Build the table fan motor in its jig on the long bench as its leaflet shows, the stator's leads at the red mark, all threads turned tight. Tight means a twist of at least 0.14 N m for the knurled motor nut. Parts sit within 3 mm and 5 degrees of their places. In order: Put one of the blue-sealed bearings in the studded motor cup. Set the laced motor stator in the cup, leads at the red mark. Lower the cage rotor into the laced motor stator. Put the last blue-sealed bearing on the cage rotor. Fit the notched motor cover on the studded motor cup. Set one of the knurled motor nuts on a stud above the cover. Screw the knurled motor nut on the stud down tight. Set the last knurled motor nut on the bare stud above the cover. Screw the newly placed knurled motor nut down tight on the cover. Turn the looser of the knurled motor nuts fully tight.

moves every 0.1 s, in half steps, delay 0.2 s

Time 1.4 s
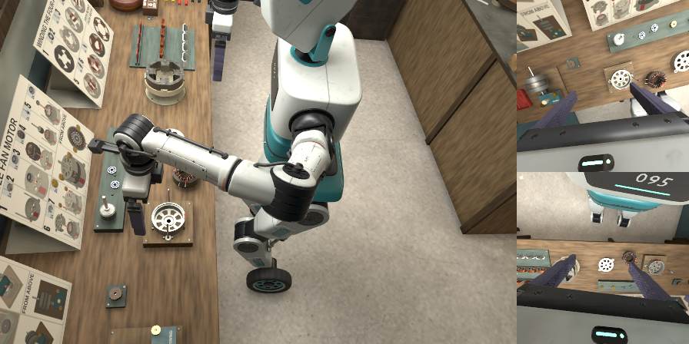C555 R499701479500600500499500400128e507646553 L464724371500600500501500600128e535654345

hold
B500500503
B500500513
B501500525
L502500498 B501500537
R500500498 B501500548
L502500498 B501500557
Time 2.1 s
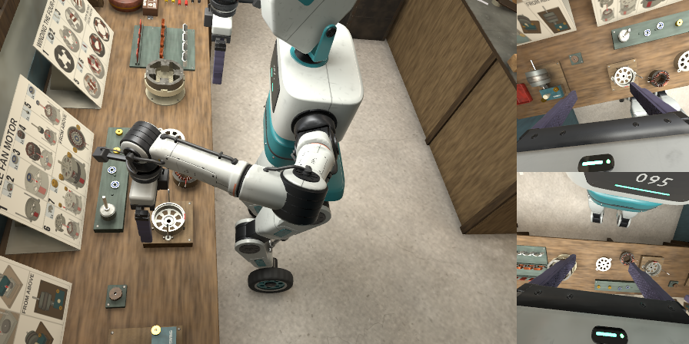C555 R498701474500600500506500400128e501646548 L471724364500600500494500600128e543654343

B502500564
B502500569
L502500500 B502500573
L502500500 B502500575
B502500574
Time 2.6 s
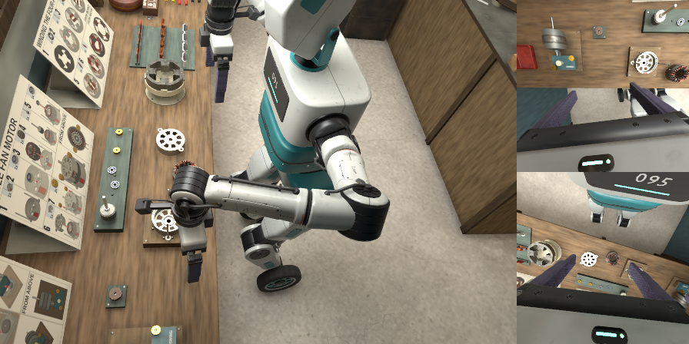C555 R497701455500600500531500405128e482646527 L499724341500600500469500595128e575654339

B502500570
R500500500 B502500565
B501500558
B501501550
B501501540
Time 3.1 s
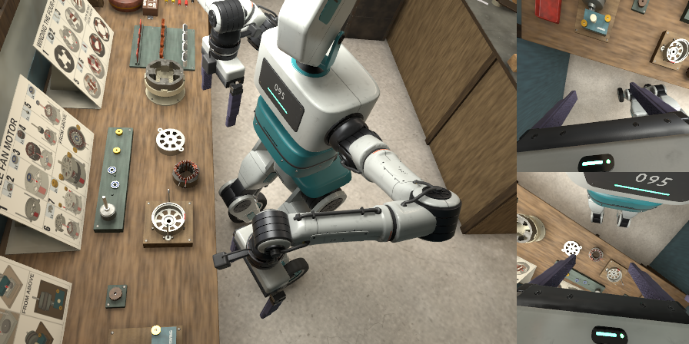C555 R502701435500600500554500416128e468646501 L534724326500600500445500584128e607654343

L498500500 B501500528
B500499516
R498500502 L497500503
R498500502
hold
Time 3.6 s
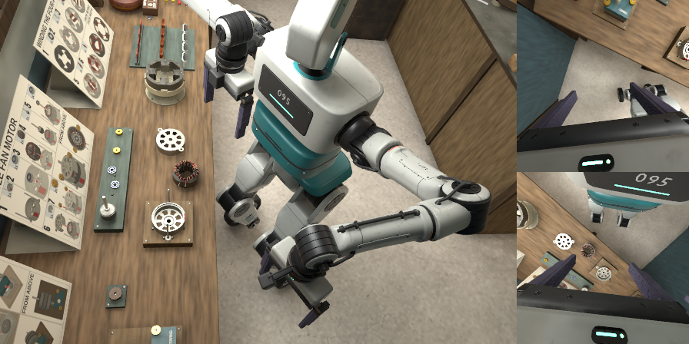C555 R505701428500600500562500422128e465646491 L547724323500600500438500578128e618654347

hold
hold
R480510502500516500490
R458522503500534500469
R435534504500550500500
R419542504500562500460
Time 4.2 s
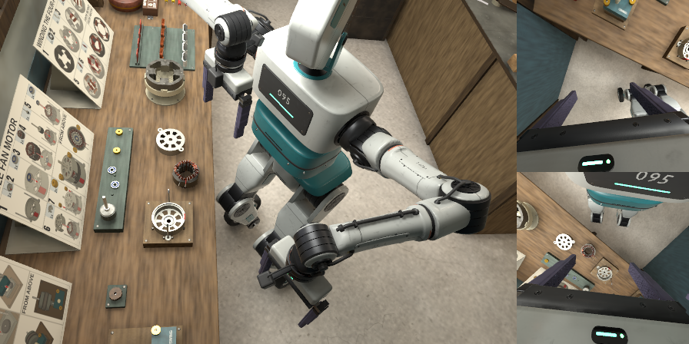C555 R502703429500600500555500416128e464648493 L546724323500600500438500578128e617654347

R413548505500568500476e482520539
R411552505500570500480e485518536
R411554505500568502500e484522530
R413556505500566502486e485524524
R415558505500566500500e486524520
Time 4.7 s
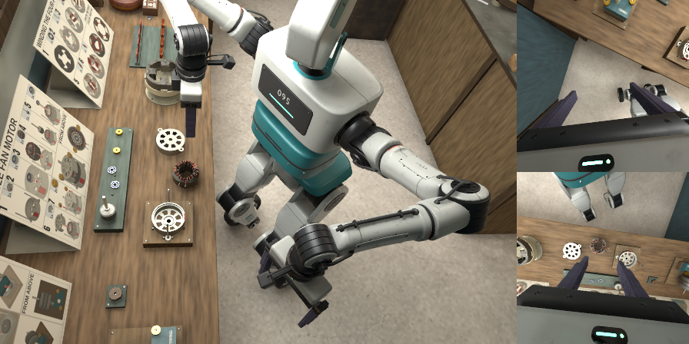C555 R479716430501600500496500400065e458654503 L546724323500600500438500578128e617654347

R417558504498566502490
R419560504498564502500
R419564506500562500500
R421568505500560502500
R425570504498558502500
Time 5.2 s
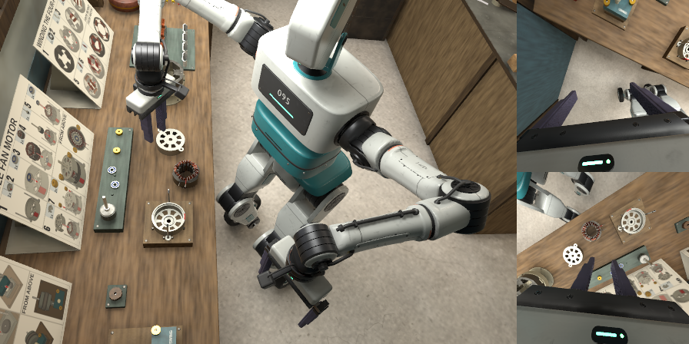C555 R456732431501600500438501422040e454662506 L546724323500600500438500578128e617654347

R429574504498556502500e488526494
R433578503500552502500e489528488
R441582503500546502500e488534484
R447586502498542500500e488538484
R457588501498534500500
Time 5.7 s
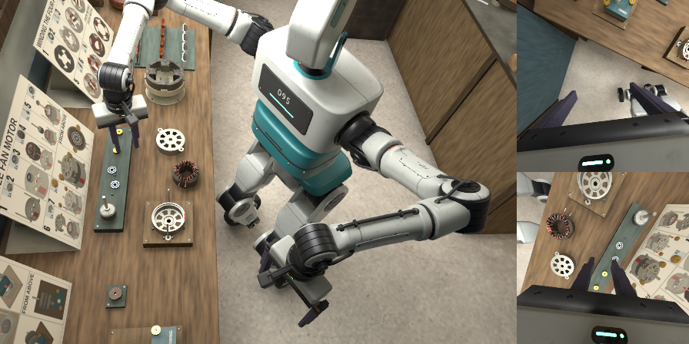C555 R436753432501600501406501465040e451671503 L546724323500600500438500578128e617654347

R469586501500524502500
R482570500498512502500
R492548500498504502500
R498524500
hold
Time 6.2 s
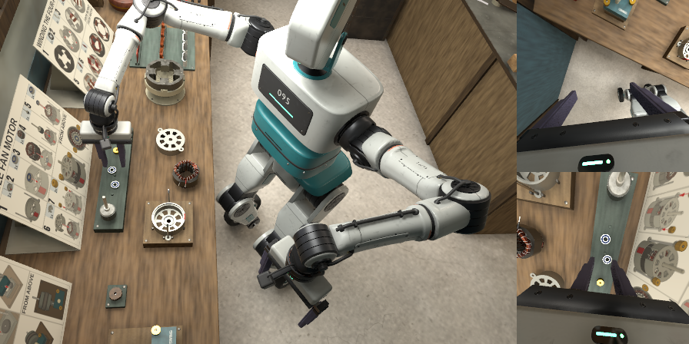C555 R427775433500600500401500489040e448681499 L546724323500600500438500578128e617654347

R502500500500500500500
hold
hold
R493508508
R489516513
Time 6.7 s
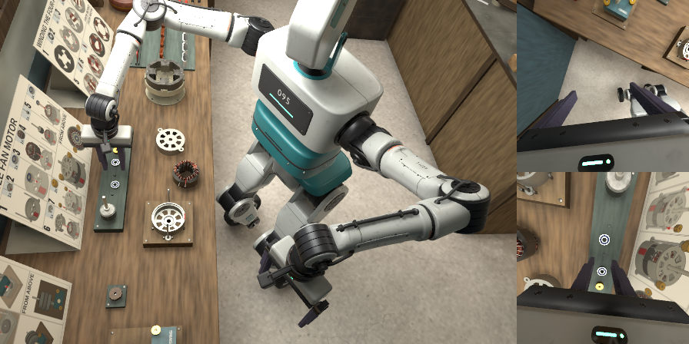C555 R427777433500600500401500489040e448681499 L546724323500600500438500578128e617654347

R490520512
R495518505
R498512502
hold
hold
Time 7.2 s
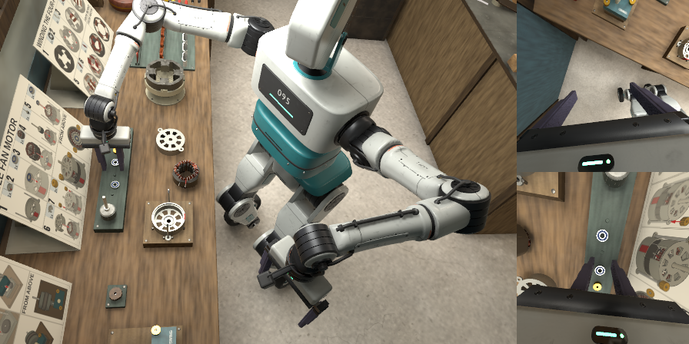C555 R425782435500600500401500489040e448683500 L546724323500600500438500578128e617654347

R500500500500500500479
hold
hold
hold
hold
hold
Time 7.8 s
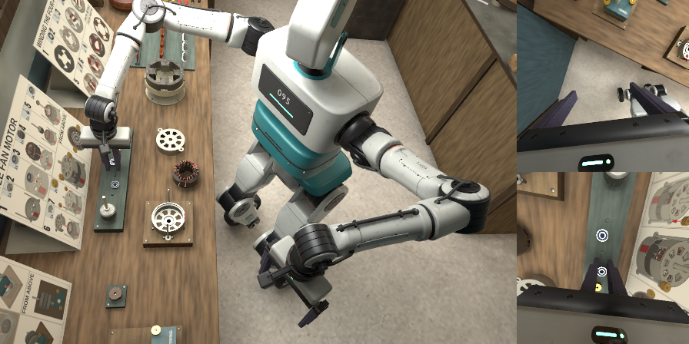C555 R425782435500600500401500489019e448683500 L546724323500600500438500578128e617654347

R500500500500500500521
hold
hold
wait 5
R500488500
R500480500
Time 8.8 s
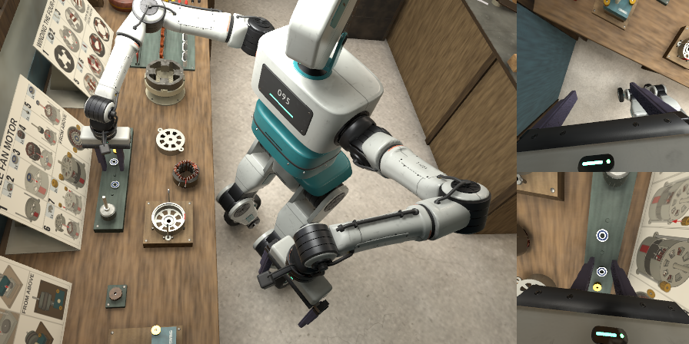C555 R425782435500600500401500489040e448683500 L546724323500600500438500578128e617654347

R500478500
R500482500
hold
hold
hold
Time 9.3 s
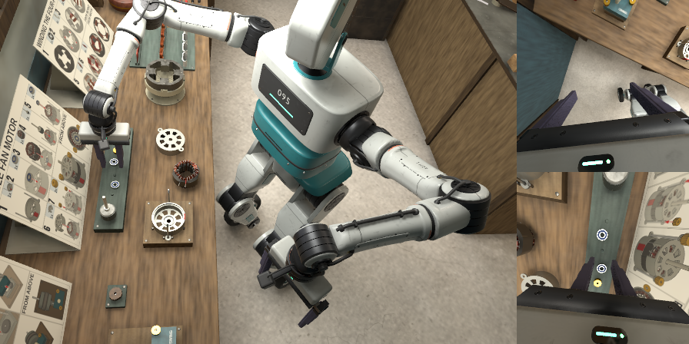C555 R425777435500600500401500489040e448681501 L546724323500600500438500578128e617654347

R500500500
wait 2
R498500511
R497500521
R497500525e499508531
R499500523
R499502515
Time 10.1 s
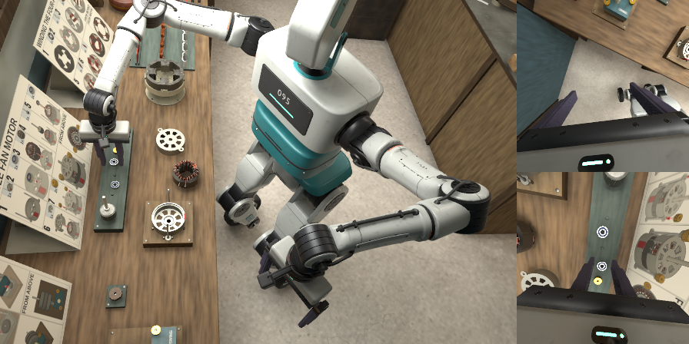C555 R425777438500600500401500489040e448682505 L546724323500600500438500578128e617654347

hold
hold
hold
hold
R500510500
R498518500
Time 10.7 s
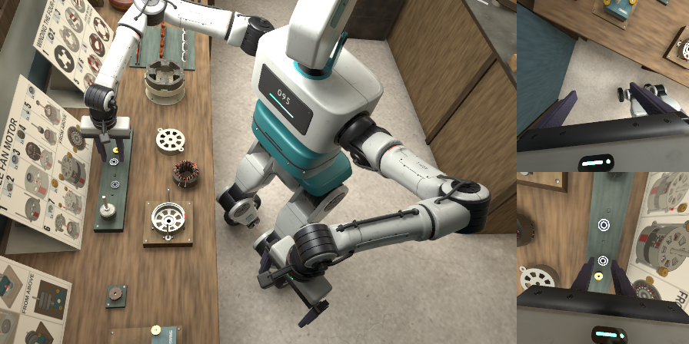C555 R425777441500600500401500489040e448682507 L546724323500600500438500578128e617654347

R498520500
R500518498
hold
R500502500
R500500500500500500479
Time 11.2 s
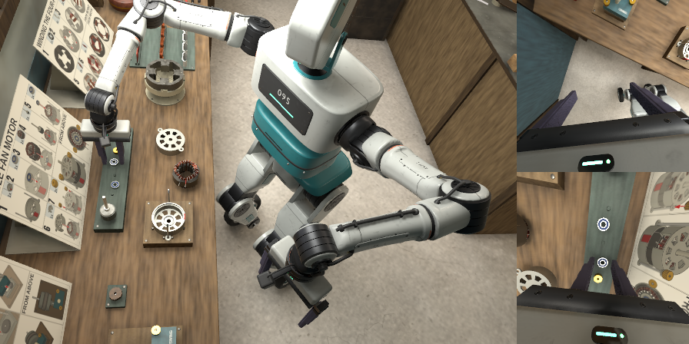C555 R424782441500600500401500489040e448685506 L546724323500600500438500578128e617654347

hold
hold
hold
hold
hold
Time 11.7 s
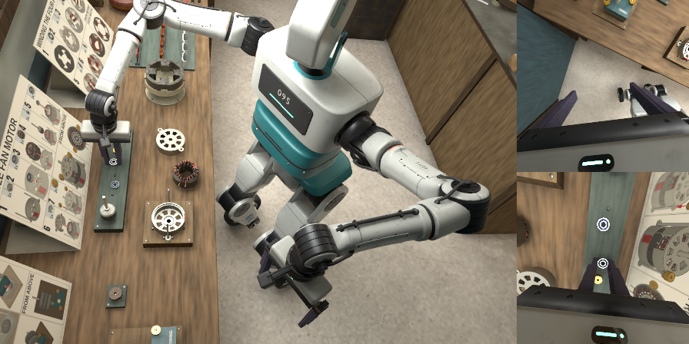C555 R424782441500600500401500489024e448685505 L546724323500600500438500578128e617654347

R500500500500500500494
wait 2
R500478500
R502454498
R510430490
R519416484
R532416470
R544424457
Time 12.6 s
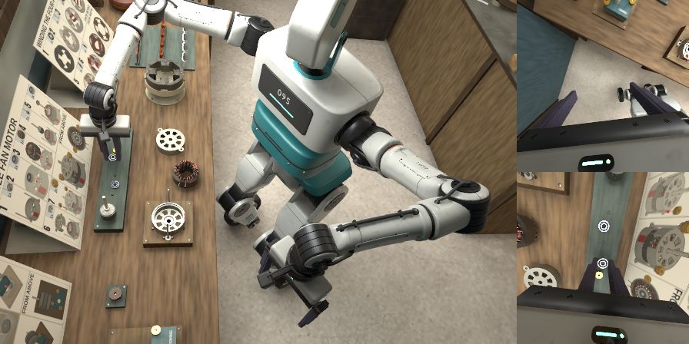C555 R426770439500600500401500489024e449679507 L546724323500600500438500578128e617654347

R553438445
R560450439e512466454
R565462434
R569474431
R571486431
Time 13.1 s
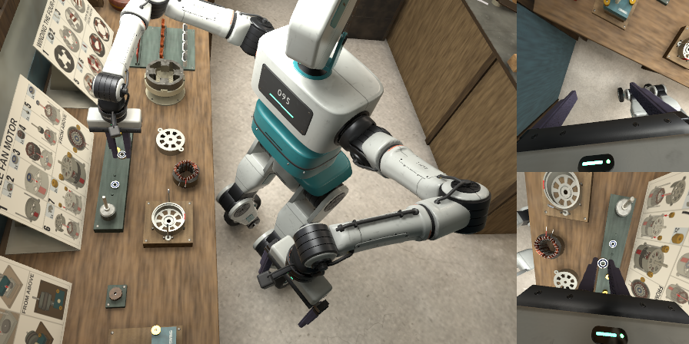C555 R440752425500600500401500489024e452669496 L546724323500600500438500578128e617654347

R572496429
R572508429
R569518431e524500431
R565532434
R562546439
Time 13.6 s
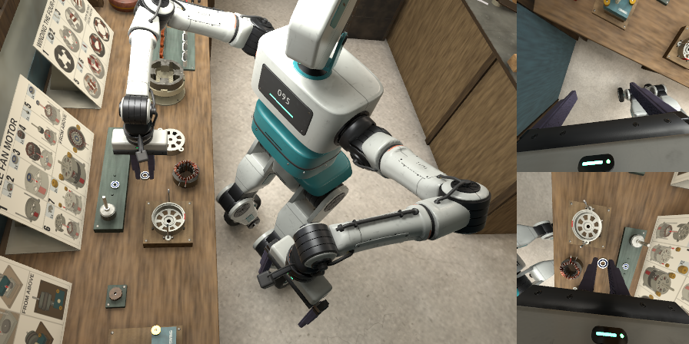C555 R460750406500600501401500489024e457668477 L546724323500600500438500578128e617653347

R550562450
R535568464
R518560482
R507544494
R500524498
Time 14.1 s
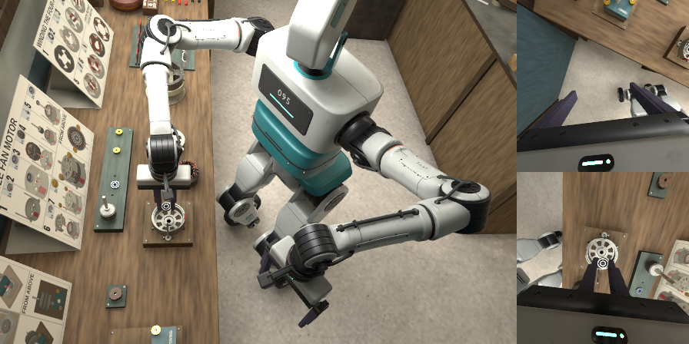C555 R474765393500600501401500489024e462677463 L546724323500600500438500578128e617653347

hold
hold
hold
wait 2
R500516502
R499530504
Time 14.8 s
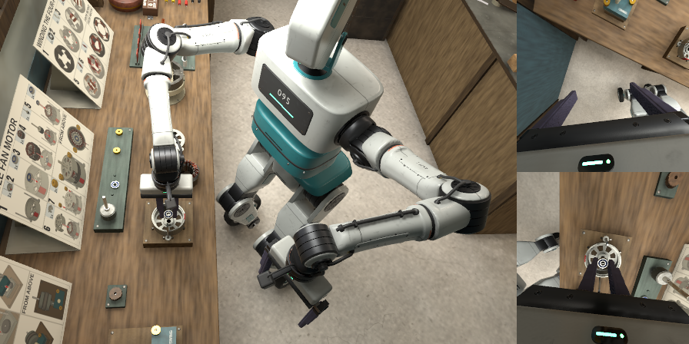C555 R474770392500600500401500489024e462678462 L546724323500600500438500578128e617654347

R500536502
R500532500
R500526500
R500520500
R500512500
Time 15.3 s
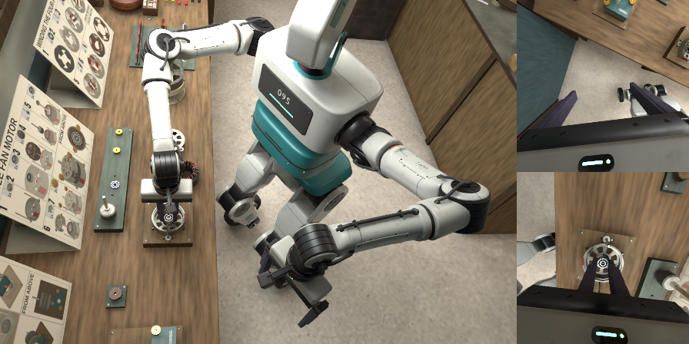C555 R474778393500600500401500489024e462683461 L546724323500600500438500578128e617654347

hold
hold
R500504500
R500500500500500500510
R500500500500500500507
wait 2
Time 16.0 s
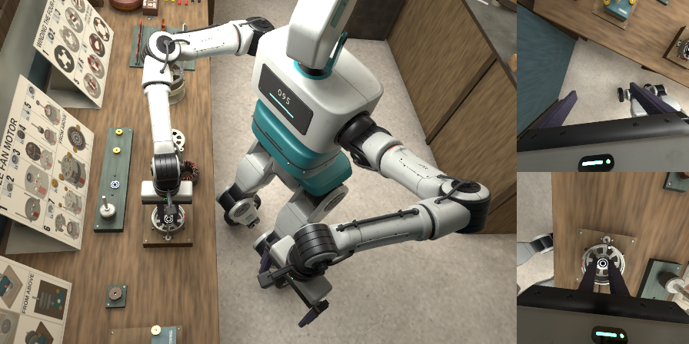C555 R474779393500600500401500489024e462683461 L546724323500600500438500578128e617654347

hold
hold
hold
R500496500
R500494500
hold
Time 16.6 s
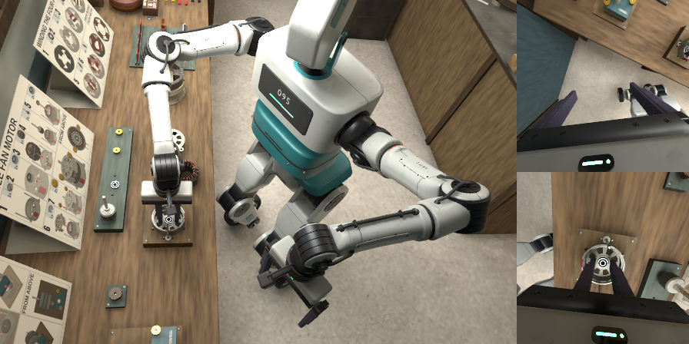C555 R474779393500600500401500489031e462683461 L546724323500600500438500578128e617654347

hold
hold
R500476500
R500448502500502500505
R502422508500506500500e502448518
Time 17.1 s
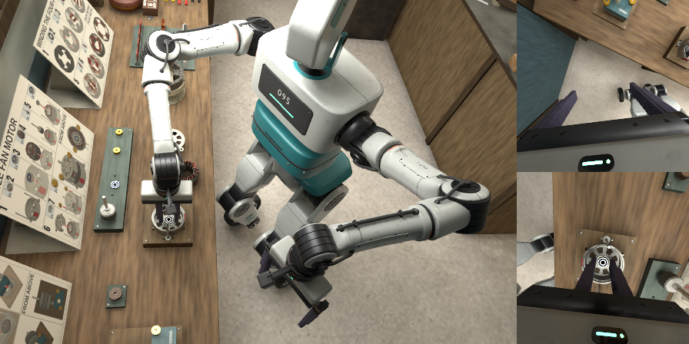C555 R474776393500600500401500489031e462682462 L546724323500600500438500578128e617654347

R504406518500514500531
R507406541500530500500
R512418565500546500540
R517438584502560500531
R519458596502570498527
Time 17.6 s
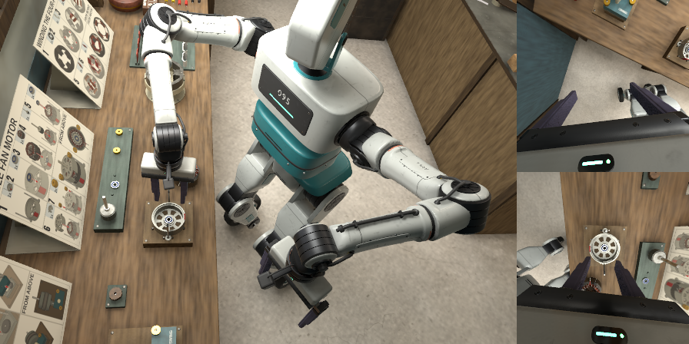C555 R475753401499600499401499512077e460665473 L546724323500600500438500578128e617654347

R521482602502576498500
R521504604502576498500e499464580
R518532592502566500500
R515556575502554500500
R508576547502534498500
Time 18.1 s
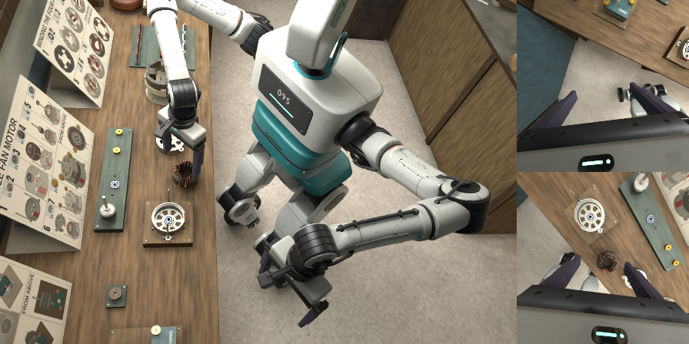C555 R480750428499600499430500571104e459654495 L546724323500600500438500578128e617654347

R505586523502518498500e480538486
R502576510e477548480
R501554504e484538485
R500528502e494518491
Re499504496
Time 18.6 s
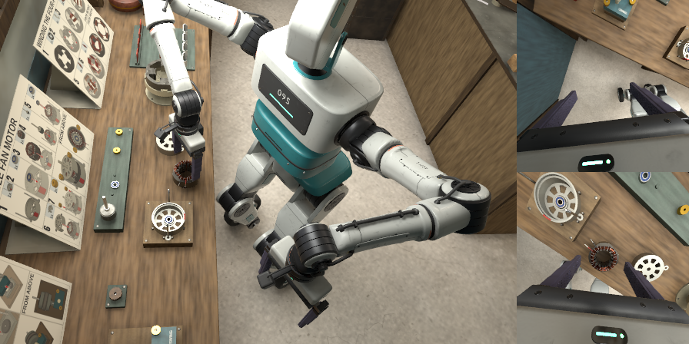C555 R482769435501600500443500582104e454663494 L546724323500600500438500578128e617654347

hold
hold
hold
R500506500500494500500
R498516500500488500500
R498532500500490500500e489528496
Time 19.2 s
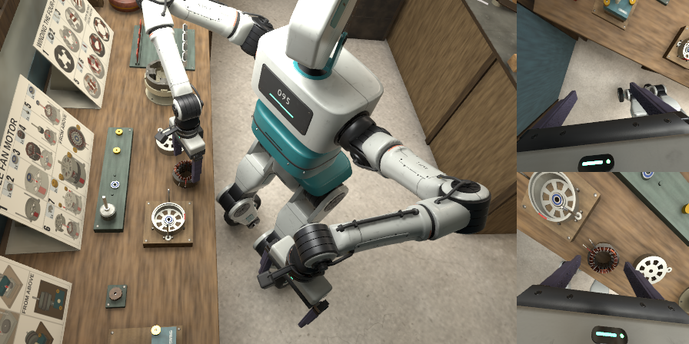C555 R482771435500600500442500581104e454664493 L546724323500600500438500578128e617654347

R500542500500494500500e484546493
R500544500e486544493
R498540500e490538494
R500526500e493526497
Re498512498
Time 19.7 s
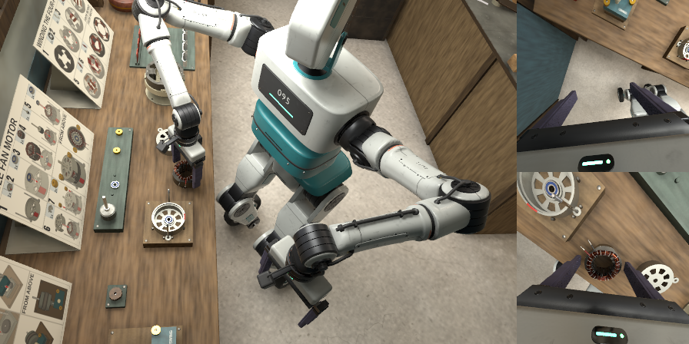C555 R482782435501600500437500578104e451674491 L546724323500600500438500578128e617654347

hold
R500498500500498500472
hold
R500500500
hold
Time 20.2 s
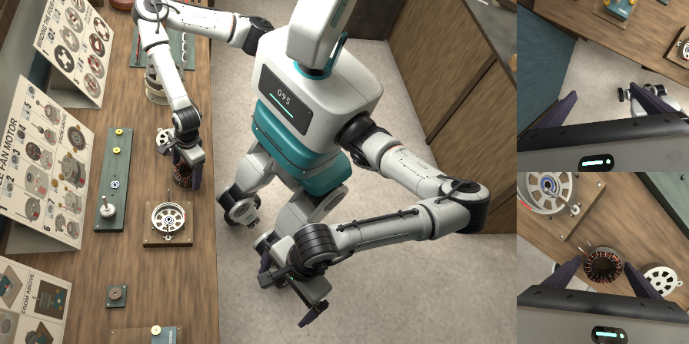C555 R482782435500600500437500578104e451675491 L546724323500600500438500578128e617654347

hold
hold
hold
hold
R500478500
R500452500
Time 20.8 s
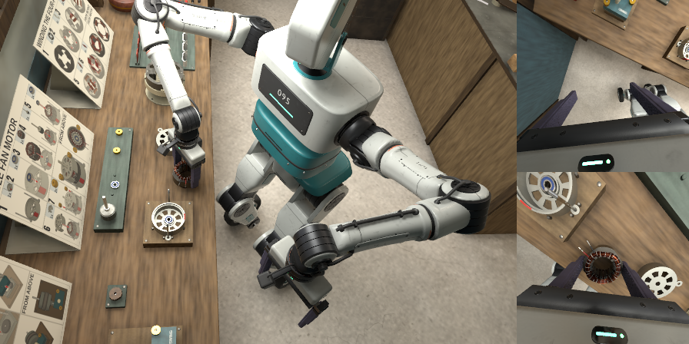C555 R482782435500600500437500577087e451675491 L546724323500600500438500578128e617654347

R499418496
R502394498
R499388494498496502500
R497392488498488502500e517454523
R496398472500470500500e517462502
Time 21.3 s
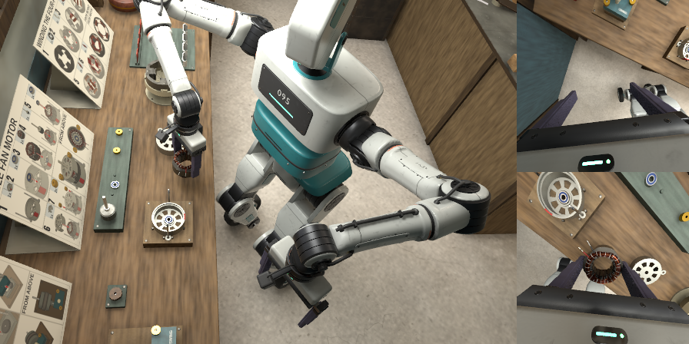C555 R481761435500600500436500577087e453666498 L546724323500600500438500578128e617654347

R492408455500450500500e515474482
R488432439500430500500e510490461
R486454429498418500500e505504450
R485476425498412500500e503514442
R485492423498408500500e505522438
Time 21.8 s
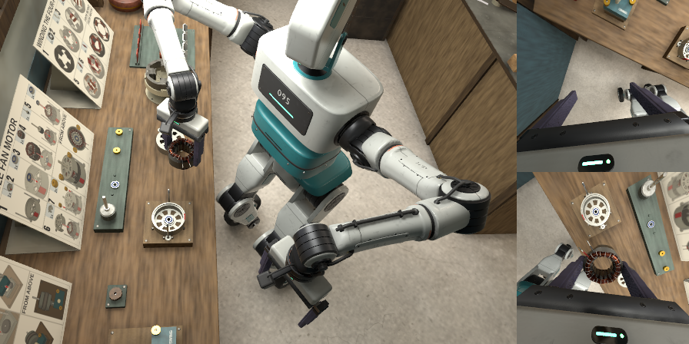C555 R479741422500600501406500533087e456661492 L546724323500600500438500578128e617654347

R487506423498408500500e506530435
R485514423498408500500e510534434
R485524425498410500500e512538436
R486532429498416500500e515540437
R490534445498436500500e512534454
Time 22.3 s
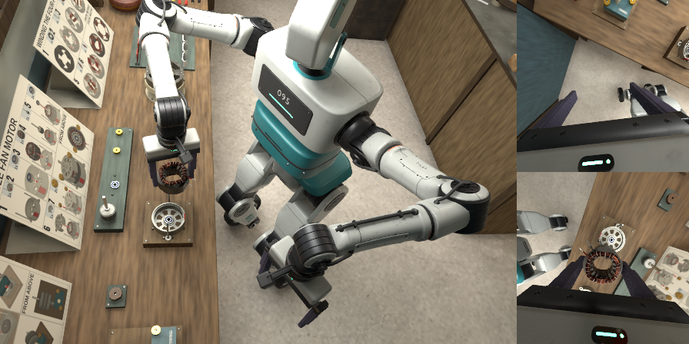C555 R475745401501600501414501448087e458670473 L546724323500600500438500578128e617654347

R493534467498458502500e509526467
R497544484498480502500e501528485
R499556496e497526495
R500554502e496524499
R500538502e497520497
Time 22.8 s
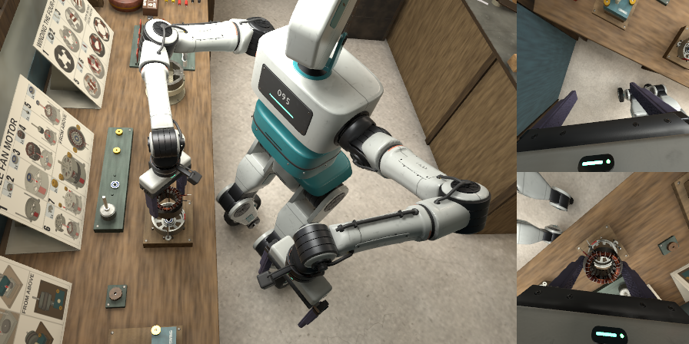C555 R473759392500600500438500422087e460679465 L546724323500600500438500578128e617654347

R500516500e500508498
hold
hold
hold
hold
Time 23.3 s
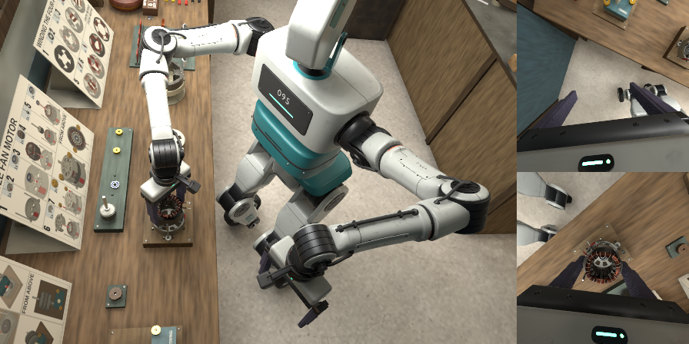C555 R473765392500600500437500422087e459682464 L546724323500600500438500578128e617654347

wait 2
R502508502
R504522501
R502526502
R502520500
R502516500
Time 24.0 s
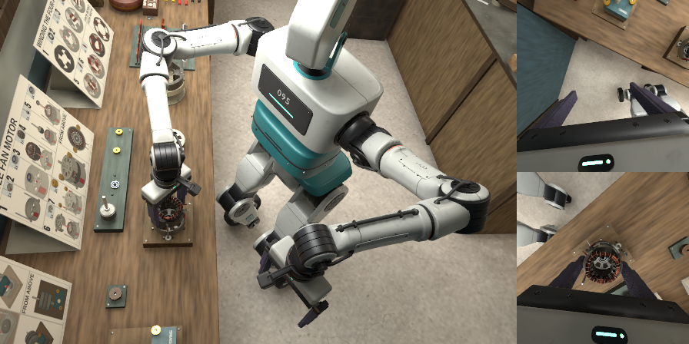C555 R474770393500600500437500422087e459685464 L546724323500600500438500578128e617654347

R500510502
R500504502
hold
hold
R500496500
R500500500500500500513
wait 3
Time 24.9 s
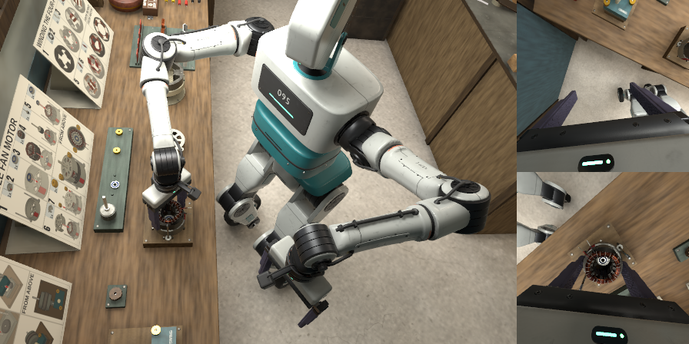C555 R474773392500600500437500422087e459687464 L546724323500600500438500578128e617654347

hold
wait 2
R500498500
R500496500
R500496500
hold
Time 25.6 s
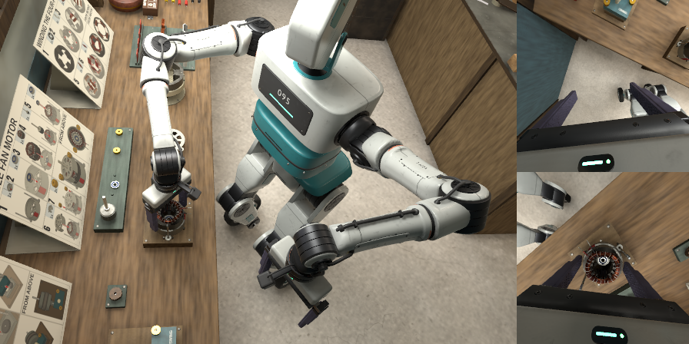C555 R474772392500600500437500422100e459686464 L546724323500600500438500578128e617654347

hold
R500480500
R500458500
R496438501
R490428502500504500480
R472432502500516498500
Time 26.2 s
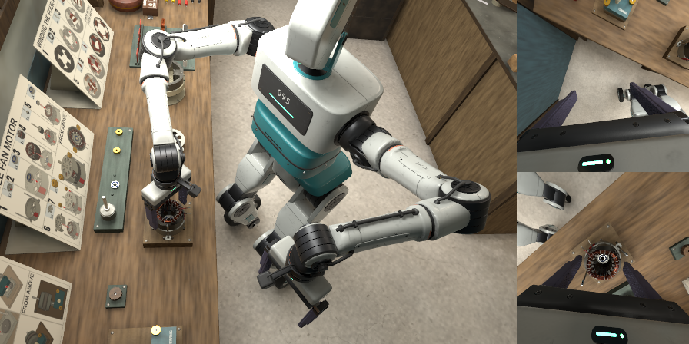C555 R474766392500600500437500422100e459682465 L546724323500600500438500578128e617654347

R451444503500526500460
R431460505500538500460
R415474507500546500460
R405486507500550500476
R403496507500552500500
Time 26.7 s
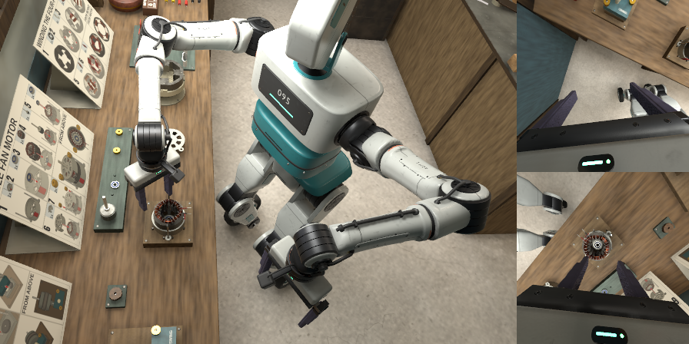C555 R461751393500600500420500440060e458677469 L546724323500600500438500578128e617654347

R407506506500550502500
R415510507500546502500
R435510504500534502500
R455508502500524502500
R478504501
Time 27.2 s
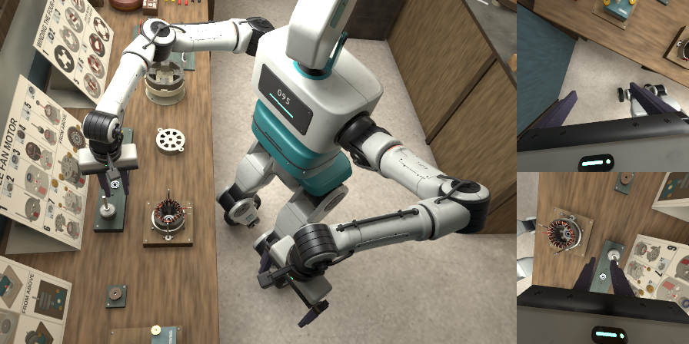C555 R436751395501600500402501482035e459681466 L546724323500600500438500578128e617654347

hold
hold
hold
hold
R494514491
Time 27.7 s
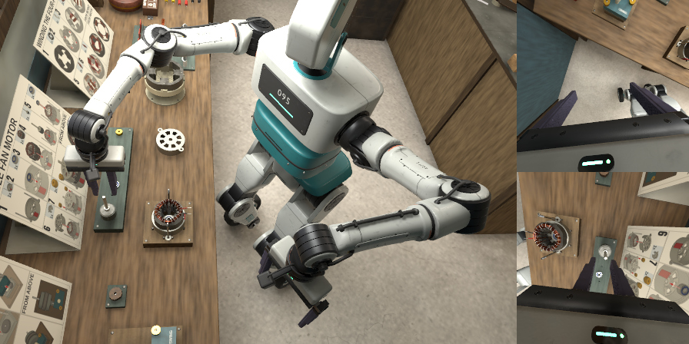C555 R432751395500600500401500489035e459682465 L546724323500600500438500578128e617654347

R490528484
R495544487
R499554494
R498550500
R500540500
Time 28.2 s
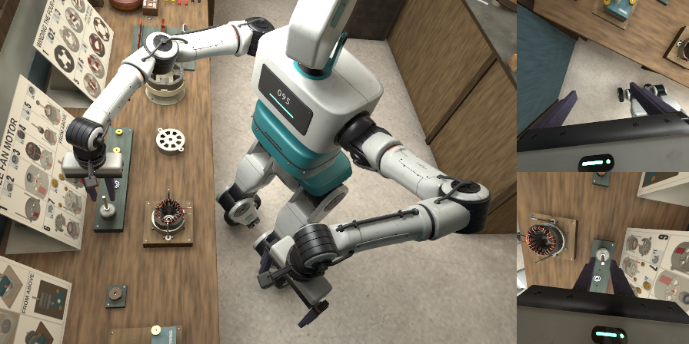C555 R431759393500600500401500489035e461687461 L546724323500600500438500578128e617654347

R500524500
hold
R500500500
R500500500500502500465
hold
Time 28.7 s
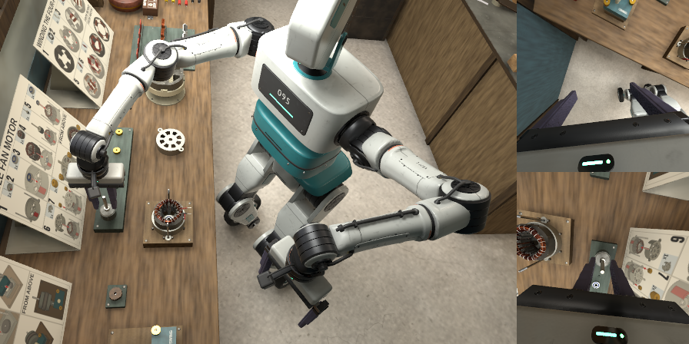C555 R431766393500600500401500489035e461690461 L546724323500600500438500578128e617654347

hold
hold
hold
hold
hold
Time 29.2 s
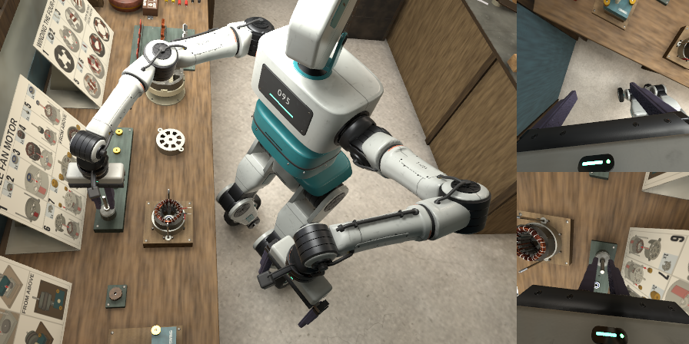C555 R431766393500600500401500489009e461690461 L546724323500600500438500578128e617654347

hold
R500480500
R502458500
R508446500
R522446499e500458510
R547444498e497456521
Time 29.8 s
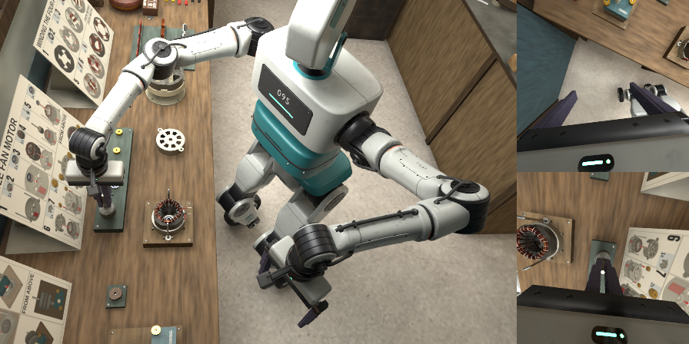C555 R431761393500600500401500490009e460686462 L546724323500600500438500578128e617654347

R569444499e495456524
R584448498e500454520
R588454499
R594460498
R594464498
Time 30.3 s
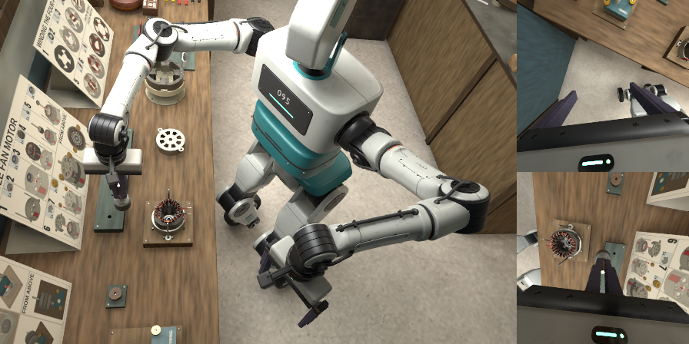C555 R448747393499600500401499489009e460674467 L546724323500600500438500578128e617654347

R588474499
R580488499
R555504500
R529518500
R510530500
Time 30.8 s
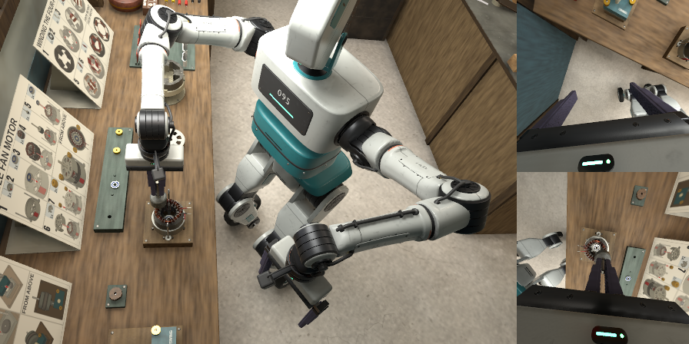C555 R471741392499600500401500489009e462669467 L546724323500600500438500578128e617654347

R502532502
R500520500
R500504500
hold
hold
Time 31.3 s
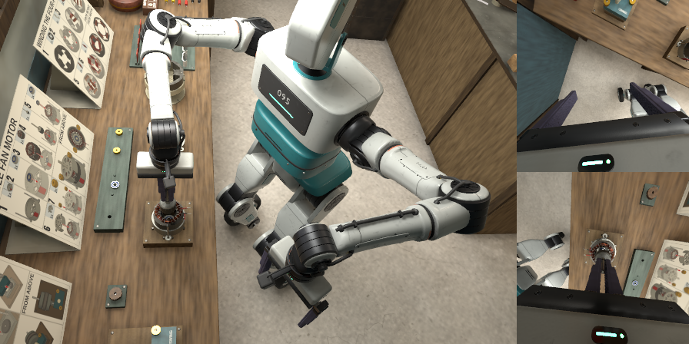C555 R473748392500600500401500490009e462671466 L546724323500600500438500578128e617654347

hold
R500514500
R502530500
R502538500
R500532500
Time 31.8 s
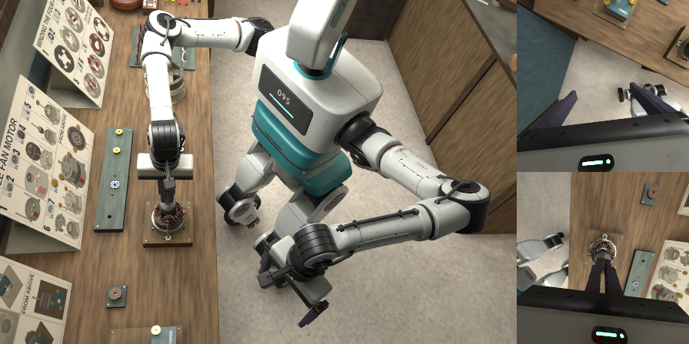C555 R474751392500600500401500490009e461673466 L546724323500600500438500578128e617654347

R500518502
hold
hold
R498502500
R496502499
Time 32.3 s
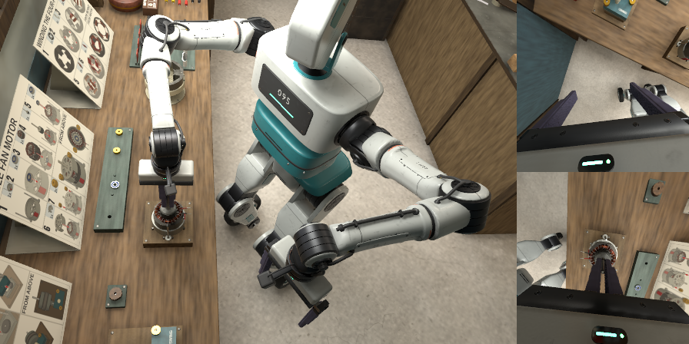C555 R474755392499600500401499490009e461675465 L546724323500600500438500578128e617654347

hold
R497502497
R499502496
R501502496
R503502497
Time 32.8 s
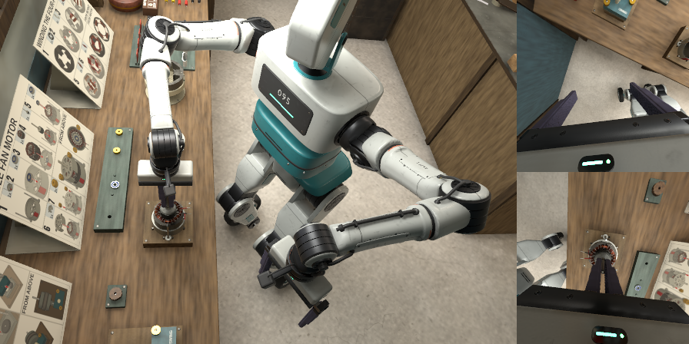C555 R473755392500600501401500490009e461675465 L546724323500600500438500578128e617654347

R506502499
R506502501
R505502503
R503502505
R501502506
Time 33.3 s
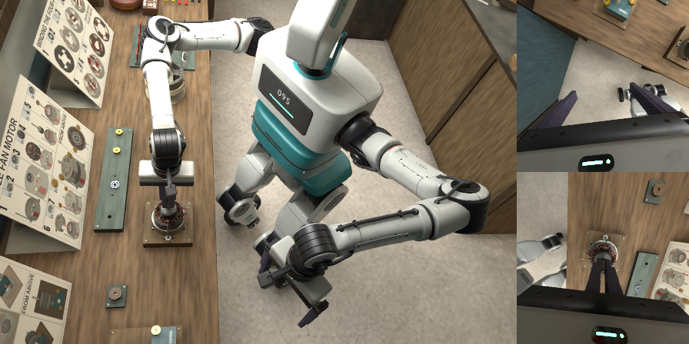C555 R474755392499600500401499490009e461675465 L546724323500600500438500578128e617654347

R499502506
R497502507
R497502505
R496500501
R496496499
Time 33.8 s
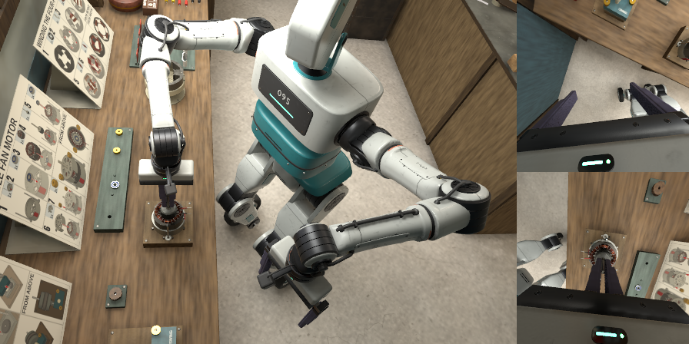C555 R474756393500600499401500489009e460675466 L546724323500600500438500578128e617654347

R495496497
R500496498
R502496500
hold
hold
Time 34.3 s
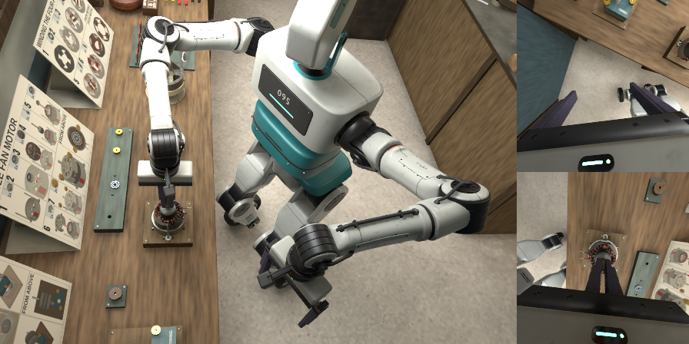C555 R474756393500600500401500490009e461675465 L546724323500600500438500578128e617654347

hold
R502512500
R502528500
R500530500
R500522500
R500510500
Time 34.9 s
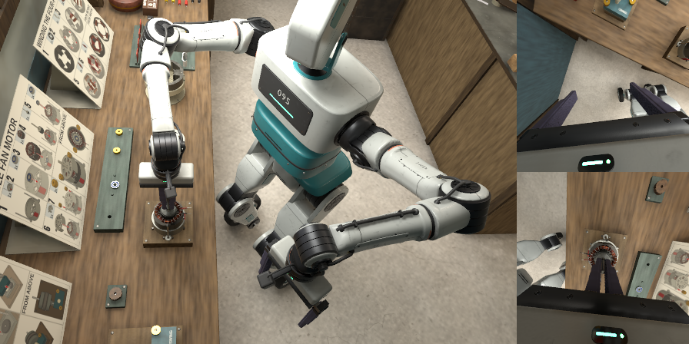C555 R474760392500600500401500489009e460678465 L546724323500600500438500578128e617654347

hold
hold
hold
R500500500500500500513
hold
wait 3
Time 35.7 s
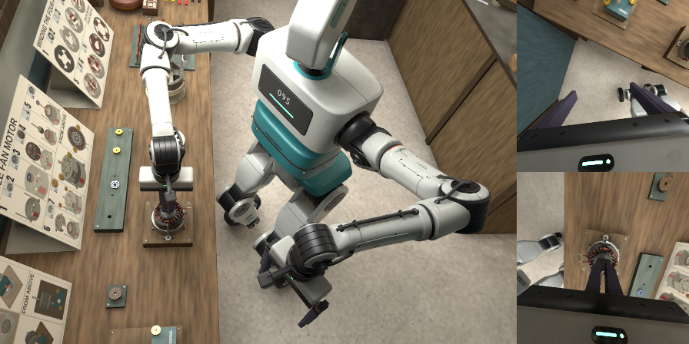C555 R474762392500600500401500489014e460679464 L546724323500600500438500578128e617654347

hold
hold
R500496500
R500494500
hold
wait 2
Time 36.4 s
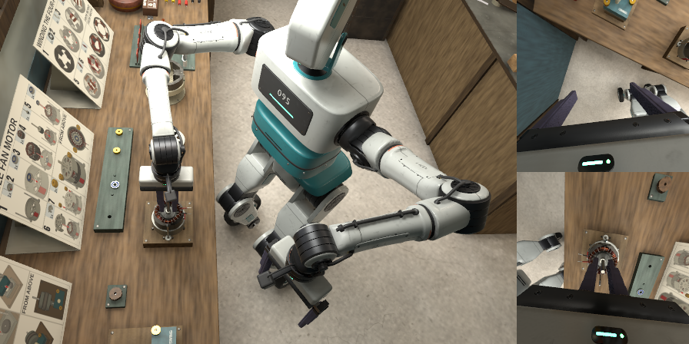C555 R474761392500600500401500489022e460678464 L546724323500600500438500578128e617654347

R500476502
R500452502
R500444500
R495446503500500500505e504470509
R476458513e497474521
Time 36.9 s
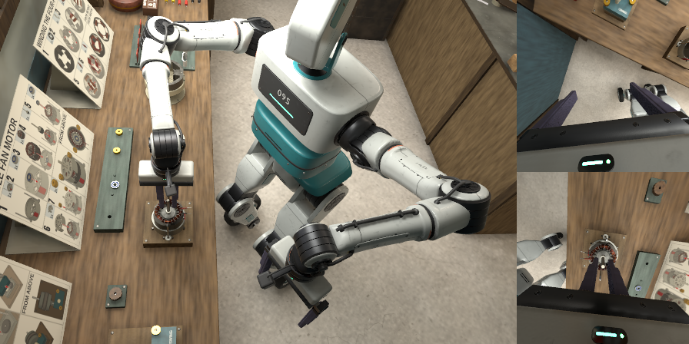C555 R474753393500600500401500489022e461674466 L546724323500600500438500578128e617654347

R457470526500500500511
R435480541
R417484551500500500517
R410492557
R408500557
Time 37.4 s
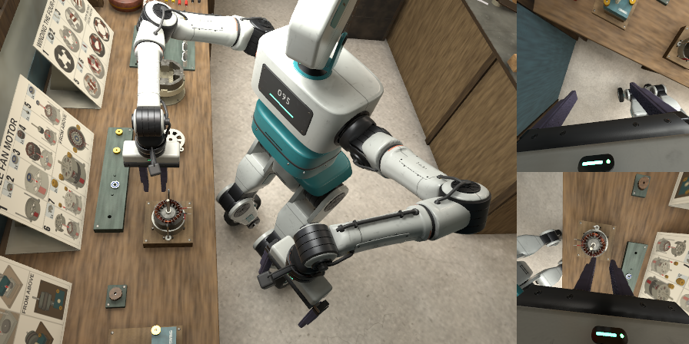C555 R460745401500600500401500489039e457671476 L546724323500600500438500578128e617654347

R410510555
R412518554
R421532548
R435548541
R459564526e492524510
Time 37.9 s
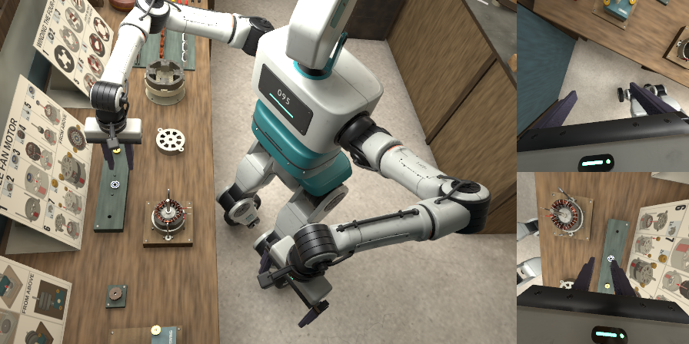C555 R435748416500600500401500489039e451676490 L546724323500600500438500578128e617654347

R478576513
R493586504
R498592500
R500578500
R500552498
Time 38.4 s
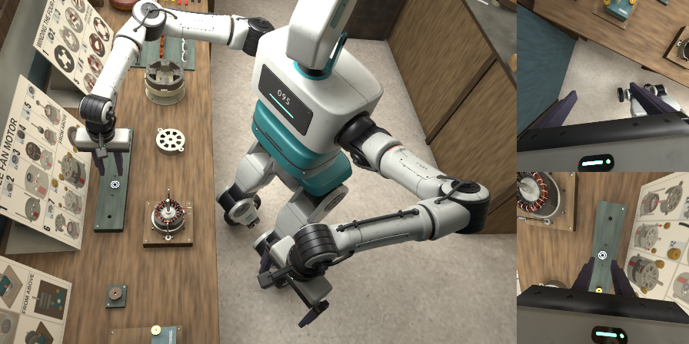C555 R429770420500600500401500489039e449685490 L546724323500600500438500578128e617654347

R500524498
hold
R500500500
hold
hold
R500514500
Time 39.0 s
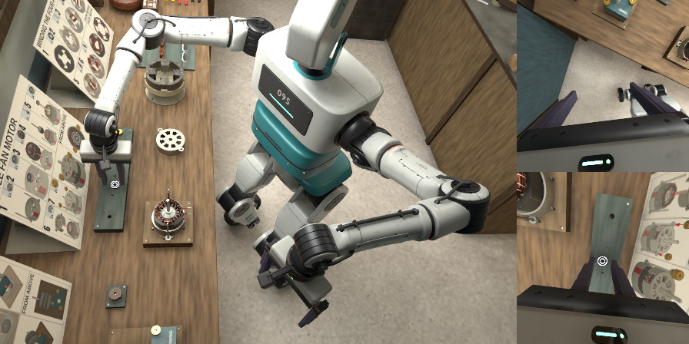C555 R429778420500600500401500489039e449689489 L546724323500600500438500578128e617654347

R502526502500500500480
R502522502
hold
hold
hold
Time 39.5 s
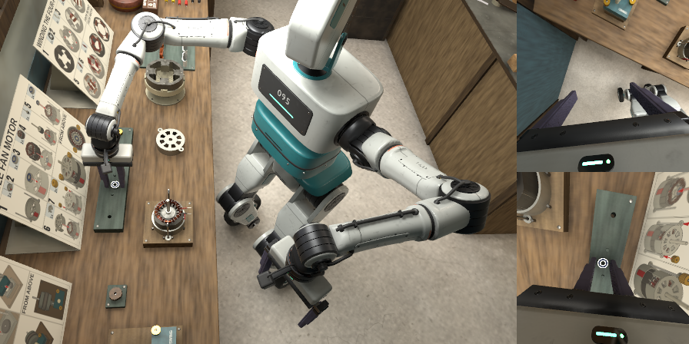C555 R429781420500600500401500489025e449691489 L546724323500600500438500578128e617654347

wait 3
R500478500
R500452500
R500426500
R502410498
R507402496
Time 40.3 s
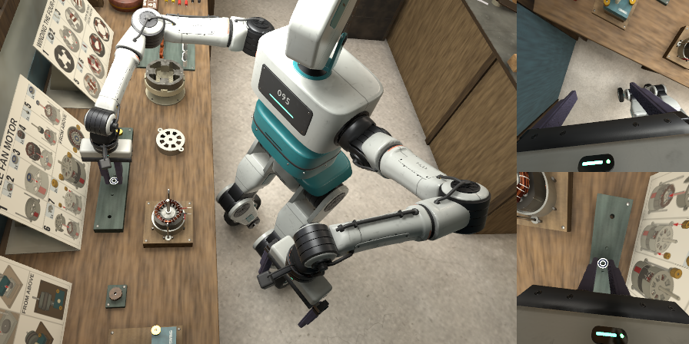C555 R429772420500600500401499490025e449686491 L546724323500600500438500578128e617654347

R516404490e510450498
R533412480
R550422468
R565438459
R574450455
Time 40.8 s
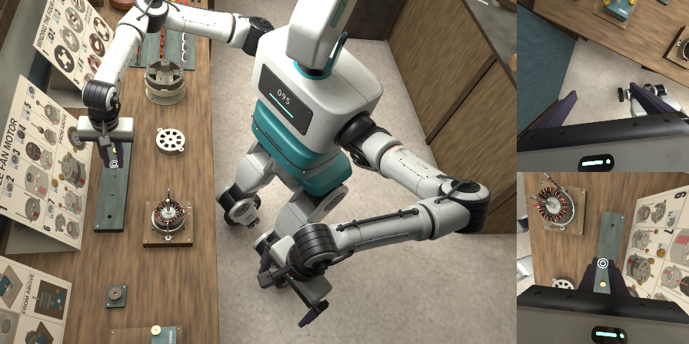C555 R437747415499600500401499490025e451674489 L546724323500600500438500578128e617654347

R579462452
R583472449
R586482446
R584488446e529484446
R577498452e528488451
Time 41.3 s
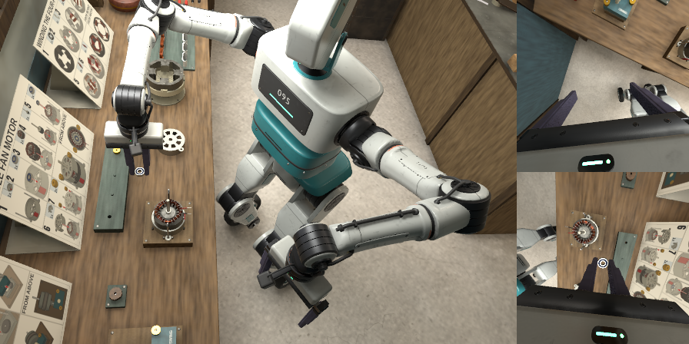C555 R459737402499600500401499490025e457668477 L546724323500600500438500578128e617654347

R565506459e523496458
R543516474
R520520487
R507514494
hold
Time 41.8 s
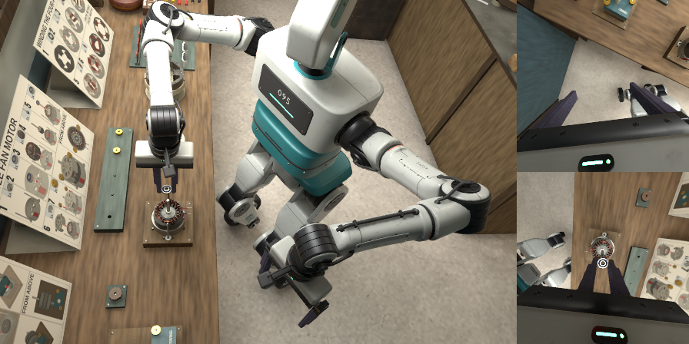C555 R474739393499600500401499490025e463667467 L546724323500600500438500578128e617653347

hold
hold
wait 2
R498512502
R497526503
R498536500
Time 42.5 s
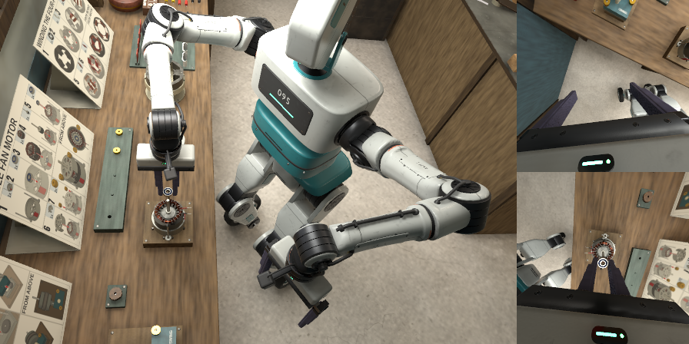C555 R474740393500600500401500489025e463668467 L546724323500600500438500578128e617654347

R500536500
R502532500
R500526500
R500516500
hold
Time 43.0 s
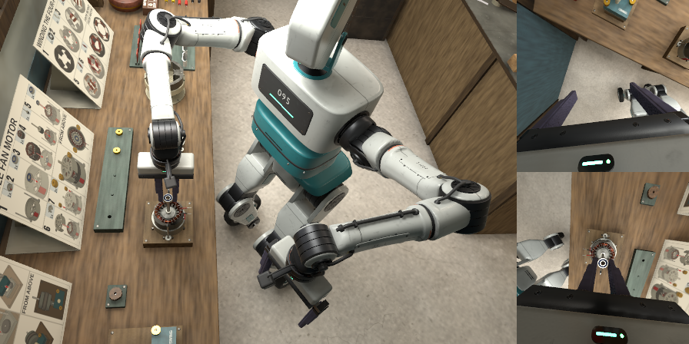C555 R474749393500600500401500490025e461672466 L546724323500600500438500578128e617654347

hold
hold
R500520500
R500542500
R500552500
R500550500
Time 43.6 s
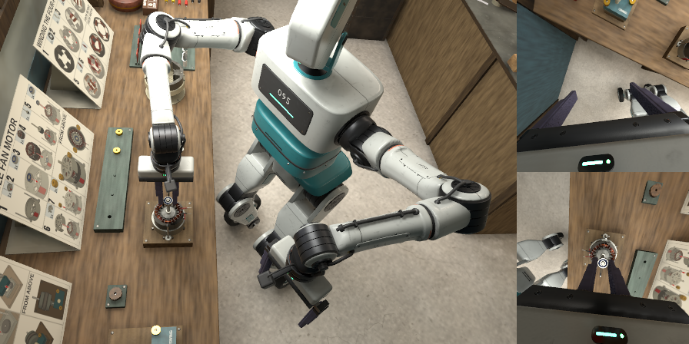C555 R474755393500600500401500489025e461674466 L546724323500600500438500578128e617654347

R500538500
R500526500
R500514500
hold
hold
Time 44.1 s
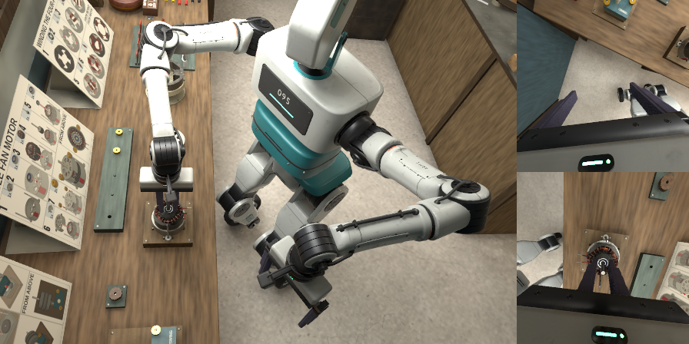C555 R474764393500600500401500489025e460679465 L546724323500600500438500578128e617653347

R500502500
R500500500500500500510
R500500500500500500507
hold
hold
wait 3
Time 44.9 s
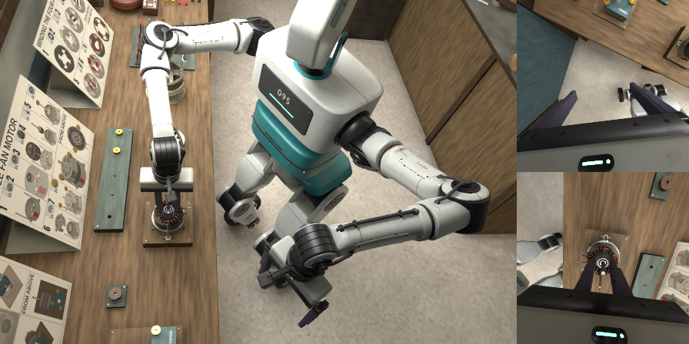C555 R474764393500600500401500489032e460679465 L546724323500600500438500578128e617654347

R500498500
R500494500
hold
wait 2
R500476500
R500450500
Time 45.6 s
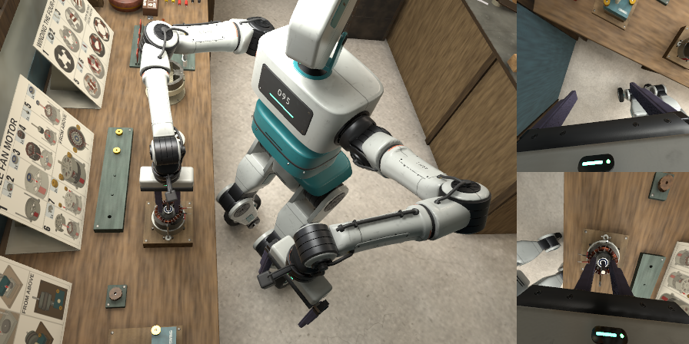C555 R474763393500600500401500489032e460679465 L546724323500600500438500578128e617654347

R500438500
R499440504500500500511e506466509
R497452523
R494470546502500500534
R492480574
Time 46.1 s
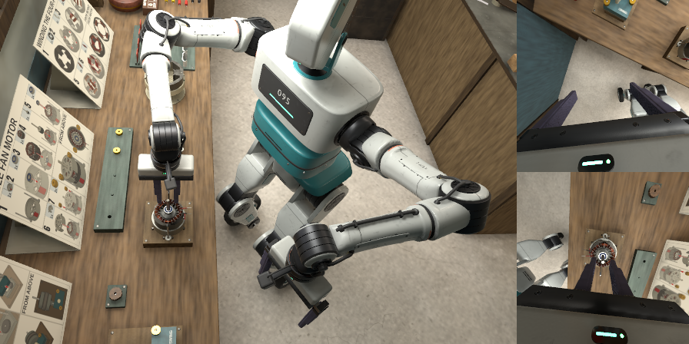C555 R473748395499600499401499489032e460671469 L546724323500600500438500578128e617654347

R488484595500502500540
R487488607500504500527
R488494611502504498526
R489502609e484498604
R487510607502502500511e492502602
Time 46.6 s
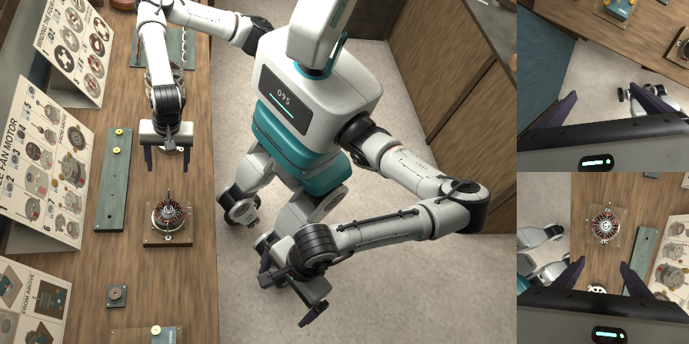C555 R470744420500600499400500492102e453667494 L546724323500600500438500578128e617654347

R487518607
R489524607502502500500
R489536605504504499500
R489546599
R491562588502502500500
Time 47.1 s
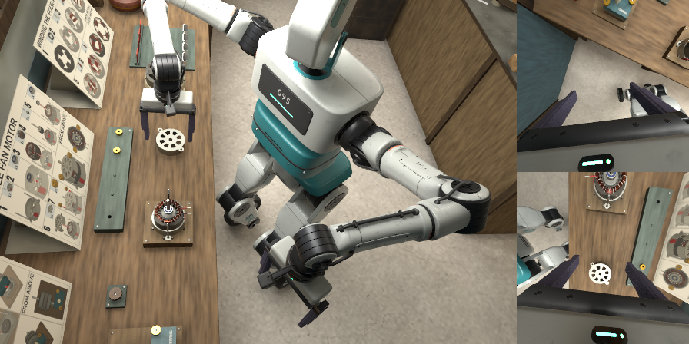C555 R467750450500600499400500494113e452673523 L546724323500600500438500578128e617654347

R492574575
R492586557502502500500e514538546
R494590538
R498572521
R500552510
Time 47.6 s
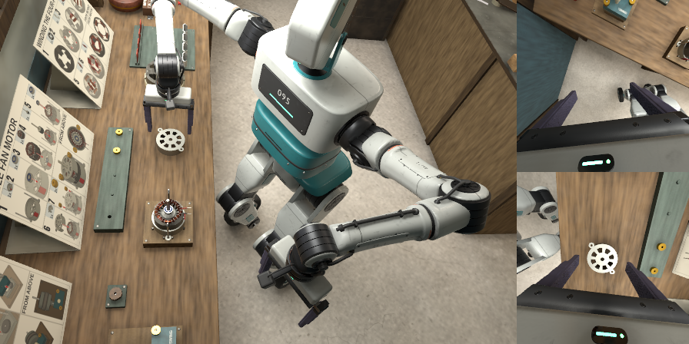C555 R465771468500600500400500495113e456685540 L546724323500600500438500578128e617654347

R498526502
R500508500
hold
hold
hold
R500516500
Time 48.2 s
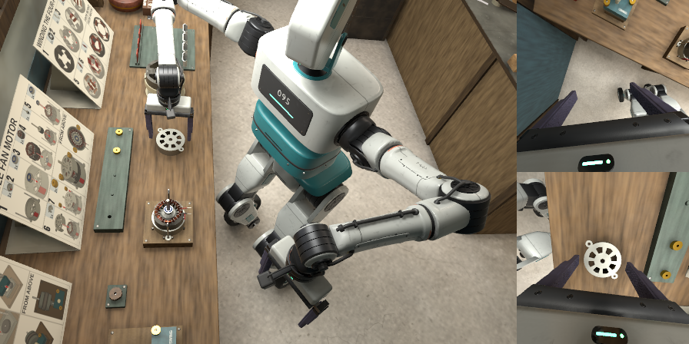C555 R465778469500600500400500495113e456687540 L546724323500600500438500578128e617654347

R502532498e494522493
R502536498
R500532500
R500518500
hold
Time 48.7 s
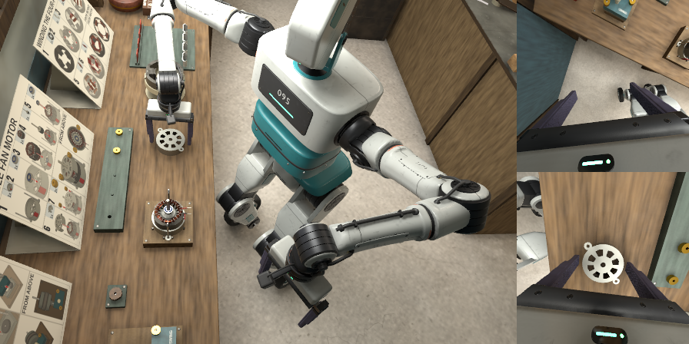C555 R465786469500600500400500495113e455691538 L546724323500600500438500578128e617654347

R500500500
R500500500500500500472
hold
hold
hold
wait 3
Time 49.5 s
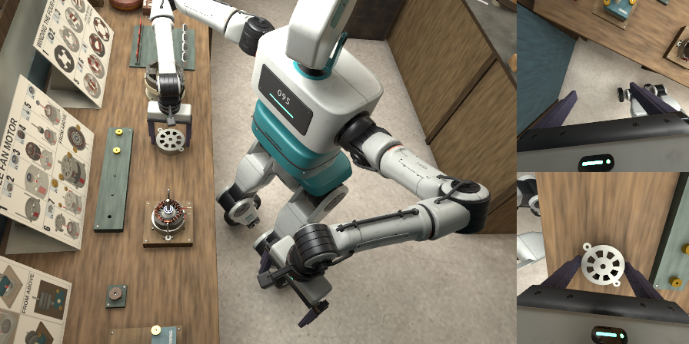C555 R465786469500600500400500495094e454691538 L546724323500600500438500578128e617654347

hold
R500474500
R500446500
R500420498
R501400494500502500500
R502394483500506500500e503462497
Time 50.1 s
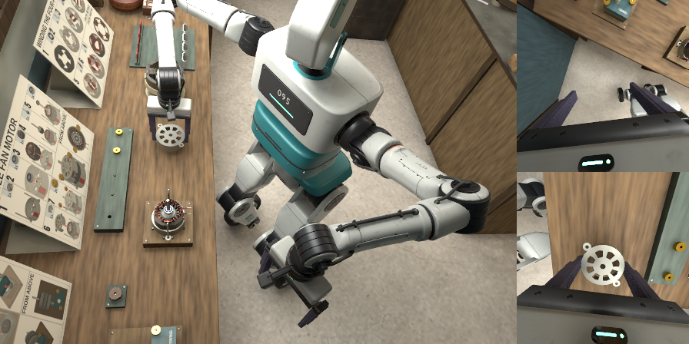C555 R465776469500600500400500495094e456689541 L546724323500600500438500578128e617654347

R504396470502508500500e493454477
R504404452502512500500e485450450
R506414433500518500500e483446432
R508430418500522500500e483446416
R512444407500524500500e485452403
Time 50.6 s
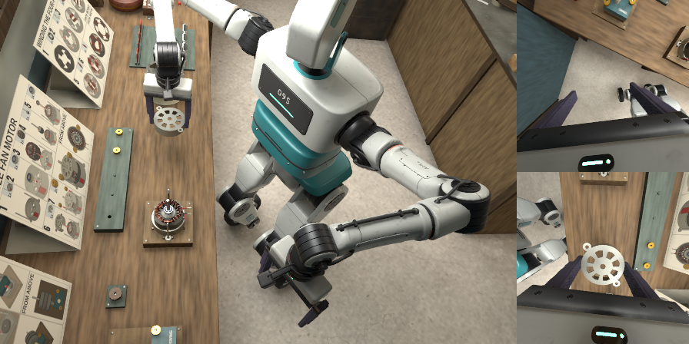C555 R466748458500600500400500506094e454676532 L546724323500600500438500578128e617654347

R512462399500528500500e491456395
R511476393498530500500
R511488391498528500500
R513498391498528500500
R512506389498530500500
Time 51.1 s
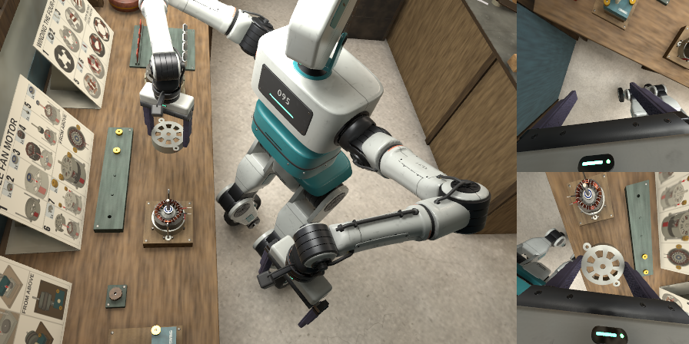C555 R469738430500600501405500532094e453665503 L546724323500600500438500578128e617654347

R510514389496530501500
R509522393496528501500
R510528399498526500500
R508532416498522502500e530514424
R503534440497516503500
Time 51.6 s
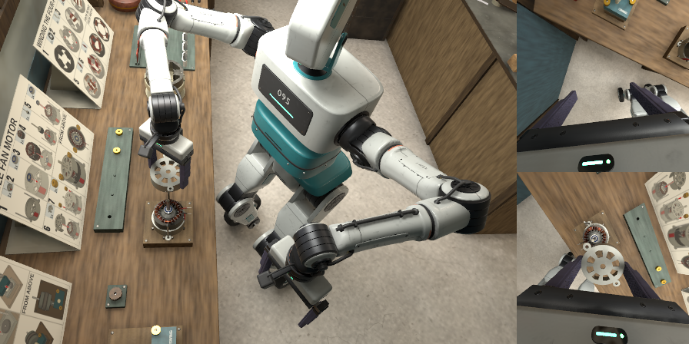C555 R473743401501600501418500557094e459667473 L546724323500600500438500578128e617654347

R499534469
R496534493498502500500
R496522501
hold
hold
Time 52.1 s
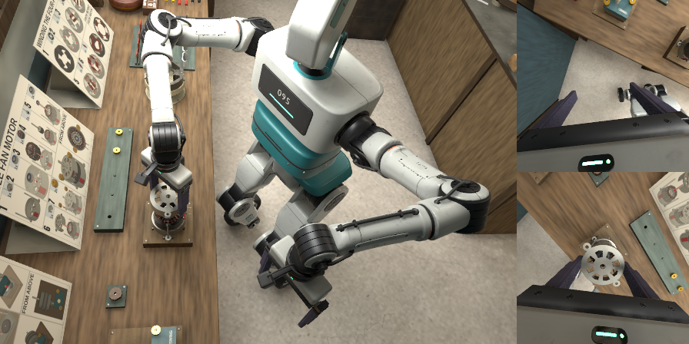C555 R474751392500600500422500563094e462671466 L546724323500600500438500578128e617654347

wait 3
R500516500
R500534500
R500546500
R500548500
R500544502
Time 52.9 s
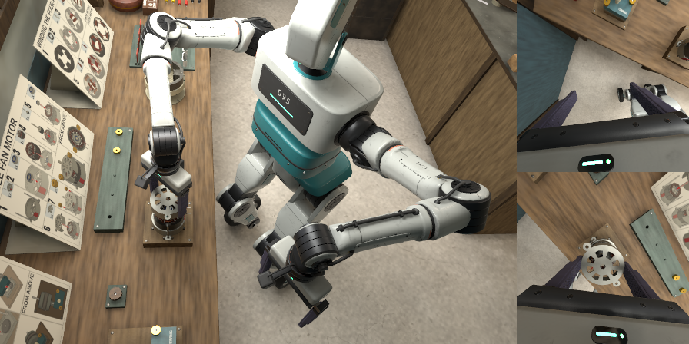C555 R474756392500600500422500563094e461674465 L546724323500600500438500578128e617654347

R500536500
R500526500
R500520500
R500510500
hold
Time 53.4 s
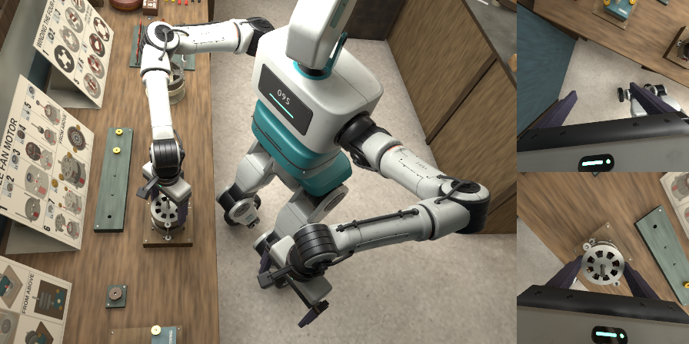C555 R474766392500600500422500563094e461679464 L546724323500600500438500578128e617654347

R500502500500502500500
hold
hold
hold
R500500502500500500513
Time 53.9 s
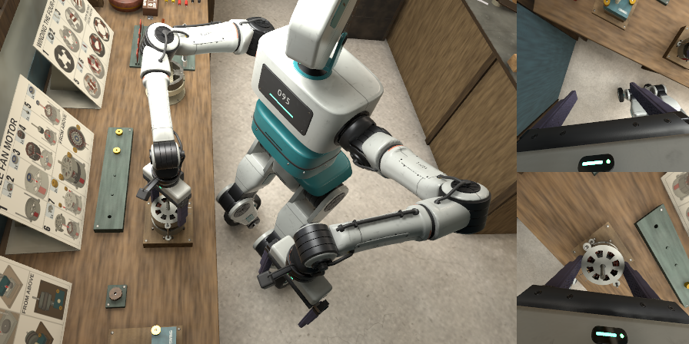C555 R474767393500600500422500563094e461679464 L546724323500600500438500578128e617654347

hold
R500500500
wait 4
R500498500
R500496500
R500496500
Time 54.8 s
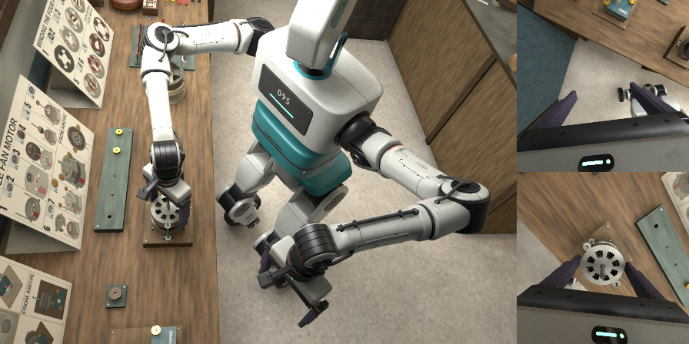C555 R474767393500600500422500563107e461679464 L546724323500600500438500578128e617654347

hold
hold
R500474500
R500448500
R500430500
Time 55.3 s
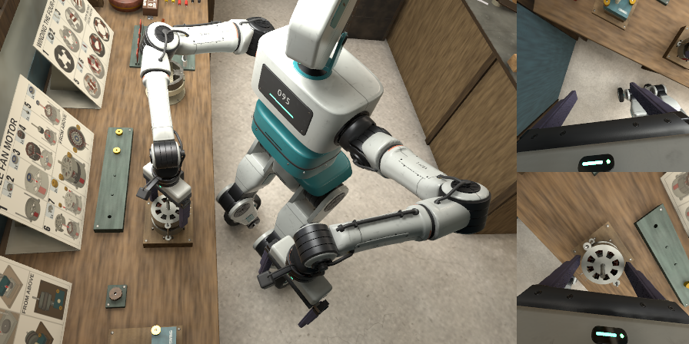C555 R474766393500600500422500563107e461678464 L546724323500600500438500578128e617654347

R498426502500500500497
R492442510500498500500
R485464524502496500500
R468478548502492500500e482480549
R453486572500490500500
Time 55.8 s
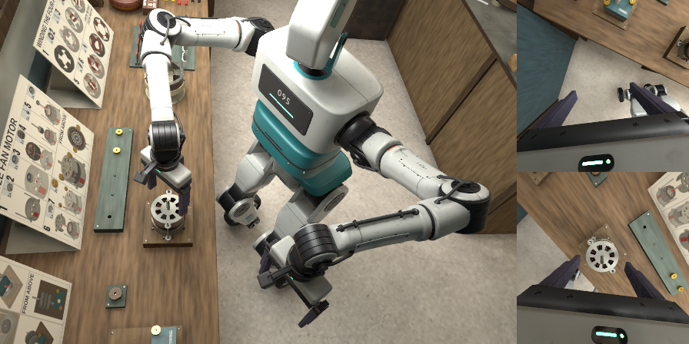C555 R473749394500600500422500562107e460670469 L546724323500600500438500578128e617654347

R445496586500488500467
R442502591502486500460
R440506591502486500475
R440510591502488500482
R441514593502488500500
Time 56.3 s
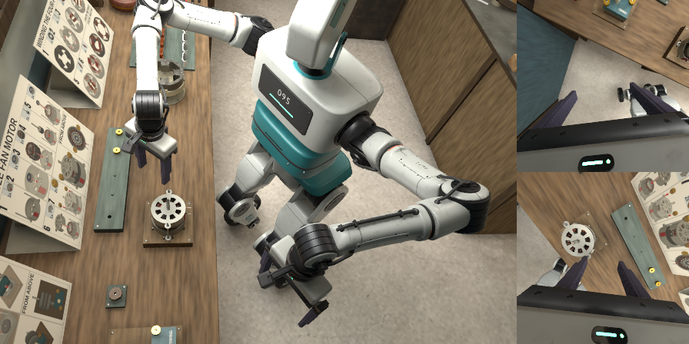C555 R459747415500600500415500553058e452669493 L546724323500600500438500578128e617654347

R442516591502486500490
R442520589500486500500e498520584
R442526589500488500500e504520581
R442530589502488500500e506524574
R443534586502488500500e509528568
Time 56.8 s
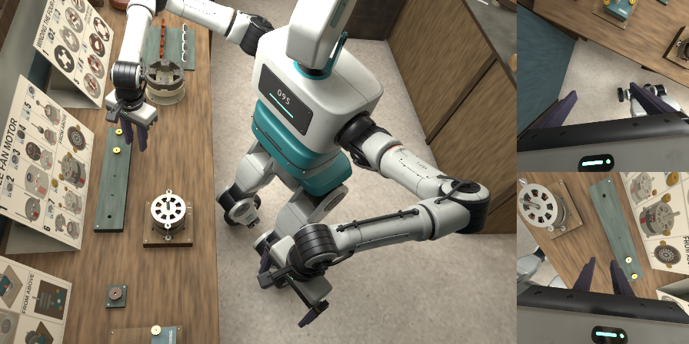C555 R442751441500600499409500542036e450675518 L546724323500600500438500578128e617654347

R447544584502488500500e512528563
R450552579500488502500e512530553
R456564569500490502500e512528544
R463570555500492500500
R475564536
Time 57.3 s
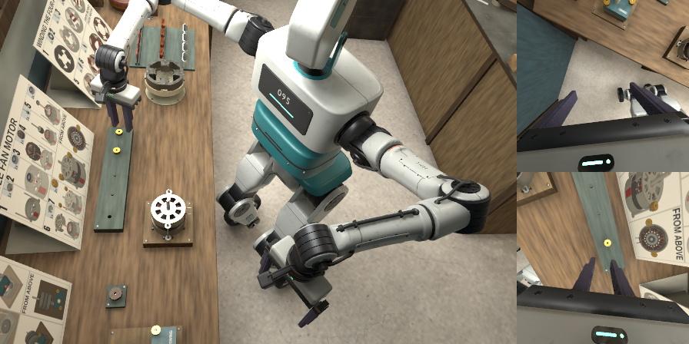C555 R427763464500600500405500531036e453683534 L546724323500600500438500578128e617654347

R489548517500498502500
R497526505
hold
hold
hold
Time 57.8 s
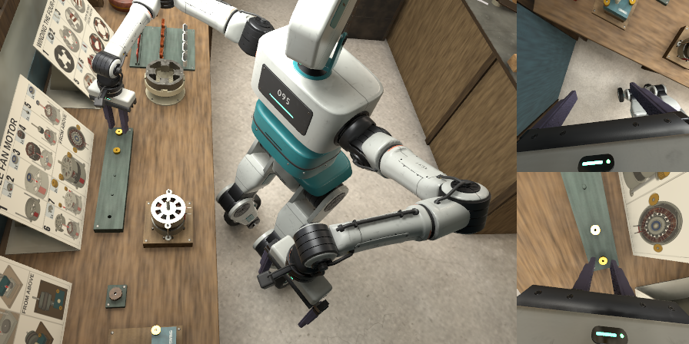C555 R423776471500600500404500528036e454687536 L546724323500600500438500578128e617654347

hold
R500510498
R500522498
R500526500
R500522502
R500512500
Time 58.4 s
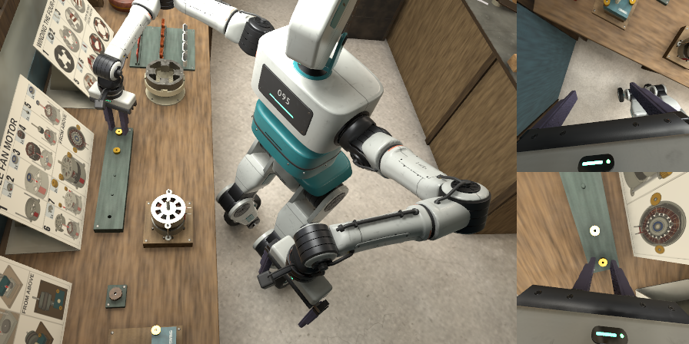C555 R423779470500600500404500528036e453688535 L546724323500600500438500578128e617654347

R500504500
hold
R500500500500500500479
hold
hold
hold
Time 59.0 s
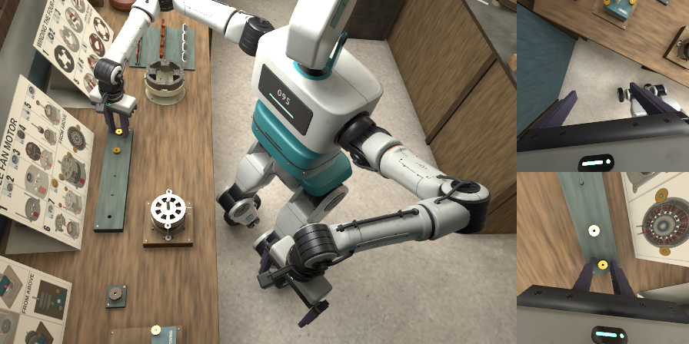C555 R423782470500600500404500528033e453689534 L546724323500600500438500578128e617654347

hold
hold
R500476500
R503448495500494500500
R514426480500474500500
R527416465502450500500
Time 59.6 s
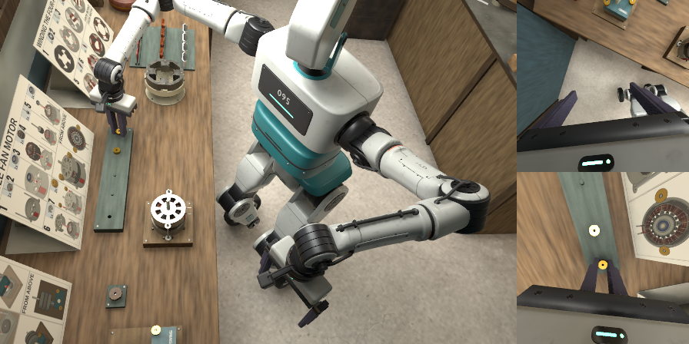C555 R423778470500600500404500527020e454687536 L546724323500600500438500578128e617654347

R538424449502426500500e494466473
R548438438502410498500e489470459
R551452433500404498500e488476454
R553462433500402500500e489478451
R552470431500402500500e490480447
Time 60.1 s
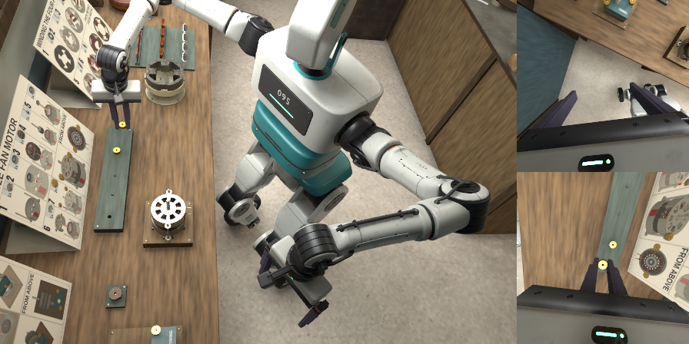C555 R432758457500600500406500465020e452680528 L546724323500600500438500578128e617653347

R553476433500402498500e491484443
R551480433500402498500
R551484433500402500500
R550488431500402500500
R550490431500402498500
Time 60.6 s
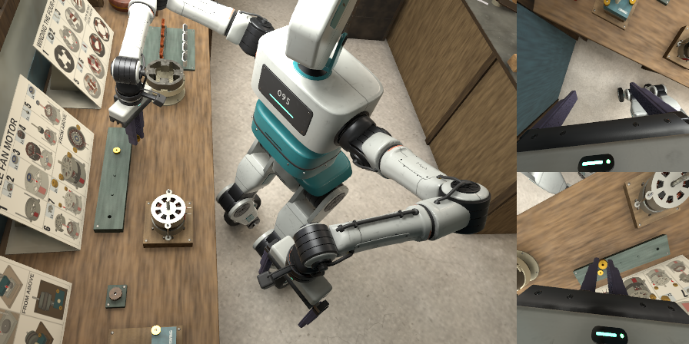C555 R447751439500600500475500403020e450676511 L546724323500600500438500578128e617654347

R551494433500402498500e502494436
R551496433498402500500e506494433
R551500433498402500500e508502433
R551504433500404500500e511508430
R547508436500410500500e513512431
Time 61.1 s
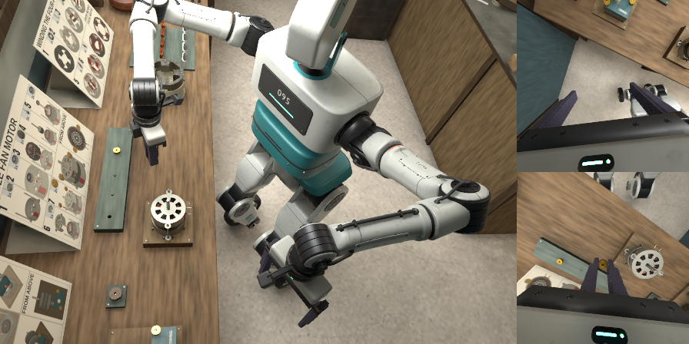C555 R461749420500600500564500423020e451675492 L546724323500600500438500578128e617653347

R541514446498420500500e514512442
R527520463498446500500
R514524480498472498500
R505516493
R500504500500498500500
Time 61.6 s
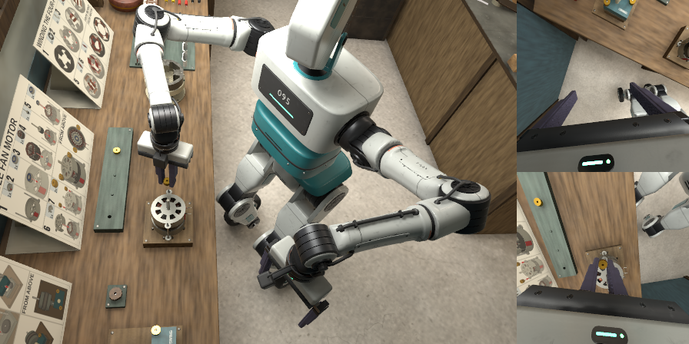C555 R472753406500600501598500482020e453679478 L546724323500600500438500578128e617654347

hold
R500500500
hold
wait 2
R500500500500496500500
R500502500500490500500
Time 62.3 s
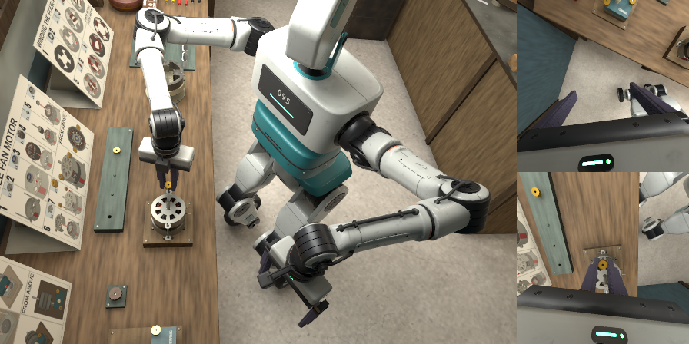C555 R472754406500600500599500484020e453679478 L546724323500600500438500578128e617654347

R500506502500486500500
R500508502500482500500
R500508500500482500500
R500508500500488500500
R500510500500494500500
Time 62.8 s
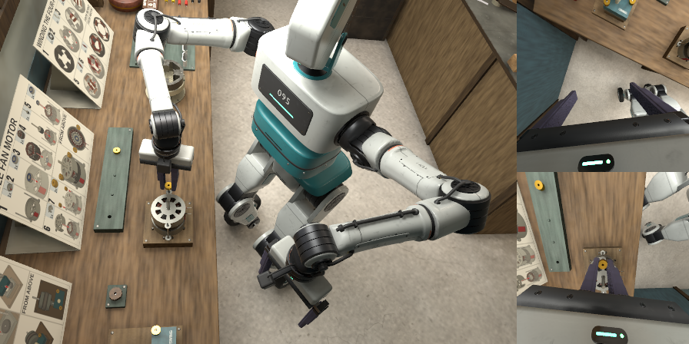C555 R472756406500600500600500497020e453681478 L546724323500600500438500578128e617654347

R500512502500496500500
R500512502
R500512500
R500512500
R500510500
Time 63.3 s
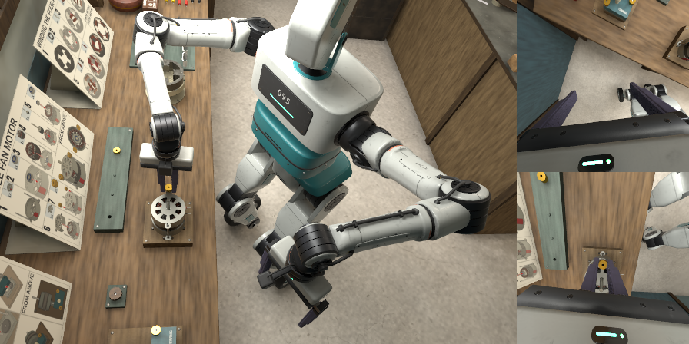C555 R472759406500600500600500502020e453682478 L546724323500600500438500578128e617654347

R502508502
R502504502500498500500
hold
hold
R500504502500546500500
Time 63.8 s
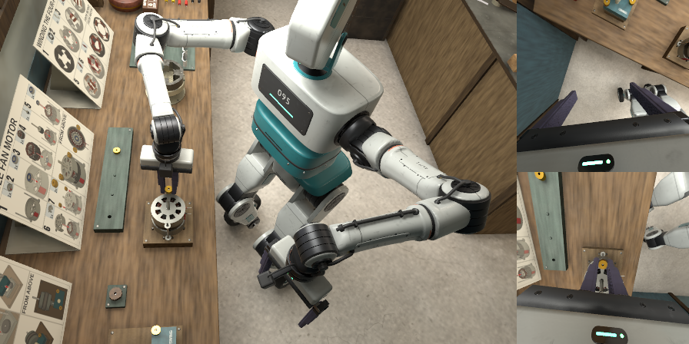C555 R472760406500600500600500502020e453683478 L546724323500600500438500578128e617654347

R500504502500594500500
R500504502500610500500e502490500
R500504502500610498500
R500504502500610498500
R500504502502610500500e503488497
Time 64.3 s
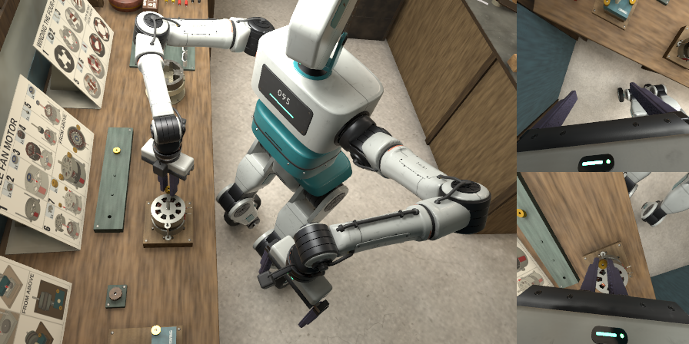C555 R472760406500600500580500440020e453681478 L546724323500600500438500578128e617654347

R500504502502610500500
R500504502500610500500
R500504502500610500500
R500504502502610498500e504486499
R500504502502610498500
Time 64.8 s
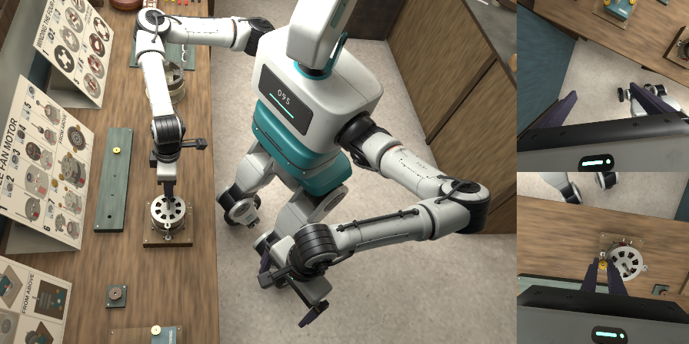C555 R472760406500600500489499401020e454678477 L546724323500600500438500578128e617654347

R500504502500610500500
R500504502500610500500
R501504504502610500500
R501504504502610500500e507482494
R501504504502610500500
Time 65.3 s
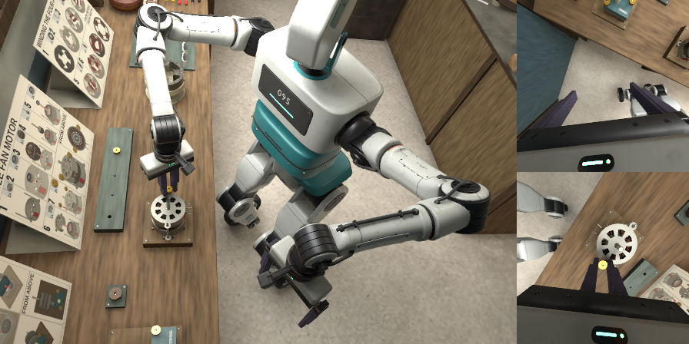C555 R472760406500600499408500460020e455675477 L546724323500600500438500578128e617654347

R501504504502608500500
R501504504502608500500
R501504504502610500500e509480496
R501504504502610500500
R503502503502610500500
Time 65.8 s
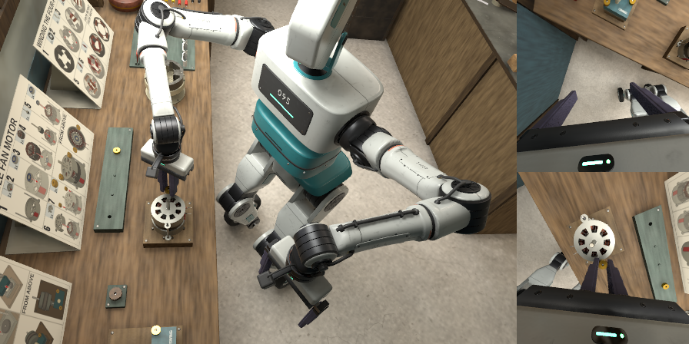C555 R472760406500600500419500559020e457670476 L546724323500600500438500578128e617654347

R503502503500610500500
R503502503500610500500e513476493
R502502502502610498500
R502502502502610498500
R502502502500604500510
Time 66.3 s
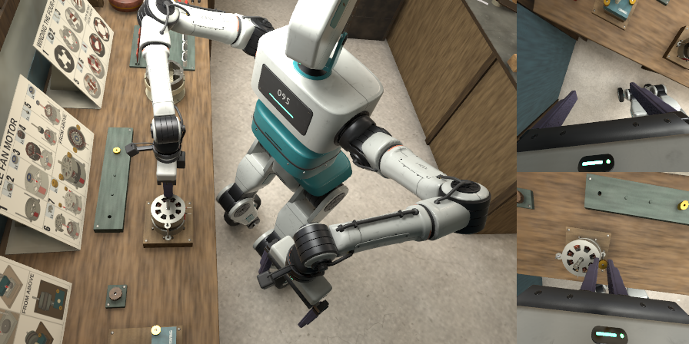C555 R472760406500600499511501599020e460664474 L546724323500600500438500578128e617653347

R502502502500580500509
R502502502502544500500
R502502502502480500500
R500500500500420500500e491514506
R500500500500394500500
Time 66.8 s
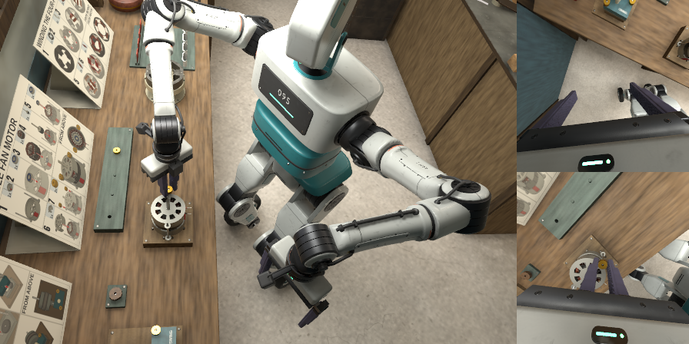C555 R473761406500600500571500571029e462661473 L546724323500600500438500578128e617654347

R498500500500390500500
R500500498500392500500
R500500500500392500500
R500500500500392500500
R500500500500392500500e491516504
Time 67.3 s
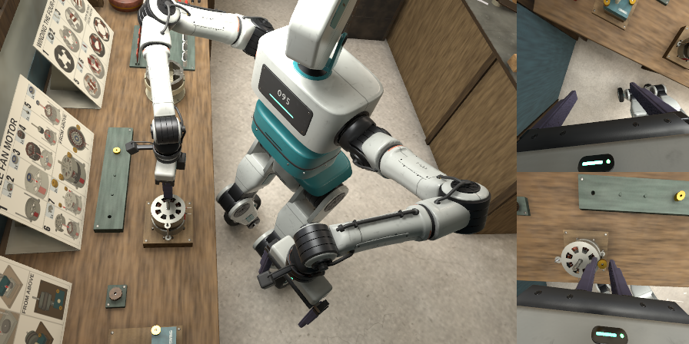C555 R473761406500600500479500598029e458667475 L546724323500600500438500578128e617654347

R500500500500390500500
R500500500500390500500
R500502500500392500500
R500500500500392498500e495514503
R500500500500392500500
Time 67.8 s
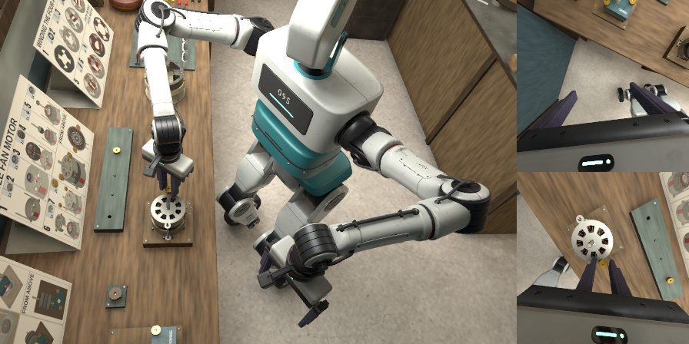C555 R472761406500600500405500531029e456673476 L546724323500600500438500578128e617653347

R500500500500392500500
R500500500500390500500
R498500500500390500500
R500500500500392500500e497510503
R500502500500392500500
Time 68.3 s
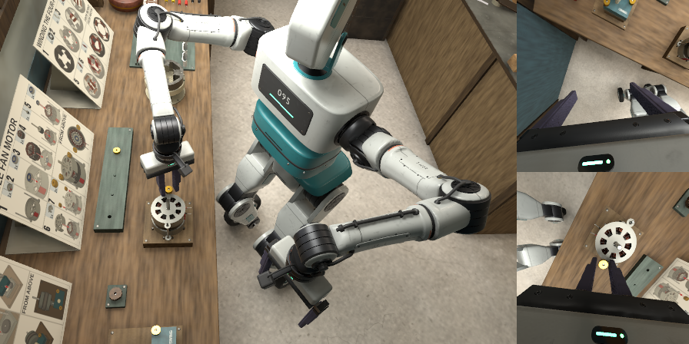C555 R472760406500600500426500433029e454677477 L546724323500600500438500578128e617654347

R502500500500392500500
R500500500500392500500
R500500500500390500500e499510496
R500500500500390500500
R500500500500392500500
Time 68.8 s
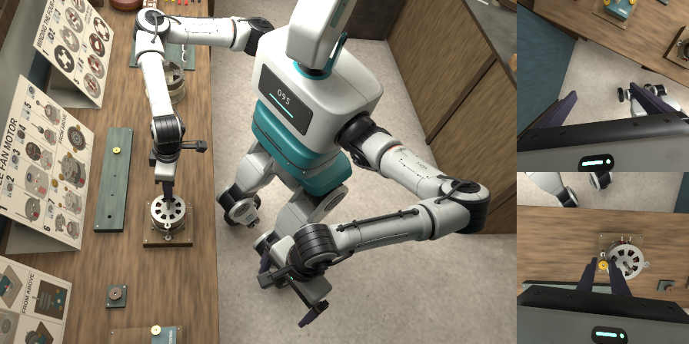C555 R472761406500600500521500402029e453680478 L546724323500600500438500578128e617654347

R500500500500392502500
R500502500500392502500e500506498
R500500500500396500486
R500500500500420500500
R500500500500448500500
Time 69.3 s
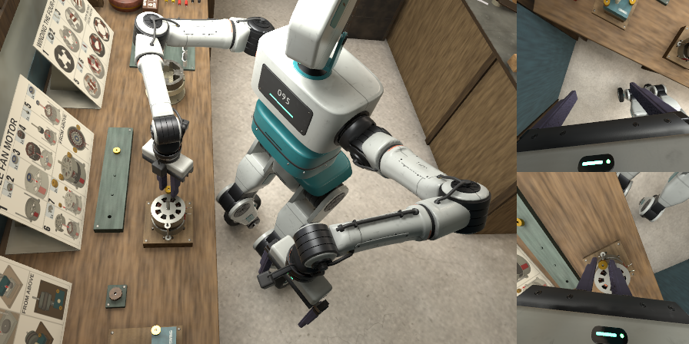C555 R473761406500600500595500468029e453683478 L546724323500600500438500578128e617653347

R500500500500474500500
R500500500500492500500
hold
hold
hold
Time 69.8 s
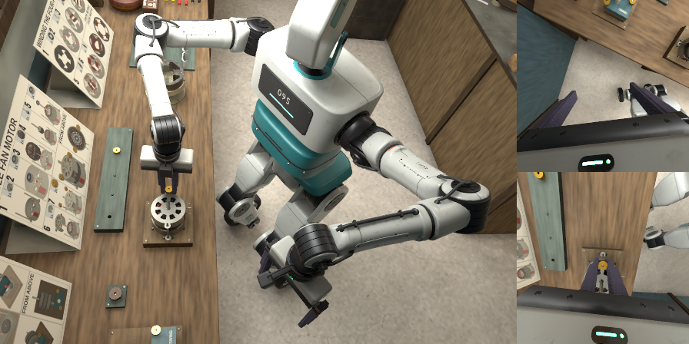C555 R472761406500600500600500502020e453684478 L546724323500600500438500578128e617653347

hold
R500500500500546500500
R500500500500594500500e503486497
R500500500500608500500
R500500500500608500500
R500500500500608500500
R498500500500610500500
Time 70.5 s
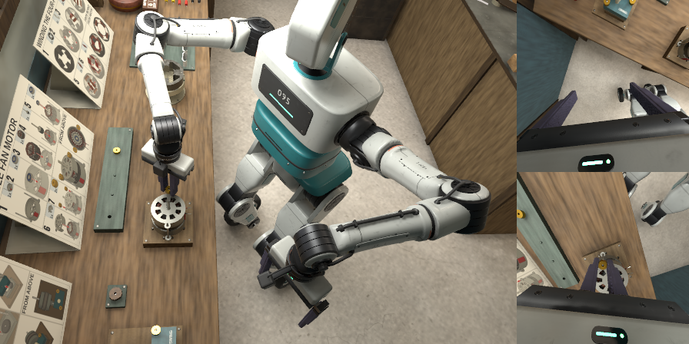C555 R473761406500600500580500440020e453681478 L546724323500600500438500578128e617654347

R498500500500610500500e502486502
R498500500500608500500
R498500500500608500500
R498500502500610500500
R498500502500610500500e505482497
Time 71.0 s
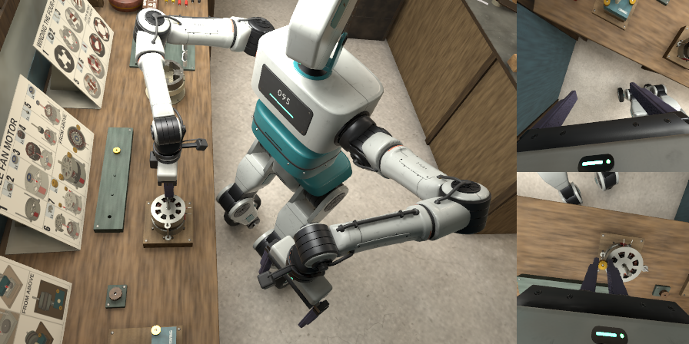C555 R473761406500600500489500401020e454679477 L546724323500600500438500578128e617654347

R498500502500610500500
R498500502500608500500
R499500504500608500500
R499500504500610500500
R499500504502610500500e507480496
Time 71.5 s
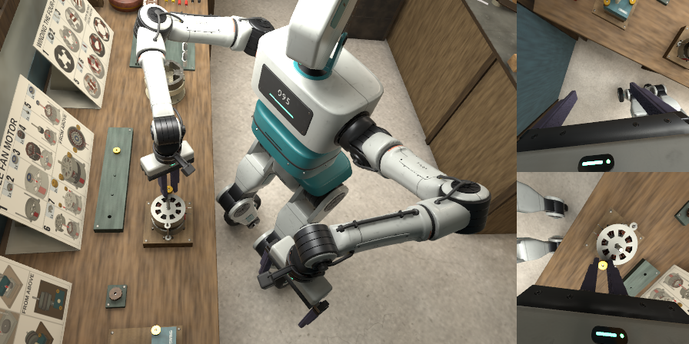C555 R473761406500600500408500460020e455675477 L546724323500600500438500578128e617654347

R499500504502608500500
R501500504502608500500
R501500504502610500500
R501500504502610500500e509478496
R503500503500608500500
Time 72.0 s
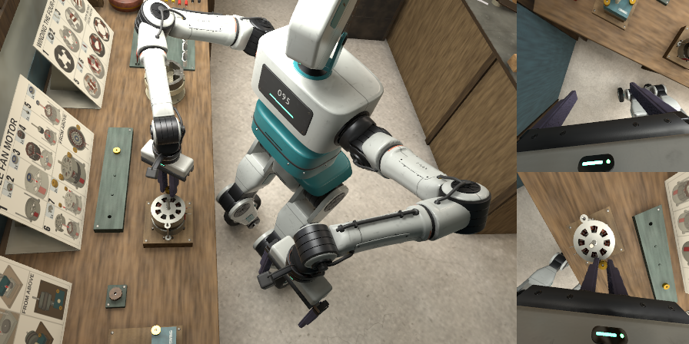C555 R472761406500600500420500560020e457671476 L546724323500600500438500578128e617654347

R503500503500608500500
R503500503502608498500
R503500503502610498500e515476493
R502500502500610500500
R502498502500604500510
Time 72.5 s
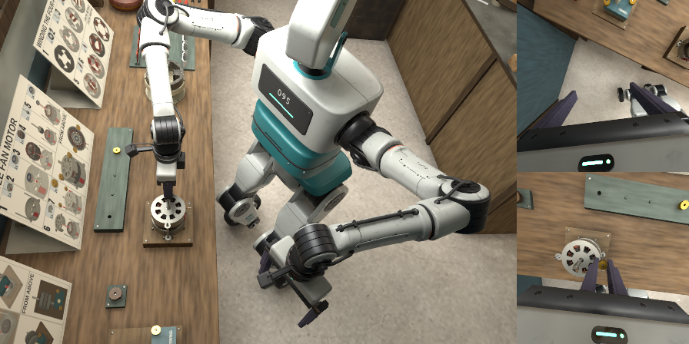C555 R472761406500600500511500599020e460664475 L546724323500600500438500578128e617654347

R502498502500580500509
R502498502502544500500
R502498500502478500500
R498500498500420500500
R498502500500396500500
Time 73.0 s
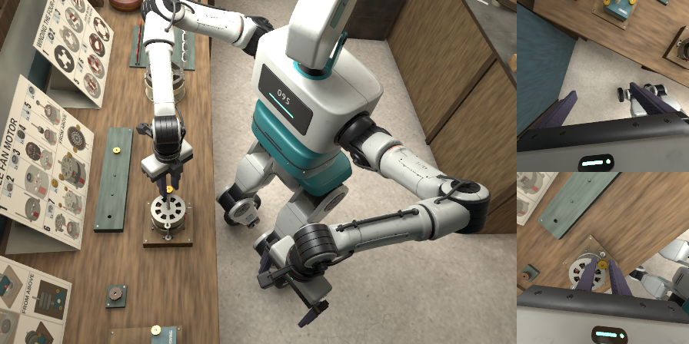C555 R473760406500600500571500571030e462661473 L546724323500600500438500578128e617654347

R500502500500390500500
R500500500500390500500
R498500500498392500500
R500500500500392500500e491516506
R502500500500392500500
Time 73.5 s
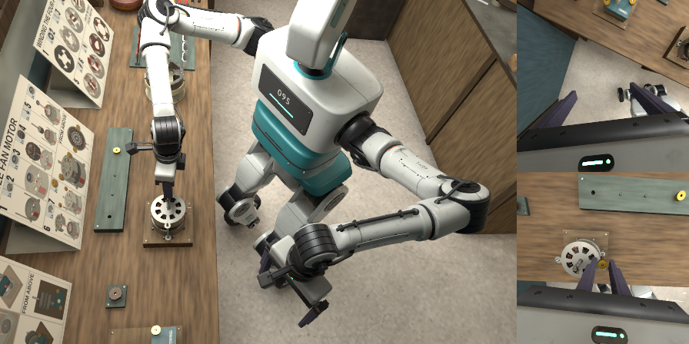C555 R472761406500600500479500598029e458668476 L546724323500600500438500578128e617654347

R500500500500390500500
R500500500500390500500
R500500500500392500500e495512503
R500500500500392500500
R500500500500392500500
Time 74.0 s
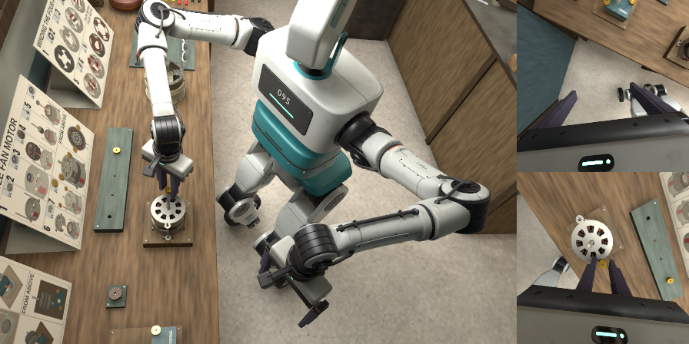C555 R472761406500600500405500530029e456673476 L546724323500600500438500578128e617654347

R500502500500392500500
R500500500500392500500
R500500500500390500500e497510503
R500500500500390500500
R500500500502392500500
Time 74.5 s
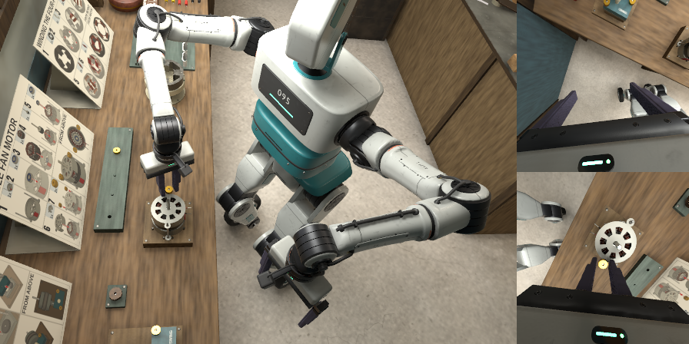C555 R472761406500600500426500433029e454677477 L546724323500600500438500578128e617654347

R500500500502392500500
R500500500500392500500
R500500500500392500500e498504502
R500500500500390500500
R500500500500390500500
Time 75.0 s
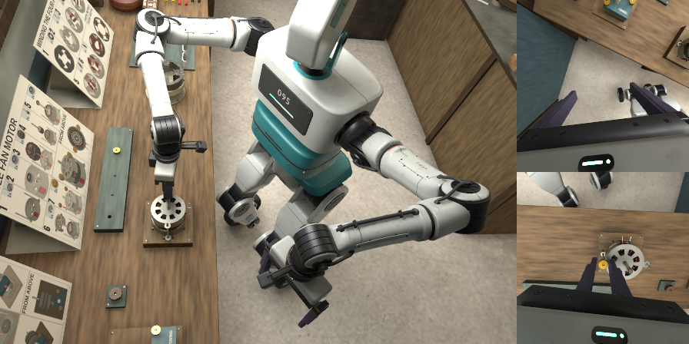C555 R472761406500600500521500402029e453680478 L546724323500600500438500578128e617654347

R500500500500392500500
R500500500500392500500
R500500500500396500486
R500500500500420500500e500500500
R500502500500448500500
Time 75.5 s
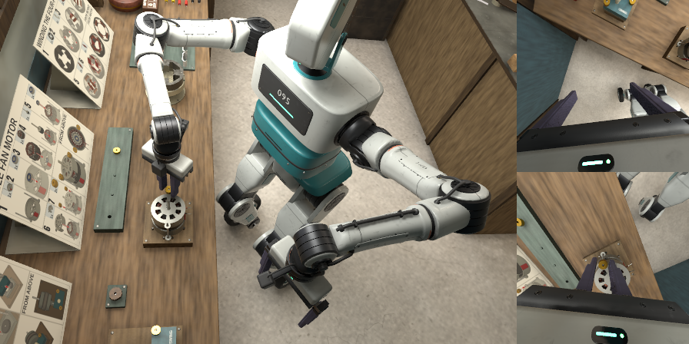C555 R472760406500600500595500469029e453684478 L546724323500600500438500578128e617654347

R500500500500474500500
R500500500
hold
hold
hold
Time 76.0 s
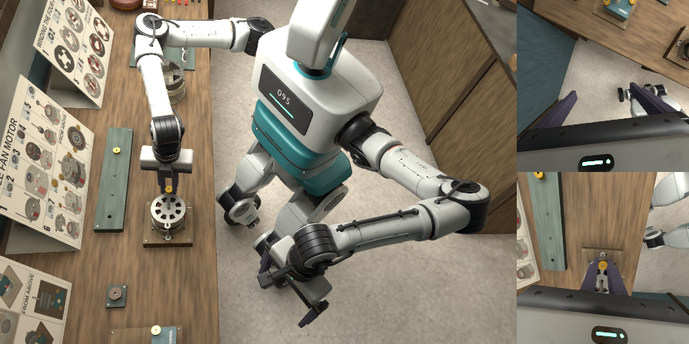C555 R472761406500600500600500502020e453683478 L546724323500600500438500578128e617654347

hold
R500500500500546500500
R500500500500592500500
R500500500500608500500
R500500500500608500500
R500500500500608500500e503484497
R498500500500610500500
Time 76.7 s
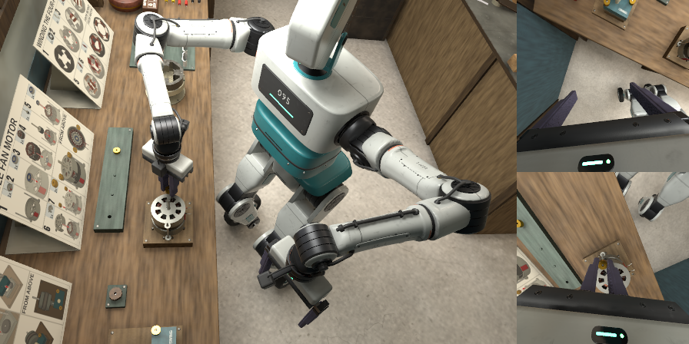C555 R473761406500600500574500432020e453682478 L546724323500600500438500578128e617654347

R498500500500610500500
R498500500500610500500
R498500500500608500500
R498500502500608500500e504486499
R498500502500610500500
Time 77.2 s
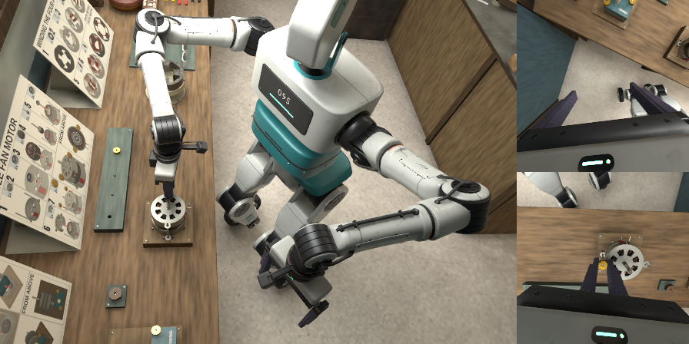C555 R473761406500600500478500402020e454679477 L546724323500600500438500578128e617653347

R498500502502610500500
R498500502502608500500e505482497
R499500504500608500500
R499500504500610500500
R499498504502610500500
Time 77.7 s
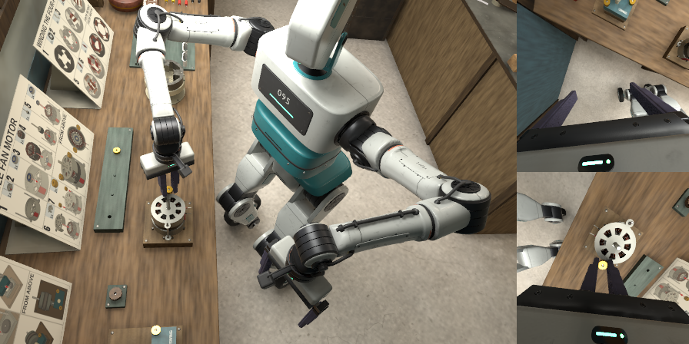C555 R472761406500600499405500470020e455675477 L546724323500600500438500578128e617653347

R501498504502608500500e507482496
R501498504502608500500
R501498504502610500500
R501498504500610500500
R501498504500608500500e511476495
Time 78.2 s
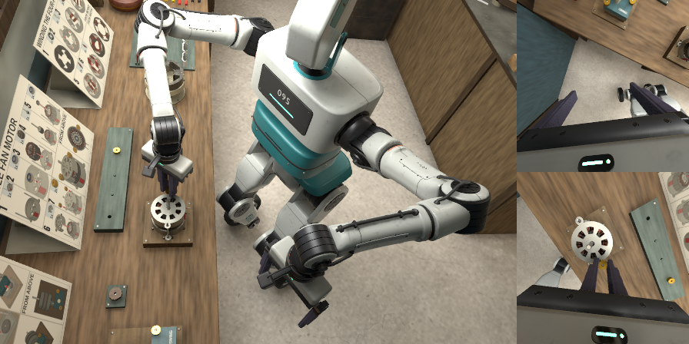C555 R472761406500600500426500568020e457671476 L546724323500600500438500578128e617654347

R503498503502608500500
R503498503502610500500
R502498502502610500500
R502498502500608500500
R502498502500604500510e515474493
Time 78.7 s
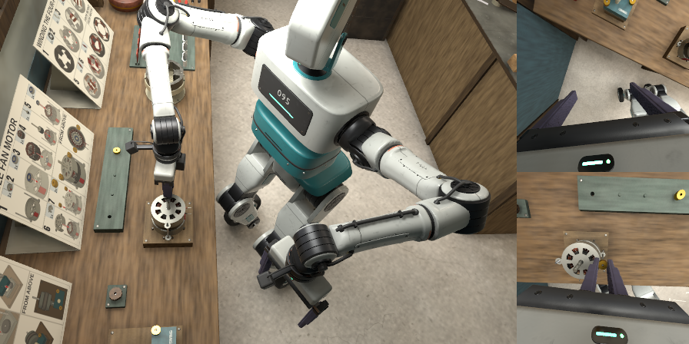C555 R472761406500600500522500598020e459665475 L546724323500600500438500578128e617654347

R502498502500580498509
R502498500500544500500
R502498500500478500500
R500500500500420500500
R498502502502396500500
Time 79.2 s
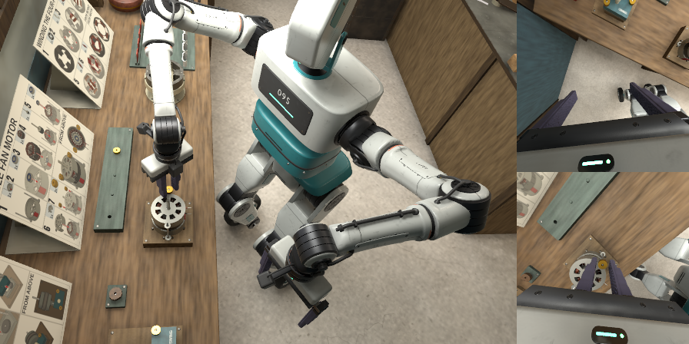C555 R473760406500600500565500576029e461662474 L546724323500600500438500578128e617653347

R498500500500390500500
R500500500500390500500
R500500500500392500500
R500500500500392500500e493514506
R500500500500392500500
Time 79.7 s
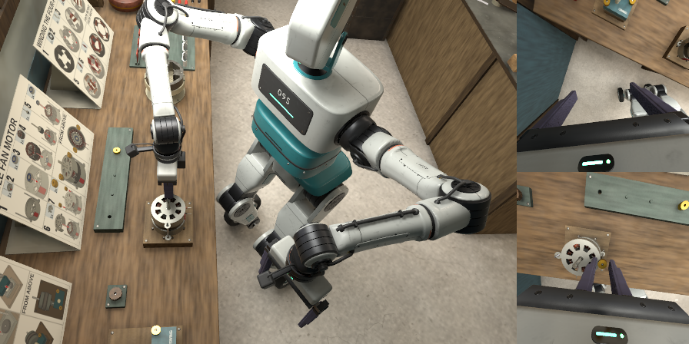C555 R472761406500600500469500595029e458669476 L546724323500600500438500578128e617653347

R500500500500392500500
R500500500500390500500
R500500500500390500500
R500500500500392500500e495512503
R500502500500392500500
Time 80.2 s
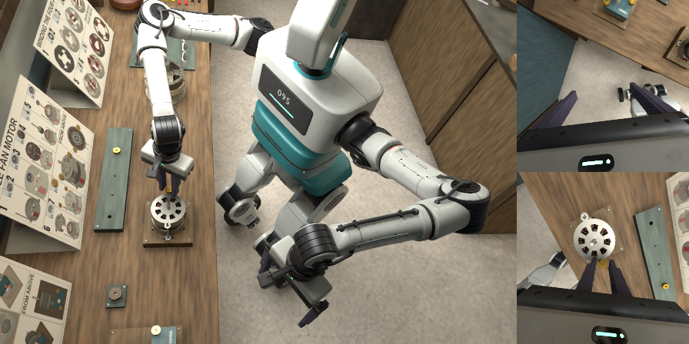C555 R472760406500600500402500520029e455674477 L546724323500600500438500578128e617654347

R500500498500392500500
R500500500500392500500
R500500500500390500500
R500500500500390500500e498508500
R500500500500392500500
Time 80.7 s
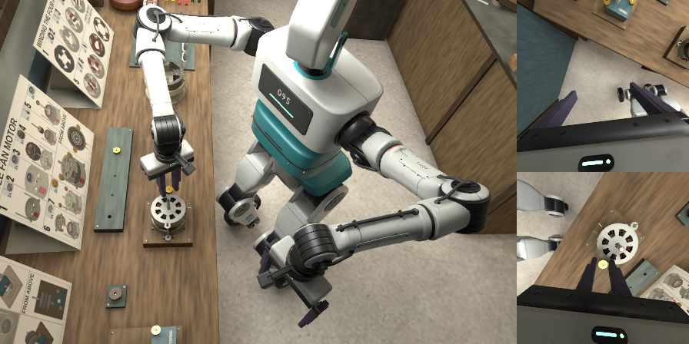C555 R472761406500600500433500425029e454678477 L546724323500600500438500578128e617654347

R500500500500392500500
R500500500502392500500
R500500500502392500500
R500500500500390500500e498504502
R500500500500390500500
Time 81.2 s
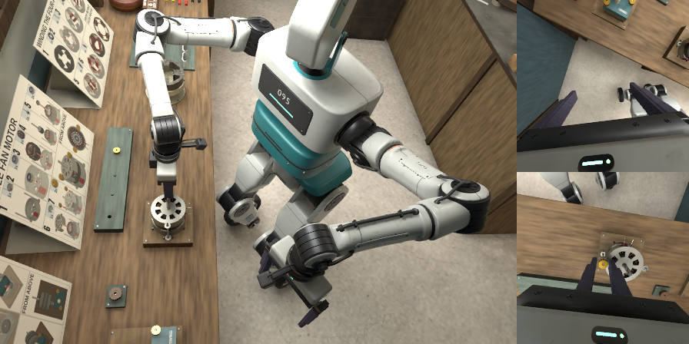C555 R472761406500600500531500405029e453681478 L546724323500600500438500578128e617654347

R500500500500392500500
R500500500500392500500
R500500500500396500486
R500500500500420500500
R500502500500448500500
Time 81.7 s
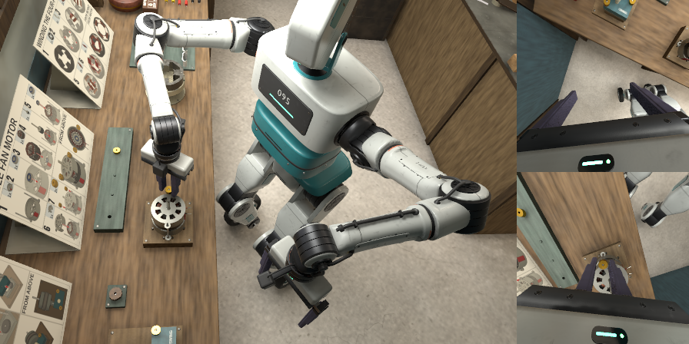C555 R473760406500600500598500478029e453684478 L546724323500600500438500578128e617654347

R500500500500474500500
hold
hold
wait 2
R500500500500546500500e502488500
R500500500500592500500
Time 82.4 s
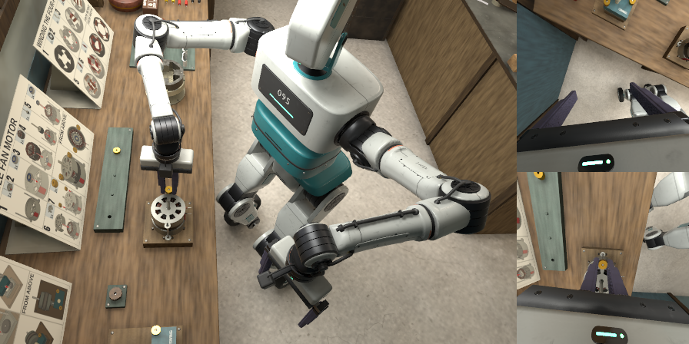C555 R472761406500600500600500502020e453684478 L546724323500600500438500578128e617654347

R500500500500608500500
R500500500500610500500
R500500500500608500500
R498500500500608500500e503486497
R498500500500610500500
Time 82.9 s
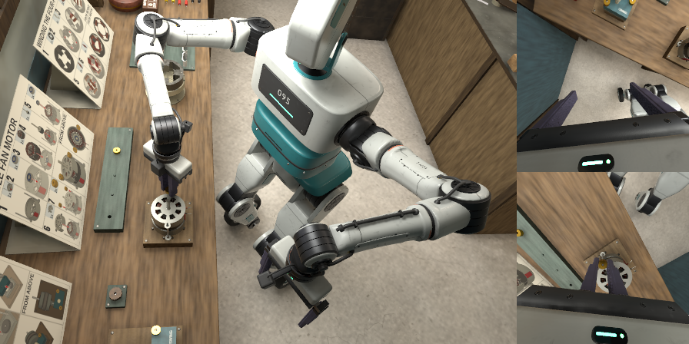C555 R473761406500600500566500425020e453682478 L546724323500600500438500578128e617654347

R498500500500610500500
R498500502500608500500
R498500502500608500500
R498500502502610500500e505484497
R498500502502610500500
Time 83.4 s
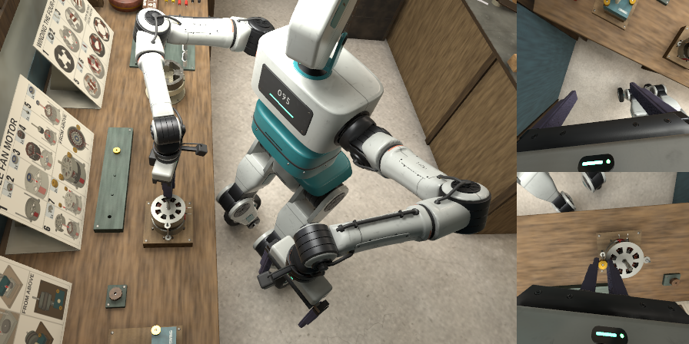C555 R473761406500600500468500405020e454679478 L546724323500600500438500578128e617654347

R498500502500608500500
R498500502500608500500
R498500502500610500500e505482497
R498500502502610500500
R501500504502608500500
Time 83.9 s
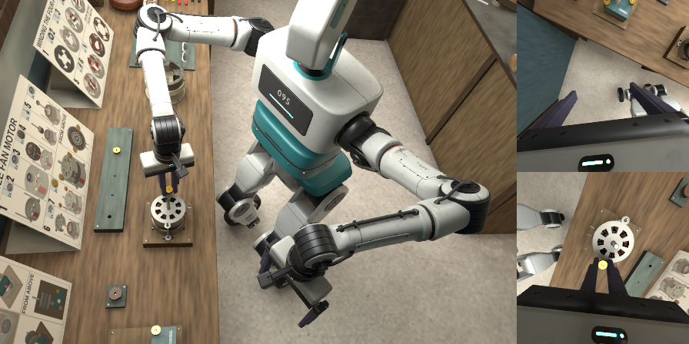C555 R472761406500600499402500480020e455675477 L546724323500600500438500578128e617654347

R501500504500608500500
R501500504500610500500e509478496
R501500504502610500500
R500500502502608500500
R500500502502608500500
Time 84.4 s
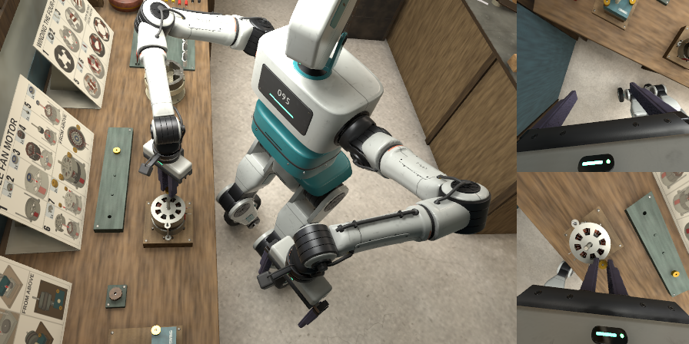C555 R472761406500600499434500575020e457670476 L546724323500600500438500578128e617654347

R500500502502610500500
R500500502500610500500
R500500502500608500500e515474493
R500500502500604500510
R500500502500580500509
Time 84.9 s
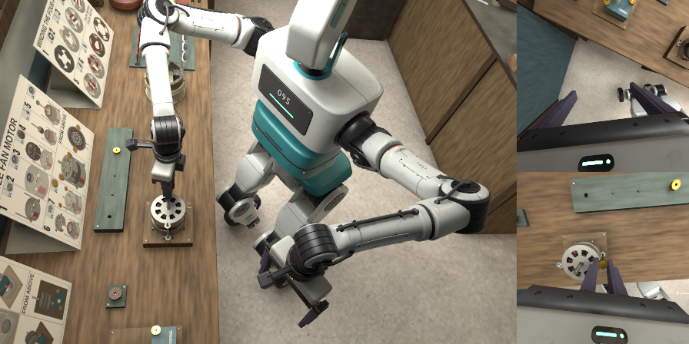C555 R472761406500600500532500595020e460664474 L546724323500600500438500578128e617654347

R500500502502552500500
R500500500502526500500
R500498498
hold
hold
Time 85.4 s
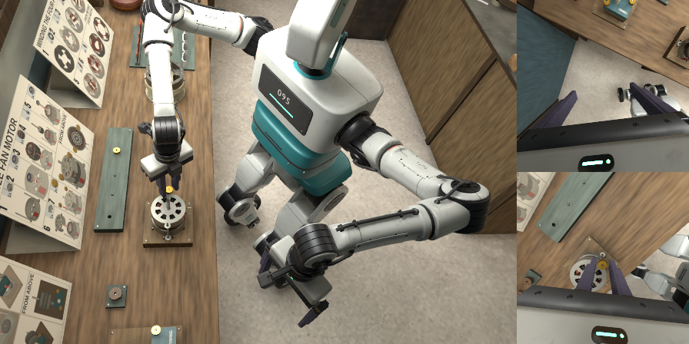C555 R472761406500600500577500564029e462662473 L546724323500600500438500578128e617654347

hold
hold
R500484500500498500500
R495468505500492500500
R478462521500472500500
R460464540500448500504
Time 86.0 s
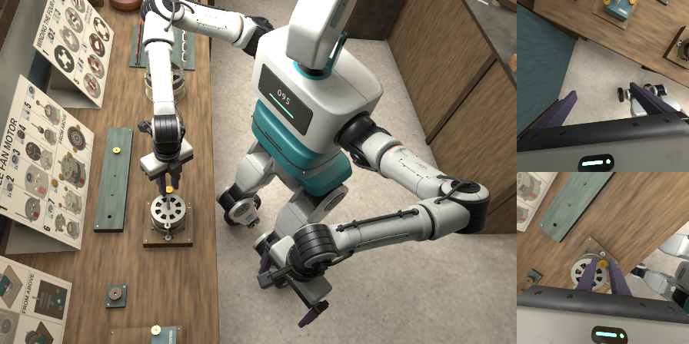C555 R472757406500600500575500567029e462660475 L546724323500600500438500578128e617654347

R443470556500426500500
R432476564500412500505
R429484569500406500500
R427492569500406500500
R427502569502406500500e485524569
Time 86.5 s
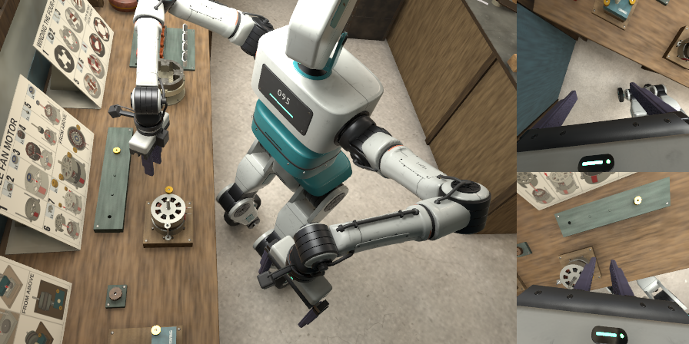C555 R456749422500600499513501599034e454663495 L546724323500600500438500578128e617654347

R427510568502404502500e490524564
R429518567500404502500e491530561
R429528567500406500503e492534557
R434546564500412500500
R441562556500422502500
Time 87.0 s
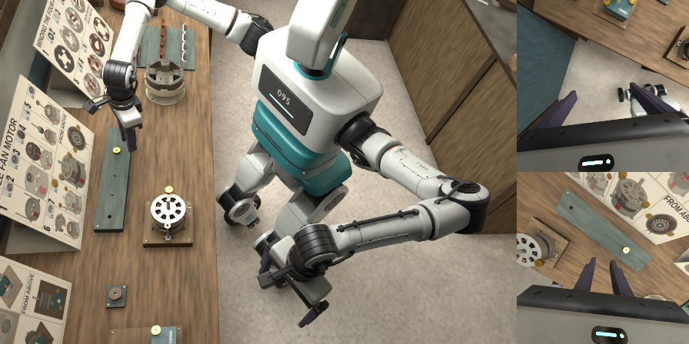C555 R436753441500600500430501572034e451671513 L546724323500600500438500578128e617654347

R454576543500440502500
R470584529500458502500
R483572516500476502500
R493550506500490500500
R498524500
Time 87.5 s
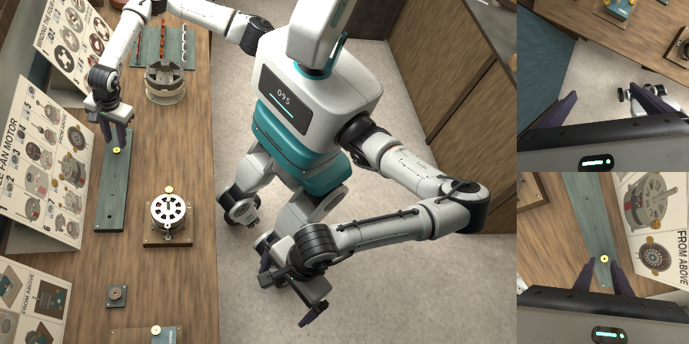C555 R425773451500600500404500529037e449682519 L546724323500600500438500578128e617654347

hold
R500500500
hold
hold
R500512500
R500524500
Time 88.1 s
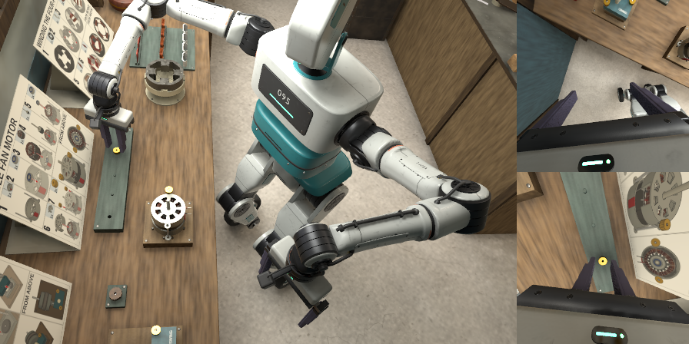C555 R425776451500600500404500528037e449684518 L546724323500600500438500578128e617654347

R500526500
R500522500
hold
R500504500
hold
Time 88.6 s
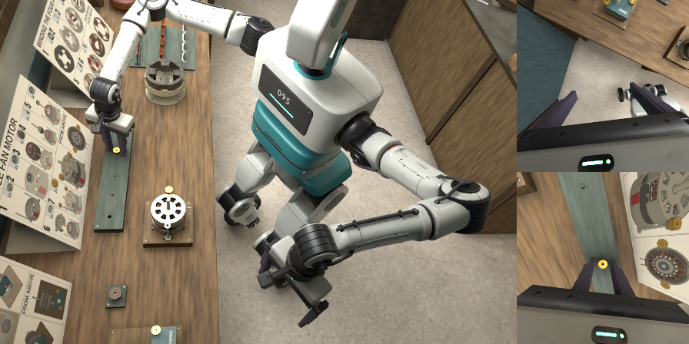C555 R425782451500600500404500528037e448686517 L546724323500600500438500578128e617654347

R500500500500500500478
hold
hold
hold
hold
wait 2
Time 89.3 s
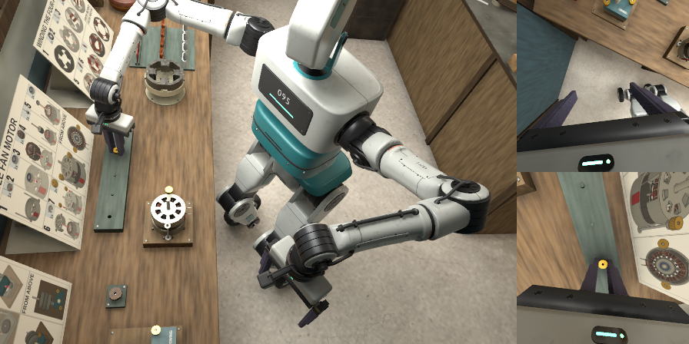C555 R425782451500600500404500528020e448686517 L546724323500600500438500578128e617654347

hold
R500476498e502484500
R503452495500496500500
R513430485500478500500
R522420470500458500500
R534422451502436500500
R544432439502420500500
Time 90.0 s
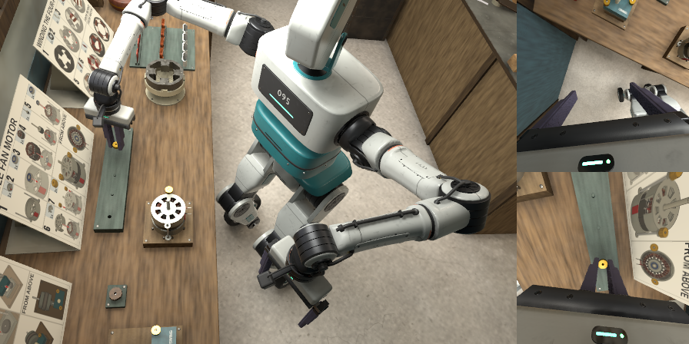C555 R427767448500600499401500511020e449680517 L546724323500600500438500578128e617654347

R546444432500412500500e501472449
R546454432500408500500
R548462430500408500500
R548470430500408500500
R548474430500408500500
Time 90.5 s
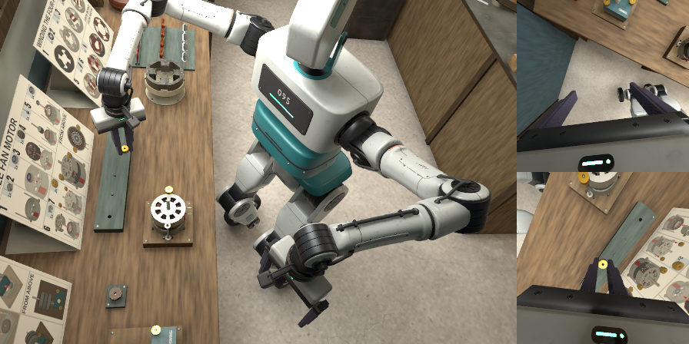C555 R440752429500600500425500433020e450674503 L546724323500600500438500578128e617653347

R548476432500408498500
R548480432500406500500e514492433
R548484430500406500500
R548488430500408500500
R548492432498408500500
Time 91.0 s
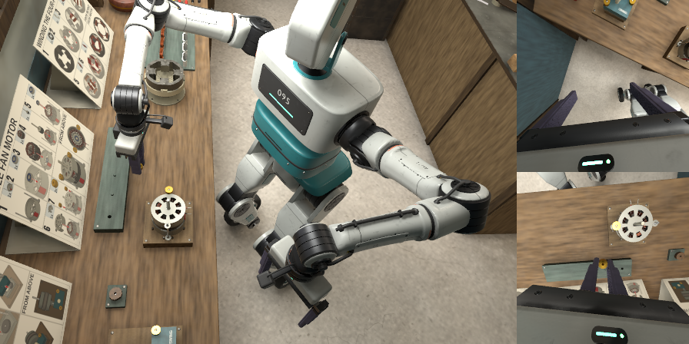C555 R453746410500600501506501400020e453673485 L546724323500600500438500578128e617654347

R546496432498406500500
R546498430500406500500
R548504430500408500500
R548510432498410500500
R543522437498416500500e536516443
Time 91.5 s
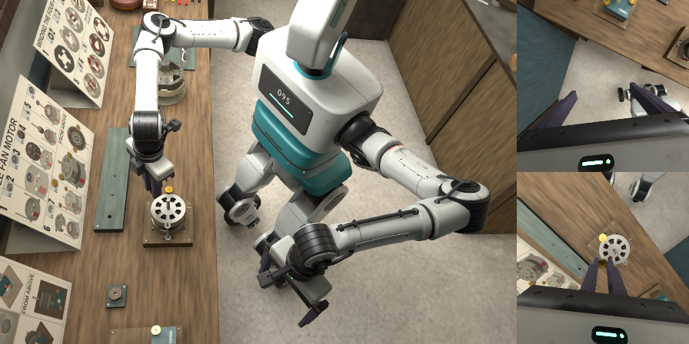C555 R467745391500600501581500442020e460677465 L546724323500600500438500578128e617654347

R537532447498428500500
R523538466498454500500
R509536484498480500500
R501520496498494500500
R502506500500498500500
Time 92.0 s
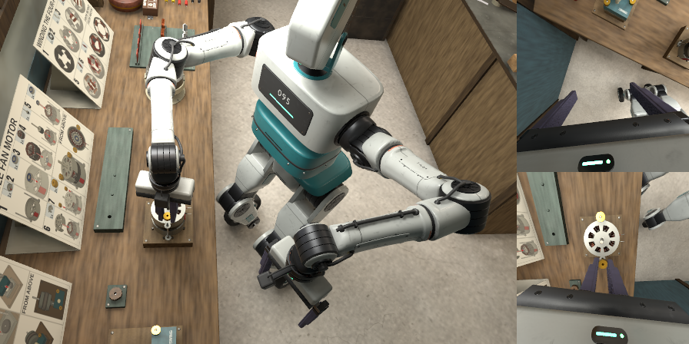C555 R475754379500600500600500493020e467683454 L546724323500600500438500578128e617654347

hold
hold
hold
R498502500
R498506500
R498510500
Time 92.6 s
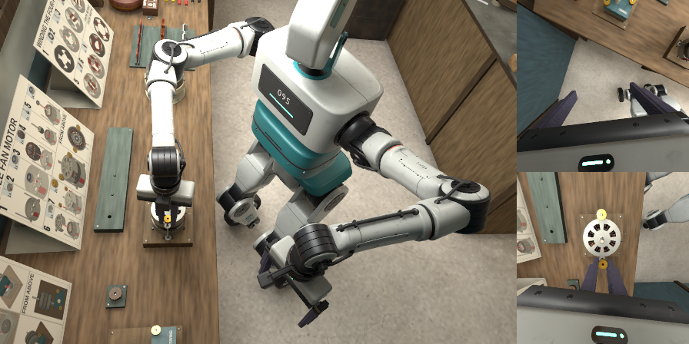C555 R475755379500600500600500494020e467683454 L546724323500600500438500578128e617654347

R500512498
R500512498
R500510500
R498510500
R500512500
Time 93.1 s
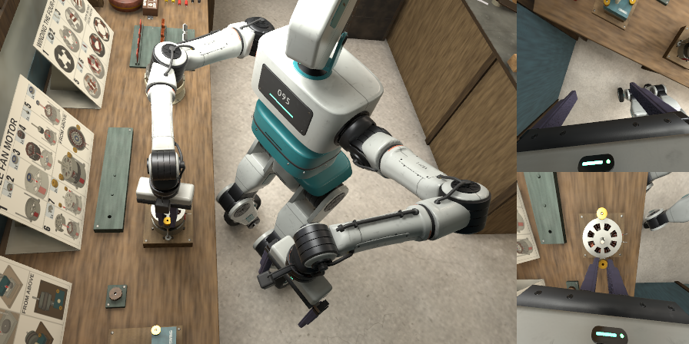C555 R475758379500600500600500494020e467685453 L546724323500600500438500578128e617654347

R500512500
R500510500
R500508500
hold
R500504502
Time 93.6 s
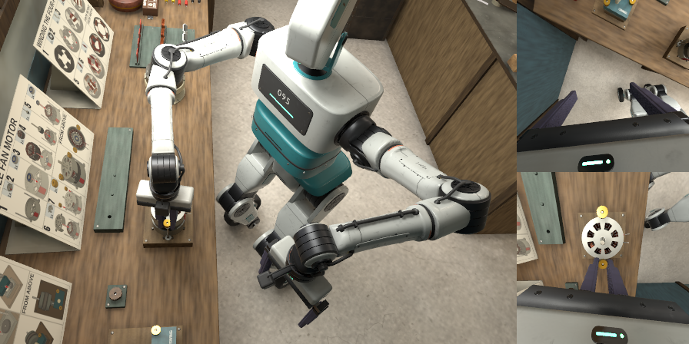C555 R475760379500600500600500494020e467686453 L546724323500600500438500578128e617654347

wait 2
R500504502500546500500
R500504502500594500500
R500504502500608500500
R500504502500610500500
R502504502500610498500e502492498
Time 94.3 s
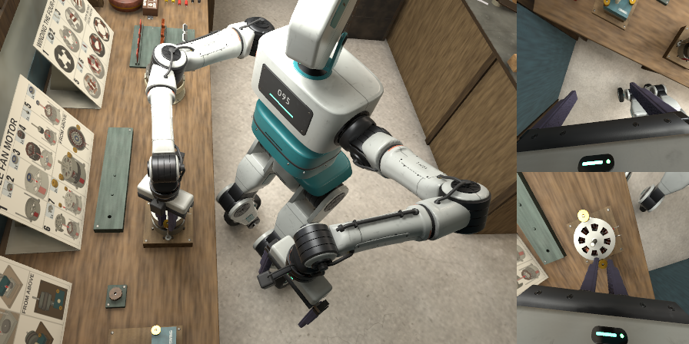C555 R475760379500600500582500442020e467685453 L546724323500600500438500578128e617654347

R502504500500610498500
R502504500500610500500
R502504500500610500500
R502504500500610498500
R502504500500610498500e504488499
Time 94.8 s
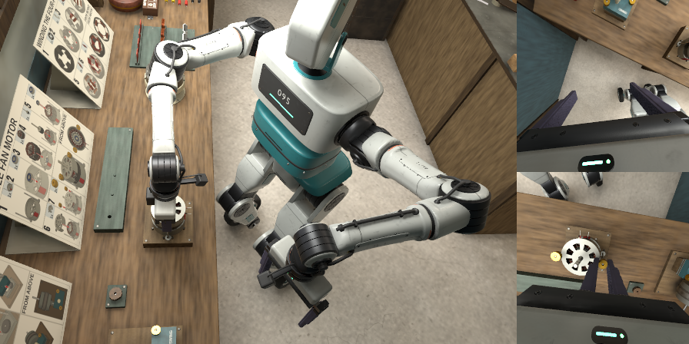C555 R475760379499600500491500400020e468683453 L546724323500600500438500578128e617654347

R502504500500610498500
R502504500500610500500
R502504498500610500500
R502504498500610500500
R502504498500610500500
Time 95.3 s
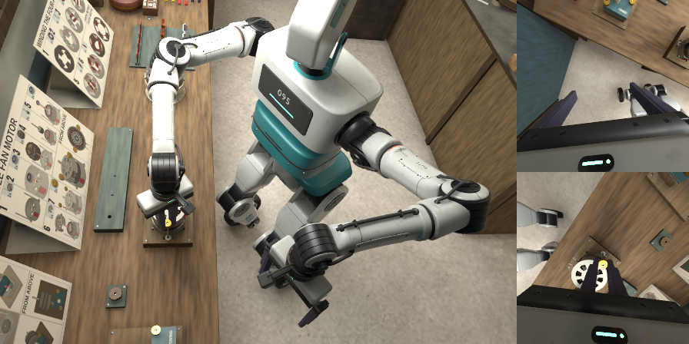C555 R475760379500600500409500458020e469680453 L546724323500600500438500578128e617654347

R502504498500610500500
R500504498498610500500e506482499
R500504498498610500500
R500504498500610500500
R500504498500610500500
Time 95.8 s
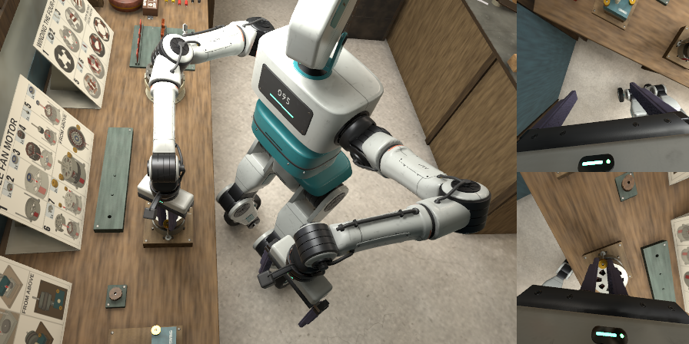C555 R475760379500600500418500558020e471676452 L546724323500600500438500578128e617654347

R500504498500610500500
R500504498500610500500
R498504498500610500500
R498504498500610500500
R498504500500610500500e515480493
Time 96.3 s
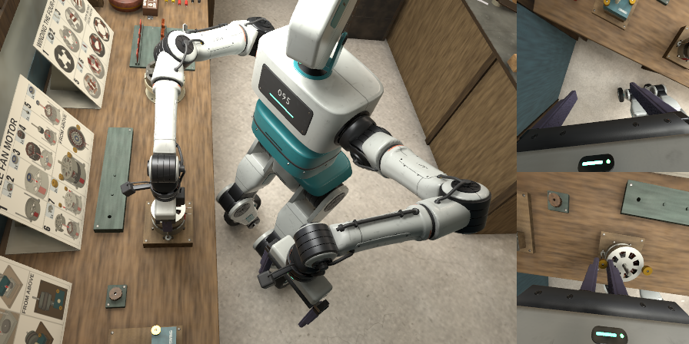C555 R475760379500600500509500600020e473673451 L546724323500600500438500578128e617654347

R498504500500606500510
R498504500500580500509
R498504500500544500500
R500504500502480502500
R500502500500420502500
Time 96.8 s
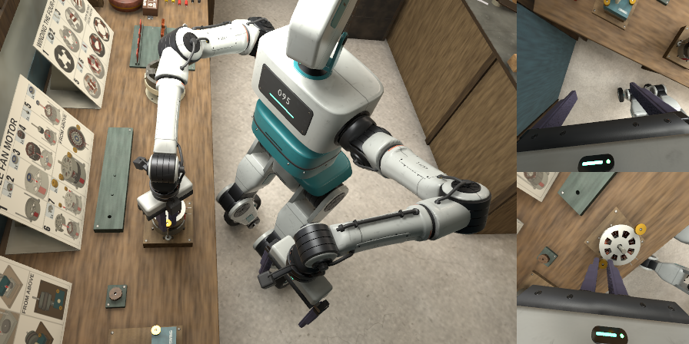C555 R475761379500600499578500563023e476669450 L546724323500600500438500578128e617654347

R500498500500396500500
R498498500500392500500
R500502500500390500500
R500500500500390500500
R500500500500392500500
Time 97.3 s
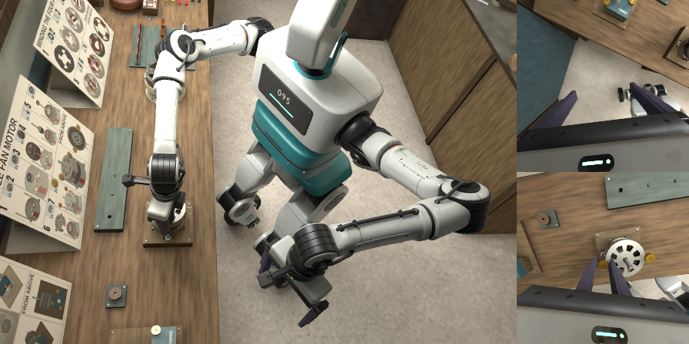C555 R475761379500600500498500600029e473673451 L546724323500600500438500578128e617654347

R500500500500392500500
R500502500500392500500
R500500500500392500500
R500500500500392500500
R500500500500390500500e496508501
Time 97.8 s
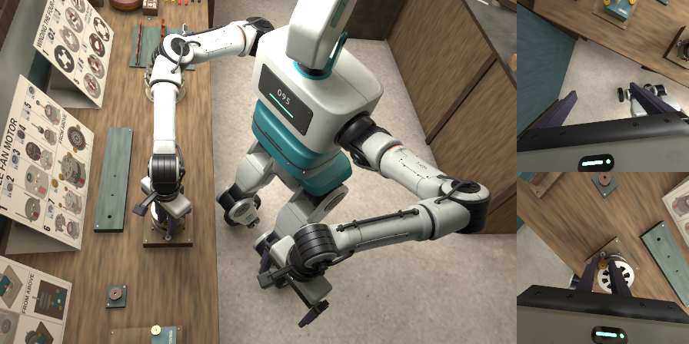C555 R475761379500600500412500548029e470678452 L546724323500600500438500578128e617654347

R500500500500390500500
R500500500500392500500
R500500500500392500500
R500500500500392500500
R500500500500392500500
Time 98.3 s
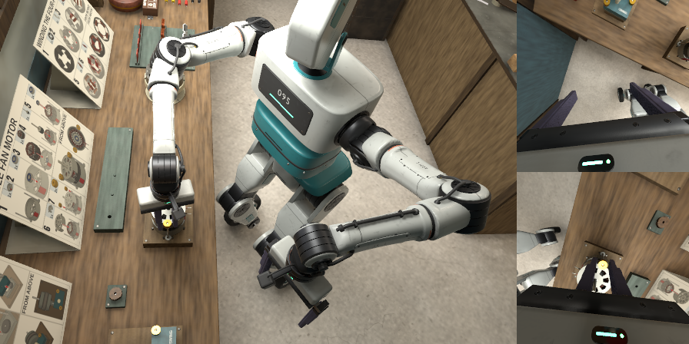C555 R475761379500600500414500448029e469681453 L546724323500600500438500578128e617654347

R500502500502390500500
R500500500502390500500
R502500500500392500500e500504498
R500500500500392500500
R500500500500392500500
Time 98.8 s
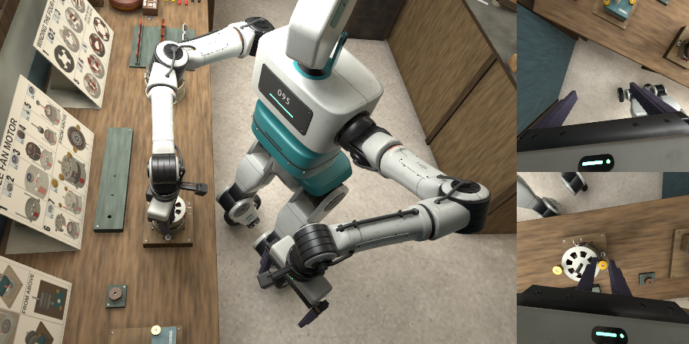C555 R475761379500600500502500400029e468684453 L546724323500600500438500578128e617654347

R500500500500392500500
R500500500500390500500
R500500500500390500500
R500500500500396500486
R500502500500420500500
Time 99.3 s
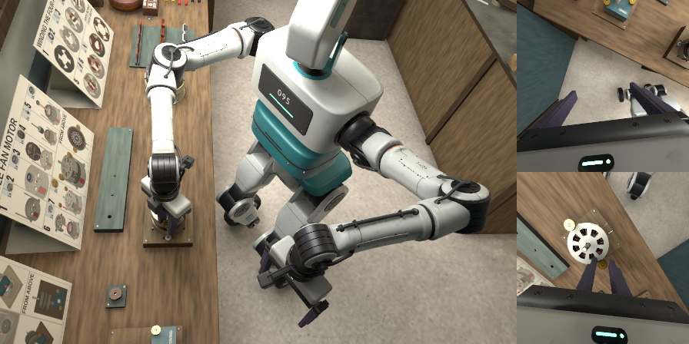C555 R475761379500600500588500452029e467686453 L546724323500600500438500578128e617654347

R500500500500448500500
R500500500500476500500
hold
R500500500500500502500
hold
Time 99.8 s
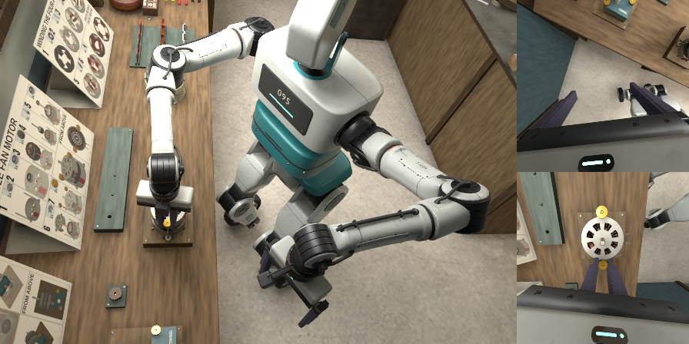C555 R475761379500600500600500493020e467687454 L546724323500600500438500578128e617654347

R500500500500500500500
hold
hold
R500500500500546500500
R500500500500592500500e502490500
R500500500500608500500
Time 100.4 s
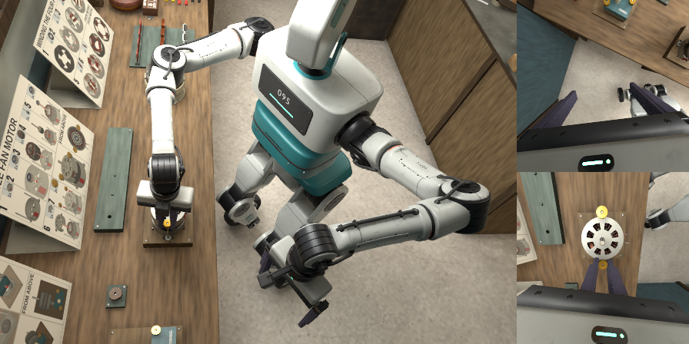C555 R475761379500600500598500479020e467687453 L546724323500600500438500578128e617654347

R500500500500608500500
R500500500500608500500
R500500500500610500500
R500500500500610500500e504486499
R500500500500608500500
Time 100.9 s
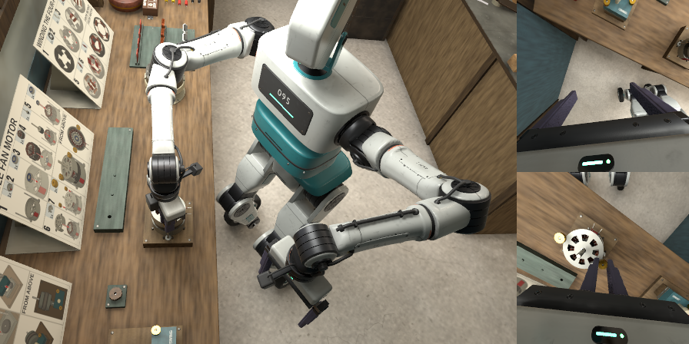C555 R475761379500600500531500405020e468685453 L546724323500600500438500578128e617654347

R500500500500608500500
R500500500500610500500
R500500500500610500500
R500500500500608500500
R500500500500608500500
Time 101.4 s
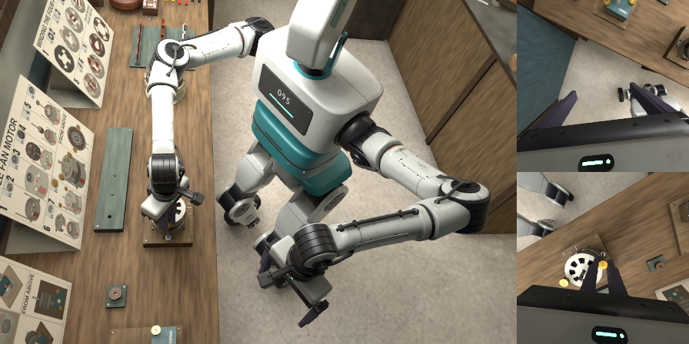C555 R475761379500600500433500425020e469682453 L546724323500600500438500578128e617654347

R500500500500608500500
R500500500500610500500e507482496
R500500498500610500500
R500500498500608500500
R500500498500608500500
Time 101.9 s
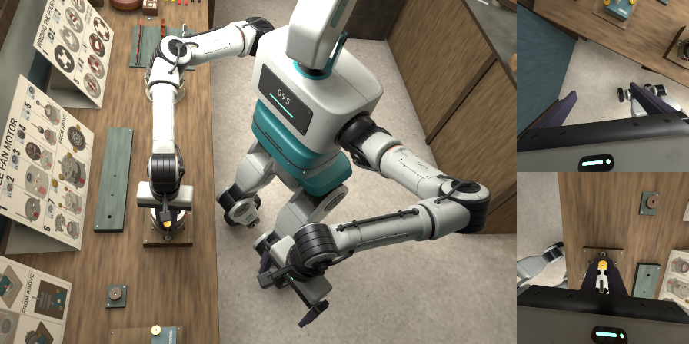C555 R475761379500600500402500520020e470678452 L546724323500600500438500578128e617654347

R500500500500608500500
R500500500500610500500
R500500500500610500500
R500500500500608500500
R500500500500608500500
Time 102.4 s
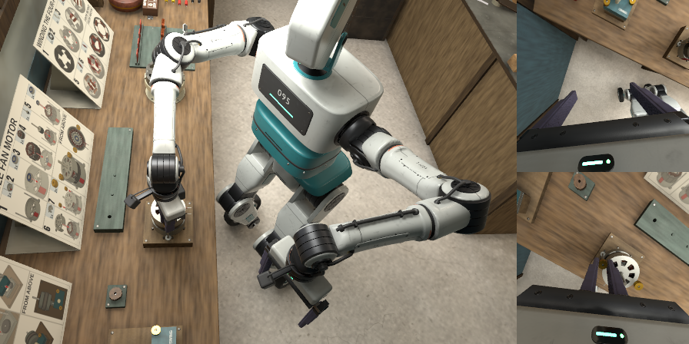C555 R475761379500600500469500595020e471675452 L546724323500600500438500578128e617654347

R500500500500608500500e515480493
R500500500500610500500
R500500500500604500510
R500500500502580500509
R500500500502544500500
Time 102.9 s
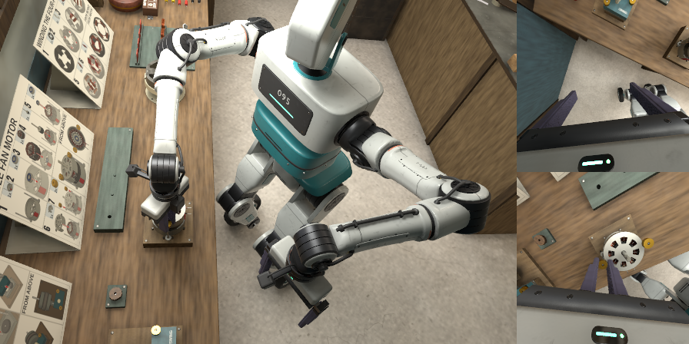C555 R475761379500600500565500576020e475670451 L546724323500600500438500578128e617654347

R500498500500480500500
R498498500498420500500
R498500500500394500500
R500502500500390502500
R500500500500392500500
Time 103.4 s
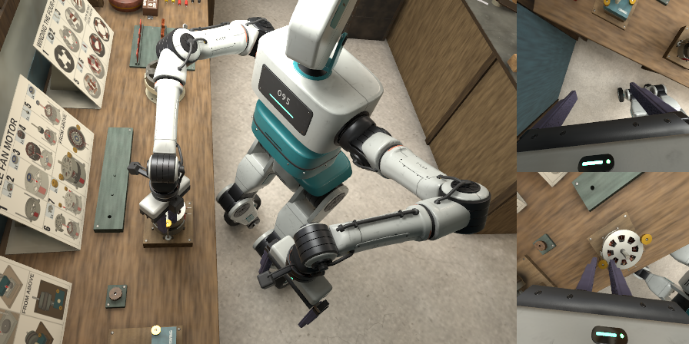C555 R475761379500600500539500592029e474672451 L546724323500600500438500578128e617654347

R500500500500392500500
R500500500500392500500
R500500500500390500500
R500500498500390500500
R500500500500392500500e495508503
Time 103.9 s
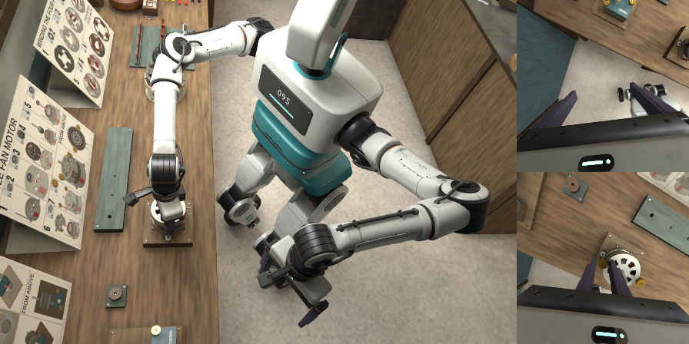C555 R475761379500600500439500579029e471677452 L546724323500600500438500578128e617654347

R500502500500392500500
R500500500500392500500
R500500500500392500500
R500500500500392498500
R500500500500390500500
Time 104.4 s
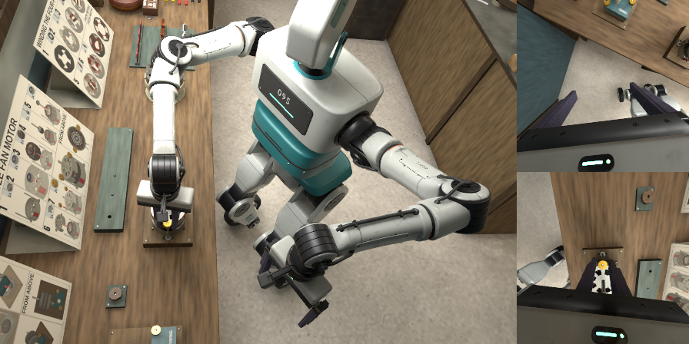C555 R475761379500600500401500488029e469680453 L546724323500600500438500578128e617654347

R500500500500390500500
R500502500500392500500
R498500500500392500500e498506500
R500500500500392500500
R502500500500392500500
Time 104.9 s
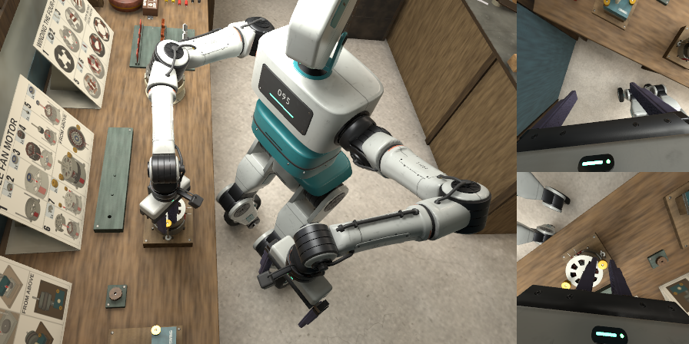C555 R475761379500600500461500408029e468683453 L546724323500600500438500578128e617654347

R500500500500390500500
R500500500500390500500
R500500500500392500500
R500500500500392500500
R500500500500392500500
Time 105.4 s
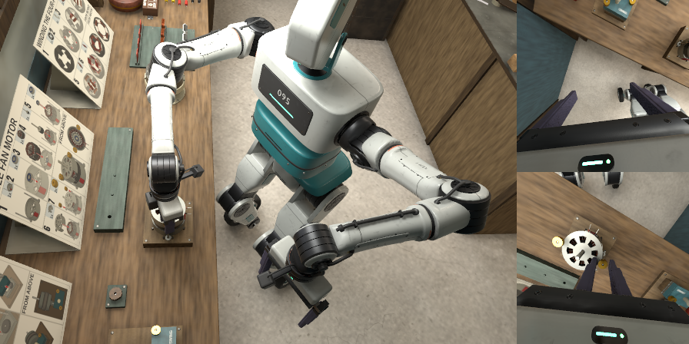C555 R475761379500600500560500420029e467686454 L546724323500600500438500578128e617654347

R500502500500396502486e502500498
R500500500500420502500
R502498500500448500500
R500500500500474500500
R500500500
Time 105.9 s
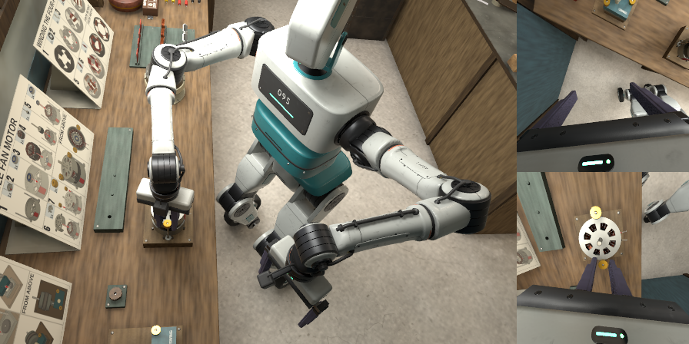C555 R475761379500600500599500490020e467686453 L546724323500600500438500578128e617653347

hold
hold
hold
hold
R500500500500546500500
R500500500500592500500
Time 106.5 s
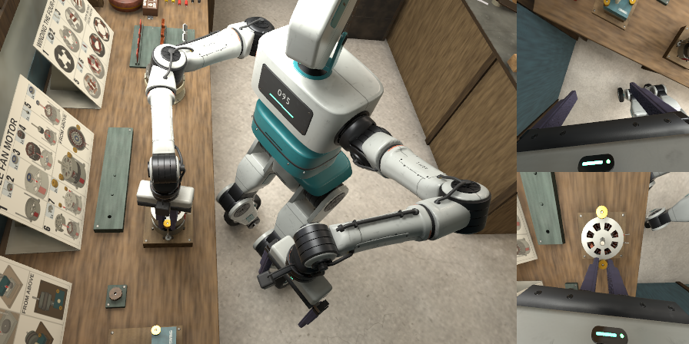C555 R475761379500600500600500493020e467686453 L546724323500600500438500578128e617654347

R500500500500608500500
R500500500500608500500
R500500500500608500500
R500500500500610500500
R500500500500610500500e504486499
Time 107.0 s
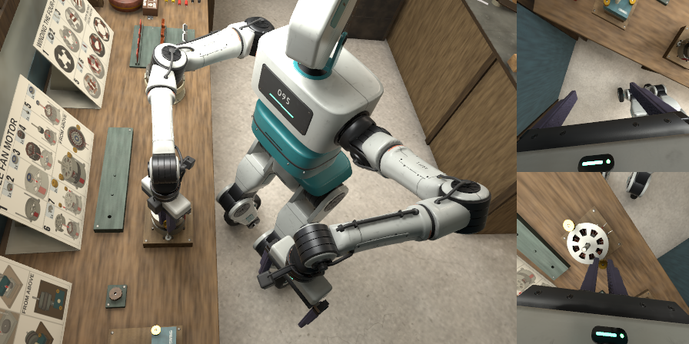C555 R475761379500600500559500420020e468685453 L546724323500600500438500578128e617654347

R500500500500608500500
R500500500500608500500
R500500500500610500500
R500500500500610500500
R500500500500608500500
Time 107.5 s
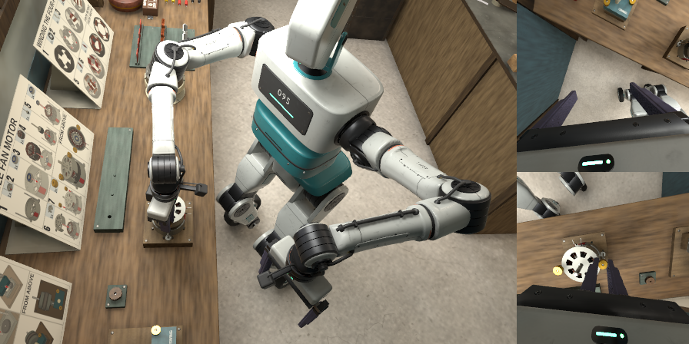C555 R475761379500600500460500408020e468683453 L546724323500600500438500578128e617654347

R500500500500608500500
R500500500500610500500e506484499
R500500500500610500500
R500500498500608500500
R500500498500608500500
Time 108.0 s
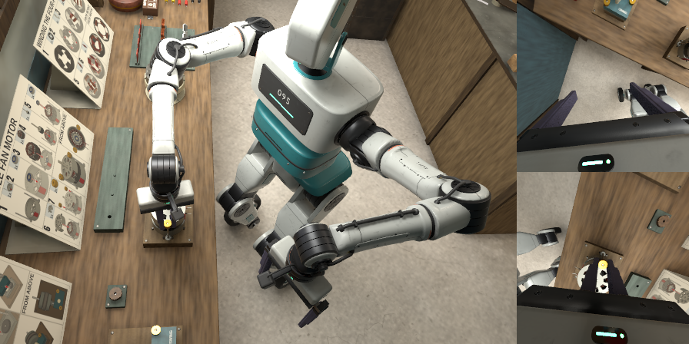C555 R475761379500600500401500489020e470679452 L546724323500600500438500578128e617654347

R500500498500608502500
R500500500500608502500
R500500500500610500500
R500500500500610500500
R500500500500608500500e511480495
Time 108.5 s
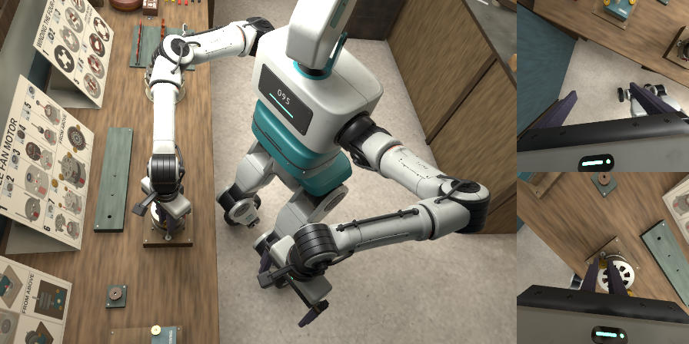C555 R475761379500600500440500580020e471677452 L546724323500600500438500578128e617654347

R500500500500608502500
R500500500500610502500
R500500500500610500500
R500500500500604500510
R500500500500580500509
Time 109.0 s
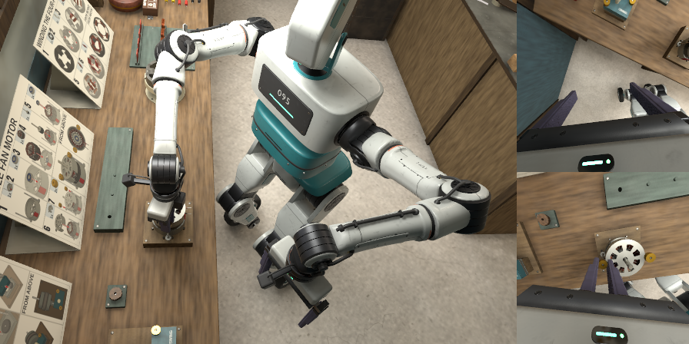C555 R475761379500600500540500592020e474672451 L546724323500600500438500578128e617654347

R500500500500544500500
R500500500500478500500
R500498500500420500500
R498500500500396500500
R500500500500390500500
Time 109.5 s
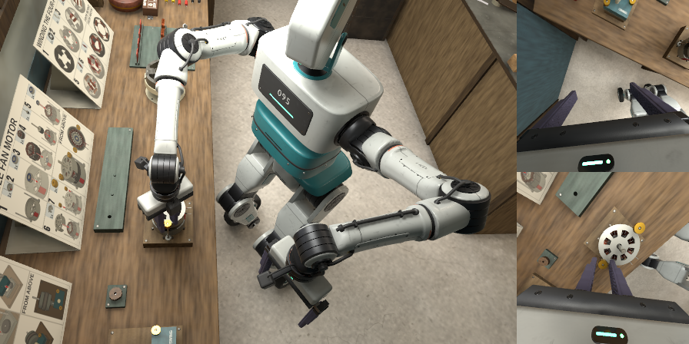C555 R475761379500600500565500576029e474672451 L546724323500600500438500578128e617654347

R500500500500390500500
R500500500500392500500
R500500500500392500500
R500500500500392500500
R498500500500392500500e495506505
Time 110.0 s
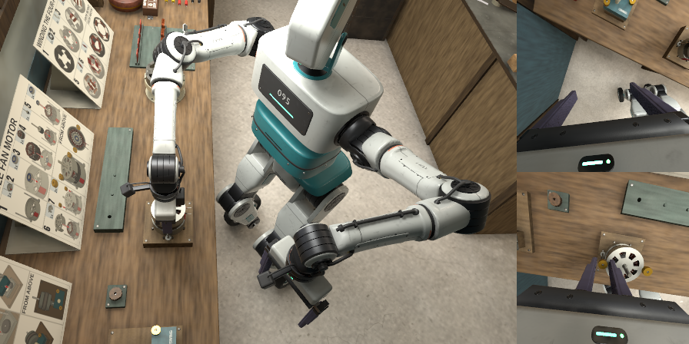C555 R475761379500600500467500594029e471676452 L546724323500600500438500578128e617654347

R500500500498390500500
R500502500500390500500
R500502500500392500500
R500500498500392500500
R500500500500392500500
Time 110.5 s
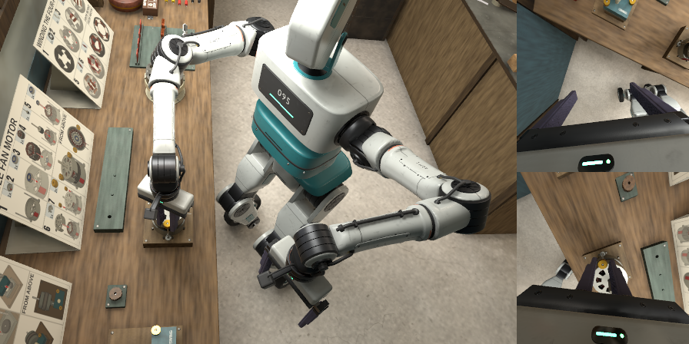C555 R475761379500600500402500519029e469679453 L546724323500600500438500578128e617654347

R500500500500392500500
R500500500500390500500
R500500500500390500500
R500500500500392500500
R500500500500392500500e498506500
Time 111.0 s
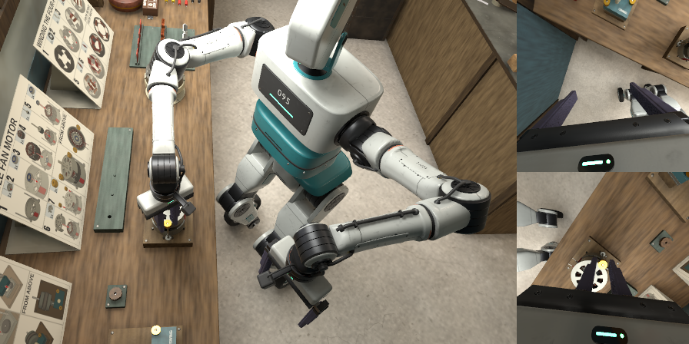C555 R475761379500600500435500424029e468683453 L546724323500600500438500578128e617654347

R500500500500392500500
R500500500500392500500
R500500500500390500500
R500500500500390500500
R502500500500392500500
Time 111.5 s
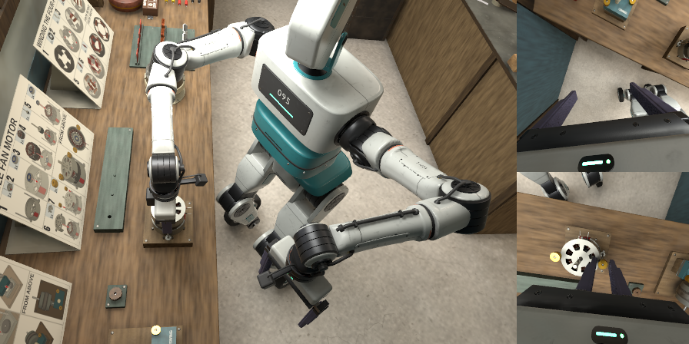C555 R475761379500600500532500405029e467685454 L546724323500600500438500578128e617654347

R500500500500392502500
R500500500500396502486
R500500500500420500500
R500500500500448500500e502496498
R500500500500474500500
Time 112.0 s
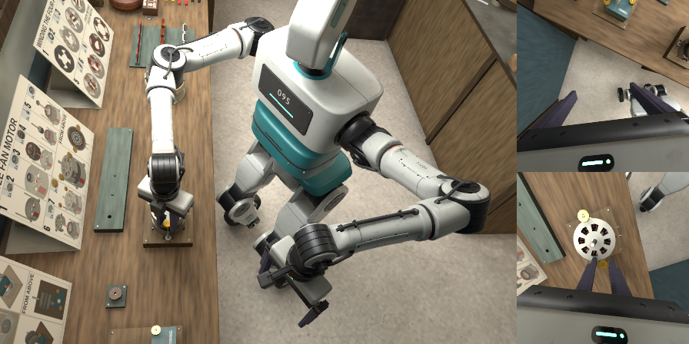C555 R475761379500600500597500477029e467687454 L546724323500600500438500578128e617654347

hold
hold
hold
hold
R500500500500546500500
R500500500500592500500
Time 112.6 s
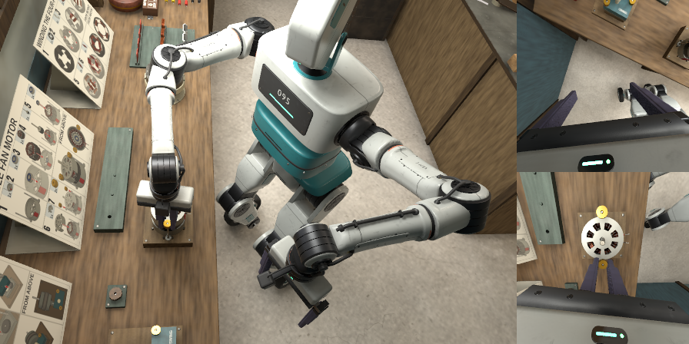C555 R475761379500600500600500493020e467687454 L546724323500600500438500578128e617654347

R500500500500608500500
R500500500500610500500
R500500500500608500500
R500500500500608500500
R500500500500610500500
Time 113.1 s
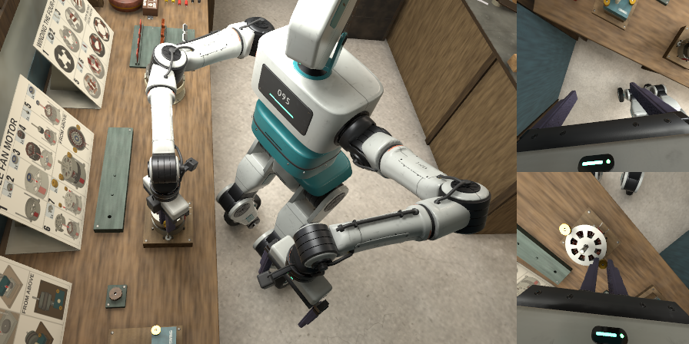C555 R475761379500600500551500414020e467685453 L546724323500600500438500578128e617654347

R500500500500610498500e503486497
R500500500500608498500
R500500500500608500500
R500500500500608500500
R500500500500610500500
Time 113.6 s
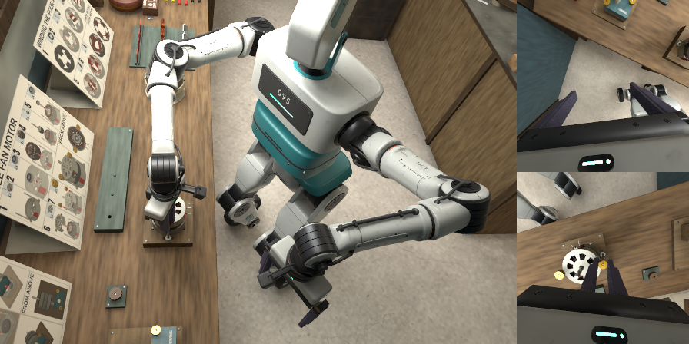C555 R475761379500600500451500413020e468682453 L546724323500600500438500578128e617654347

R500500500500610500500
R500500500500608500500
R500500500500608500500
R500500500500610500500
R500500500500610500500e509482494
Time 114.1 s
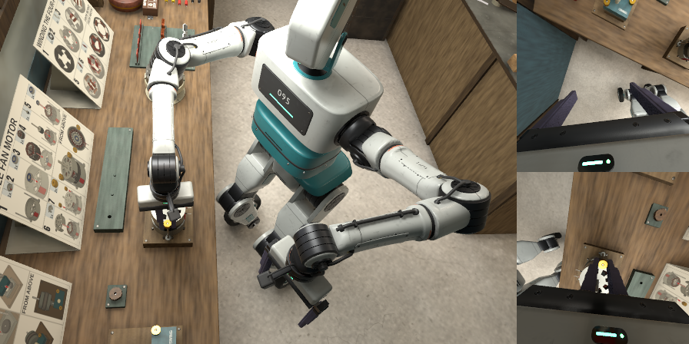C555 R475761379500600500400500499020e469680453 L546724323500600500438500578128e617654347

R500500500500608500500
R500500500500608500500
R500500500500608500500
R500500500500610500500
R500500500500610500500
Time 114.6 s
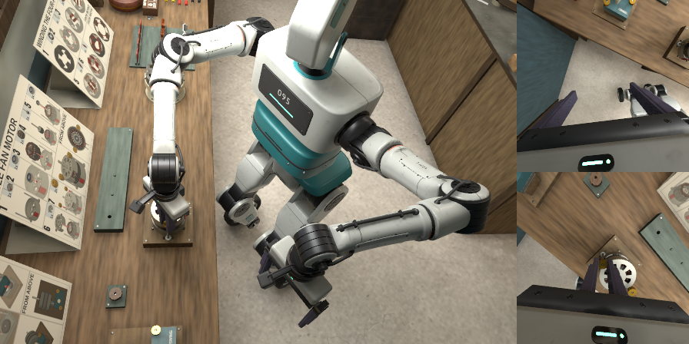C555 R475761379500600500449500586020e471676452 L546724323500600500438500578128e617654347

R500500500500608500500
R500500500500608500500
R500500500500608500500
R500500500500604500510e515482493
R500500500500580500509
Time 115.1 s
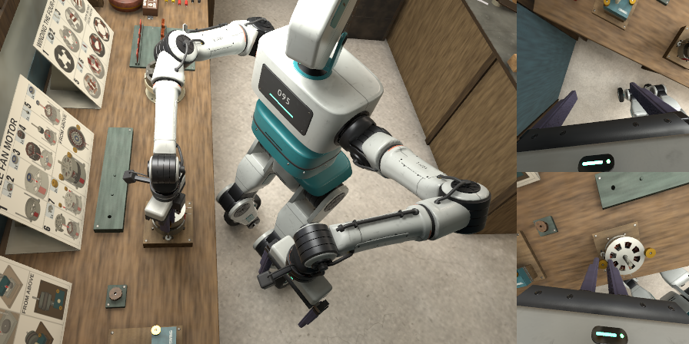C555 R475761379500600500549500587020e473673451 L546724323500600500438500578128e617654347

R500500500500544500500
R500500500500480500500
R500498500500420500500
R498500500500396500500
R498500500500392500500
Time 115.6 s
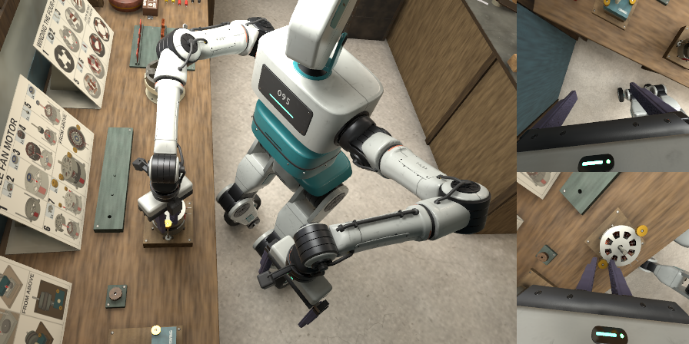C555 R475761379500600500557500582029e474672451 L546724323500600500438500578128e617654347

R500500500500390500500
R500500498500390500500
R500500500500392502500
R500500500500392500500
R500500500500390500500
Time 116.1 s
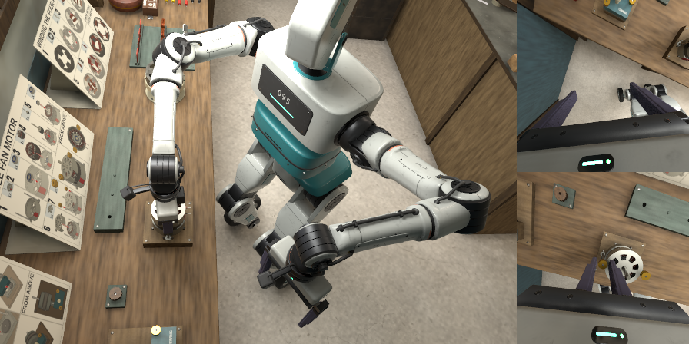C555 R475761379500600500458500591029e471676452 L546724323500600500438500578128e617654347

R500500500498392500500e494506501
R500500500500392500500
R500500500500392500500
R500502500500392500500
R500500500500390500500
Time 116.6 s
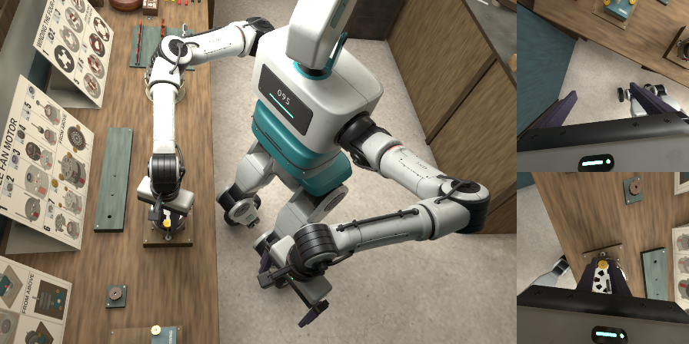C555 R475761379500600500400500509029e469679453 L546724323500600500438500578128e617654347

R500500500500390500500
R500500500500392500500
R500500500500392500500
R500500500500392500500
R500500500502392500500
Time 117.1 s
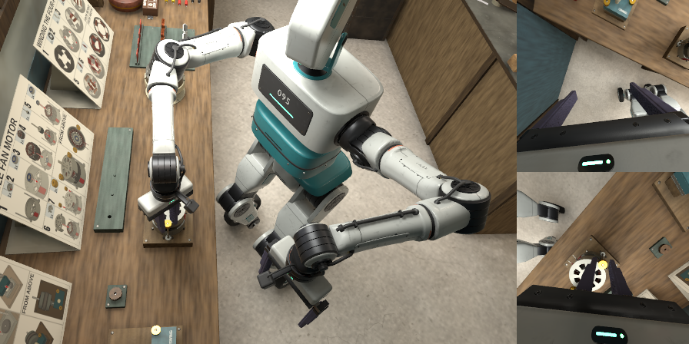C555 R475761379500600500443499418029e468683453 L546724323500600500438500578128e617654347

R500502500502390500500e502502500
R502500500500390500500
R500498500500392500500
R500500500500392500500
R498502500500392500500
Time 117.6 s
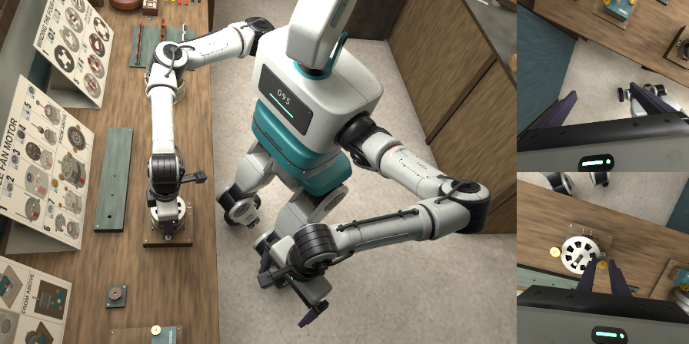C555 R475761379500600500542500409029e468685453 L546724323500600500438500578128e617654347

R500500500500390500500
R500500500500396500471
R500500500500420500500
R500500500500448500500
R500500500500474500500
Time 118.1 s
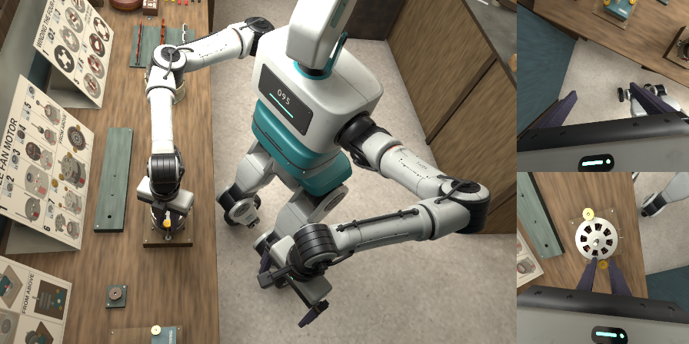C555 R475761379500600500598500482029e467687453 L546724323500600500438500578128e617654347

hold
hold
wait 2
R500500500500544500500
R500500500500588500500
R500500500500602500500
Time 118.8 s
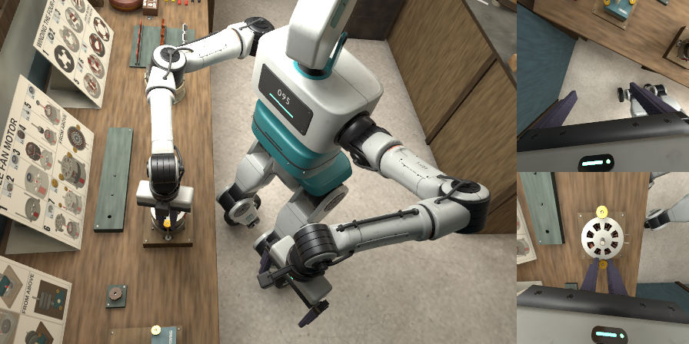C555 R475761379500600500599500489019e467687453 L546724323500600500438500578128e617654347

R500500500500602500500e502488500
R500500500500602500500
R500500500500602500500
R500500500500602500500
R500500500500602500500
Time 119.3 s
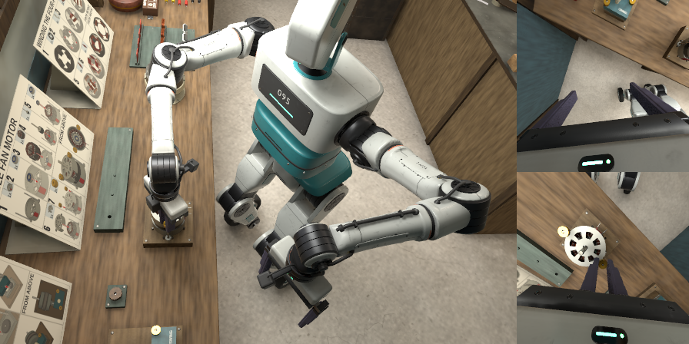C555 R475761379500600500547500412019e467685454 L546724323500600500438500578128e617654347

R500500500500602500500
R500500500500602500500
R500500500500602500500e505486497
R500500500500602500500
R500500500500602500500
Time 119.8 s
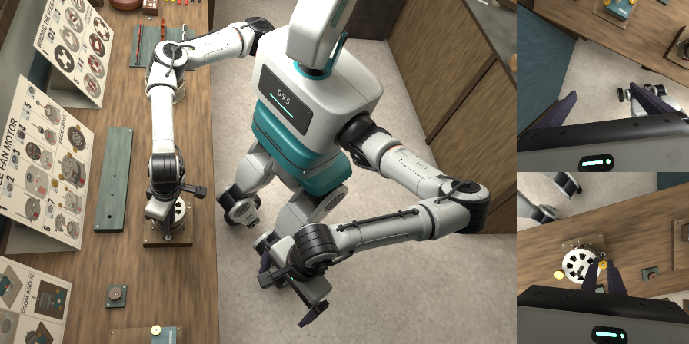C555 R475761379500600500453500412019e468682453 L546724323500600500438500578128e617654347

R500500500500602500500
R500500500500602498500
R500500500500602498500
R500500500500602500500
R500500500500602500500
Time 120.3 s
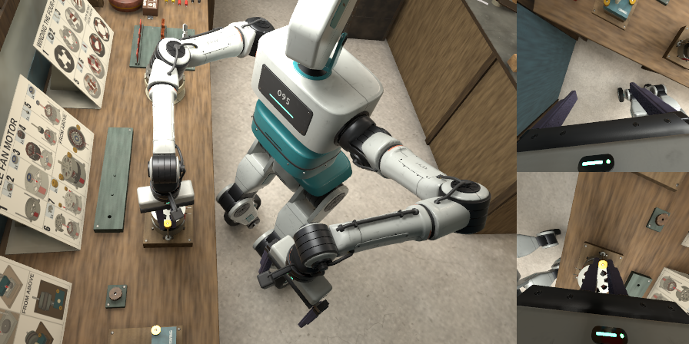C555 R475761379500600500400500490019e469680453 L546724323500600500438500578128e617654347

R500500500500602500500e507484496
R500500500500602500500
R500500500500602500500
R500500500500604500500
R500500500500604500500
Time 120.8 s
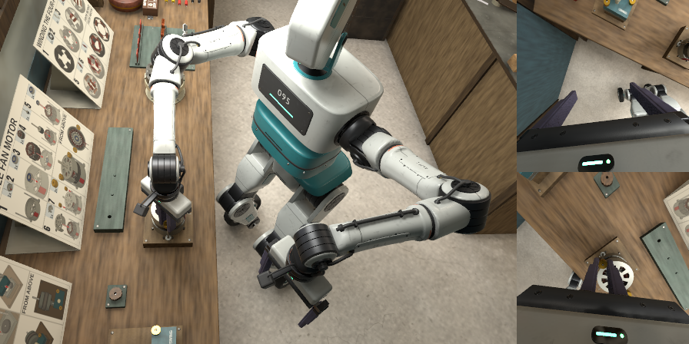C555 R475761379500600500436500577019e471677452 L546724323500600500438500578128e617654347

R500500500500602500500
R500500500500602500500
R500500500500600500500
R500500500500578500500e511484495
R500500500500552500500
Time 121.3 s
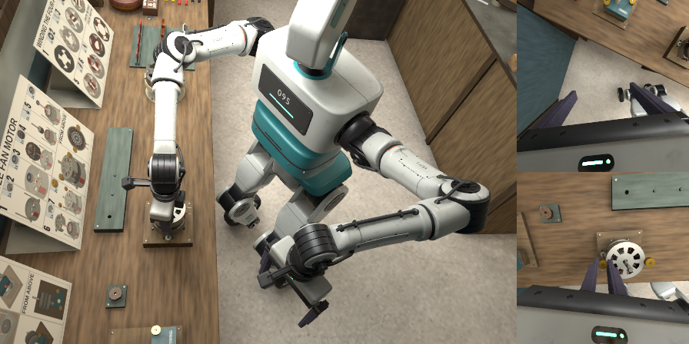C555 R475761379500600500528500596019e473674451 L546724323500600500438500578128e617654347

R500500500500528500500
hold
hold
R500500500500548500500
R500500500500586500500
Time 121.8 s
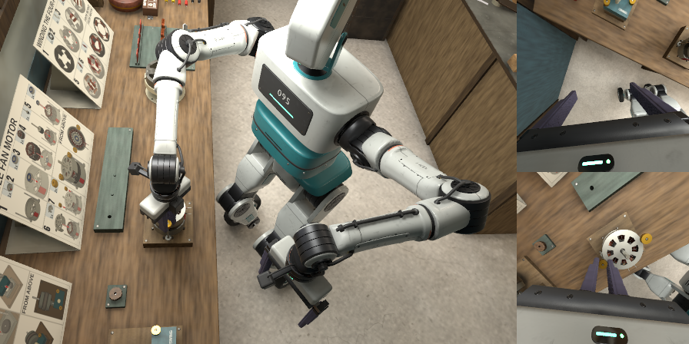C555 R475761379500600500558500582019e474672451 L546724323500600500438500578128e617654347

R500500500500562500500
R500500500500524500500
hold
hold
R500500500500502500510
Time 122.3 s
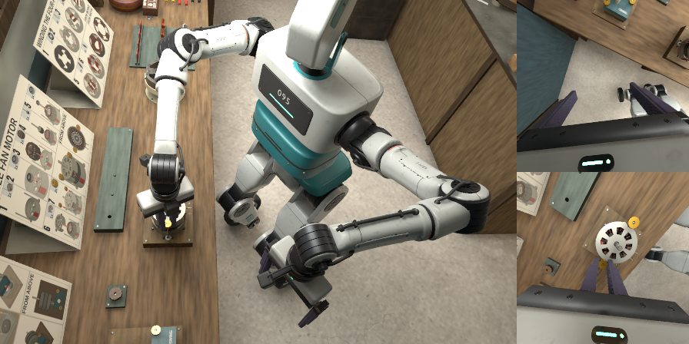C555 R475761379500600500586500551020e475670450 L546724323500600500438500578128e617654347

hold
hold
hold
hold
hold
R500498500
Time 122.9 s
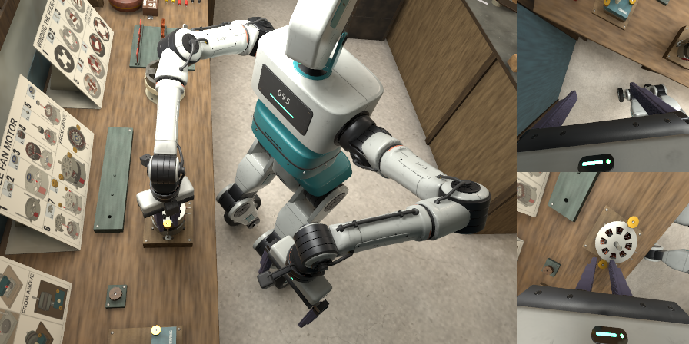C555 R475761379500600500586500550030e475670450 L546724323500600500438500578128e617654347

R500496500
R500494500
hold
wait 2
R500476500
R500454500500496500500
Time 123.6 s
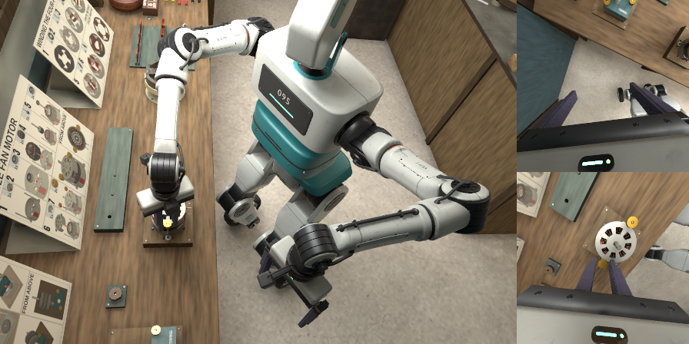C555 R475760379500600500586500550030e475670451 L546724323500600500438500578128e617654347

R499448504500480500500
R498456509500460500500
R499464513500434500500
R500472516500414500500
R498478519500406500500
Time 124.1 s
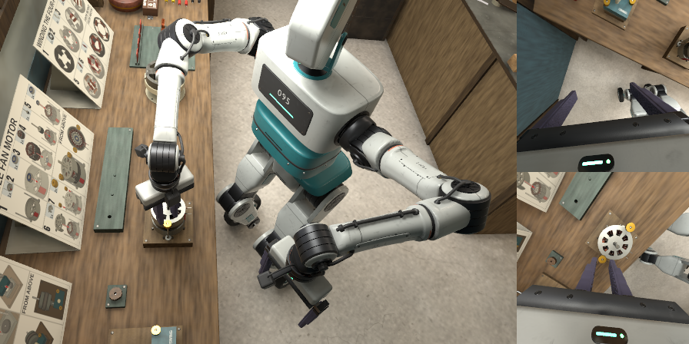C555 R475749380500600500573500568030e474665454 L546724323500600500438500578128e617654347

R498482519500404500500
R498486519502402500500
R498488517502402500500
R498492519500402500500
R498494519500402500500
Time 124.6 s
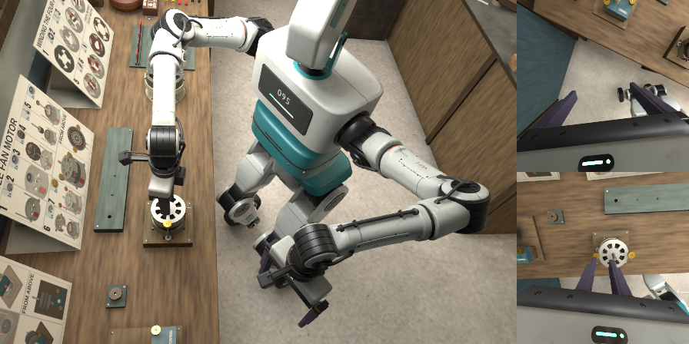C555 R474743385500600500490500600030e469665460 L546724323500600500438500578128e617654347

R500494518500402500500
R500494518500404500500e485502518
R498494519500404500500e487502517
R498496519500402500500e485508518
R498498519500402500500e484512518
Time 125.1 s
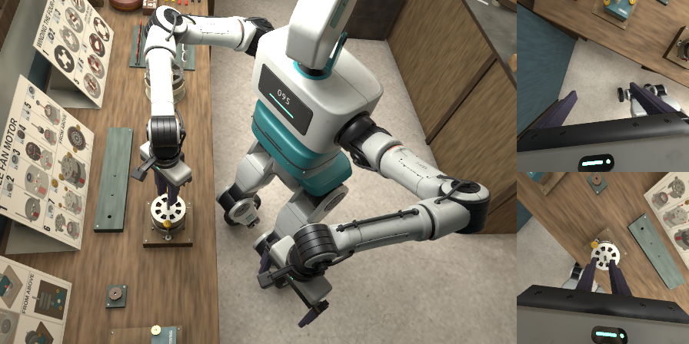C555 R474741390500600500414500551030e464667465 L546724323500600500438500578128e617654347

R498498519500402500503e485510516
R498500519502402500500
R500502518502402500500
R498502519500402500500
R498502519500402500500
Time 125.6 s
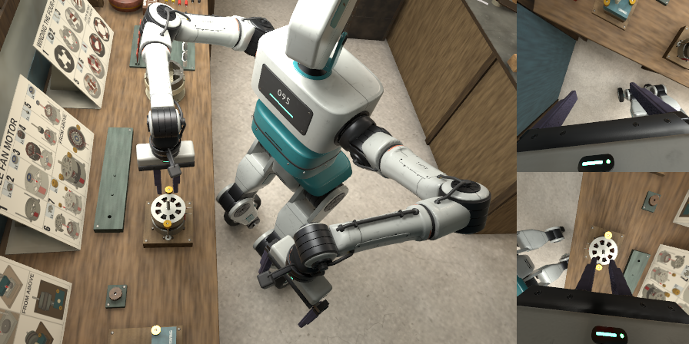C555 R473741396500600500408500460030e460670470 L546724323500600500438500578128e617654347

R498504519500402500500
R498508519502402500500
R498510519502402500500e491510514
R498512519500402500500
R498516519500402500500
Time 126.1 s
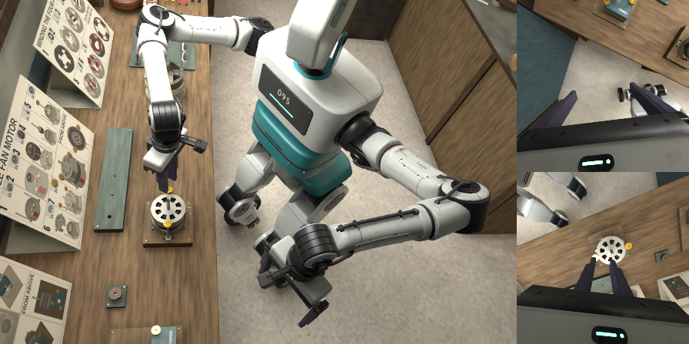C555 R473742401500600500479500402033e456674475 L546724323500600500438500578128e617654347

R498522517500406500500
R499528515500418500500
R501536512502436500500
R499542506502464500500
R500542502500486500500
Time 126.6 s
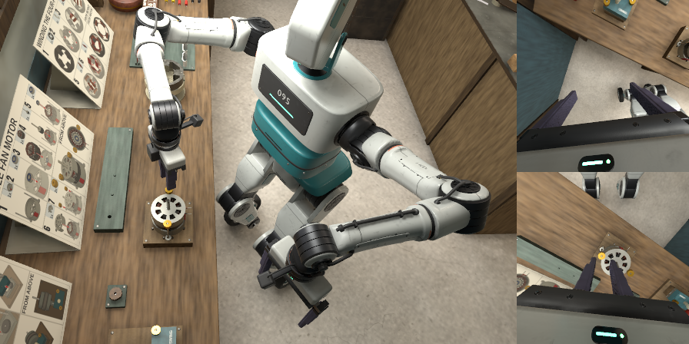C555 R472748405500600500560500420033e453680478 L546724323500600500438500578128e617654347

R500526500
R500508500
hold
hold
hold
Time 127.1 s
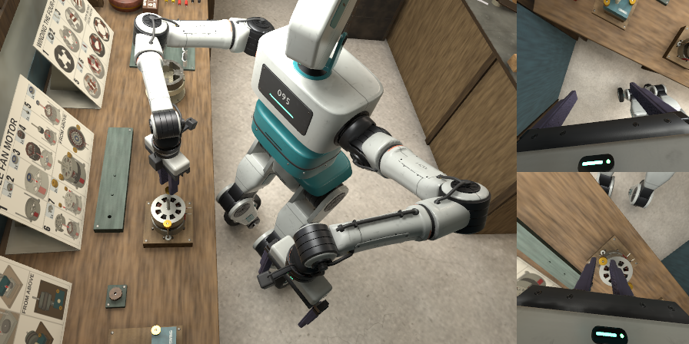C555 R472755406500600500569500427033e453683478 L546724323500600500438500578128e617654347

R500510500
R500522500
R500526500
R500522500e500500500
Re500500500
R502502500
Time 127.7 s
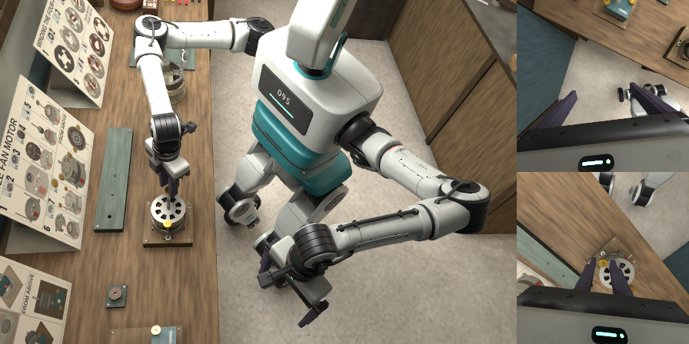C555 R472760406500600500569500427033e452685478 L546724323500600500438500578128e617654347

hold
R500500500500500500467
hold
hold
hold
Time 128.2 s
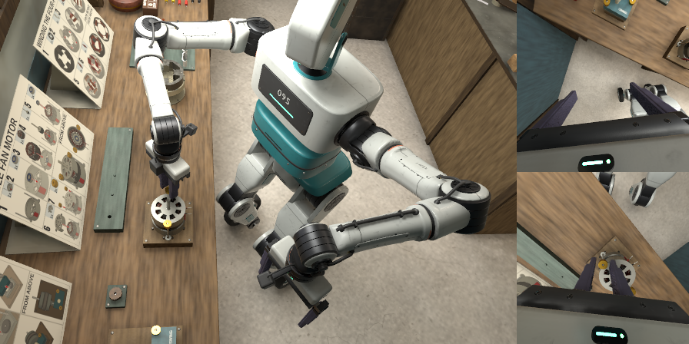C555 R472761406500600500569500427032e452685478 L546724323500600500438500578128e617654347

hold
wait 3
R500500500500544500500
R500500500500586500500
R500500500500598500500
R498500500500598500500e502488500
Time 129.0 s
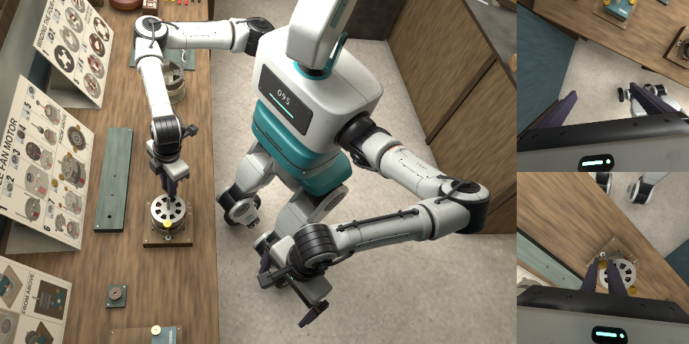C555 R473761406500600500550500414020e452685478 L546724323500600500438500578128e617654347

R498500500500600500500
R498500502500600500500
R498500502500600500500
R498500502500600500500
R498500502500600500500
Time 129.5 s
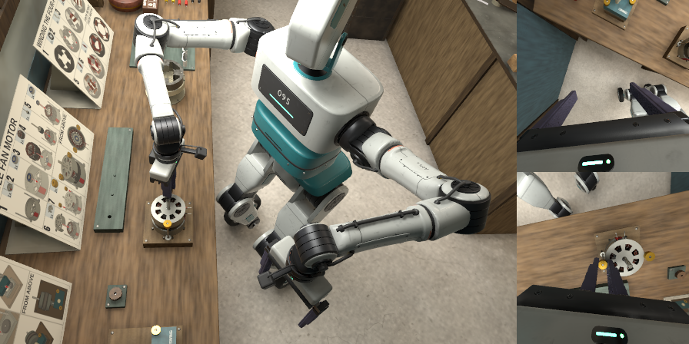C555 R473761406500600500459500409020e453683478 L546724323500600500438500578128e617654347

R498500502500600500500e502488500
R498500502500600500500
R500500502500600500500
R501500504502600500500
R501500504500600500500e504484499
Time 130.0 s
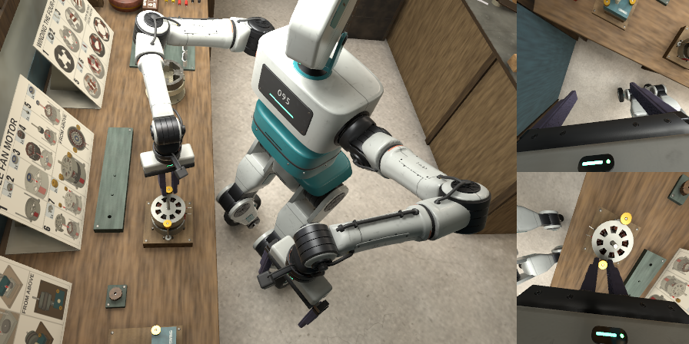C555 R472761406500600500402500481020e453681478 L546724323500600500438500578128e617654347

R501500504500600500500
R501500504500600498500
R500500502500600498500
R500500502502600498500
R502500502502602500500
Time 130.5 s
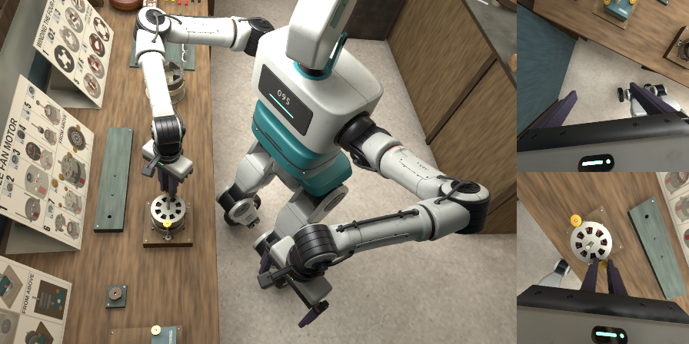C555 R472761406500600499427500569020e454678477 L546724323500600500438500578128e617654347

R502500502500602500500e506480499
R502500502500600500500
R502500502500598500500
R502500502500578500500
R500500500502552500500
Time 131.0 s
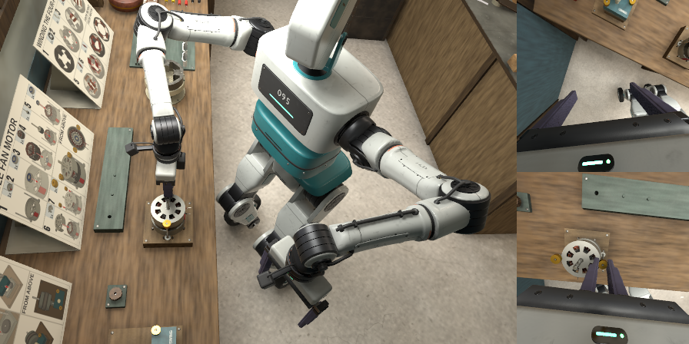C555 R472761406500600500513500599020e455674477 L546724323500600500438500578128e617654347

R500500500502528498500
hold
hold
R498500502500500500510
R498500502500500500508
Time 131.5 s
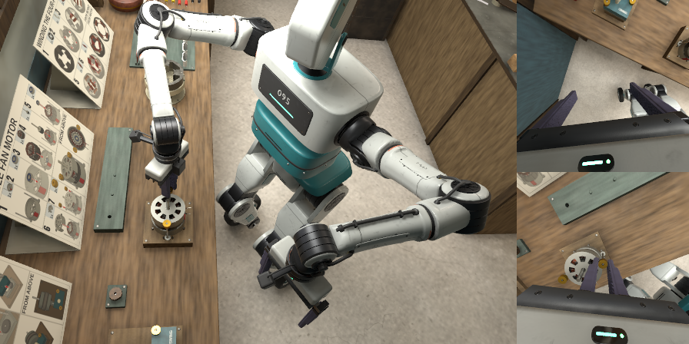C555 R473761406500600500545500589021e456673476 L546724323500600500438500578128e617654347

hold
hold
R500498498
R500496498
R500494500
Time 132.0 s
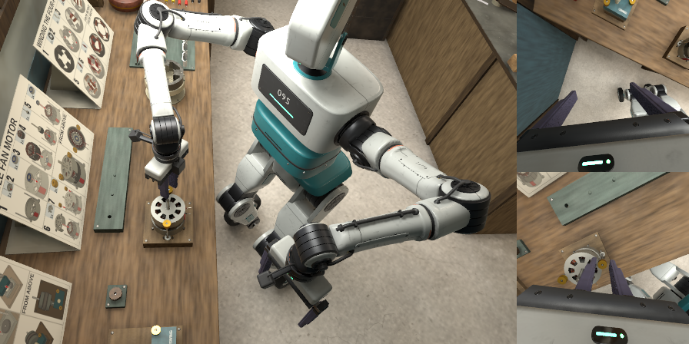C555 R472761406500600500545500589029e456673477 L546724323500600500438500578128e617654347

hold
hold
hold
R502476500
R506448501500500500521
R517424502
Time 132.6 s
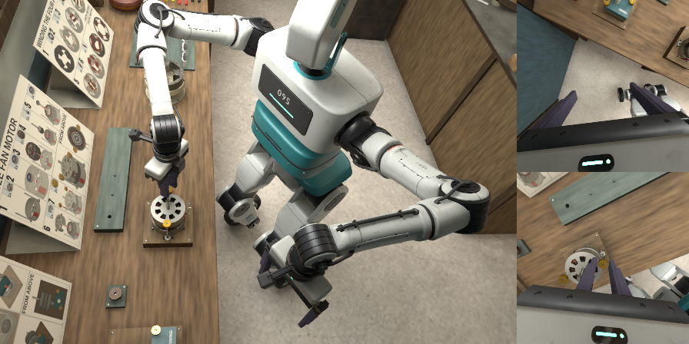C555 R472759406500600500545500589029e456672477 L546724323500600500438500578128e617654347

R531410503500500500540
R546408504500500502527
R557418506
R550438505
R536460504
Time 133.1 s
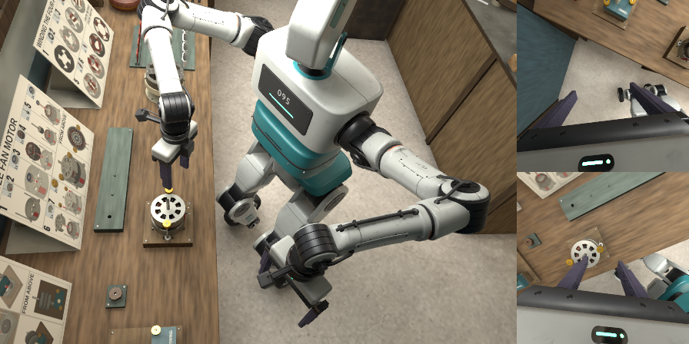C555 R481737407499600500545501589070e460660479 L546724323500600500438500578128e617654347

R519482502
hold
hold
hold
hold
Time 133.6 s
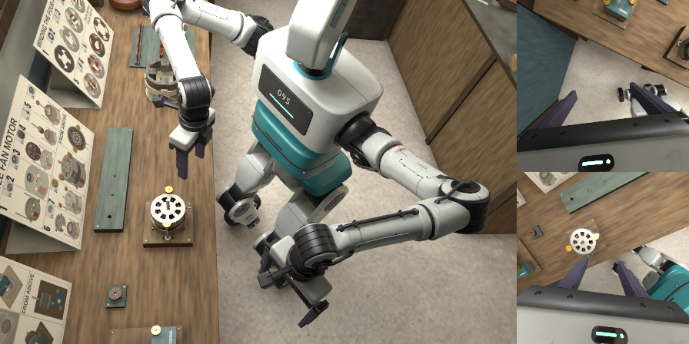C555 R487729408499600500545500589070e462657478 L546724323500600500438500578128e617654347

R500500500
hold
hold
hold
hold
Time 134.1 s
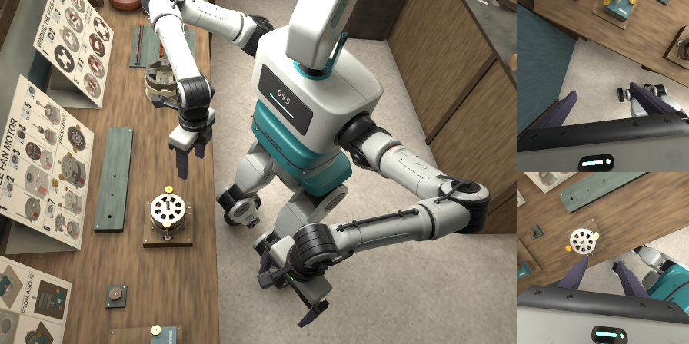C555 R487730408500600500545500589070e462657478 L546724323500600500438500578128e617654347

hold
hold
hold
hold
hold
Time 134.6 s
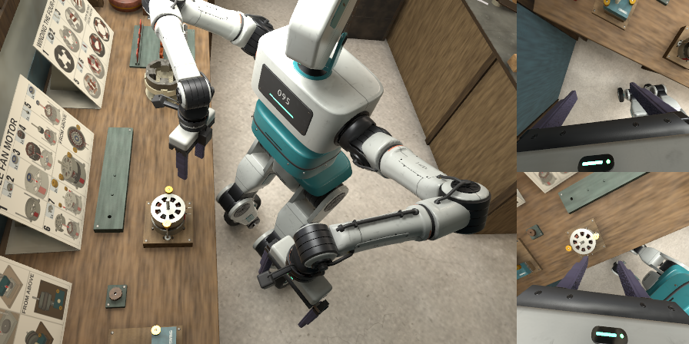C555 R487730408500600500545500589070e462657478 L546724323500600500438500578128e617654347

done
